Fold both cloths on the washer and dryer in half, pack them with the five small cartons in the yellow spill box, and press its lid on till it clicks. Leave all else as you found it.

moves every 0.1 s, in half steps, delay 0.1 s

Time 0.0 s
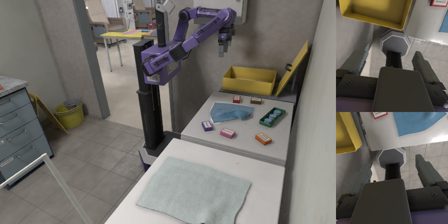C529 R576605611500600500456500410094e506589587 L596611666500600500456500410094e528558715

hold
B500500498
B500500491
B500500481
B500500471
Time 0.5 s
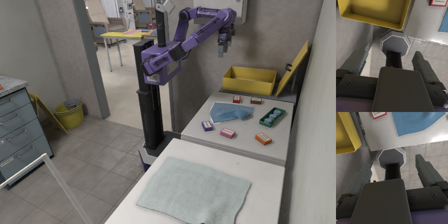C529 R575605609500600500455500411094e505589587 L596611664500600500455500411094e528558715

R498500496 L498500496 B500500463
B500500455
R497500498 B500500448
B500500441
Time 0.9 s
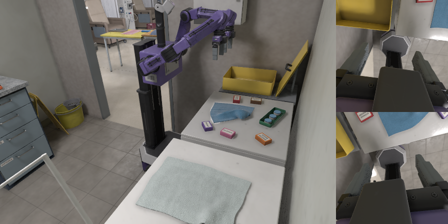C529 R564605597500600500444500417094e493589583 L592611649500600500445500417094e530558708

L498498499 B500500434
B500500429
B500500425
R498500499 L498500499 B500500422
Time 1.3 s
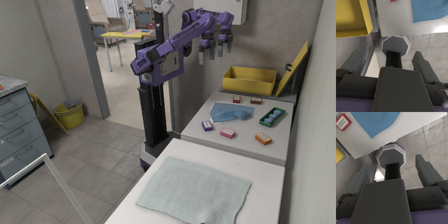C529 R543606579500600500429500430094e472589580 L581611625500600500429500430094e532558696

L498500499 B500500419
B500500418
B500500418
B500500419
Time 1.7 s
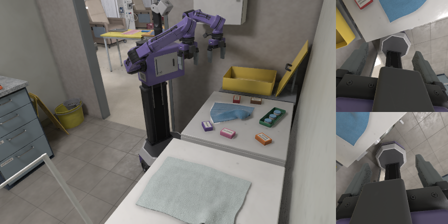C529 R514606564500600500414500449094e445589582 L561611599500600500414500449094e532558680

R499498502 B500500421
B500500424
B500500428
B500500433
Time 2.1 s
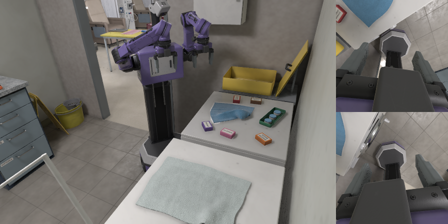C529 R483605557500600500404500470094e420589591 L537611580500600500404500470094e527558665

B500500439
R502500501 L502500501 B500500446
B500500453
L503500502 B500500461
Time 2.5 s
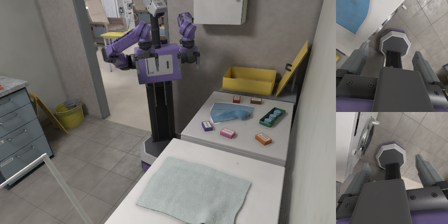C529 R459605557500600500401500488094e402589602 L516611570500600500401500488094e521558655

B500500469
R504500500 B500500479
B500500488
L504500500 B500500498
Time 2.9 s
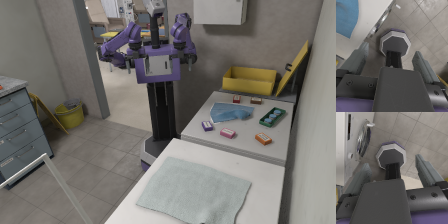C529 R448606558500600500400500496094e394589609 L506611566500600500400500496094e518558650

B502500508
B505500521
R504500498 L503500499 B508500533
B511500544
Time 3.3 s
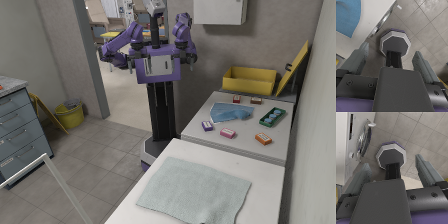C529 R453605556500600500400500493094e396589606 L511611567500600500400500493094e519558650

L505502499 B514501553
R504500500 L504500500 B516501562
R504500500 B517501568
B518501573
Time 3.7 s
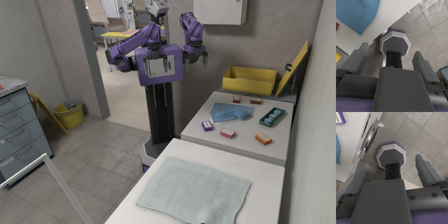C529 R477606549500600500403500476094e411589591 L532611569500600500403500476094e525557653

B519501576
L502500501 B520501578
B520502578
B519502576
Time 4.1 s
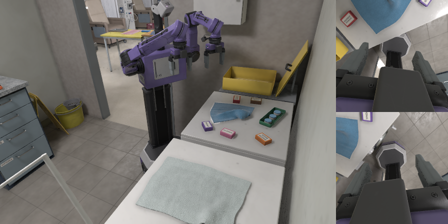C529 R510606547500600500411500455094e436589572 L560611579500600500411500455094e533557658

L501500503 B517501571
B516501564
B515501558
B513501549
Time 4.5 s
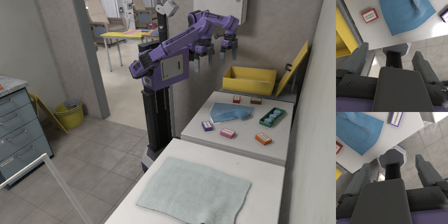C529 R541605551500600500422500437094e464589560 L582611593500600500422500437094e540557666

B510501539
L498500499 B507501527
R496498500 L496498500 B504501515
R493498500 L495498497
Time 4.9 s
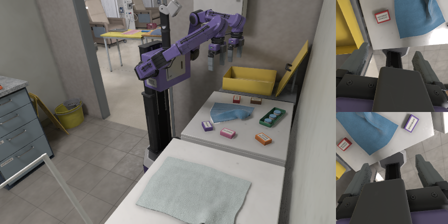C529 R556606556500600500429500429094e480589556 L593612602500600500430500429094e543557670

L495498497
hold
hold
hold
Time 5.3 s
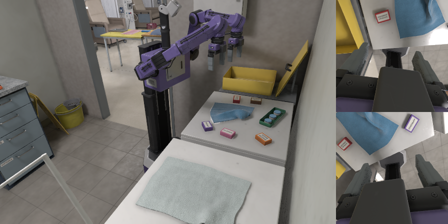C529 R555605556500600500430500429094e481589556 L592611602500600500430500429094e543558670

hold
hold
hold
B500500500
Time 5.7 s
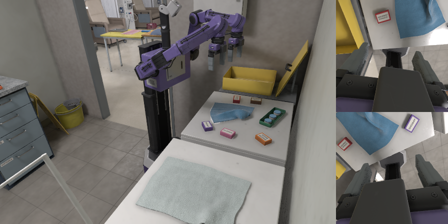C529 R555605556500600500430500429094e481589556 L592611602500600500430500429094e543558670

R500500500500498500500
R502502501500492500500
R501504498499484502500
R501508498499476502500
R504510498497470501500
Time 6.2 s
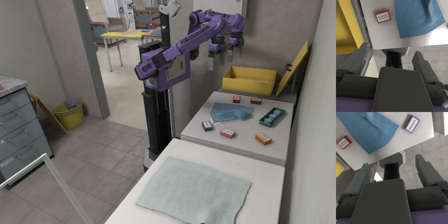C529 R556606556500600500433500426094e481589556 L592611602500600500430500429094e543558670

R505512499497462501500
R505514499498454503500
R505518496498446503500
R505520496498438503500
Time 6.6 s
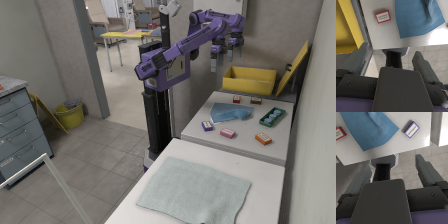C529 R556608555499600498451498413094e481589556 L592611602500600500430500429094e543558670

R507522497498432503500
R508524495499426506500
R509526496499418506500
R509528496500412507500
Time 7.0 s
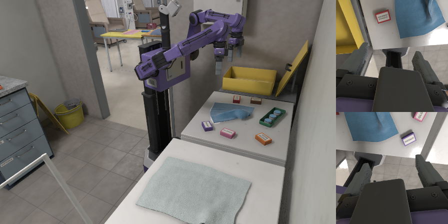C529 R557612555497600497489496401094e482589556 L592611602500600500430500429094e543558670

R509530496500408507500
R510532495500404507500
R510534495502398508500
R510536495502394508500
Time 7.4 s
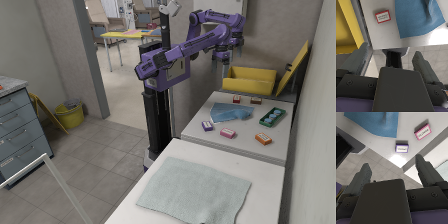C529 R559617554495600494544497410094e482590556 L592611602500600500430500429094e543558670

R512538496504390509500e501500503
R512540496505388508500e502498501
R512540496505384508500e502498501
R510542495506382509500e502502501
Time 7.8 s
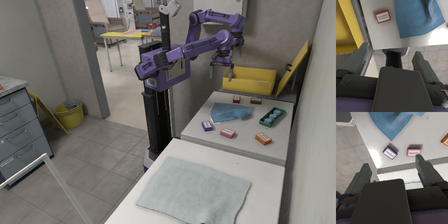C529 R561624553494600493590502456094e483590557 L592611602500600500430500429094e543558670

R510542495506382509500e503502502
R512542496506382509500e503502502
R511542497506382509500e504502500
R511544497508382507500e504502500
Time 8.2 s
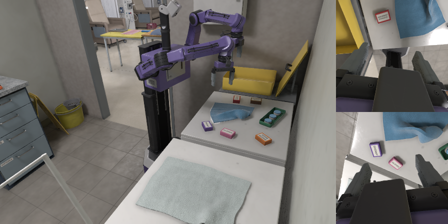C529 R564632552494600493593509536094e484590557 L592611602500600500430500429094e543558670

R509544496509382508500e502502501
R508544495509382508500e502502501
R507542497509384505500e501502498
R508542498509388505500e500502500
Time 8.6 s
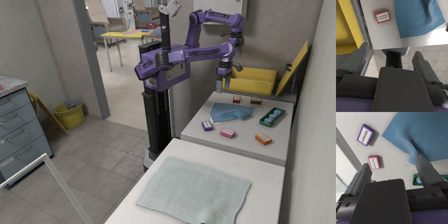C529 R565639551494600493553509584094e485591557 L592611602500600500430500429094e543558670

R507540497510392503500e502502501
R507540497508394502500e502500501
R507538497508398502500e502502501
R507538497506402501500e503502499
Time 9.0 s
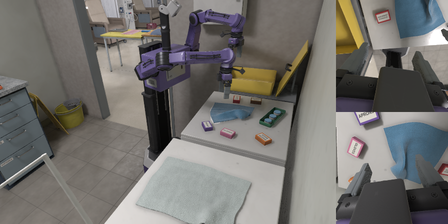C529 R566648551496600495480504598094e485591557 L592611602500600500430500429094e543558670

R504536498506406501500e503502499
R502534497506412501500e502500501
R502530497507418500500e502500501
R502528497505424499500e503502499
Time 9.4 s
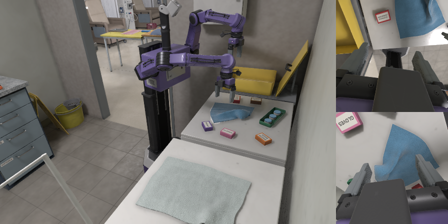C529 R567654550496600497435500576094e485591557 L592611602500600500430500429094e543557670

R502528497504428498500e501502498
R502526497503434499500e502502501
R502522497503440499500e502500501
R501518498503448499500e502500501
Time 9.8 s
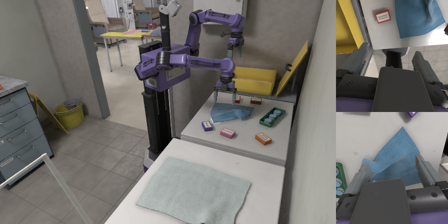C529 R567659550498600498408499540094e486591557 L592611602500600500430500429094e543558670

R501516498503454499500
R501516498503462499500e502502501
R501512498501468498500
R499510497501476498500
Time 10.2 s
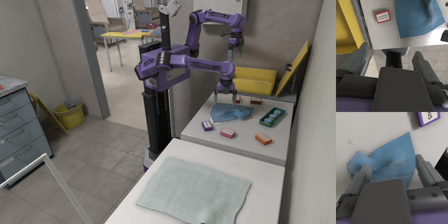C529 R568662549499600500400499508094e486592558 L592611602500600500430500429094e543558670

R500506500501482498500
hold
R500500500500494500500
R500500500500498500500
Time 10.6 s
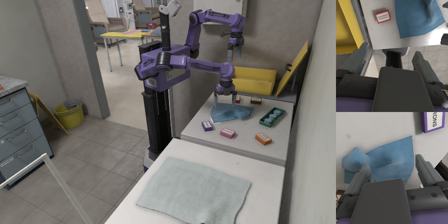C529 R568663549500600500400500498094e486592557 L592611602500600500430500429094e543558670

hold
hold
R500528500500500500481e503506499 L499524495500512500500e517500506
R498558499 L499550486500528500500e527502505
R500588500 L500582477500544500500e534508495
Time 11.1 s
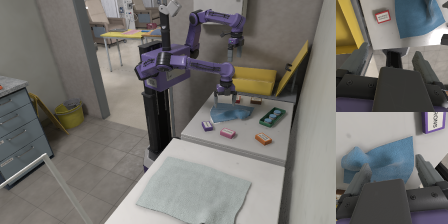C529 R568664549500600500400500497087e486593557 L592612602500600500429500430094e544557670

R501600498 L500602469500556500500
R501590498 L498614468500562500500
R498568499 L496618467500564500500
R499550502 L495616469500564500500
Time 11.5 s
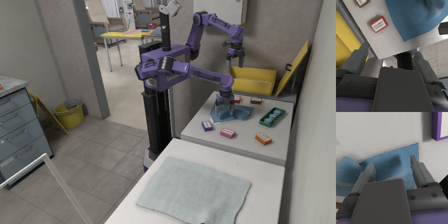C529 R568682549500600500400500497075e489601555 L592631596500600500408500460094e552561667

R499540502 L497616470498564499500
R501528503 L498616468498564499500
L498618468498564499500
R500506500 L499618467500564500500
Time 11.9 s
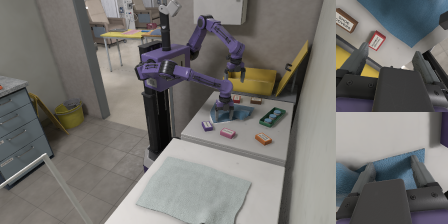C529 R568688549500600500400500497075e490603554 L592650591500600500400500493094e557565662

L501614468500560500500
L500598472500552500500
L499574478498540499500
L499544486498524499500
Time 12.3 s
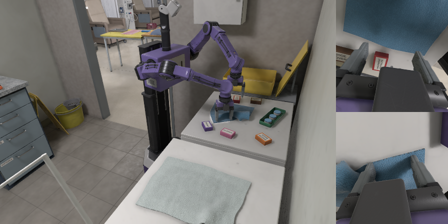C529 R568688549500600500400500497075e490603555 L591670586500600501405500530094e565574654

hold
hold
hold
hold
hold
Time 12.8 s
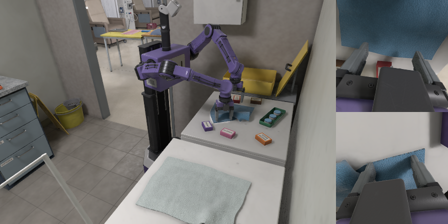C529 R568688549500600500400500497075e490603554 L591675584501600500408500540094e566577652

L503500499
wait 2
R498508496500508500500
R491510492500514500500
R482510487500526500500
R474510482500536500500
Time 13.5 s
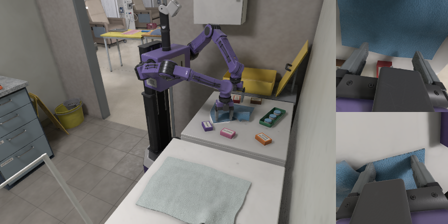C529 R568688549500600500400500501075e489603554 L591675584500600500408500540094e566577652

R467510478500544500500
R465510477500546500500
R462510477500546500500
R462510482500546500500
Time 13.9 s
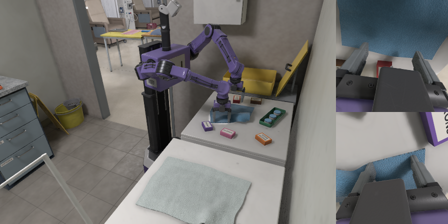C529 R562688545501600500404501527075e484602551 L591675584500600500408500540094e567577652

R462508486500544500500
R465504488500540500500
R475488492501526503500e478480498
R487472494e488476504 L501500498
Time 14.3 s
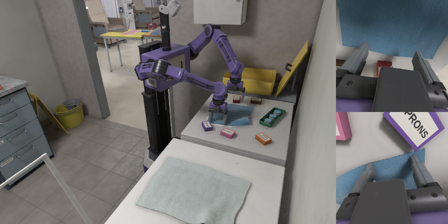C529 R557688543501600500413501549075e480600549 L592675584500600500408500540094e567577652

R507458497500502500500
R526452499500496500500
R555456498500486500500
R579462497500480500500
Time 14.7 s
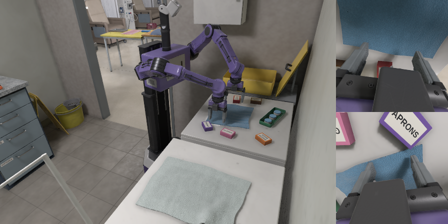C529 R557682542500600500415500553075e479597550 L592675584500600500408500540094e567577652

R583470494500478500500
R571476494500482500500
R544486496
hold
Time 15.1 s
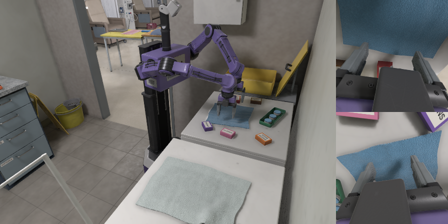C529 R570676541500600501409499542075e490600556 L592675584500600500408500540094e567577652

hold
hold
hold
R496522500498500499519 L498524499499502502500
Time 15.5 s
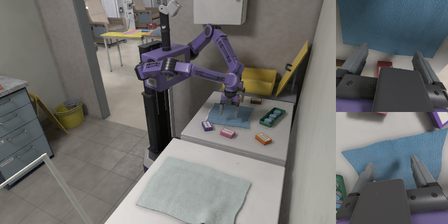C529 R573675541500600501409500541075e493601558 L592675584500600500408500540094e567577652

R494544499 L495546497
R492556498 L495556497
R495552497 L496552495500502500500
R497546498 L499546497
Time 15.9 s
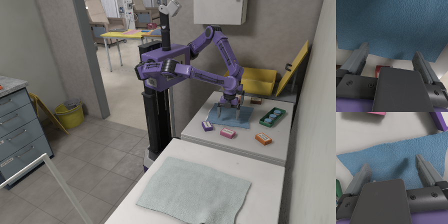C529 R572681541500600500409500540094e493603557 L591681584500600500409500541094e568580650

R497540501 L498540499
R500526500 L499526502
R500512500
hold
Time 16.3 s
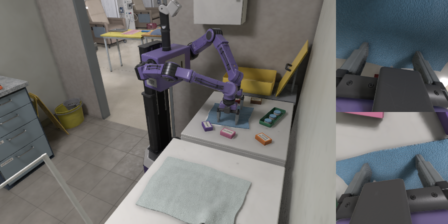C529 R572688541500600500409500541094e493607556 L591688583500600500409500541094e568584648

hold
R500508500500500500490 L500508500502500501490
R500508500500500500490 L500508500502500501490
R501506498500500500490 L500508500502500501490
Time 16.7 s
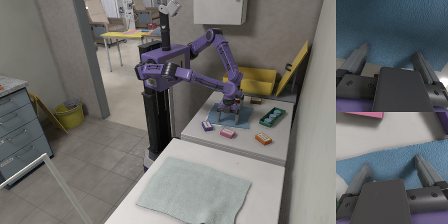C529 R571688541500600500409500540084e493607556 L591688583500600500409500541085e569584648

R501508498500500500490 L500508500500500500490
R501508498500500500490 L500508500500500500490
R501506498500500500490 L500508500500500500490
R501508498500500500490 L502508501502500501490
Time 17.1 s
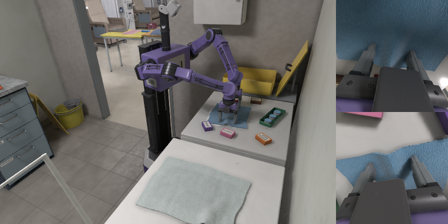C529 R571688541500600500409501540075e493607556 L591688583500600499409500541066e568584648

R501508498500500500490 L502508501502500501490
R501508498500500500490 L502508501502500501490
R501508498500500500490 L502508501500500500490
R501508498500500500490 L502508501500498500490
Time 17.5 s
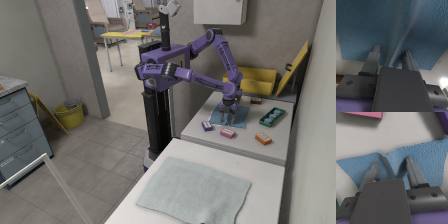C529 R571688541501600500409501541055e493607556 L591688584500600500409500542047e568584648

R501506498500500500490 L502508501502498501490
R501508498500500500490 L500508500502500501490
R501508498500500500490 L501508498502500501490
R501508498500500500490 L501508498500500500490
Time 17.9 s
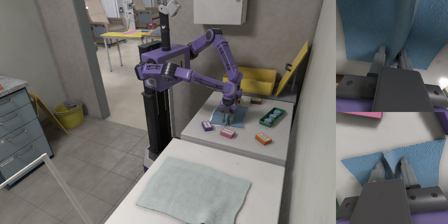C529 R571688541501600500409501541036e493607556 L591688584500600500409500541029e568584648

R501508498502500501490 L503508499500500500490
R501508498501500503490 L502508501502500501490
R501508498499500502490 L502508501502500501490
R503508499500500500491 L502508501502500501494
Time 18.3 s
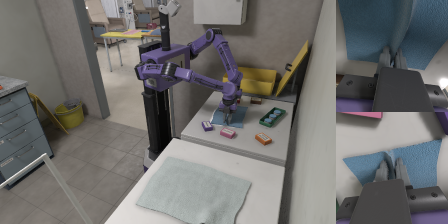C529 R571688541500600500409500541019e493607556 L591688584500600500409500541013e568584648

R503506499500500500491 L502508501500500500494
R501506498500500500494
R501508498500500500494
hold
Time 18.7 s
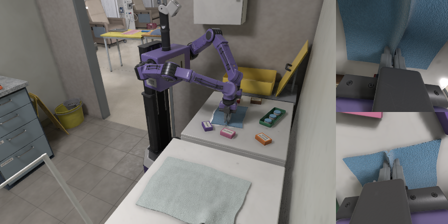C529 R571688541501600500409501541008e493607556 L591688583500600499409500541009e568584648

hold
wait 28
R505480496 L505480499
R509448496 L509450496
R513412494 L513414494
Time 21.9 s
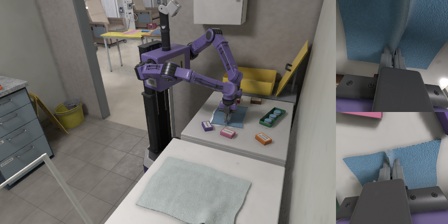C529 R572686541501600500409501541008e493605556 L591686583500600500409500541008e568582649

R512390496 L512390496
R512378496 L512380496
R512384496 L512384496
R505416499 L505416499
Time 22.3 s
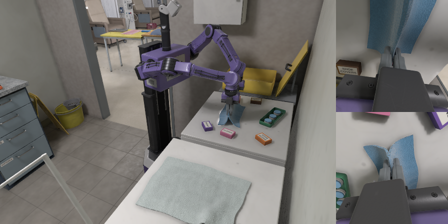C529 R574670540501600500409501541008e493600558 L593670582500600499409500541008e567577653

R496456502500500500500 L496454502501500498500
R480510509498500499500e475480492 L479508508499500497500
R467550513498500496500 L466550514498500496500
R454574519499500495500 L455574520498500496500
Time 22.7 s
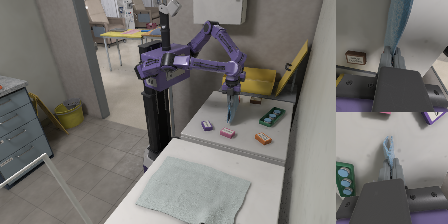C529 R574660540501600499409501541008e492595560 L593660583501600500409501541008e565573656

R449580523498500492500 L449580523497500493500
R442576526498500492500 L442576526498500492500
R438570528496500491500 L438570528496500491500
R440560529 L440560529495500492500
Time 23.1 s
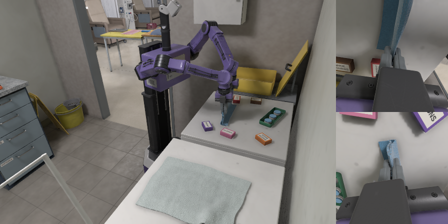C529 R565673544505600498409506541008e482594553 L584673586504600498409505541008e561572654

R444550527497500493500 L444550527497500493500
R449540526497500493500 L451540524497500493500e474494496
R456532522 L457532521497500493500e485496498
R470522515499500497500 L470520515
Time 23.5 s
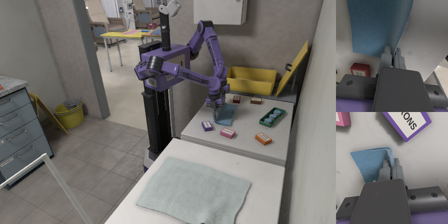C529 R555683548510599495409511541008e473594549 L574683591509599496409510541008e554571652

L486510508
hold
hold
L500500500
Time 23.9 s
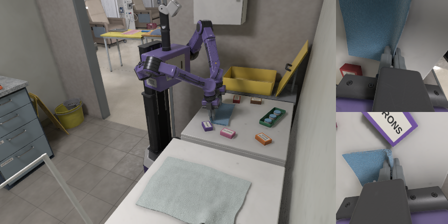C529 R551686550511599495409512540008e470594548 L570685593511599495409512541008e553570653

hold
hold
L497500501
R500500500
L497500501
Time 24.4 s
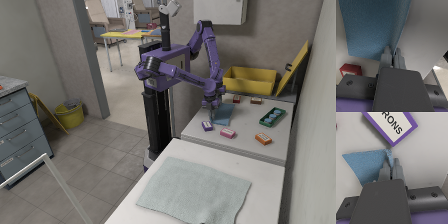C529 R551686550511599495409512541008e470594548 L570685593511599495409512541008e553570653

hold
hold
hold
R500500500500500500540 L500500500500500500540
R500500500500500500540 L500500500500500500540
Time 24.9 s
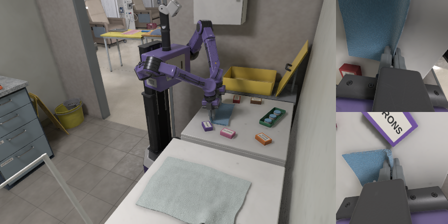C529 R551686550511599495409512541008e470594548 L570685593511599495409512541008e553570653

R500500500500500500540 L500500500500500500540
R500500500500500500540 L500500500500500500540
R500500500500500500536 L500500500500500500540
L500500500500500500513
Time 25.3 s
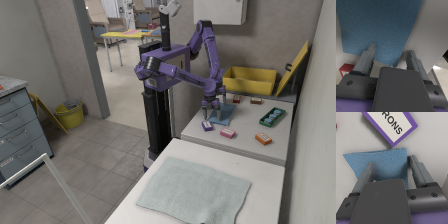C529 R551686550511599495409512541088e470594548 L570685593511599495409512541081e553570653

hold
hold
R502486501 L502486501
R503460502 L506460501
R513428506500502500500 L516426505501502503500
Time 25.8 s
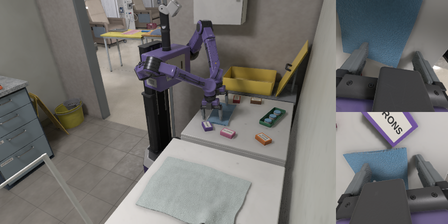C529 R551685550511599495409512541094e470594548 L570685593511599495409512541094e553570653

R529398510502506504500 L530398511504506505500
R543382517504514509500 L545382518505514510500
R555378521507520516500 L557380523508520514500
R552390522507520516500 L555392521508520514500
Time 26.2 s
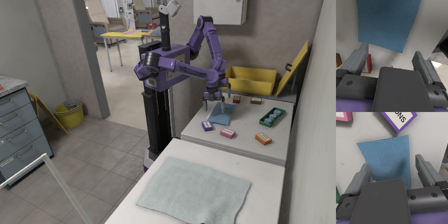C529 R555670551509600496411510544094e471588551 L574669594508600496411509544094e557564662

R542410519507516511500 L542412519507516511500
R524438510505510508500 L526440511505510508500
L511468505
R502490501 L503488499502502501500
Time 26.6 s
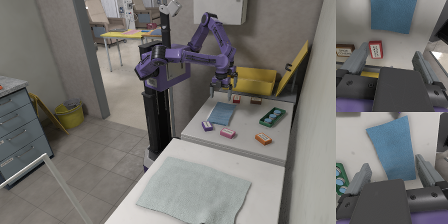C529 R563653555501600499415501553094e480584559 L583653598500600499415501553094e564563672

R500500500
hold
hold
hold
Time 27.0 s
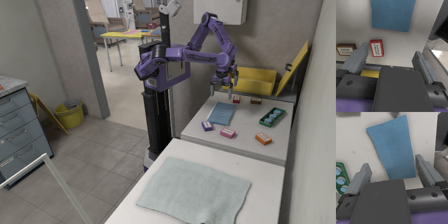C529 R563651555500600500416500554094e480584559 L583651598500600500416500554094e564563672

hold
R499500497
hold
hold
hold
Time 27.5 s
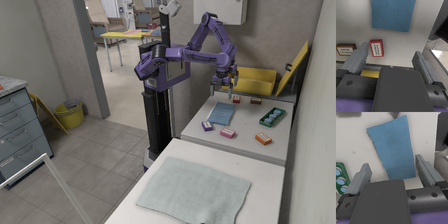C529 R563651555500600500416500554094e480584559 L583651598500600500416500554094e564563672

hold
B500500496
B500500489
B500500480
R497500498 B500500472
B500500464
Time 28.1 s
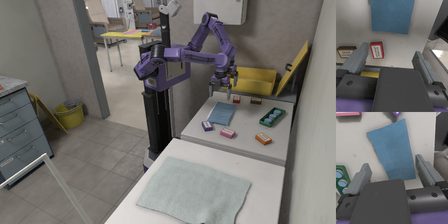C529 R560651552500600500417500556094e477584559 L581651595500600500417500556094e564563670

B500500457
L498500499 B500500451
B500500445
R497500501 B500500438
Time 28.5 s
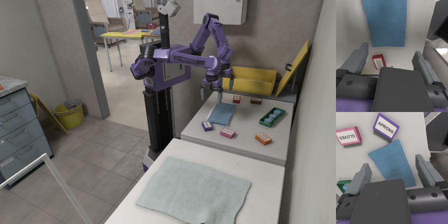C529 R545651543500600500425500566094e464584560 L571651583500600500425500566094e564563659

B500500433
B500500429
R498498499 L497498501 B500500425
B500500421
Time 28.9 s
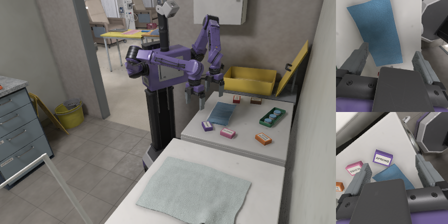C529 R519652532500600500439500580094e443584565 L553651566500600500440500580094e561563642

L497498501500502500500 B500500419
B500500417
R499500502 B500500416
L500500500 B500500416
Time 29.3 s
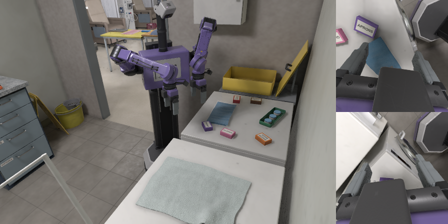C529 R481651526500600500463500593094e414584581 L522651550500600500464500593094e550563619

B500500417
B500500418
B500500420
B500500424
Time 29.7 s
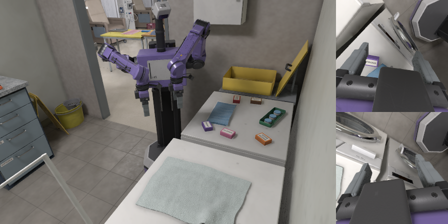C529 R450651529500600500485500599094e399584595 L496651543500600500486500599094e540563606

B500500428
B500500432
B500500437
B500500443
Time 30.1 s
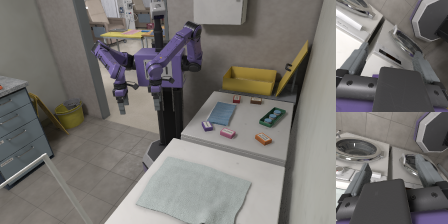C529 R421651539500600500507500600094e385584614 L468651542500600500508500600094e525563594

B500500449
R503500499 L503500499 B500500455
B500500463
B500500470
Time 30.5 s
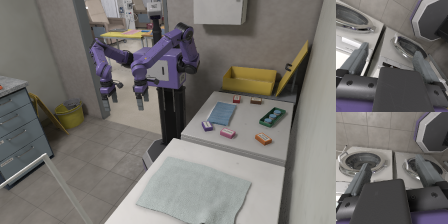C529 R401651550500600500522500597094e378584629 L449651545500600500523500597094e513563588

L503500499 B500500478
L503500499500498500500 B500500486
R504500498
Re507496500 L503500499
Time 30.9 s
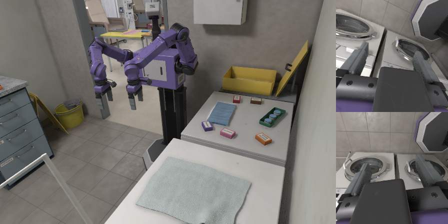C529 R393651555500600500529500596094e376584636 L440651548500600500530500595094e507563586

hold
R500498500
hold
hold
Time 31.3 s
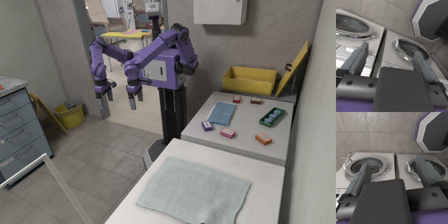C529 R394651555500600500529500596094e377583636 L441651548500600500529500596094e507563586

hold
hold
hold
B503500500
B510500500
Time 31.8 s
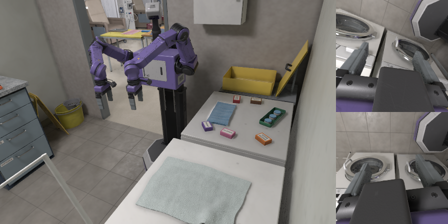C529 R394651555500600500529500596094e377583636 L441651548500600500529500596094e508563586

B518500500
B525500499
B532500499
B539500499
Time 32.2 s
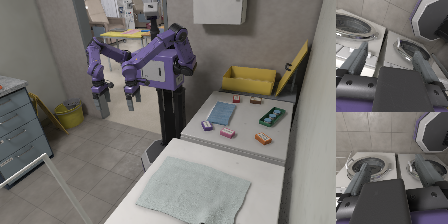C529 R391651550500600500529500596094e373583630 L438651542500600500529500596094e504563580

B546500499
B551500499
B556500499
B561500499
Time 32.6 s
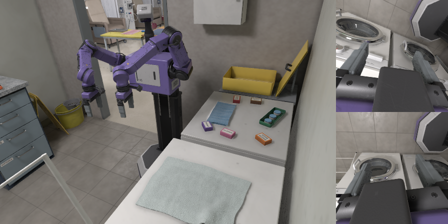C529 R379651530500600500529500596094e361583609 L426651523500600500530500595094e492563558

B565500498
B568500498
B570500498
B572500499
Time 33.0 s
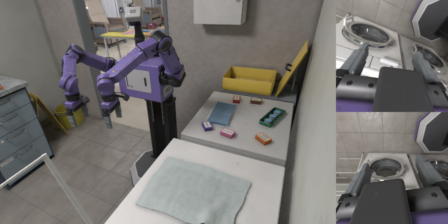C529 R367651509500600500530500595094e350583590 L414651501500600500530500595094e481563539

B572500499
B572500498
B571500498
B569500498
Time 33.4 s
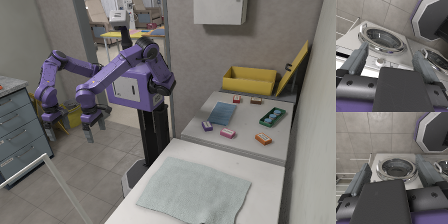C529 R351651482500600500530500595094e335583564 L398651474500600500530500595094e465563512

B567500499
B563500499
B559500499
B554500499
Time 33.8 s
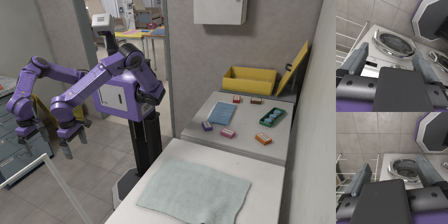C529 R336651457500600500531500595094e320583539 L383651449500600500531500595094e450563486

B549500499
B543500499
B537500499
B529500499
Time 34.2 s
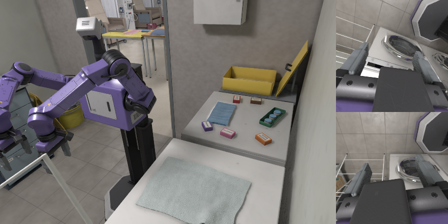C529 R325652439500600500531500595094e309583520 L371652430500600500531500595094e439563467

B522500499
B515500500
hold
B501500503
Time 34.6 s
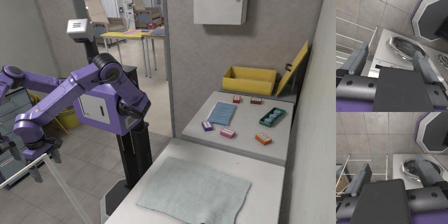C529 R319652430500600500531500595094e304583512 L366652421500600500531500595094e434563458

B500500508
B500500517
B500500525
R502502497 L502502497 B500500532
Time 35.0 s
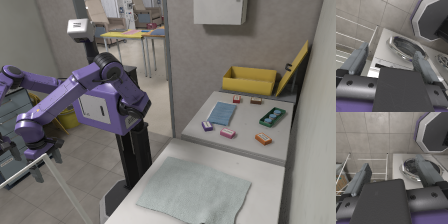C529 R322651428500600500529500596094e304583509 L369651421500600500529500596094e435563459

B500500539
B500500546
R503498499 B500500552
B500500558
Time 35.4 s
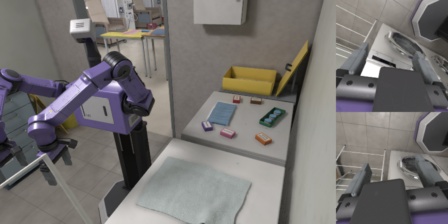C529 R335651419500600500518500598094e308583498 L382651417500600500518500598094e444563463

L503500499 B500500563
B500500568
B500500572
B500500576
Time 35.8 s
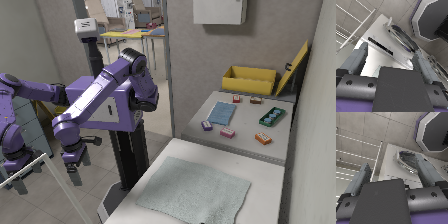C529 R359651407500600500499500600094e318583480 L406651414500600500499500600094e458563471

R502500501 B500500579
R502500501 B500500581
B500500583
B500500584
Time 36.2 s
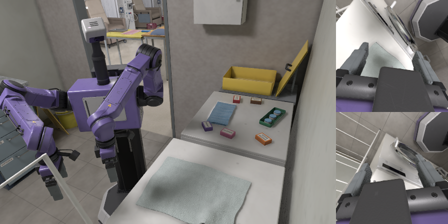C529 R391651400500600500476500597094e335583461 L435651418500600500476500597094e473563485

B500500584
B500500583
B500500582
B500500581
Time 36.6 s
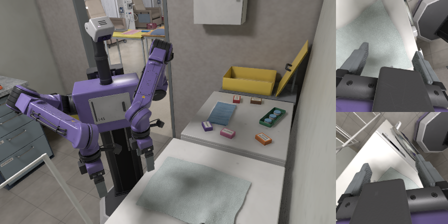C529 R427651401500600500452500588094e357583445 L465651429500600500453500588094e484563503

B500500578
B500500574
B499500570
B499500566
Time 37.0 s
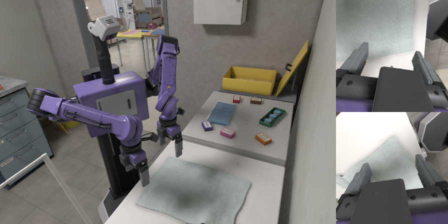C529 R459651409500600500433500574094e380583436 L489651446500600500433500574094e491563523

B500500561
B501500555
R498500499 B500500548
B500500541
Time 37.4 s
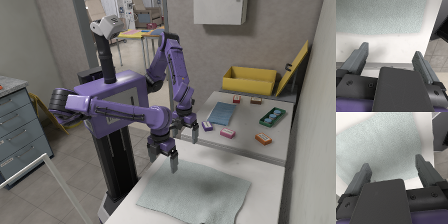C529 R482651421500600500420500561094e400583433 L505651463500600500421500561094e492563539

B500500535
L497498498 B500500528
R498500499 B500500520
R499500497 B500500512
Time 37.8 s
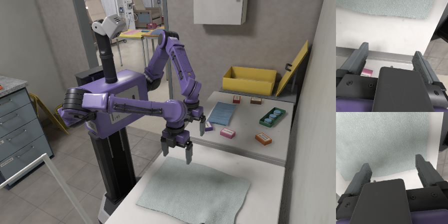C529 R494651430500600500414500552094e411583433 L513651474500600500414500552094e492563548

R498500496
hold
hold
hold
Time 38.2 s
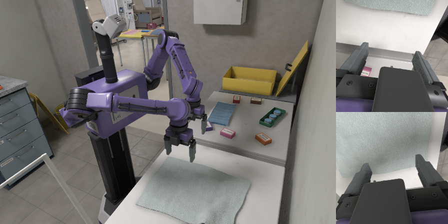C529 R496651432500600500413500550094e413583433 L514651476500600500413500550094e491563550

L500500500
hold
hold
Le518506509
Le549520520
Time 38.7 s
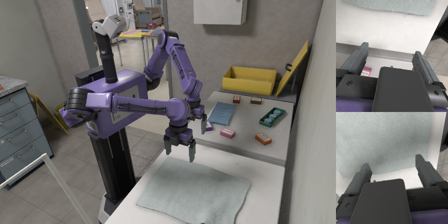C529 R496651432500600500413500550094e413583433 L514651476500600500413500550094e492563550

Le576536532
Le590548533
L502500501e589558531
Le585566526
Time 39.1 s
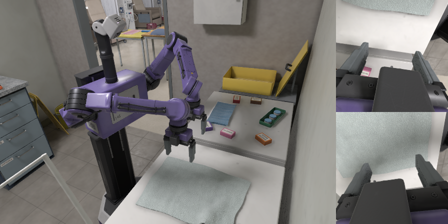C529 R496651432500600500413500550094e413583433 L514651476500600500413500550094e502568554

Le578574522
Le572580516
Le565584512
Le547566507
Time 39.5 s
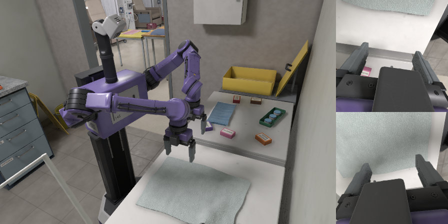C529 R496651432500600500413500550094e413583433 L514651476500600500413500550094e519584559

hold
hold
hold
hold
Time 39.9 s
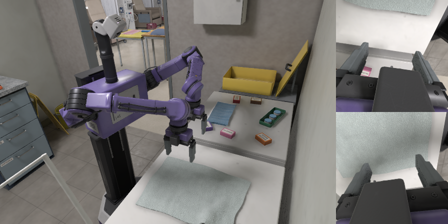C529 R496651432500600500413500550094e413583433 L514651476500600500413500550094e522589559

L500500500
R500504496 L502502497
R499514478 L504514479
R496528453 L507528457
R495546427 L513546433
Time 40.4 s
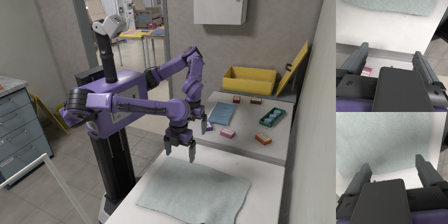C529 R496652430500600499413500550094e413585432 L514652474500600500413500550094e522590556

R493558407 L517558414
R493566400 L518566405e485552409
R492566397 L519568404e480560406
R493564400 L519566404
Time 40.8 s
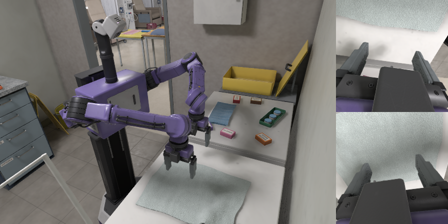C529 R495661416500600500413500550094e414590428 L517661461500600501413499550094e520595544

R492560404500502500500 L518562408
R493552419 L513554424
R495540439 L511540443
R497522466 L508522467
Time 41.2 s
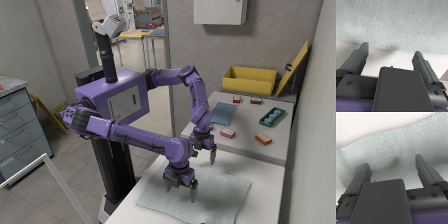C529 R494672399500600501414499550094e416600425 L520672446499600501413499550094e514605528

R498508487
L501502498498502499500
hold
hold
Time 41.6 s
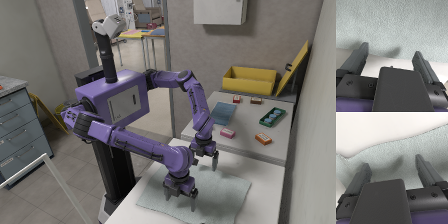C529 R494675395500600500414500550094e417602424 L521675441500600500413500550094e512609524

hold
hold
R502500501
L502498501
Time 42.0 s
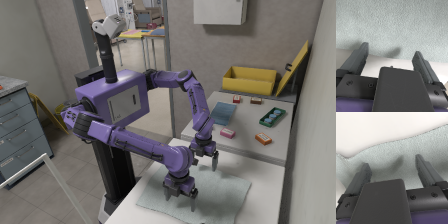C529 R494675395500600500414500550094e417602424 L521675441500600500414500551094e512609524

R502500501
hold
hold
R501522503500498500500 L499524502500498500500
R502544504 L498546503498496499500
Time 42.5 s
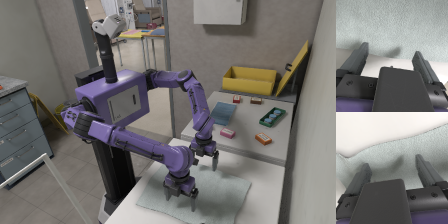C529 R494675395500600500414500550094e417603424 L521675441500600500414500551094e512609524

R502556504500496500500 L500558504
R503550502 L501552503e507524500
R501544503 L499544502e505526496
R501538503 L499538502e502522497
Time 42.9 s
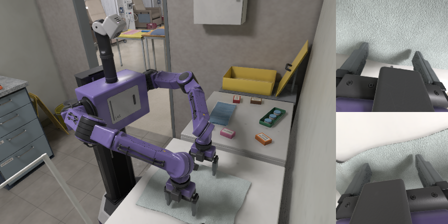C529 R494683395500600500413500549094e418606424 L521683442500600500413500549094e513612524

R499526502 L499524502e501512498
R500512500 Le501506498
hold
hold
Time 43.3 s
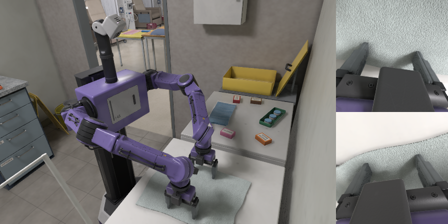C529 R494688396500600500413500549094e419609423 L521688442500600499413501549094e513614524

hold
R501506498500500500490 L500506500502500501490
R501506498500500500490 L500506500502500501490
R501506498500500500490 L500506500501500498490
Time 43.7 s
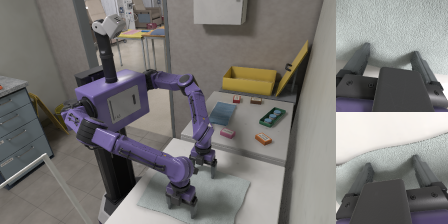C529 R494688396500600500413500549084e419609423 L521688442500600500413500549084e513615524

R501506498500500500490 L501506498501500498490
R500506500500500500490 L501506498500500500490
R500506500500500500490 L501506498500500500490
R501506498500500500490 L500506500500500500490
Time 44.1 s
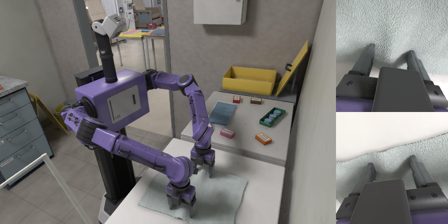C529 R494688396500600500413500549065e419609423 L521688442500600500413500549065e513615524

R501506498500500500490 L502506501500500500490
R501506498500500500490 L502506501500500500490
R501506498500500500490 L503506499500500500490
R501506498500500500490 L501506498500500500490
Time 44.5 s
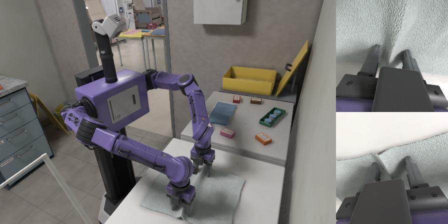C529 R494688396500600500413501549046e419609423 L521688442500600499413501549046e513614524

R501506498500500500490 L501506498502500501490
R501506498500500500490 L501506498502500501490
R501506498502500501490 L501506498500500500490
R500506500502500501490 L501506498500500500490
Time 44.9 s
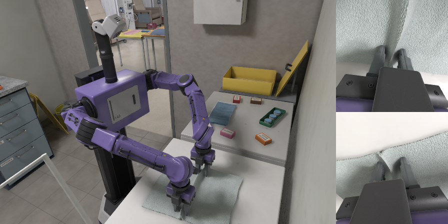C529 R494688396501600500413501549027e419609423 L521688442500600500413500549027e513614524

R500506500500500500490 L500506500500500500490
R501506498500500500490 L503506499500500500490
R501506498500500500491 L503506499501500498491
R498506499500500500491 L502506501501500498493
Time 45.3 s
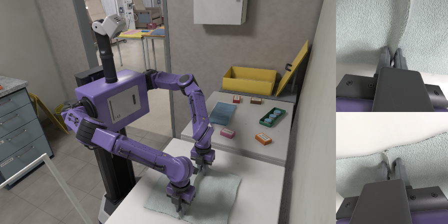C529 R494688396501600500413501549011e419609423 L521688442500600499413501549012e513614524

R498506499500500500495 L500506500502500501494
R498506499502500501495 L500506500502500501495
hold
R500506500
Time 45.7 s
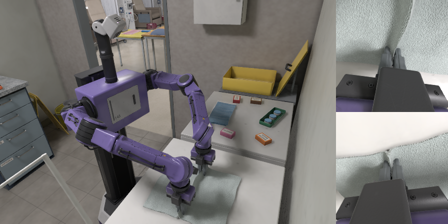C529 R494688396501600500413501549008e418609423 L521688442500600500413501549009e513614524

hold
hold
R501480498498500499500 L503480499499500497500
R504450498496500495500 L504452498497500493500
R508416495494500491500 L508416495494500491500e503454514
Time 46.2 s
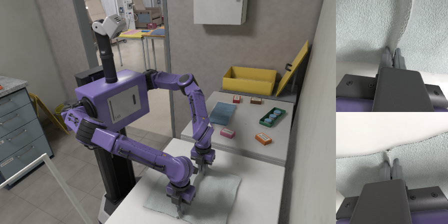C529 R494686395501600500413501549008e418609423 L521686442501600500413501549009e513614524

R508392495493500489500 L507394497495500490500e500450516
R508382495493500489500 L508384498493500489500
R508382495494500487500 L509382496494500487500
R510384495494500487500 L509384494494500487500
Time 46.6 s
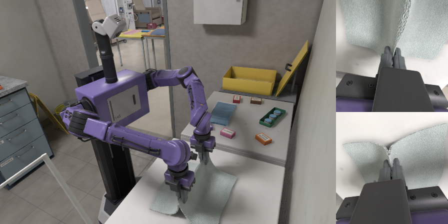C529 R496668395508600495413509549008e414600423 L522668441508600496413509549008e513605527

R508384495494500487500e482448515 L509382494494500487500
R508382495493500489500 L508384495493500489500
R507390497493500489500 L507390497493500489500e483458509
R499424502494500491500 L499426502495500490500
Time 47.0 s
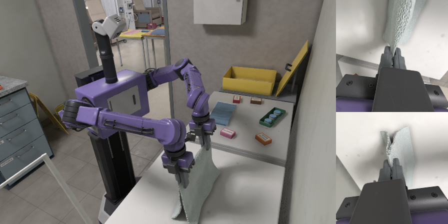C529 R497647393515598491414518548007e410591426 L524647440515599492414517548008e510595529

R489470507497500493500 L489470507495500492500
R477524512 L477522512
R469560516 L469558516500500500500
R462578521502500501500 L462578521
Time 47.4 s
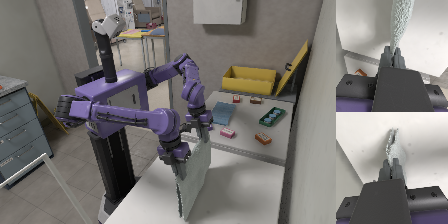C529 R495643395519598489415522548007e406586426 L522643442519598489415522548008e509590531

R457582525501500503500 L459582525e521514512
R453580528502500504500 L453580528502500504500
R449576530502500504500 L449576530
R445572532504500505500 L445574532502500504500
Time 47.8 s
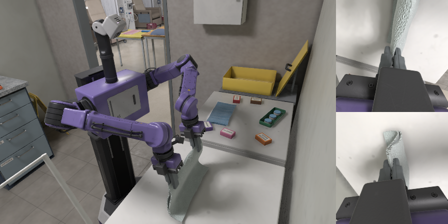C529 R488658399517598490415520548007e398588422 L514658446517598490414520548008e513592534

R443570533 L443572533502500504500
R442570535502500504500 L443570533502500504500e510512503
R443568533502500504500 L442566535502500504500e507514500
R444562531502500504500 L445560532502500504500
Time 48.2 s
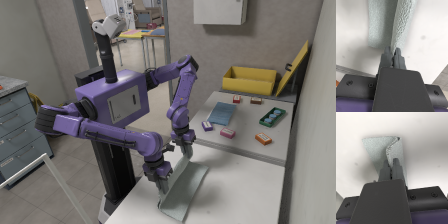C529 R478670405515598492414517548007e390590419 L504670452516598491414518548008e514593535

R447554529502500504500 L446554531502500504500
R450548528502500504500 L450548528502500504500
R452544529502500504500e477502495 L451546527502500504500
R454540526502500504500 L454540526501500505500
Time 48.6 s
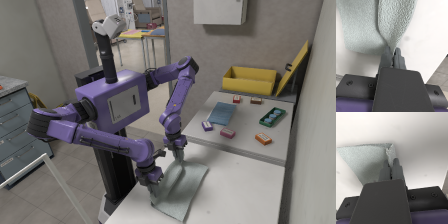C529 R467681411513599493414515548007e383593417 L494681457513599493414515548008e514595534

R460534523502500504500 L460536523501500505500e501512494
R475524515502500504500 L474526517e502512497
R489512507
L496502502502500501500
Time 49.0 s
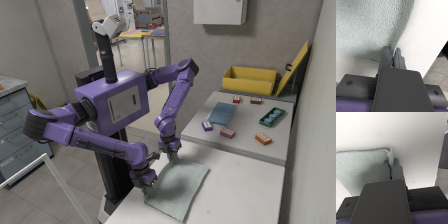C529 R462685414511599494414513549007e381593416 L488686460511599493413513548009e514596533

hold
hold
R500500500500500500540 L500500500500500500538
hold
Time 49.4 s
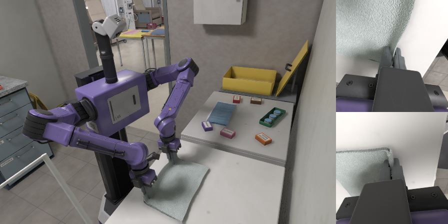C529 R462685414511599494414513549007e381593416 L488686461511599494413513548010e514596533

hold
hold
R500496500 L500496500
R499480502 L500480500
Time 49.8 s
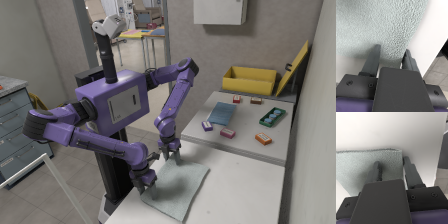C529 R462686414511599494414513549047e381593416 L488686461511599494413513548047e514596533

R499462502 L497460501
R496452507495500501500 L493450503493500503500
R491454511490500505500 L488454504487500506500
R489464514481500507500 L485466502476500509500e523490542
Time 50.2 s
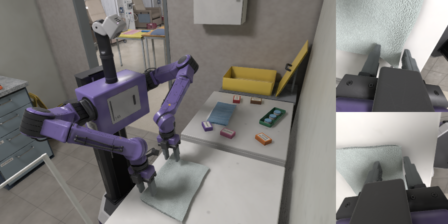C529 R461679414511599493414513548047e379591417 L487679461510599492413513548047e514593535

R492476514473500509500 L483478501470500510500e531500549
R489486514469500512500 L483488501467500513500
R489492514470498510500 L483492501469500512500
R492494509480498506500 L486494501479500508500
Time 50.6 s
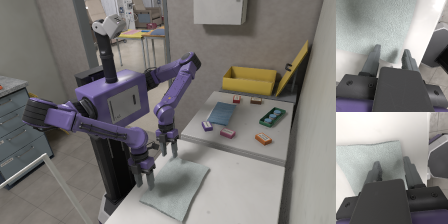C529 R459675417505597477413515546047e381584421 L485675461504597474412516545047e518592543

R495498504
hold
hold
hold
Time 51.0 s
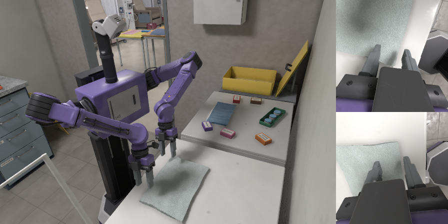C529 R459675418503596471412517544047e384581423 L483675461502595468412517544047e520592547

R501520498502500501500 L501520498501498503500
R503538495 L502538497
R502550492501500503500 L500550496
R502548492 L500548496
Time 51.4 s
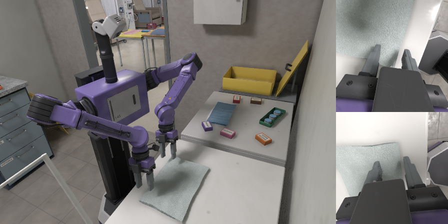C529 R459679417503596471412516545047e385583423 L483679461501595468411516544047e521594546

R502544497 L499544497e504524486
R500538500 L500538500
R499526502 L502524501
R500512500 L502512501
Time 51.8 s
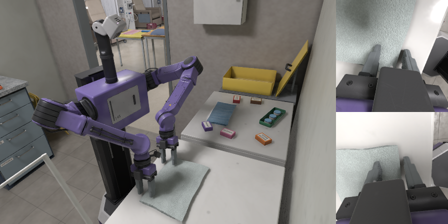C529 R459687416502596471412515544048e390586421 L483687460501595468411515544047e521598543

L500506500500498500500
hold
hold
R500506500500500500460 L500506500500500500460
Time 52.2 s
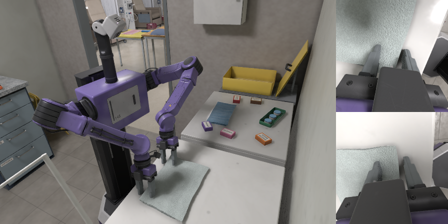C529 R459687416502596471412515544047e390586421 L483687460501595468411515543046e521598543

R500506500500500500460 L500506500500500500460
R501504498500500500463 L500506500500500500460
R497506501502500501500 L500506500502500501491
L502506501502500501491
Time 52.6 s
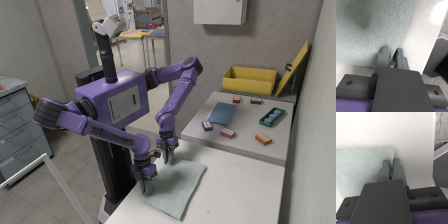C529 R459686417503596471412516544011e390586421 L483687460501595468411516543018e521598543

L502506501502500501491
L502506501502500501491
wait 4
R503486495 L508482498
R511462493 L513454494
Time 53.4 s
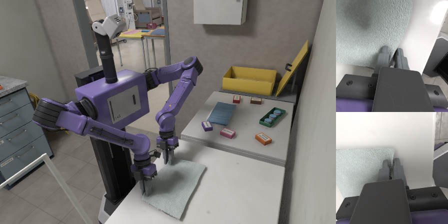C529 R459686417503596471412517544011e390586421 L483687460501595468411515543018e521598543

R518430490 L512420496e498468527
R519406495 L502396504e495458532
R511390502498498503500 L486384515499498502500e491450539
R500386512497494505500 L471384525498494503500e487446541
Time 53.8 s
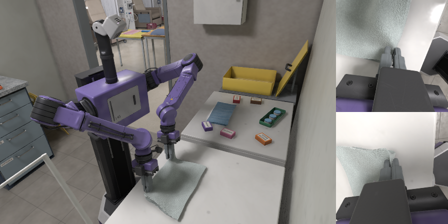C529 R462677415503596472412516544005e387583423 L485675459500595468411515543008e521593547

R491386518494488510500 L456388530496488507495e484448542
R484388523492482514500 L447394533494484510500
R477390526488478516500 L442398538493480515500
R472392530487478518500 L438402540492478516500
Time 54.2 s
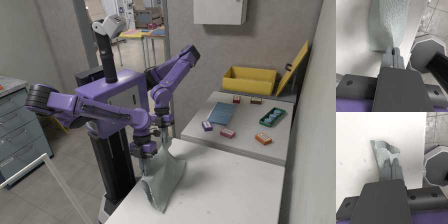C529 R461656418500595469408513538005e383574429 L478655464499594466408513537005e518584555

R469394532487478518500 L435402542492476516500e476456551
R467398531489478519500e470470538 L436404541492478516500
R472410527491480515500e473484521 L444414534493482515500
R479424520493484512500e480494506 L457426525495486511500
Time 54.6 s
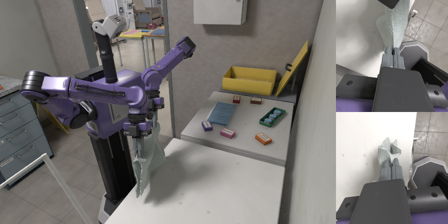C529 R456637423496592461403506524005e377567437 L467637471495592460403505524005e514576563

R486438512494490510500e487500502 L471438517496490507500
R491450506496492507500e492502498 L482448510497492505500
R495468504e497504498 L491466506
hold
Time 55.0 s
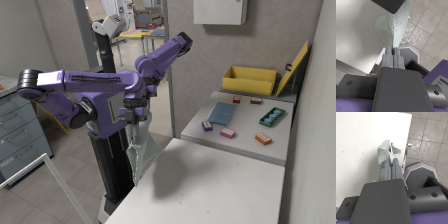C529 R453624426494590457401501516005e374567438 L461624475494590457401500516004e510571569

hold
hold
hold
hold
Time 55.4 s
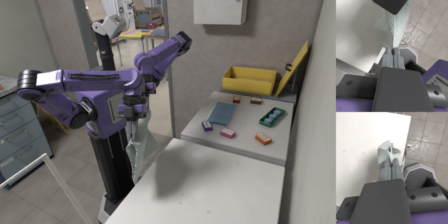C529 R453623426493590457401500516005e374567438 L460623475493590457401500515004e510571569

hold
hold
hold
B500500501
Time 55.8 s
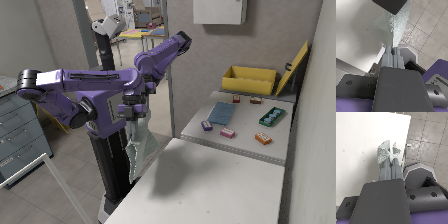C529 R453623426493590457401500516005e374567438 L460623475493590457401500515004e510571569

B500500505
B500500511
R500500500499500502500 B500500517
B500500522
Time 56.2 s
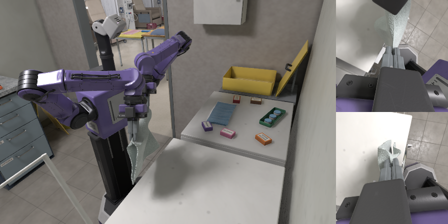C529 R454623427494590457401500514005e375567437 L461623476494590457401500514004e509571571

L501500503 B500500527
R502500501 B500500533
B500500538
B500500542
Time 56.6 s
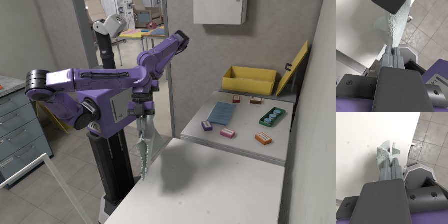C529 R463623431497590456400500507005e384567435 L466623481497590456400500506004e507571579

R502498501500498500500 B500500547
L502500501 B500500552
L502500501499498502500 B500500556
L501500503 B500500560
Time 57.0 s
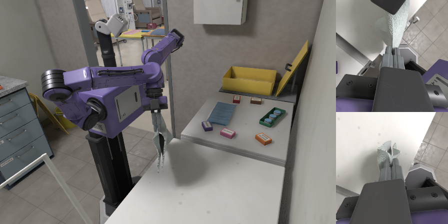C529 R478623440503590456400500492005e398567433 L474623490503590456400500492004e500571593

B500500564
B500500568
B500500571
B500500574
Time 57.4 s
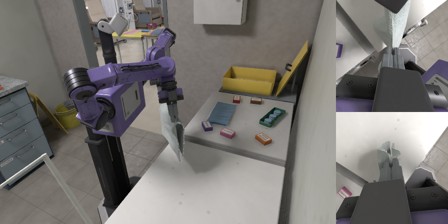C529 R495623456511590458404500473005e419567434 L482623503511590457404499473004e488571610

B500500577
B500500580
B500500582
B500500583
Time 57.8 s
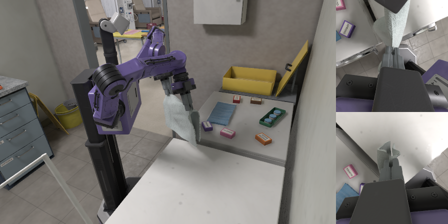C529 R512623478521590462412500452005e443567439 L488623522521590461413499451004e470571627

B500500585
R500500500 B500500586
B500500587
B500500587
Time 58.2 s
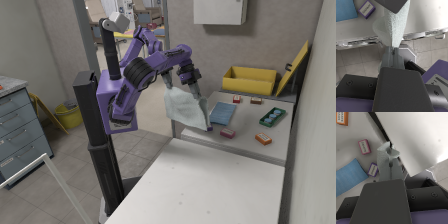C529 R524623507530590468427499431005e467567452 L490623543530590468428499431004e446571640

B500500587
B500500586
B500500586
B500500585
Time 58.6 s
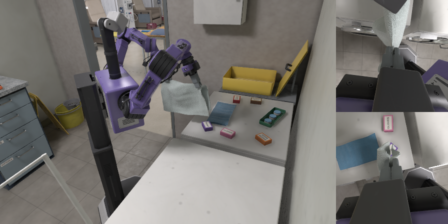C529 R529623539537590477448499415005e488567470 L486623565537590476448499414004e419571647

B500500583
B500500581
L500500500502500501500 B500500579
B500500577
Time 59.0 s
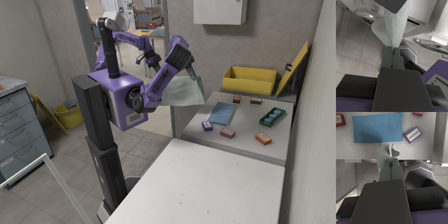C529 R525623569542590487470499404005e502567493 L478623584542590486471499404004e391571646

B500500574
L498498499 B500500571
B500500567
B500500563
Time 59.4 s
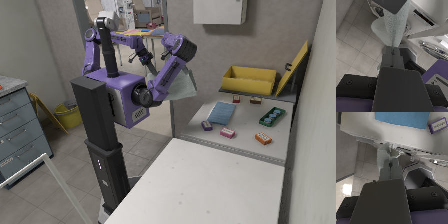C529 R515623595544590496493499400005e510567515 L466623598544590497493500400004e368571640

B500500559
B500500555
B500500551
B500500546
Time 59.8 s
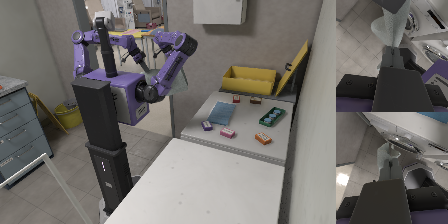C529 R503623614544590504511499401005e513567534 L454623608543590505511500401004e350571631

B500500542
R501500498 B500500537
B500500531
B500500525
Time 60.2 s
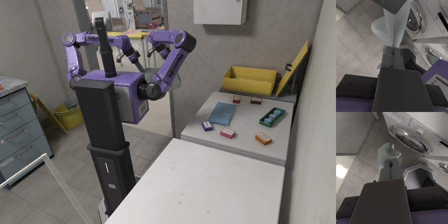C529 R492623626543590510525499403005e512567550 L444623614542590511525500403004e337571622

L501500498 B500500520
B500500515
R503500499500500500500 B500500510
hold
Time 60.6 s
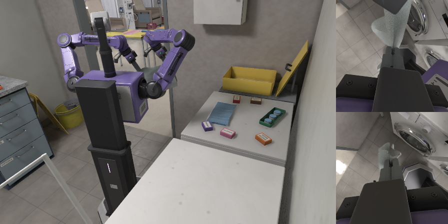C529 R487623631542590513530500404005e512567555 L440623616542590513530500405004e334571619

hold
hold
B502500500
B510500499
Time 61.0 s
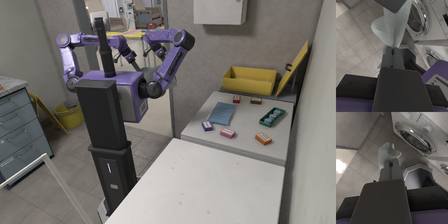C529 R487623631542590513530500405005e512567556 L440623616542590513531500405004e333571619

R499500502 B523500498
B537500496
B549500494
B557500493
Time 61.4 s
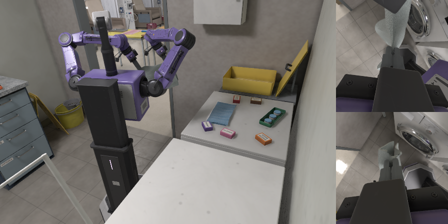C529 R489623638542590513530500405005e514567564 L442623623542590514531500405004e336571627

B561499492
B562499492
B559500494
B554500496
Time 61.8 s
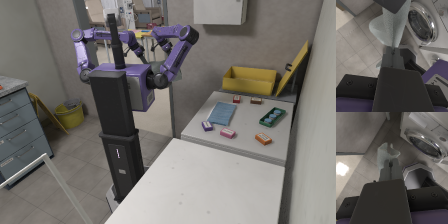C529 R499623662542590511527499404005e522567586 L451623649542590512528499404004e345571654

B545500495
B534500496
B520500498
B508500497
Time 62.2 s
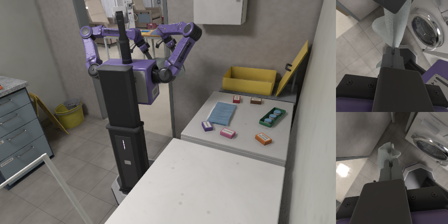C529 R506624681542590511526499404005e528567604 L458624668542590511527499404004e352571674

B504500493
B507500484
B513500473
R506504506 B518499463
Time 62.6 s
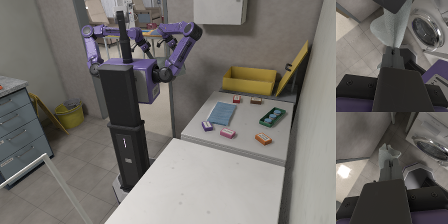C529 R509623681543590511524500403005e529567605 L460623668543590511525500403004e355571678

R507504504 L506502506 B523499453
B527499446
B530498439
R501500498500502500500 L501500498 B533498431
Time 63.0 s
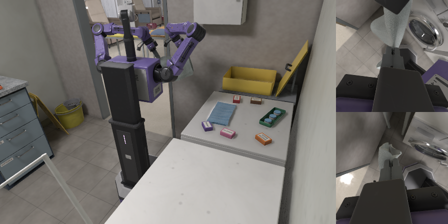C529 R524623678543590505511499401005e533567599 L474623673543590505512500401004e371571695

L503500499500502500500 B536497427
R504502500 B538497424
B539497422
B539497421
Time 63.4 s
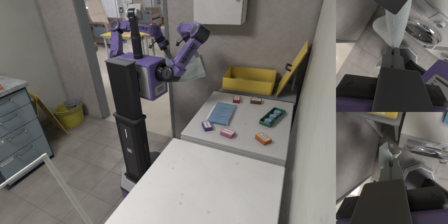C529 R549623666543590493486499401005e539567585 L500623673543590494486500401004e409571723

B539497421
B538497422
B537497426
B534497430
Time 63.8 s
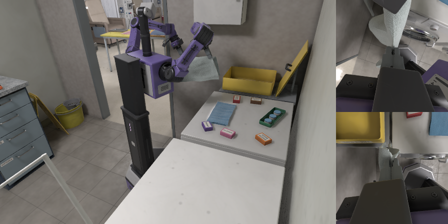C529 R567623651541590485465499406005e540567576 L521623668541590485466500406004e438571735

L498500499 B532497436
B528498444
B525498453
R497498501 B520498460
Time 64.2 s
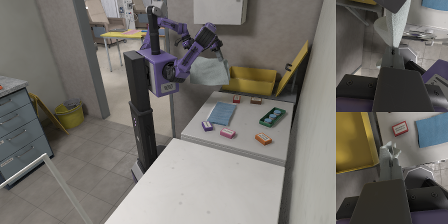C529 R582623634537590477447499415005e540567566 L539623660537590477448500415004e472571742

B516499468
R497498501 L497498501 B510499479
B505499488
R496498502 L496498502
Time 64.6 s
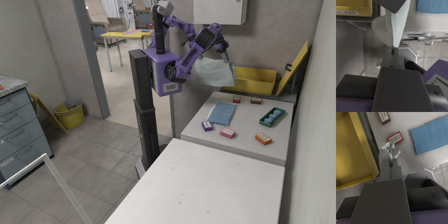C529 R588624625534590473439499420005e540567561 L548624655535590473440500420004e488571743

hold
hold
hold
hold
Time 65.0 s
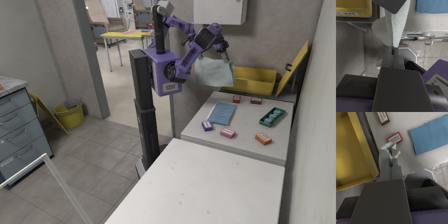C529 R587623625534590473439500421005e540567561 L548623655535590473439500421004e489571744

B500500500
hold
hold
hold
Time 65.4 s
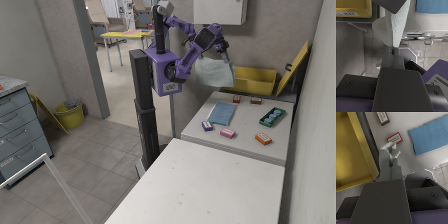C529 R587623625534590473439499421005e540567561 L548623655535590473439500421004e489571744

hold
hold
hold
hold
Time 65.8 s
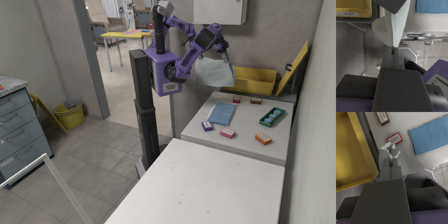C529 R587623625534590473439499421005e540567561 L548623655535590473439500421004e489571744

hold
hold
hold
hold
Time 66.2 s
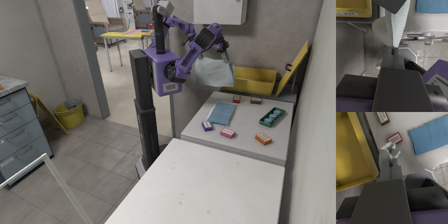C529 R587623625534590473439500421005e540567561 L548623655535590473439500421004e489571744

hold
R524492496503498499500e516516489 L525492494499496495500
R553486490505494499500e525524482 L552486484498494487500
R588480483511492497500 L587478473498490480500
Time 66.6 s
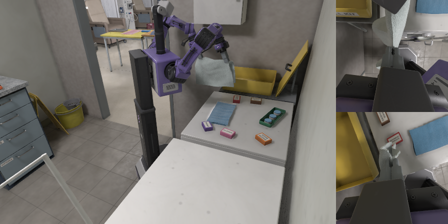C529 R588623625534590473439500421005e540567561 L549623655535590473440500420004e490571743

R611476476512490496500 L608474465498486476500
R620472475514488497500 L619468462496484472500e537486438
R622468476515486495500 L621466463494484471500e538490437
R621468477515486495500 L621466466495482469500e539492435
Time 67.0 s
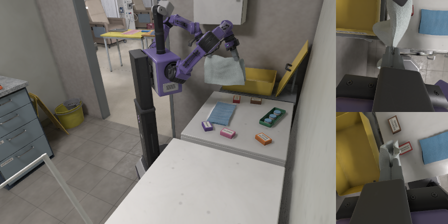C529 R606619621536591482444506417005e545572558 L566619649548584475446506416004e495568734

R623468479513486494500 L622466469495482469500e537494431
R624470481516486493500 L623466474495480466500e533494431
R626472490516484493500 L621468485496480465500e526498434
R622474511520484491500 L614474513501480471500e524502445
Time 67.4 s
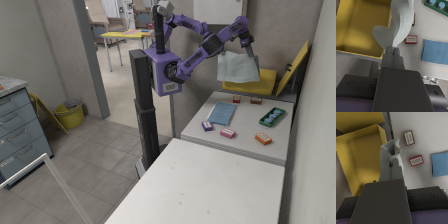C529 R627614618539592493451514414005e550576560 L588613644564574479457512410004e502567723

R615482537522486487500 L603484542511480478500e525508459
R595504567524486484500 L583512567515478486500e520510475
R571532583524488484500e538534534 L559544576519480493500
R543566568520490486500e527536505 L533578557517484499500
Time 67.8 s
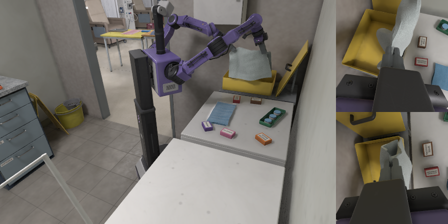C529 R647611622544590507460527413005e559581568 L606611649576564491471521407004e507568715

R520592540515494490500 L515598533516490505500
R507608519510496495500 L505610515515492509500
R504614512508496495500 L505612510514494511500e531524472
R507610519508496495500 L509610520512494512500e534530479
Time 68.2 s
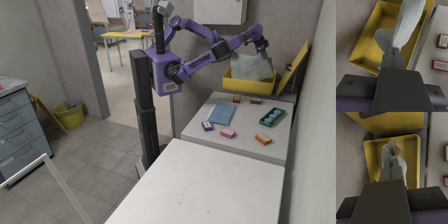C529 R653625631549586517465537414005e563588567 L611626656575566503477530407004e510571711

R511606528 L514602532512496512500e534534486
R516596540507498497500 L517592541513496510500e533534492
R521588546507498497500 L521586546513496510500e533536496
R526582551508498495500 L526580551514496508500e533540499
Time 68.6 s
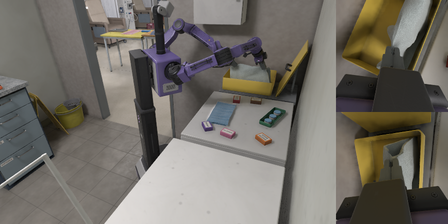C529 R655644635550584521467541415005e566595566 L613645661570571510478535409004e516576708

R528580554508496495500 L526578553513496510500
R529576557 L529572557511496509500
R529570557505496496500 L529566557511496509500
R529560557505498496500 L526558553510498506500
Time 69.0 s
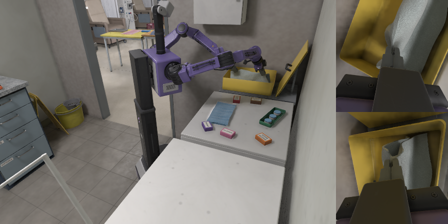C529 R660659644551582525469545416005e571602573 L618659670565574517478540411004e522584708

R528552554505498496500 L526552551509498505500
R527546552 L526546551507498504500
R527544552504498498500 L526544551507498504500e519540514
R528544554504498498500 L527542552507498504500
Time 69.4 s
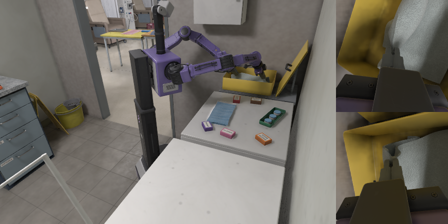C529 R665669654552581527471547416005e574610584 L623669679562575522477544413004e526590709

R528542554505498496500 L526542553507498504500
R528538550 L526538551507498504500
R523534542 L521534543507498504500
R516522528 L514522527
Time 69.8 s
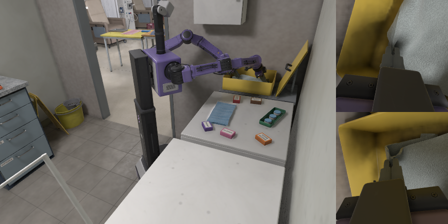C529 R671677664553580530473549417005e574622601 L628677689560576526477547415004e530599712

R508510514501500498500 L505512515
hold
hold
hold
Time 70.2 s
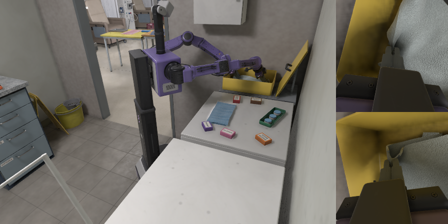C529 R672679667553579530473549417005e573624605 L629679692559576527477548415004e530600712

R502502501 L502500501500500500500
hold
hold
L500502500
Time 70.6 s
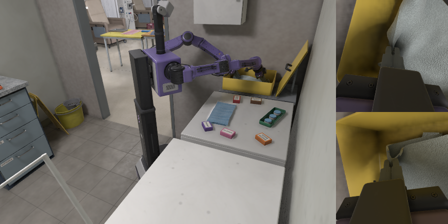C529 R672679667553579530473549417005e573624604 L630679692559576527477548415004e530600712

R502502501501500498540 L500502500500500500540
R502502501501500498540 L500502500500500500540
R500502500500500500534 L500502500500500500538
R500500500
R498500499
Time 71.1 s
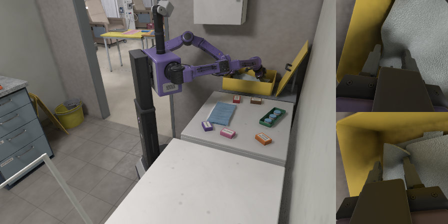C529 R672679667554579530473550418046e574624604 L630679692559576527477548415047e530600712

R487486494 L493492496
R470464484 L484482492501500503500
R447436468 L469464486
R423416453 L457448479
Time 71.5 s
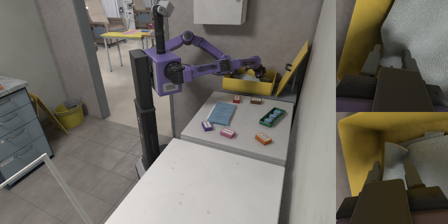C529 R670677666553579530473549417047e574620599 L629678692559576527477548416047e530599712

R407408441502502501500 L448436473
R397412435501506503500 L445430471e465438507
R391422429501518510500 L443430468500502500500
R388430425499532518500 L442430465499506502500
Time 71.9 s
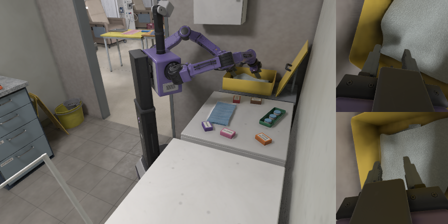C529 R656662657554579530472550418047e572603578 L620668687559576527476548416047e525588712

R385440419499548525500 L442432460500508504500
R383446415499560529500 L440434457500510504500
R378456412497568531500 L440436452499512506500e462458509
R374462410497570531500 L439440449499512506500e463464510
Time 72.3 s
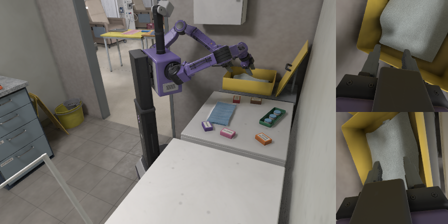C529 R636651643550585517447546428047e563591564 L610656681559577525472548417047e517578713

R373472409498572534500 L442446446499512506500e469468505
R371480408498572534500 L442452441500512504500e470470496
R371490408498568534500 L445470436500512504500e478476487
R374502410499562529500 L451492438500510504500e488484481
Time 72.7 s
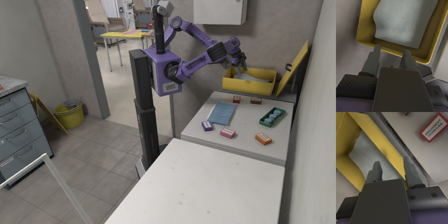C529 R614645627536593498415532458047e554584554 L600646671558579519465546419047e511572714

R395516427497550524500 L465512453500508504500e498494480
R422530448497536517500 L480524471e504502486
R455528470497522512500 L493522489
R479516488
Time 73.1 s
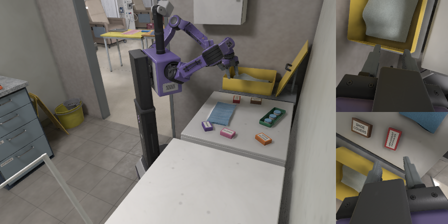C529 R595647613521597489403519488047e548585544 L593646662558580517459546421047e510570711

hold
hold
hold
hold
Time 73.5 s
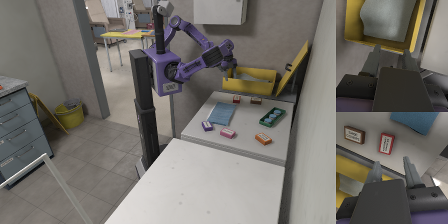C529 R592649612517598487402516492047e547586543 L592648662557580516459545421047e510570711

hold
B500500498
B498500489
B495500475
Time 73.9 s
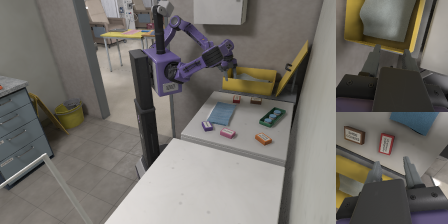C529 R592649611517598487402516492047e547586543 L593648661557580516459545421047e510570711

L498500496 B492500460
R497498493 L497498493 B490500447
B488501437
L499500497 B486501430
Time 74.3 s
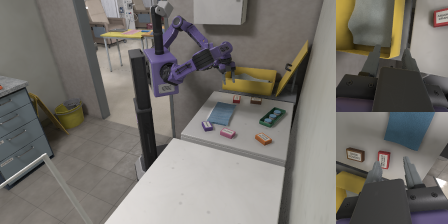C529 R584649594515598485401516505047e534586534 L591648644559580509449545427047e515570705

R498500499 B485501427
L498500499500502500500 B486501427
B486501429
B487501434
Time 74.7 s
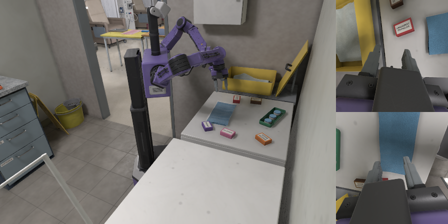C529 R565649568512598482405516526047e504586520 L583648615559580495434545440047e522570691

L501500503 B489501442
B491501454
R502500504 B493500468
L502500504 B496500483
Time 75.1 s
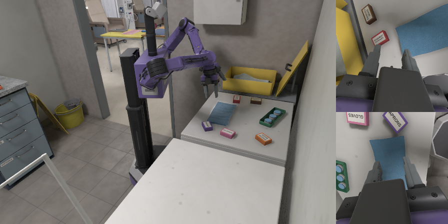C529 R548649551509598481410516541047e477586514 L573648595558580486425545452047e526570679

L504500505500498500500
R505500503
R503500502
hold
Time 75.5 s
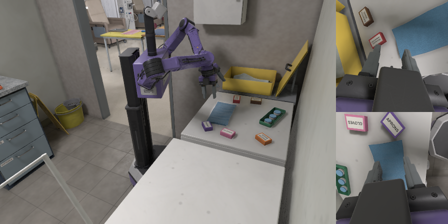C529 R547649550508598480411516543047e473586514 L572648593558580485425545452047e526570677

hold
R499516502 L498520499503518507500
R501536503 L498542499504536512500
R504562505 L497564501507550519500
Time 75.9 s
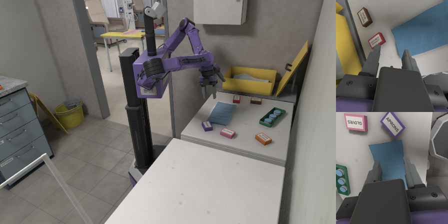C529 R546651550508598480411516543047e473586514 L572650593555582483421544457047e526571678

R506578506 L497572501508558521500e571568548
R504590505 L495576501510562522500e574582547
R501592505 L493576500509564524500
R501590505 L492576502510566522500
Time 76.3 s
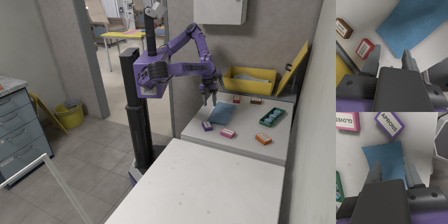C529 R547667551508598480411516543047e479591513 L571664593533590471406533495047e541585687

R502584504 L492574502510566522500
R502570504 L491572504508562521500
R501554503 L491566504506558520500e534590509
R499542502 L493558503505540515500e524572503
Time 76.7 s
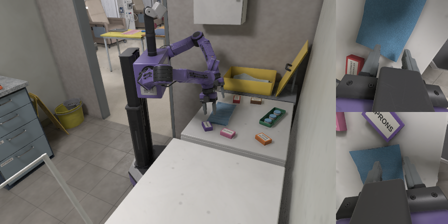C529 R548679552508598480411516543047e483594513 L570675594511594468406521529047e548597690

R499536502 L498552503
R500534500 L499546502
R500532500 L499542502
R500520500 L500526500
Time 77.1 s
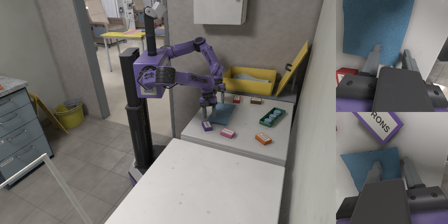C529 R548686552508598480411516543047e486596513 L569685594502595468410515541047e551608690

L500512500
hold
L500504500
hold
R500504500500502500460 L500504500500500500460
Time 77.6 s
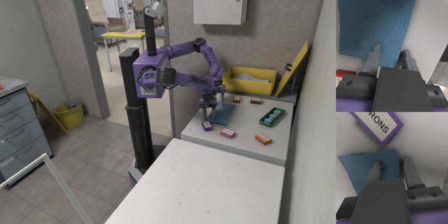C529 R548687552508598480411516543047e487597513 L569687594502595468410516541047e551609690

R500504500500502500460 L500504500500500500460
R502504501500500500460 L500504500500500500460
R500504500500500500500 L500504500500500500492
L500506500500500500493
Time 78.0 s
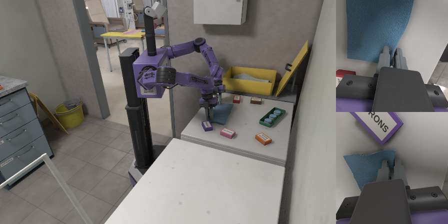C529 R548687552509598480411517543013e487597513 L569686594503595468410516541013e551609690

L502504501500500500493
L502506501502500501493
hold
hold
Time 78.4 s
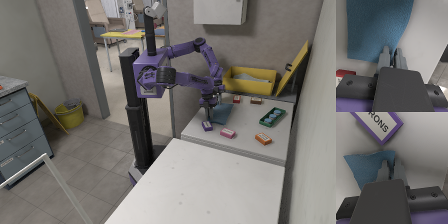C529 R548687552509597480411517543013e487597513 L569686594503595468410516541013e551609690

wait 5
R504490498 L501480498
R508474495 L498454496
R510450495 L479426496e490462513
R508430495 L453410500
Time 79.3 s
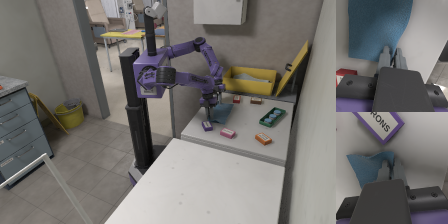C529 R548685552509598480411517543012e486596513 L569684594502595468410516541013e551607690

R497416501499492502500 L428410508499492502500
R490410505497482505500 L416414512500482504500
R482412510493466508500 L406424516500468507500e466422517
R476414513491452511500 L404430516503456511500
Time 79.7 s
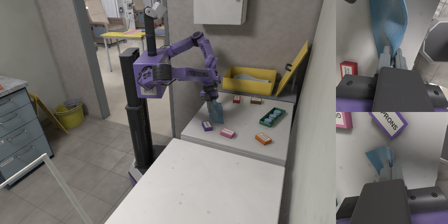C529 R549672552509598480409516539005e481592513 L559668594503595468408516537012e547596693

R470418515490442513500 L401434517502446513500
R466420517489436514500 L400436519501440514500
R464422518489434514500 L398436518501436514500e431414502
R465424516489436514500 L400436519501438514500e426422502
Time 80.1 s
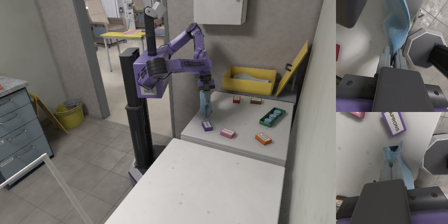C529 R544657554509597478401511507005e475585515 L542656597507595470401510508012e538580695

R470434515490448513500e474484505 L410440518502446513500e431434502
R477442512492460509500e484496500 L425446515501458510500
R486454508495470509500e494506494 L444452511502470508500
R492464505497478505500e498510492 L463458508501478505500
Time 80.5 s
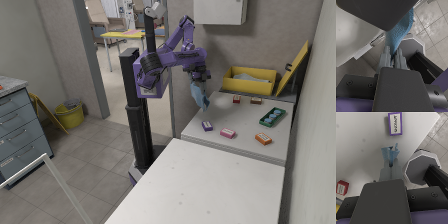C529 R538644557510596475404503474005e470582516 L525645600510596473404502474012e526568695

R497478501498488503500e501508494 L479472504
hold
hold
hold
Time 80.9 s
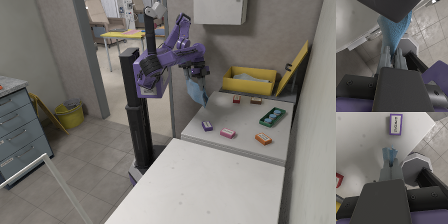C529 R537639558510596475407500464005e470583515 L520639601510596474407500464012e521564696

hold
B501500506
B503500517
B505500532
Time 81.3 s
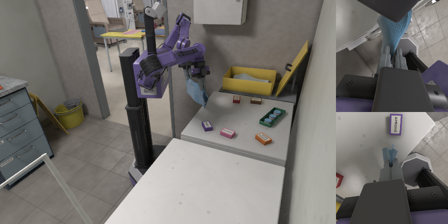C529 R537639558510596475407500464005e470583515 L521639601510596474407500464012e521564696

R506500501 B507500545
L504502505 B508500556
R505500503498498499500 B510501564
L500500504500500500500 B511501570
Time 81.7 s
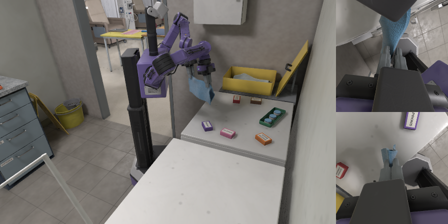C529 R549639569513596476412500453005e488583518 L527639610513596476412500452012e516564704

B511501574
R502502501 B511501575
B511501574
B511501570
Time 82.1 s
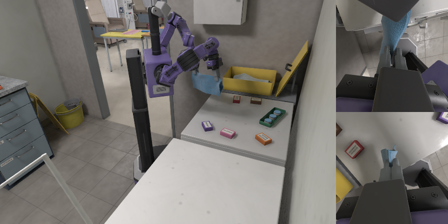C529 R567639592518596479425500434005e518583529 L536639627519596479425500434012e504564716

B510501564
B509501556
B507500545
B505500533
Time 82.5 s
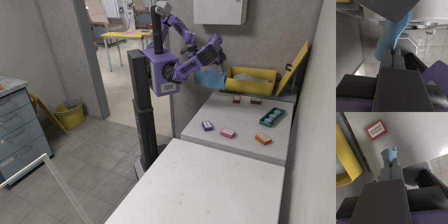C529 R578639615522596483439500421005e542583544 L541639643522596483439500421007e492564725

R500500496 B503500519
L498500499
R501502494
hold
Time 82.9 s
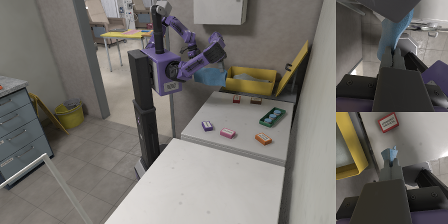C529 R580639623523596485445500417005e550583549 L542639649523596484444500417006e488564727

hold
hold
R499500502500500500500 L499500502500500500500
R512496500 L513496498
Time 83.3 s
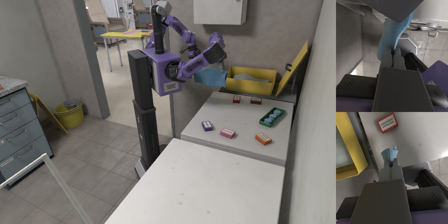C529 R580639623523596485444500417005e550583549 L542639649523596484444500417006e488564727

R539492498503498499500 L538492495501498498500
R573486495504498500500 L571486494501496494500
R605482493506496501500 L604480490501496491500
R625478491507494500500 L624476488501494491500e552520461
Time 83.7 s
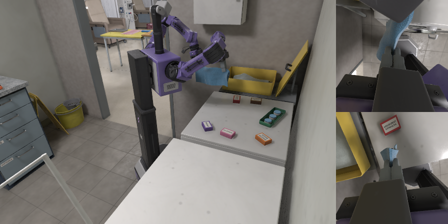C529 R588637622522597487445501416005e551583550 L549638648525596485446501416006e492565723

R633474492509494501500 L631472488502494489500e557526455
R633474492509494501500 L634472487502494489500e558530451
R631472493510494499500 L633472489502494489500e556532445
R630474494508494498500 L633472492501494487500e556538443
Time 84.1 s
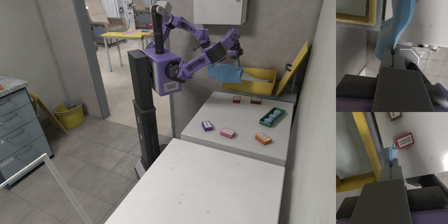C529 R608634621520598492448504415005e554584554 L569633646530594487448504414006e500568717

R631474500508494498500 L635474497501492487500e553542443
R629476515510494499500 L632476514504492486500e550546448
R625480536511494497500 L623482540506494487500e545546460
R612494558513496494500 L607500563509494489500e538546479
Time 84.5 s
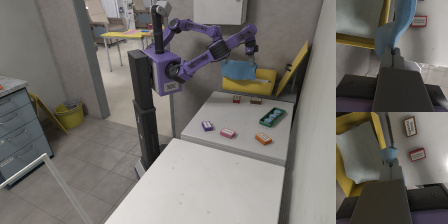C529 R631629621519598498450508414005e560584564 L592629645537592489453508412006e509576707

R588520579512496491500 L583528579511494490500
R562552579513496489500 L558560575512494491500
R534584556511498490500 L531588549510496492500
R519606530510498492500 L516606528509496494500
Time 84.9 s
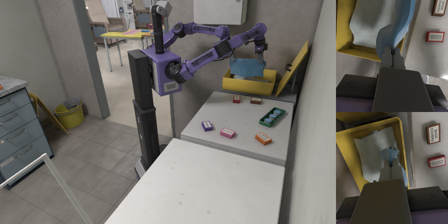C529 R648632633522597505453515413005e568589580 L608632656542591495456515411006e515583705

R510614518511498493500 L511612521509496494500e515524507
R512612523510498495500 L514608527510496495500e519530504
R518602536510498495500 L521598538510496495500
R526590551510498495500 L527588552509496496500
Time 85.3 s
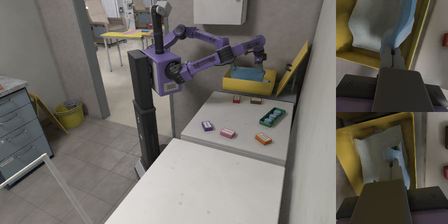C529 R651650637526596511455522414005e572597578 L611651661545589501459521411006e518587706

R530580558511498493500 L531580561509496496500
R533570562511500493500 L534570563510496495500
R534562563510500492500 L533562562509496494500
R535554561509500494500 L534554560508496495500
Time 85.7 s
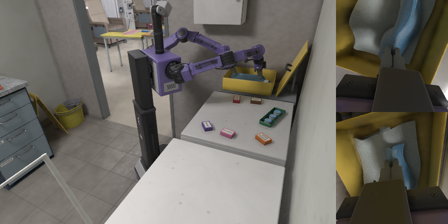C529 R656665647528594517457528415005e576606584 L616665670547588507462527411006e521593707

R534548560509498494500 L533548562508496495500
R532544559509498494500 L532544559508498495500
R530540555 L530540555508498495500
R523532542505500496500 L524530545507498497500
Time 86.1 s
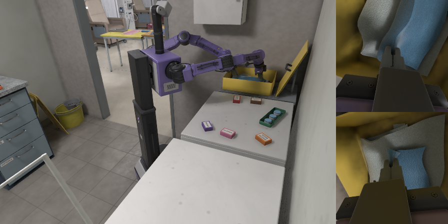C529 R662674657531593522458534416005e577614596 L622674680549586511465531412006e523599708

R514518527504500498500 L514518527
hold
hold
R502508501
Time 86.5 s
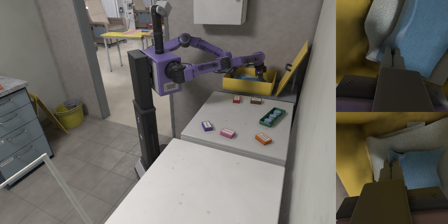C529 R665677662532592524459536416006e576620605 L625678685550585514466534412006e525603708

hold
R502502501
L501502503
hold
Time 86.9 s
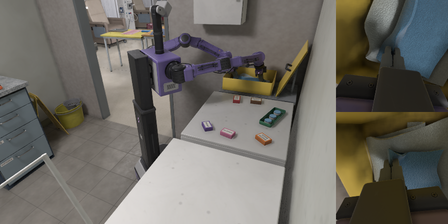C529 R665677662532591524459537416006e576620605 L625678685550585514466534412006e525603708

hold
hold
R502504501500500500540 L501502503500500500540
R502504501500500500540 L501500503500500500540
R501504503500500500540 L501500503500500500540
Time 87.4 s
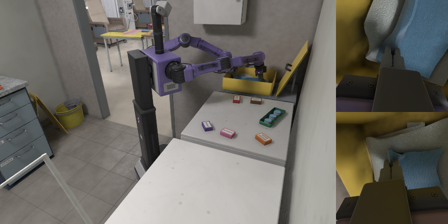C529 R665677662532592524459536416008e576620605 L625678685550585514466534412014e525603708

R499502502500500500528 L502500501500500500522
L500500500
hold
R495488497 L490488497
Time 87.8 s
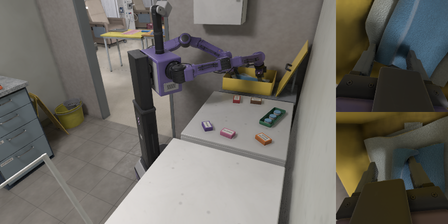C529 R665678663532592524459536416065e576620605 L625678686550585514466534412066e525603708

R486470489 L476466493
R472440476 L454436486
R457412460 L431410479
R443396444500502500500 L410398471e439394517
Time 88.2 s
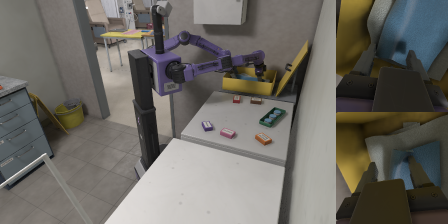C529 R663673661532592524459536416066e577615600 L622673685550585514466534412066e522596709

R433396429500508504500 L395400465497498501500e429396518
R429406417498518511500 L387410459492498502500
R424420405495530520500 L381420454485496505500
R422436394493540526500 L374432449480494506500
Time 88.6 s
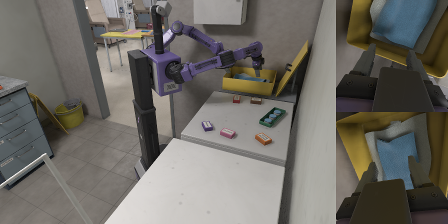C529 R653656649532592522455536418066e574601580 L605656679551585513467533411066e510578712

R418452385491548530500 L370444445475492506500e415434528
R416468379489554533500 L365456441474492505500e417444529
R416484377489556533500 L361470439473490507500e416452526
R420504377489554533500 L361486439473492507500e420460517
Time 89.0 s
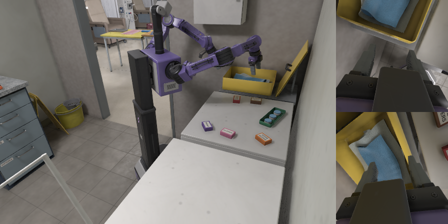C529 R639646630522597511430523433066e567594565 L583645670549587503470520407066e495565716

R424522379490550532500 L364506439475492506500e431470517
R435536395492542528500 L381522446479494504500e459486522
R452546424495530520500 L410536460484496504500e488500521
R471542455496518514500 L446536477e504506516
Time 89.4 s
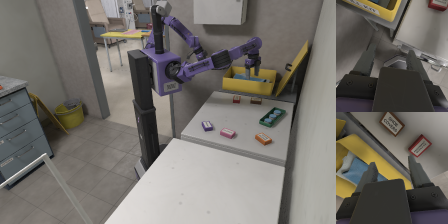C529 R626648609506600502410506456066e560594552 L559645659547588492475505403066e482559719

R489526479496510507500 L476526490e509508508
R497510493
L497502498
R498498499500500500500
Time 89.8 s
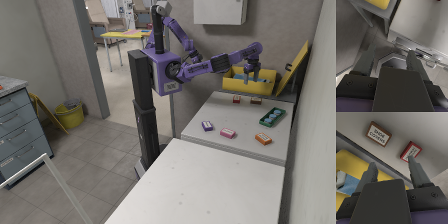C529 R622654603500600500407500464066e559597548 L552649656546588489475500403066e483560721

hold
R500500500
hold
R500502500 L503498499
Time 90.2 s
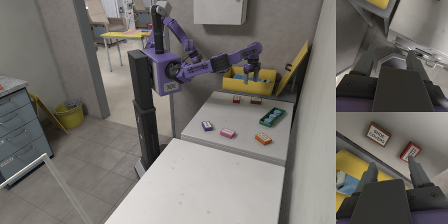C529 R622654603500600500407500464066e559597548 L552649656546588489475500403066e483560721

hold
hold
hold
hold
R500492500e500490500 L500494500e500492500
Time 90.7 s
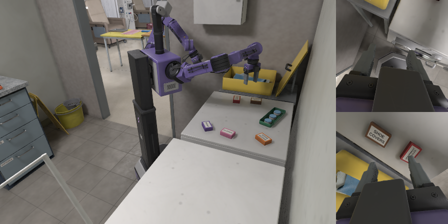C529 R622654603500600500407500464066e559597548 L552649656546588489475500403066e483560721

R500480500e500478500 L498480499e500480500
R500464500e500462500 L498464499e500464500
R500450500e500452500 L498450499500498500500e499454502
R500438500e499446502 L499438502e495450504
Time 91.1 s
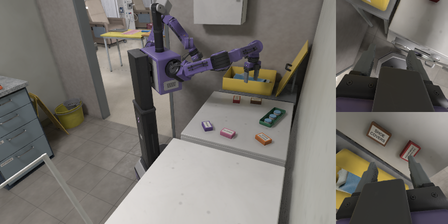C529 R622650603500600500407500464066e558594548 L552645656546588489475500403066e483557721

R500440500e499448502 L499440502e495450504
R500446500e500450500 L502446501e498450503
R499450502e500450500 L500452500e500450500
R500452500e500450500 L500452500e500450500
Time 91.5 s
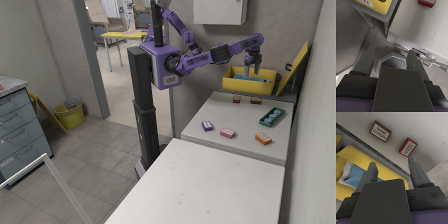C529 R622639603500600500407500464066e558584549 L552634656546588489476500403066e483548722

R500452500e500450500 L500452500e500450500
R500450500e500452500 L500452500e500450500
R499452502e500452500 L500452500e500450500
R500452500e500452500 L500452500e500450500
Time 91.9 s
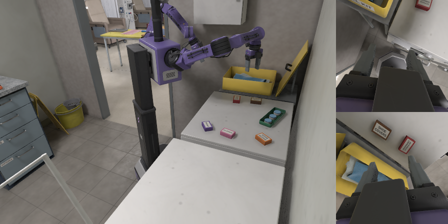C529 R622629603500600500407500464066e558573549 L552625656546588489476500403066e483537721

R498452499e500450500 L500452500e500450500
R498450499e500450500 L500450500e499450502
R500454500e500452500 L500456500e500450500
R500466500e503458499 L499466502e505452496
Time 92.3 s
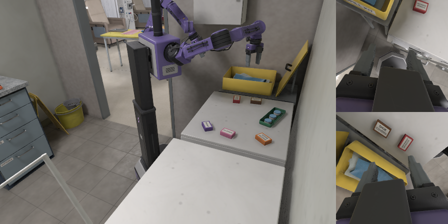C529 R622622603500600500407500464066e558567549 L552617656546588489476500403066e483531721

R500482500 L499482502e505468496
R500494500 Le501486498
hold
hold
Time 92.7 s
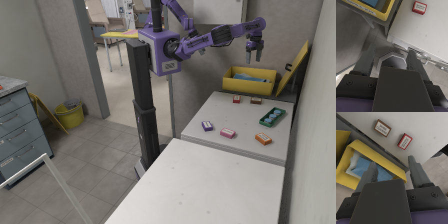C529 R622619603500600500407500464066e559561548 L552614656546588489476500403066e483524721

hold
hold
R481508486502500501505
R460520466506502501500
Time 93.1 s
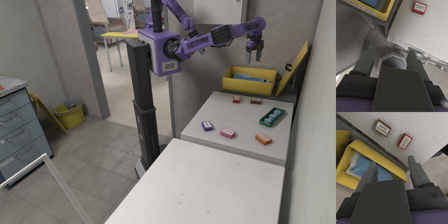C529 R622619603500600500407500464066e559561548 L552614656546588489476500403066e483525721

R430538441512504503500
R411548423519506504500
R396556416522508506500 L498498496
R391560418524508507500e391700413
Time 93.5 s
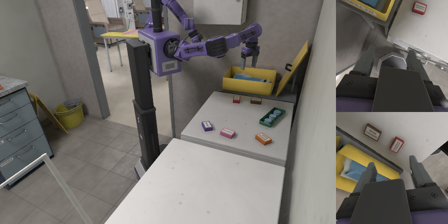C529 R610625592499600508406502467071e550571535 L552614656546588489476500403066e483525721

R389562421525508508500e378708447
R390564415524510510500
R390562412524512510500
R388562411526512511500
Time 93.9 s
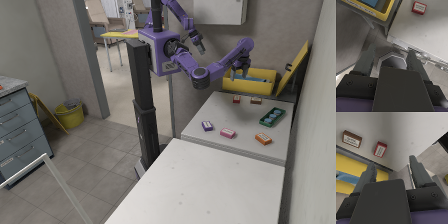C529 R589638576495596526404503473071e522612523 L552614656546588489476500403066e483524721

R389562409527512509500
R391562410527510509500
R391564410525510508500
R391564413523510509500e357476521
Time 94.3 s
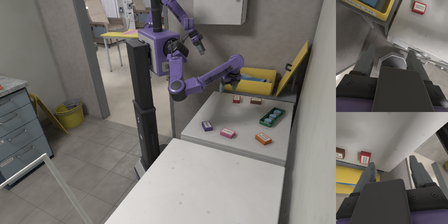C529 R572647562493591541402502479071e500622525 L552614656546588489476500403066e483524721

R398564417521508508500e372428507
R405560421519506507500e400370488
R409562422516506505500e431336482
R411566423511506505500e460338485
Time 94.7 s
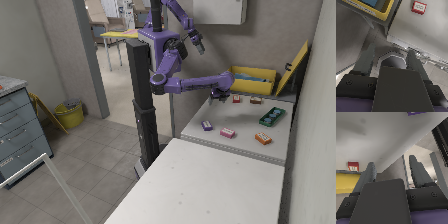C529 R554659548492584553401501484071e477612527 L552614656546588489476500403066e483524721

R422566432e486382492
R441560448e499430495
R464542467e507466497
R482524484e507482497
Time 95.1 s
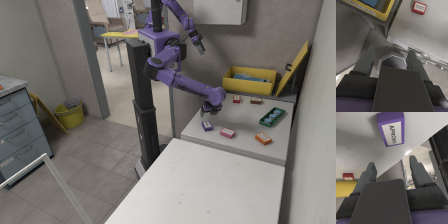C529 R541670537492582557401500486071e472590525 L552614656546588489476500403066e483524721

Re500494500
R500500500500500500500
hold
hold
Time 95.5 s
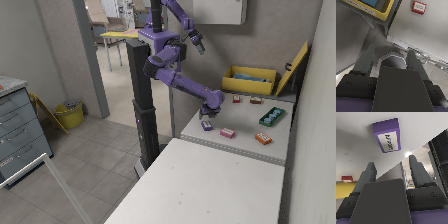C529 R540672536492582557401500486071e473588525 L552614656546588489476500403066e483525721

R500512500e510496495
R499530497e522494490
R499546495e526492488
R499554495e532498486
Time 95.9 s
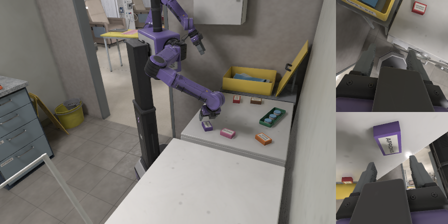C529 R540675535492582557401500486071e474587524 L552614656546588489476500403066e483524720

R498552496e532502486
R498548499
R498536499
hold
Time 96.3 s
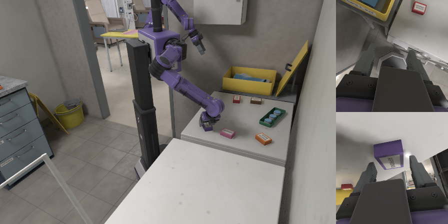C529 R540684535492582557401500486071e480588521 L552614656546588489476500403066e483524720

R500506500
hold
hold
hold
R500500500500500500494
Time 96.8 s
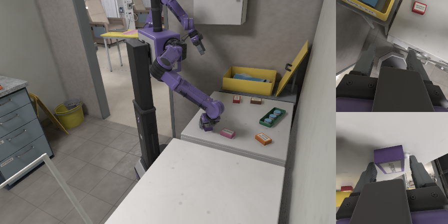C529 R540686535492582557401500486071e480589521 L552614656546588489476500403066e483524720

hold
R500500500500500500494
hold
R500500500500500500494
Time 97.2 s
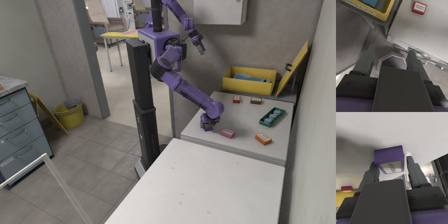C529 R540686535492582557401500486059e480589521 L552614656546588489476500403066e483524720

hold
R500500500500500500494
hold
R499498502500500500494
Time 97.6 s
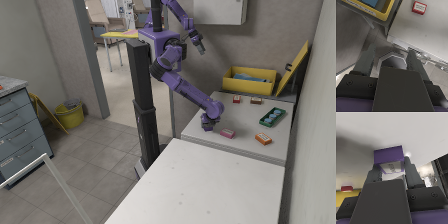C529 R540686535492582557401500486047e480589521 L552614656546588489476500403066e483524720

hold
hold
R500500500
R500500500500500500494
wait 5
R499498502
hold
hold
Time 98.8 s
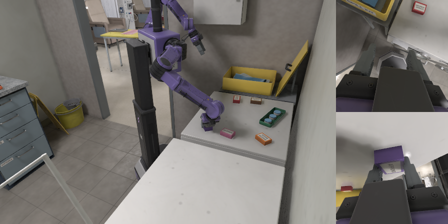C529 R540686535492582557401500486046e480589521 L552614656546588489476500403066e483524720

R502496501
R509476512
R522454530
R544436559
R562430587
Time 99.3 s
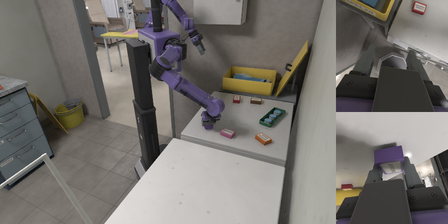C529 R542681538492582557401500486046e480587522 L552614656546588489476500403066e483524720

R577434608500504500500
R586440617500508500500
R592448621501514498500e548520482
R594454622501516498500
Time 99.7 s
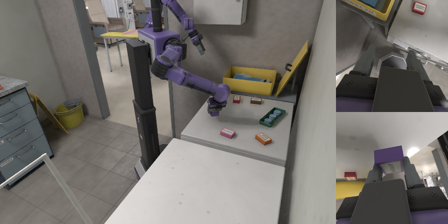C529 R554671554493582556401499488046e483587520 L552614656546588489476500403066e483524720

R595458625503520499500
R594462627503520499500
R597466626501522498500
R597468626501522498500
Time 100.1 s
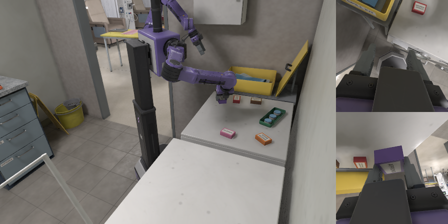C529 R572662579499582557400499500046e501593517 L552614656546588489476500403066e483524721

R598472627501524498500
R598474627501524498500
R598478627501526498500
R598480627501526498500
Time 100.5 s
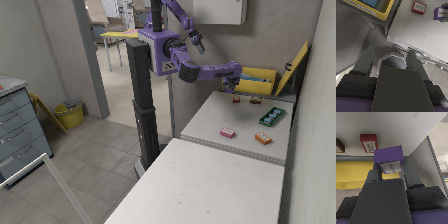C529 R587658598506582557401499512046e518595518 L552614656546588489476500403066e483524721

R598484627501526498500
R600488628499524497500
R600492628499524497500e635474589
R600496628501522498500e624482601
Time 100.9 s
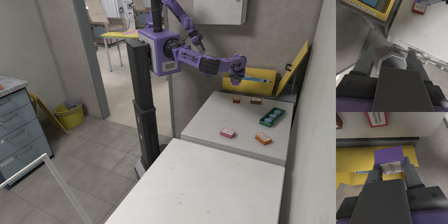C529 R604655621514582555404499527046e544590528 L552614656546588489476500403066e483524721

R600502628501522498500
R600506628501520498500
R598514627499520497500
R598524625499518497500
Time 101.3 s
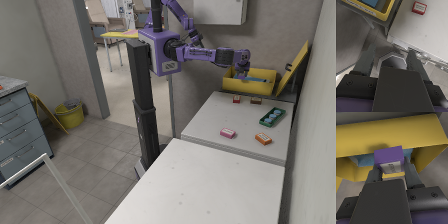C529 R622655643521582553408499539046e565587547 L552614656546588489476500403066e483524721

R594538622499514497500
R589556615
R573582596501504498500
R555598571
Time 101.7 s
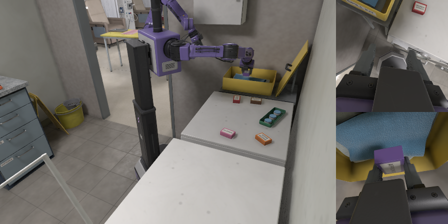C529 R638661665525583550411499546046e576591573 L552614656546588489476500403066e483524721

R533596539
R517576515
R507546500
R503522495
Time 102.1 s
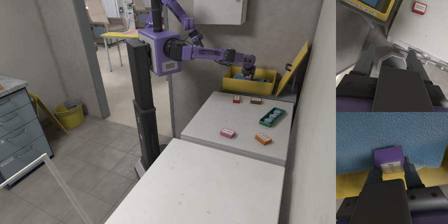C529 R645677675526582551412499547046e577602589 L552614656546588489476500403066e483524721

hold
hold
hold
R502506497498500499517
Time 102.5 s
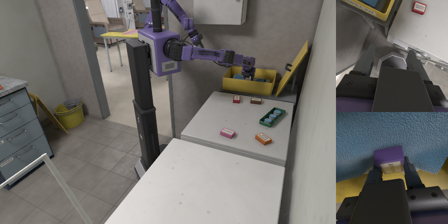C529 R645679675527582551412499547046e577603590 L552614656546588489476500403066e483524721

hold
hold
hold
R498496499
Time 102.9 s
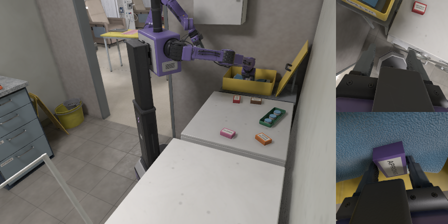C529 R645680675527582551412500547062e577604590 L552614656546588489476500403066e483524721

R497474493
R493448484
R483418459
R468402434499502502500
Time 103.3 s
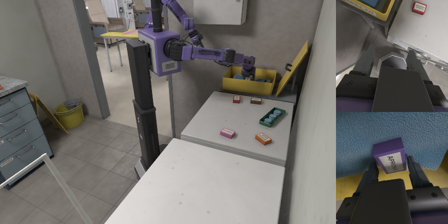C529 R645676674527582551412500547063e577601587 L552614656546588489476500403066e483524721

R451408403499512506500
R440424382498522511500
R435446367498532515500
R434462362497540517500
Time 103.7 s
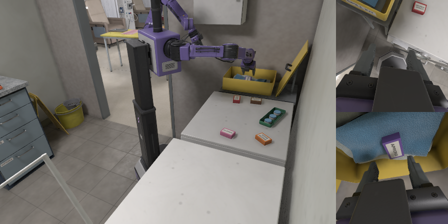C529 R638660659528583549415499552063e575589568 L552614656546588489476500403066e483524721

R432474358496548521500
R431484355495552523500
R429492354495556523500
R428498353494558525500
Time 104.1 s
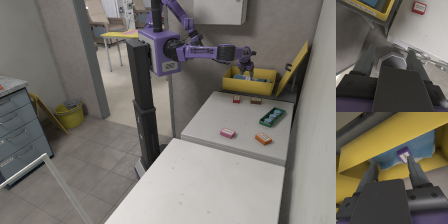C529 R626654634531587539432491573063e563584546 L552614656546588489476500403066e483524721

R428502353496562526500
R428506353495564527500
R428510353495564527500
R426514352493564526500
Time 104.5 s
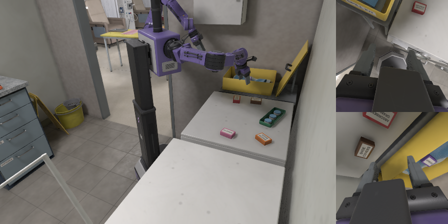C529 R614654608530592526465485592063e546589529 L552614656546588489476500403066e483524721

R426516352493564526500e386534452
R425518354493564526500e388530465
R425520354493564526500e392520474
R425520354493562526500
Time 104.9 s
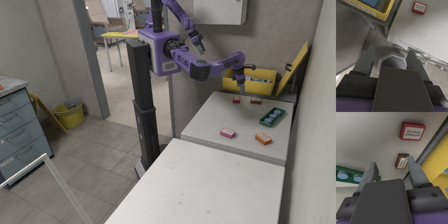C529 R601656583523596513505485599063e526596520 L552614656546588489476500403066e483524721

R425524354493560526500
R424526356494556525500
R424528356495552523500
R424530356496548521500
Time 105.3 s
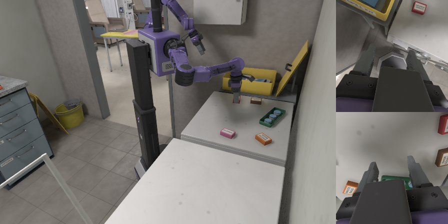C529 R588660558512599504541491591063e507599517 L552614656546588489476500403066e483524721

R425532357497540517500
R426534359496532514500
R430536364497520510500
R437538373
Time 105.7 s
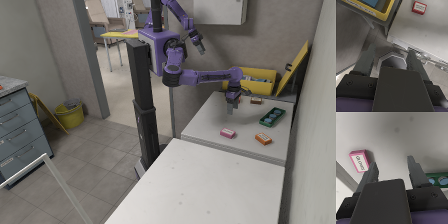C529 R575666533502600501564498577063e492599519 L552614656546588489476500403066e483524721

R448538396
R461534425
R478522459
R490510482
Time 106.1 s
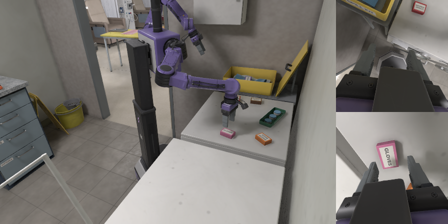C529 R565672514500600501567500574063e484599521 L552614656546588489476500403066e483524721

R498502496
hold
hold
R504518500500500500508
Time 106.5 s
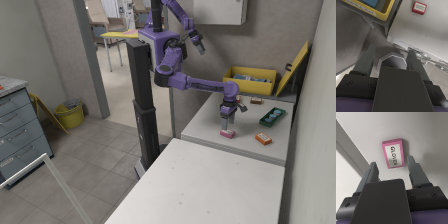C529 R564674511500600500567500574063e483599521 L552614656546588489476500403066e483524721

R507536500
R509552501
R506556501
R504552500
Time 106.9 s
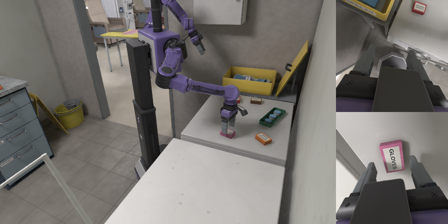C529 R565680511499600500567500575071e485601521 L552614656546588489476500403066e483524721

R502544501
R500528500
hold
hold
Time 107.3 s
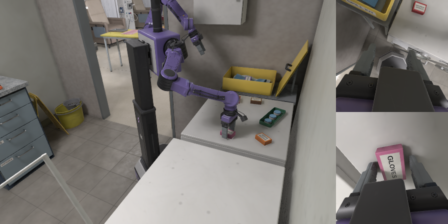C529 R566687511499600500567500574071e487604521 L552614656546588489476500403066e483524721

hold
R500500500498500499471
hold
R500500500500500500500
hold
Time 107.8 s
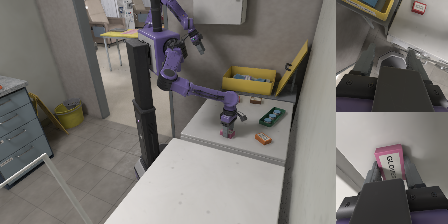C529 R566688511500600500567500574046e487604521 L552614656546588489476500403066e483524721

hold
R500500500500500500495
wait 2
R503476514
R511454532
R521434566
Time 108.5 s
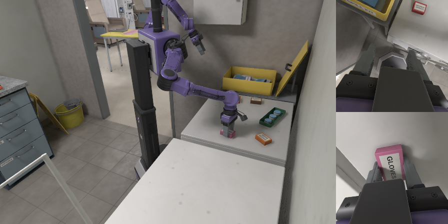C529 R566686512500600500567500574046e487604521 L552614656546588489476500403066e483524721

R531430596500496500500
R539434622500484500500
R544442632500470500500
R545450637502458501500
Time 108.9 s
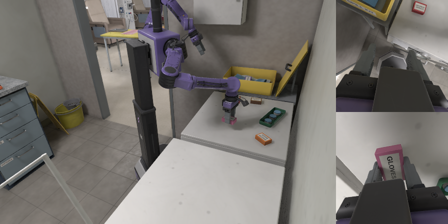C529 R572674529500600499563501578046e489601520 L552614656546588489476500403066e483524721

R546456640502450501500
R547460643502442501500
R546464645502438501500
R546468645502434501500
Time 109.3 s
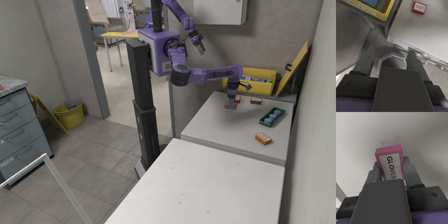C529 R580666554500600499536501593046e503598517 L552614656546588489476500403066e483524721

R546470645503430499500
R547474646501428498500
R547474646501428498500
R547478646501428498500
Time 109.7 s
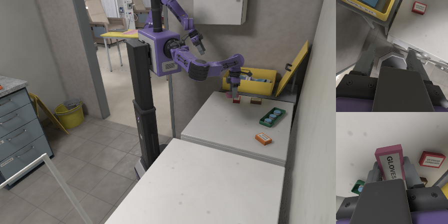C529 R588661580500600499494501600046e526594520 L552614656546588489476500403066e483524721

R550478645503428499500
R549482647502428501500
R549484647502430501500e618472602
R549488647503432499500e605474613
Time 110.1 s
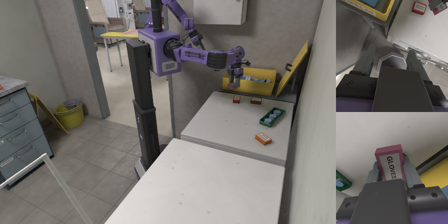C529 R596657605499600499452500588046e551587533 L552614656546588489476500403066e483524720

R548492648503436499500e592480621
R551496648503440499500e582486631
R551498648501446498500
R551506648501456498500
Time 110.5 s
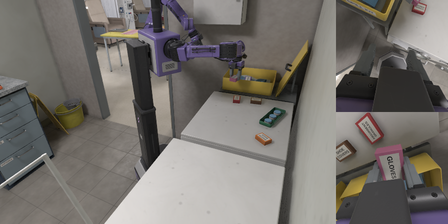C529 R606656635499600499420500559046e572583561 L552614656546588489476500403066e483525721

R549516647504468498500
R547536638504482498500
R543560622
R530590581
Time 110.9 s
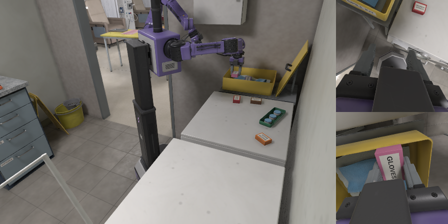C529 R613662659499600499412499547046e578586586 L552614656546588489476500403066e483525721

R517610541
R508604510
R504580498
R503546495
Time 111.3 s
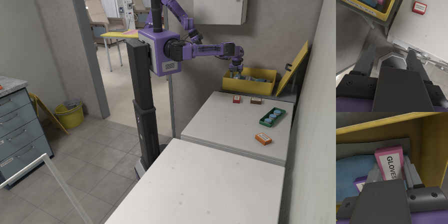C529 R615679665499600500412500547046e578596595 L552614656546588489476500403066e483525721

hold
R503504499
hold
hold
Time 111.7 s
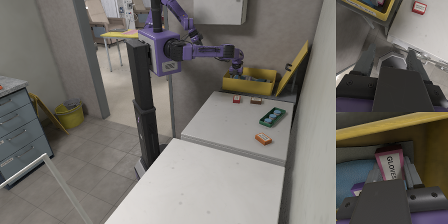C529 R615682664500600500412500547046e577597595 L552614656546588489476500403066e483525721

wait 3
R501500498
hold
hold
R500500500
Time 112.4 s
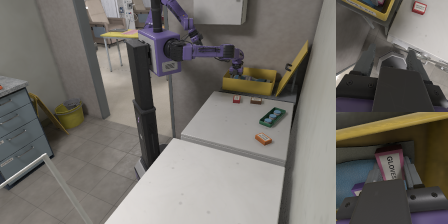C529 R616682664500600500412500547046e577597595 L552614656546588489476500403066e483525721

hold
hold
R499500502500500500517
hold
hold
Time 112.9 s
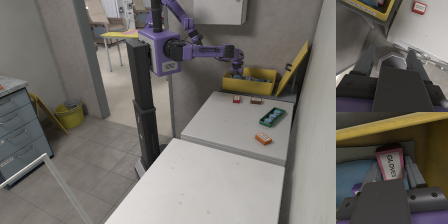C529 R616682664500600500412500547063e577597595 L552614656546588489476500403066e483525721

hold
R500484500
R500456500
R501420491
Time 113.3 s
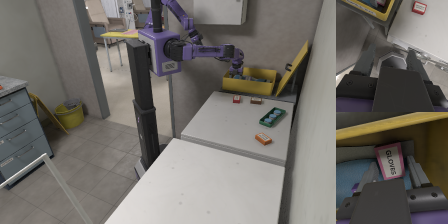C529 R616680664500600500412500547063e577597595 L552614656546588489476500403066e483525721

R498388476
R497388440
R493412395
R492446359498512499500
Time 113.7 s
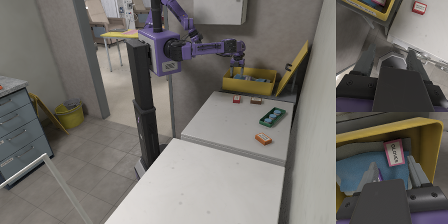C529 R616663658501600501412500547063e578588588 L552614656546588489476500403066e483525721

R493470342499532495500e465484353
R493486334497552489500e450498351
R494494333498564485500
R491498333499574483500
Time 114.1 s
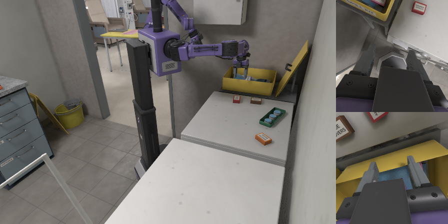C529 R615657631505600500423504564063e573583563 L552614656546588489476500403066e483524721

R493502334499580483500
R492504332498586480500
R493508330496590479500
R493510330497594477500
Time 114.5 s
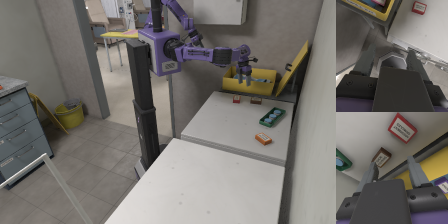C529 R614657602516599494463511592063e559585540 L552614656546588489476500403066e483524721

R493512330497596477500
R491514329497596477500
R490516328496596479500
R490516328497594477500
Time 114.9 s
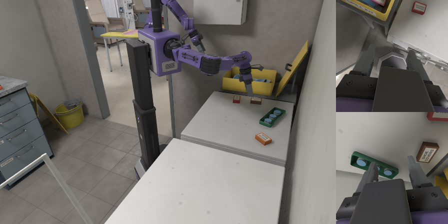C529 R613659572522596483521513597063e542590527 L552614656546588489476500403066e483524721

R490516328497590477500
R489518329498586480500
R489520329497582482500e445510483
R488524331497574482500
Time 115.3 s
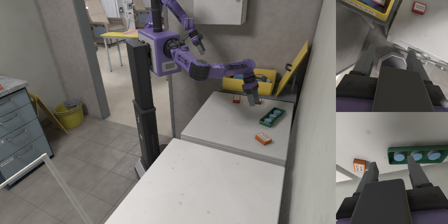C529 R611662542521593470569507572063e528595520 L552614656546588489476500403066e483524721

R486526330498564485500
R488528334497548489500
R488530338497530493500
R490532358498514496500
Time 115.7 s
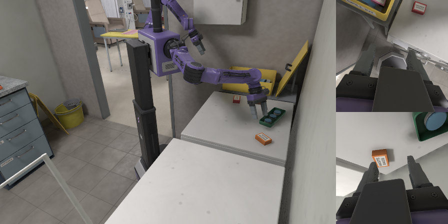C529 R609667513517591462590501543063e520597519 L552614656546588489476500403066e483525721

R490532389
R494526429
R497516463
R498506487
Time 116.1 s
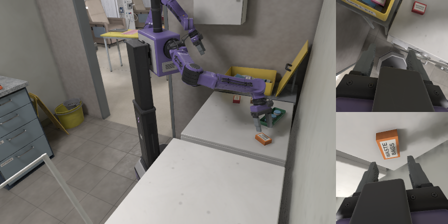C529 R608672495516591462592500539063e518598519 L552614656546588489476500403066e483525721

hold
hold
hold
R502518497500500500508
R502536492
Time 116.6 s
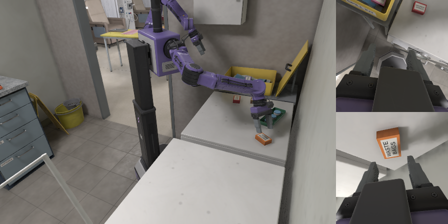C529 R608672494516591461592500539063e519599519 L552614656546588489476500403066e483525721

R502552492
R504556493500502500500
R502552497
R501542498
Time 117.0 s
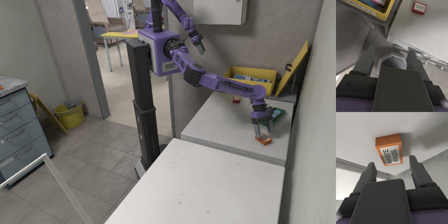C529 R608680493516591461592500539071e522599519 L552614656546588489476500403066e483525721

R498528499
hold
hold
hold
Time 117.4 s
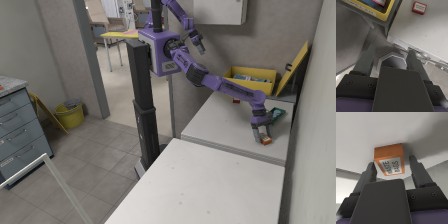C529 R608686493516591461592500538071e525599520 L552614656546588489476500403066e483525721

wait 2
R501498503
hold
R499500502
hold
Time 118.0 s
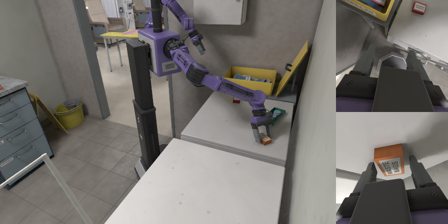C529 R608686493516591461592500539071e525599520 L552614656546588489476500403066e483525721

hold
R500500500500500500471
hold
hold
hold
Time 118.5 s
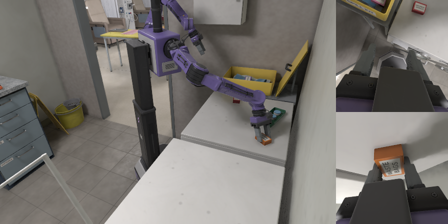C529 R608686493516591461592500539046e525599520 L552614656546588489476500403066e483525721

hold
R499498502500500500495
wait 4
R502478515
R503456537
R507436574
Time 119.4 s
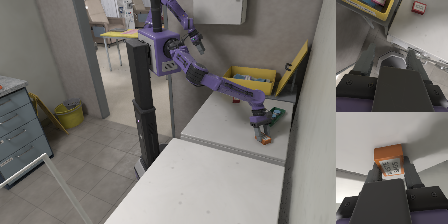C529 R609684494516591461592500539046e523599520 L552614656546588489476500403066e483525721

R510432607500498500500
R515434633500488500500
R517442646500476500500
R518450651500462500500
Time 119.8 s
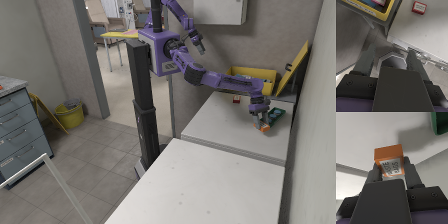C529 R610674510517591461591500540046e522598519 L552614656546588489476500403066e483525721

R518456656500450500500
R519460659500442500500
R519464661502436501500
R521468662502430501500
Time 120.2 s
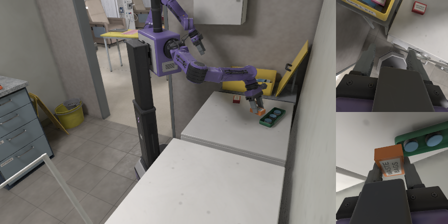C529 R613666537527590467577500563046e525597520 L552614656546588489476500403066e483525721

R520470664502426501500
R519474666500424500500
R517476665500422500500
R516478666502420501500
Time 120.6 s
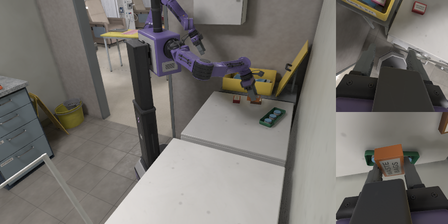C529 R617660565538591481544500590046e533594522 L552614656546588489476500403066e483525721

R516480666502420501500
R515482668502420501500
R514486670502420501500
R512488669503420499500e580474565
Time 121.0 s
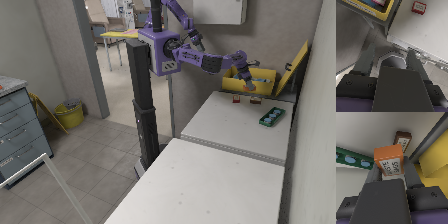C529 R620657594542591500497501600046e546589529 L552614656546588489476500403066e483525721

R512492669503422499500
R511496668503424499500
R511498668501426498500
R512502666501430498500
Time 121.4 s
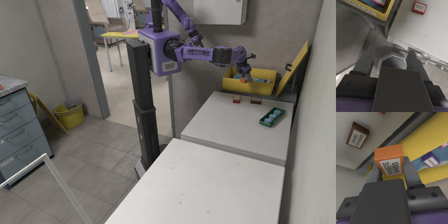C529 R622655623537591520452500588046e561584542 L552614656546588489476500403066e483525721

R510508665502436501500
R511516663502442501500
R509524662503448499500
R511540656503462499500
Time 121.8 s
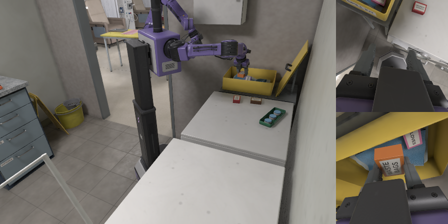C529 R624657655524591533419500559046e575584569 L552614656546588489476500403066e483525721

R511556647501478498500
R511578621501490498500
R508596591
R505592554
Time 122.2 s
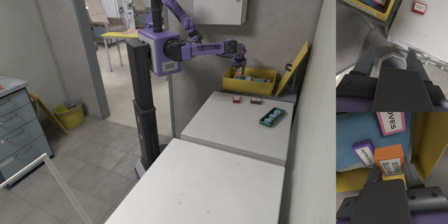C529 R626666678519591536412500547046e578589587 L552614656546588489476500403066e483525721

R502574524
R501544505
hold
hold
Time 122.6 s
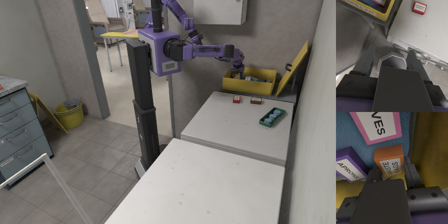C529 R626679685520591537412500547046e577598596 L552614656546588489476500403066e483525721

hold
hold
R501506498500500500517
hold
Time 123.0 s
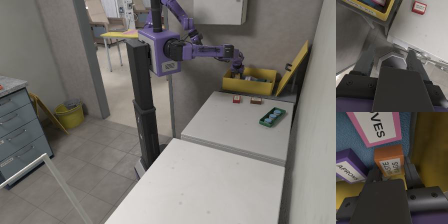C529 R626680685520591537412500547046e577598596 L552614656546588489476500403066e483525721

hold
hold
R500494500
R500474496
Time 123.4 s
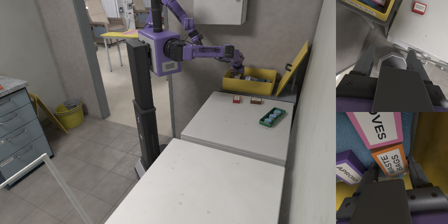C529 R626680684520590538412500547063e577598596 L552614656546588489476500403066e483525721

R502446489499502502500
R505416468498510503500
R506398443498522508500
R509402407496542514500e500442423
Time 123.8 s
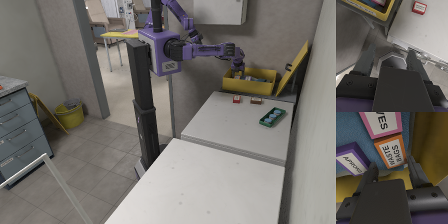C529 R626673682520591537413500549063e578593593 L552614656546588489476500403066e483525721

R511418381493562519500
R514442361490576524500
R513464351491584527500
R512484348490590529500
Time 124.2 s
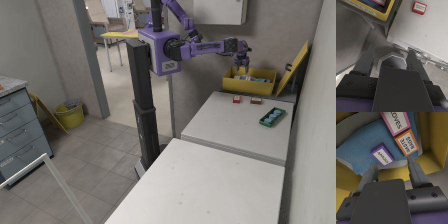C529 R628657664521594527433494574063e577583578 L552614656546588489476500403066e483524720

R511498347489592530500
R511510347489592530500
R509520346490590529500
R509534346488586528500
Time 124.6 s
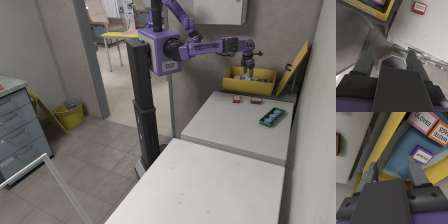C529 R631656637515598512482491598063e574580566 L552614656546588489476500403066e483524720

R508544351490578524500
R508558362491558518500
R508568379494538513500
R506568413496520507500
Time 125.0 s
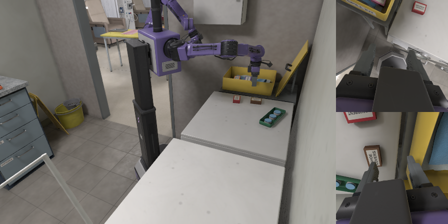C529 R632663611503600502530497595063e570583558 L552614656546588489476500403066e483524721

R505560445
R503538476
R501518491
hold
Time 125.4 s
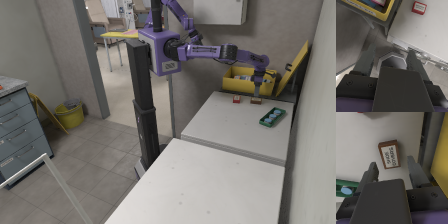C529 R633673599500600500539500592063e569587555 L552614656546588489476500403066e483524720

hold
hold
R502518497500500500508
R503536495
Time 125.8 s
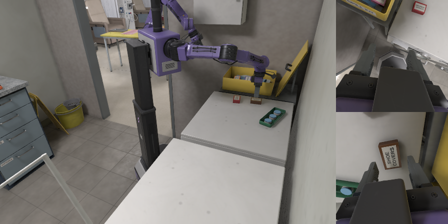C529 R633674599500600500539500592066e569587555 L552614656546588489476500403066e483524720

R503552495
R503556495
R502552497
R501544498
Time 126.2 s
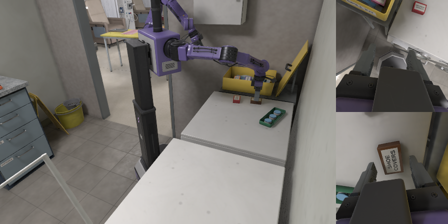C529 R634682598500600500539500592071e570590557 L552614656546588489476500403066e483524720

R500528500
R500514500
hold
hold
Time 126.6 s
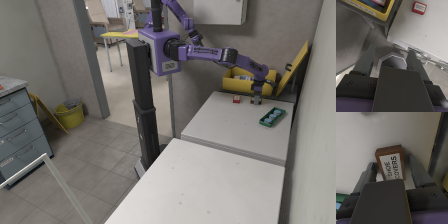C529 R634688598500600500539500592071e571593559 L552614656546588489476500403066e483524720

hold
R500498500500500500471
hold
hold
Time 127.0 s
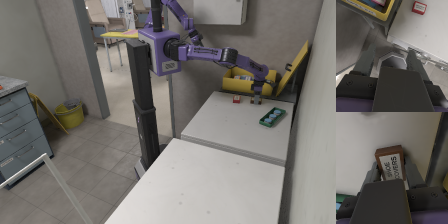C529 R634688598500600500539500592046e571593559 L552614656546588489476500403066e483524720

hold
hold
R500500500500500500495
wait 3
R499474502
R499446506500498500500
R499408518500486500500
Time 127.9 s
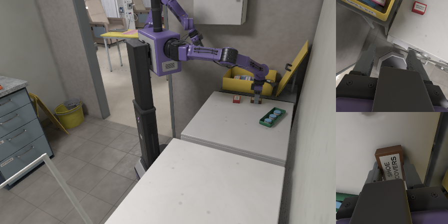C529 R634686598500600500538500592046e571593559 L552614656546588489476500403066e483524720

R499384529500472500500
R500374554500448500500
R499378574500430500500
R500398596498414499500
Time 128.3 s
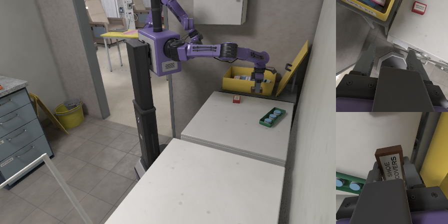C529 R634666604500600500518500598046e570585556 L552614656546588489476500403066e483524720

R501420610498408499500
R501448622498406499500
R501472629500406500500
R501502634500406500500
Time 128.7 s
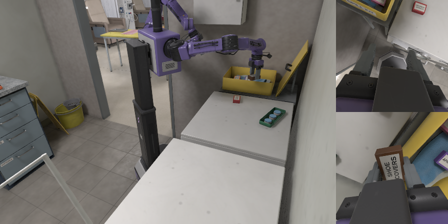C529 R634653624501600500463501593046e573578566 L552614656546588489476500403066e483524720

R502530632501408498500
R501564622501416498500
R500592605501428498500
R499614574501452498500
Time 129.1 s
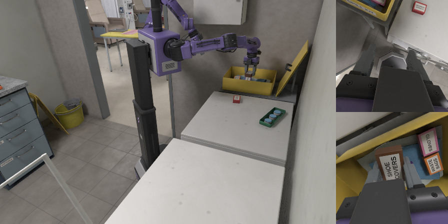C529 R634659646501600500420501561046e578580586 L552614656546588489476500403066e483524720

R500618547501476498500
R499602521503492499500
R499576506
R501544498
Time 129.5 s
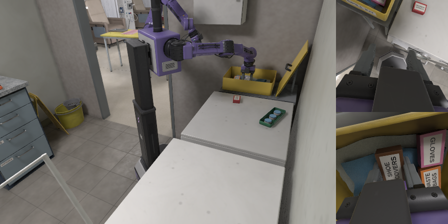C529 R634678655501600500412500547046e577593599 L552614656546588489476500403066e483524720

hold
hold
hold
hold
hold
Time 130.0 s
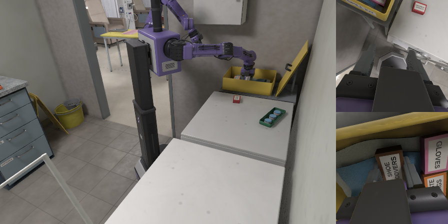C529 R634682655501600501412500547046e577596600 L552614656546588489476500403066e483524720

R499500497
hold
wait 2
R500500500500500500517
hold
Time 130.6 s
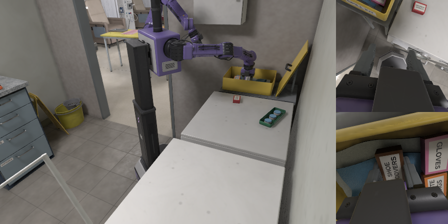C529 R634682654501600501412500547046e577596600 L552614656546588489476500403066e483524720

hold
hold
R500496500
R499472497
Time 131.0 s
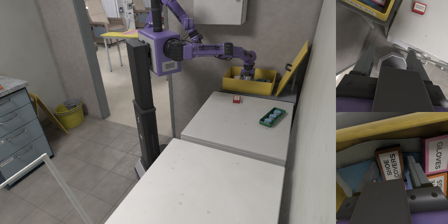C529 R634682654501600501412500547063e577596600 L552614656546588489476500403066e483524720

R495444492
R486408477503498499500
R472388457507496497500
R454390430510492495500
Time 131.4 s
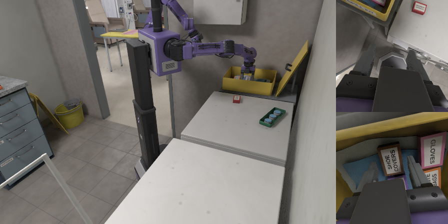C529 R634674653501600501412501547063e578590595 L552614656546588489476500403066e483524720

R439408407515490495500e470444332
R426438390516488496500e452474321
R420466381519486495500e433494324
R416498379518486494500e417516333
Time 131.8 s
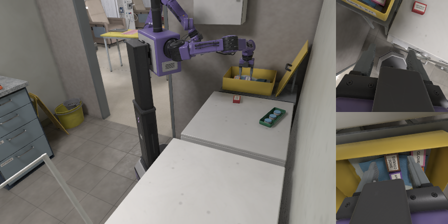C529 R625657638505599509409501542063e574580568 L552614656546588489476500403066e483524721

R417528382516488496500
R424558391514490497500
R435578407511492497500
R455584435
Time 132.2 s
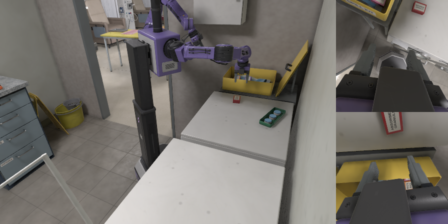C529 R609661615508597521406500534063e555586537 L552614656546588489476500403066e483525721

R475572464
R489546487
R496522495
hold
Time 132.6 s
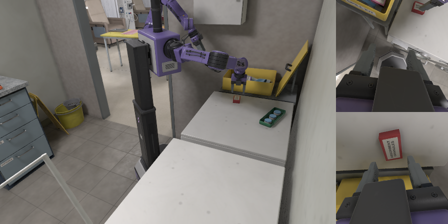C529 R605672609508597523406500533063e553589534 L552614656546588489476500403066e483525721

hold
hold
R499518502500500500508
R500536504
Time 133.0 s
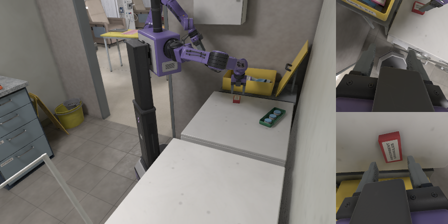C529 R604673609508597523406500533063e553589534 L552614656546588489476500403066e483525721

R500552504
R498556503
R497552501
R497544501
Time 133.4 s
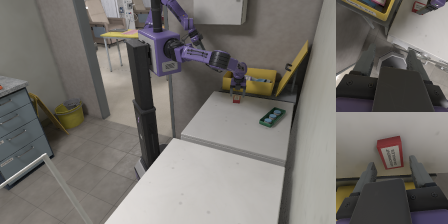C529 R604681609508597523406500533071e555590537 L552614656546588489476500403066e483525721

R500528500
hold
R500504500
hold
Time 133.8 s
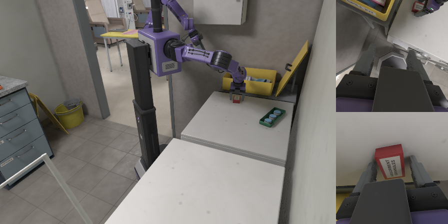C529 R604687609508597523406500533071e557591538 L552614656546588489476500403066e483525721

hold
R500500500500500500471
hold
hold
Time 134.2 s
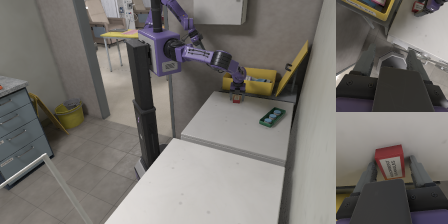C529 R604687609508597523406500533054e557591538 L552614656546588489476500403066e483525721

hold
hold
R500498500500500500495
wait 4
R499498502
hold
hold
R501472503
R506440506
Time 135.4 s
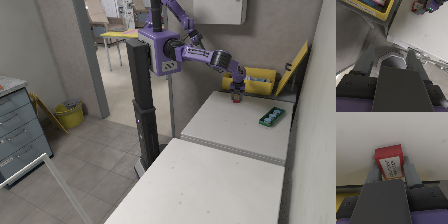C529 R604687609508597523406500533046e557591538 L552614656546588489476500403066e483525721

R523400516501502498500
R541378529501504498500
R564376548500508496500
R587390564501510494500
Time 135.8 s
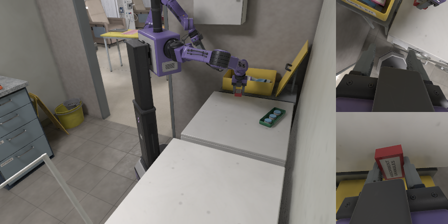C529 R608672612509597523406500534046e556587537 L552614656546588489476500403066e483525721

R609416578502512492500
R622442588502512492500
R626472593502512492500e572496616
R630498595502512492500e565510628
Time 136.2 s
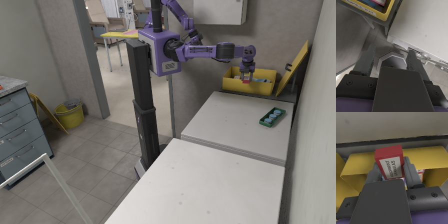C529 R625656624514596523409503540046e565581549 L552614656546588489476500403066e483524721

R624532592504510493500e559536638
R615560584502508492500
R583596560
R549616534
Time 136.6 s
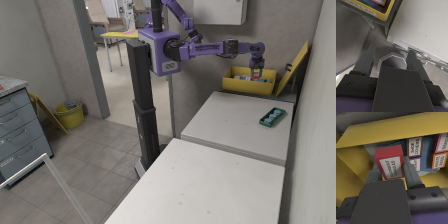C529 R649661642518595524411505546046e577589579 L552614656546588489476500403066e483524720

R521610512
R506586501
R499552497
hold
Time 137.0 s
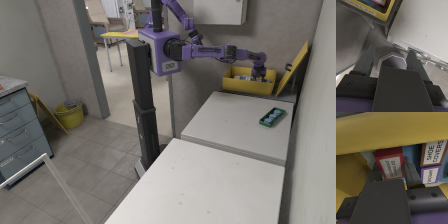C529 R653677645519595524412506547046e578597587 L552614656546588489476500403066e483524721

hold
hold
hold
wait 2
R501500498
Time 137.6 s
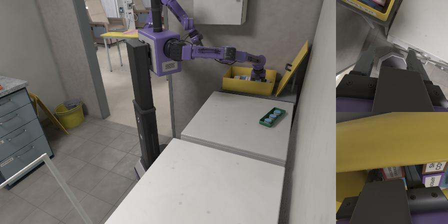C529 R653680645520595524412507547046e577599587 L552614656546588489476500403066e483524721

hold
hold
hold
R498500499500500500517
hold
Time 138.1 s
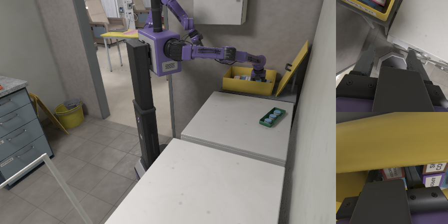C529 R653680645520595524412507547046e577599587 L552614656546588489476500403066e483524721

hold
hold
R500486500
R503460499
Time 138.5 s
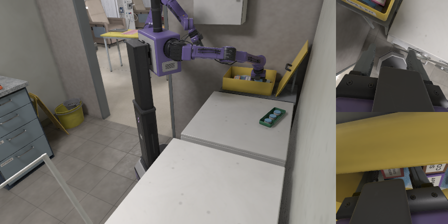C529 R653680645520595524412507547063e577599587 L552614656546588489476500403066e483524721

R505432499499500497500
R508410495497500493500
R510406495493500484500
R517414491489498472500
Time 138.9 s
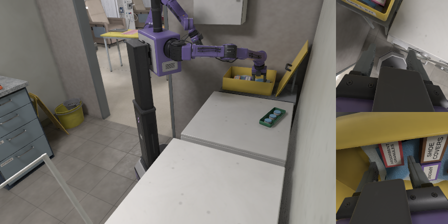C529 R654671645521595523412508547063e578593584 L552614656546588489476500403066e483524721

R521426492485498463500
R525436489483498459500
R525440489481498458500
R525446489481496458500
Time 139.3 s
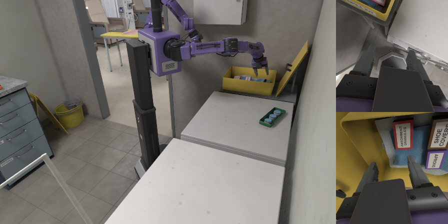C529 R658656643540590516415529544063e577583579 L552614656546588489476500403066e483524721

R528448489481496458500
R529450487481498458500
R533450485482498456500
R535452484482498456500
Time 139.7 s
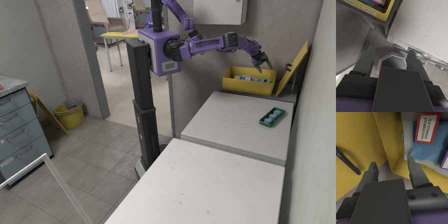C529 R662647641562578507426555538063e576577577 L552614656546588489476500403066e483524721

R540456484482496456500
R544460485481496458500
R550468483479498457500
R556476480480498455500
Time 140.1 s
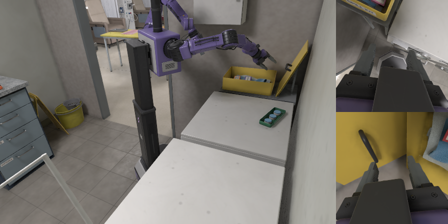C529 R669639638580560501442576529063e576574578 L552614656546588489476500403066e483524721

R558488481483498459500
R556502485485498463500
R543510491489498472500
hold
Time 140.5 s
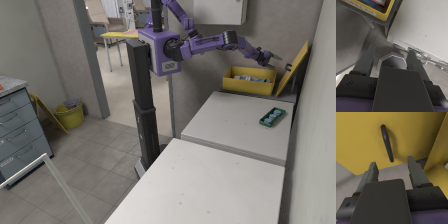C529 R679636635592538496463591520063e577577582 L552614656546588489476500403066e483524721

R508504498497500493500
hold
hold
hold
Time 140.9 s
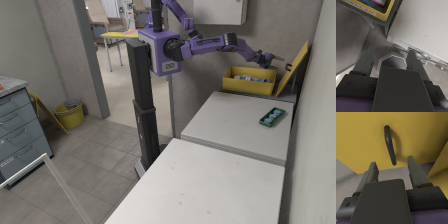C529 R683637634595531496470594517063e577580585 L552614656546588489476500403066e483524721

R519506500500500500489
R542514500
R561520500
R568522499
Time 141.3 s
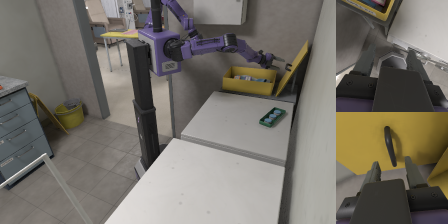C529 R686638634595531495470594517052e578582587 L552614656546588489476500403066e483524721

R565520497
R556516496
R534510497
R516504500
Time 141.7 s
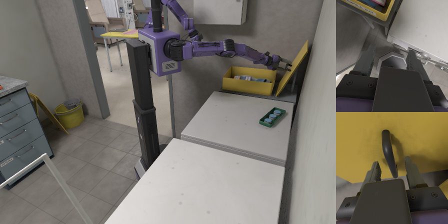C529 R697642633595531495470594517052e578593597 L552614656546588489476500403066e483524721

hold
R500500500
hold
R500500500500500500460
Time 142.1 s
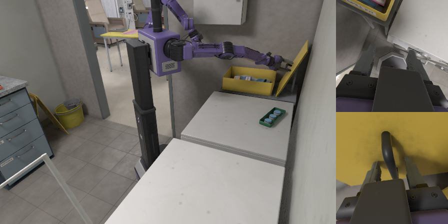C529 R699643633595531496470594517052e577596600 L552614656546588489476500403066e483524721

R500500500500500500460
R500500500500500500465
hold
hold
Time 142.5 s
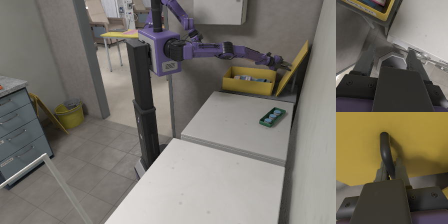C529 R699643633595531496470594517018e577596600 L552614656546588489476500403066e483524721

hold
R497474501
R496446502
R493414503502500501500
R490396505502500504500
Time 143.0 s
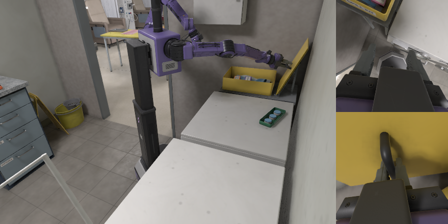C529 R699638634595532495470594517018e578593598 L553614656546588489476500403066e483524721

R487386506505500508500
R482388510505500510500
R474416517510500518500
R462454524516500528500
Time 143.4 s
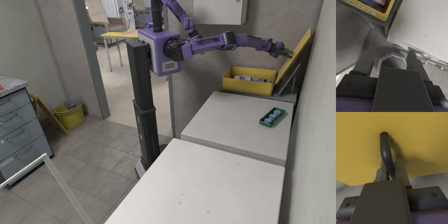C529 R696619635593537496465592519018e578580592 L552614656546588489476500403066e483524721

R448490532520498536500
R439510538523498542500
R433524541524498545500
R429530544524500545500
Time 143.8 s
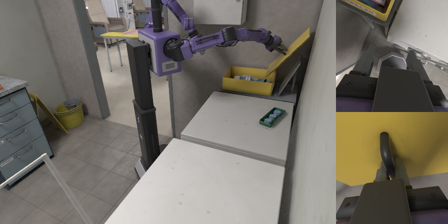C529 R687617640582557503445578530018e576573588 L552614656546588489476500403066e483524721

R425536546525500543500
R423542547525500543500
R419552549524500545500
R415560551524498545500
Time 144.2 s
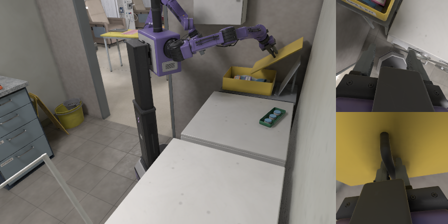C529 R672624650562577515425552541018e576573586 L552614656546588489476500403066e483524721

R412564552524498545500
R413564550522500544500
R417568548522500541500
R424568545519500537500
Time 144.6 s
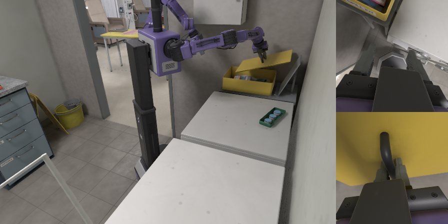C529 R659634658542587525415527545018e577575585 L552614656546588489476500403066e483524721

R435570538516500531500
R444568531513500524500
R454564526511500521500
R462554521510500515500
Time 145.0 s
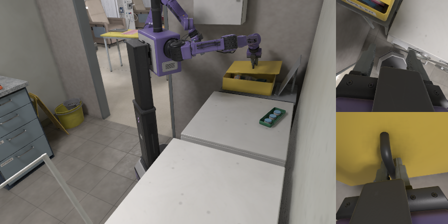C529 R647648665524591535412505547018e578583585 L552614656546588489476500403066e483524721

R476534513505500510500
hold
hold
hold
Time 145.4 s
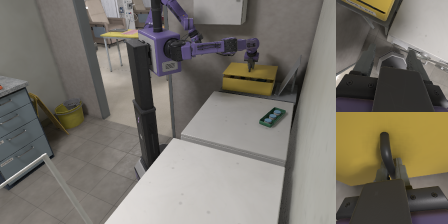C529 R644652667520591537412500547018e578585585 L552614656546588489476500403066e483524721

R497514501
R496526502
R496532502
R499526502
R499522502
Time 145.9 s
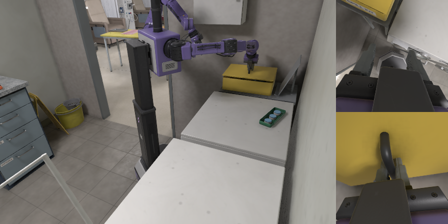C529 R643656667520591537412500547018e578587585 L552614656546588489476500403066e483524721

R497520501
R497520501
R498522499
R498530499
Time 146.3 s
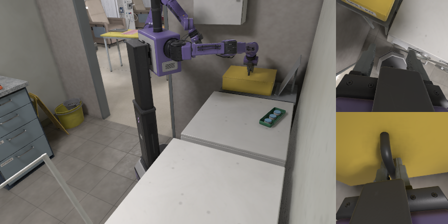C529 R643659667520591537412500547018e578589586 L552614656546588489476500403066e483524721

R498538499
hold
hold
hold
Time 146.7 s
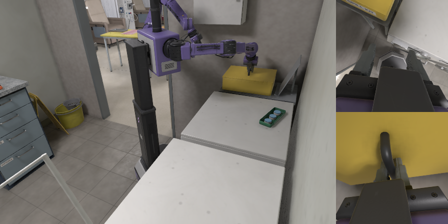C529 R644659667521590538412501547018e578589587 L551614656546588489476500403066e483524720

R498538499
hold
hold
R498540499
R498546499
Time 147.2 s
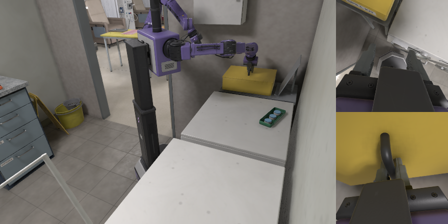C529 R643659667521590537412501547018e578589587 L551614656546588489476500403066e483524720

R498550499
R497548501
R497548501
hold
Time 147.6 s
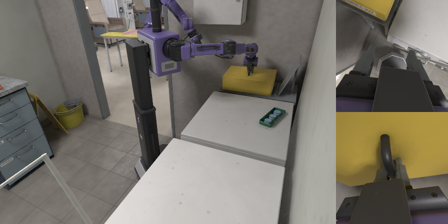C529 R644660667521590538412501547018e578590587 L551613656546588489476500403066e483524721

hold
R497534501
R497522501
R497508501
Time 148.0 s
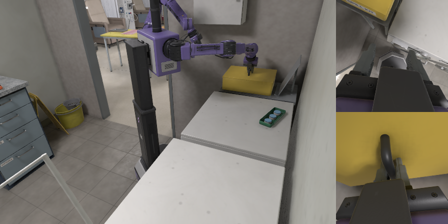C529 R644660667521590538412501547018e578590587 L551614656546588489476500403066e483524720

R497496501
R497494501
hold
hold
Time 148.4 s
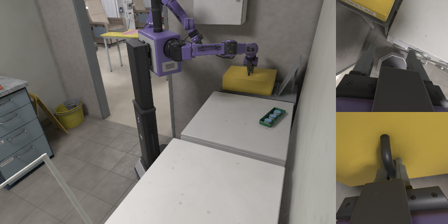C529 R644660667520590538412500547018e578589586 L553614656546588489476500403066e483525721

R497494501499500502540
R497494501499500502540
R497498498499500502540
R498502499500500500517
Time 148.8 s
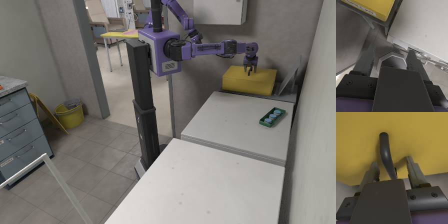C529 R643659667520591538412500547058e578589586 L552614656546588489476500403066e483524721

hold
hold
R499496497
R495478492
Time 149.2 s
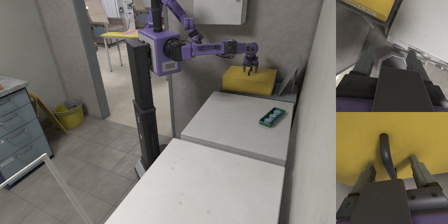C529 R643660667520590538412500547075e578589586 L552614656546588489476500403066e483524721

R491454483
R486432473
R481420465
R476412455
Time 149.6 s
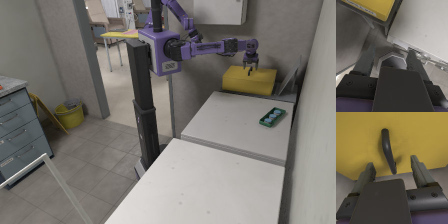C529 R642651664520590538412500547075e578585582 L552614656546588489476500403066e483524721

R470412445499500502500
R463414433
R461420430
R463432438
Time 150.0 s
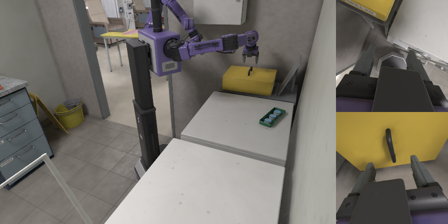C529 R636636654520591537412500547075e574577570 L552614656546588489476500403066e483524721

R471450452
R484470472
R494488487
hold
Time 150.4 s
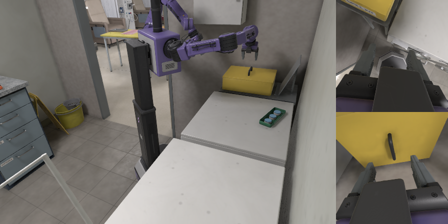C529 R632627646520590538412500547075e570574559 L552614656546588489476500403066e483524721

hold
hold
hold
hold
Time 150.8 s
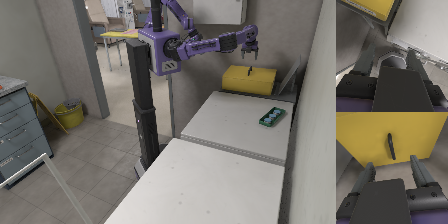C529 R632627646520591537412500547075e570573559 L552614656546588489476500403066e483524721

hold
hold
hold
hold
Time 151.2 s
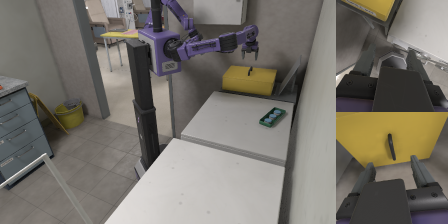C529 R632627646520591537412500547075e570573559 L552614656546588489476500403066e483524721

hold
hold
hold
hold
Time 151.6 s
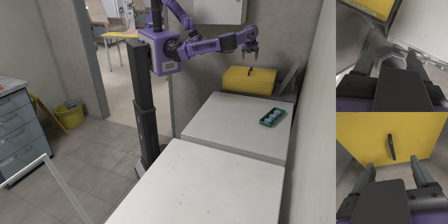C529 R632627646520591537412500547075e570573559 L552614656546588489476500403066e483524721

done
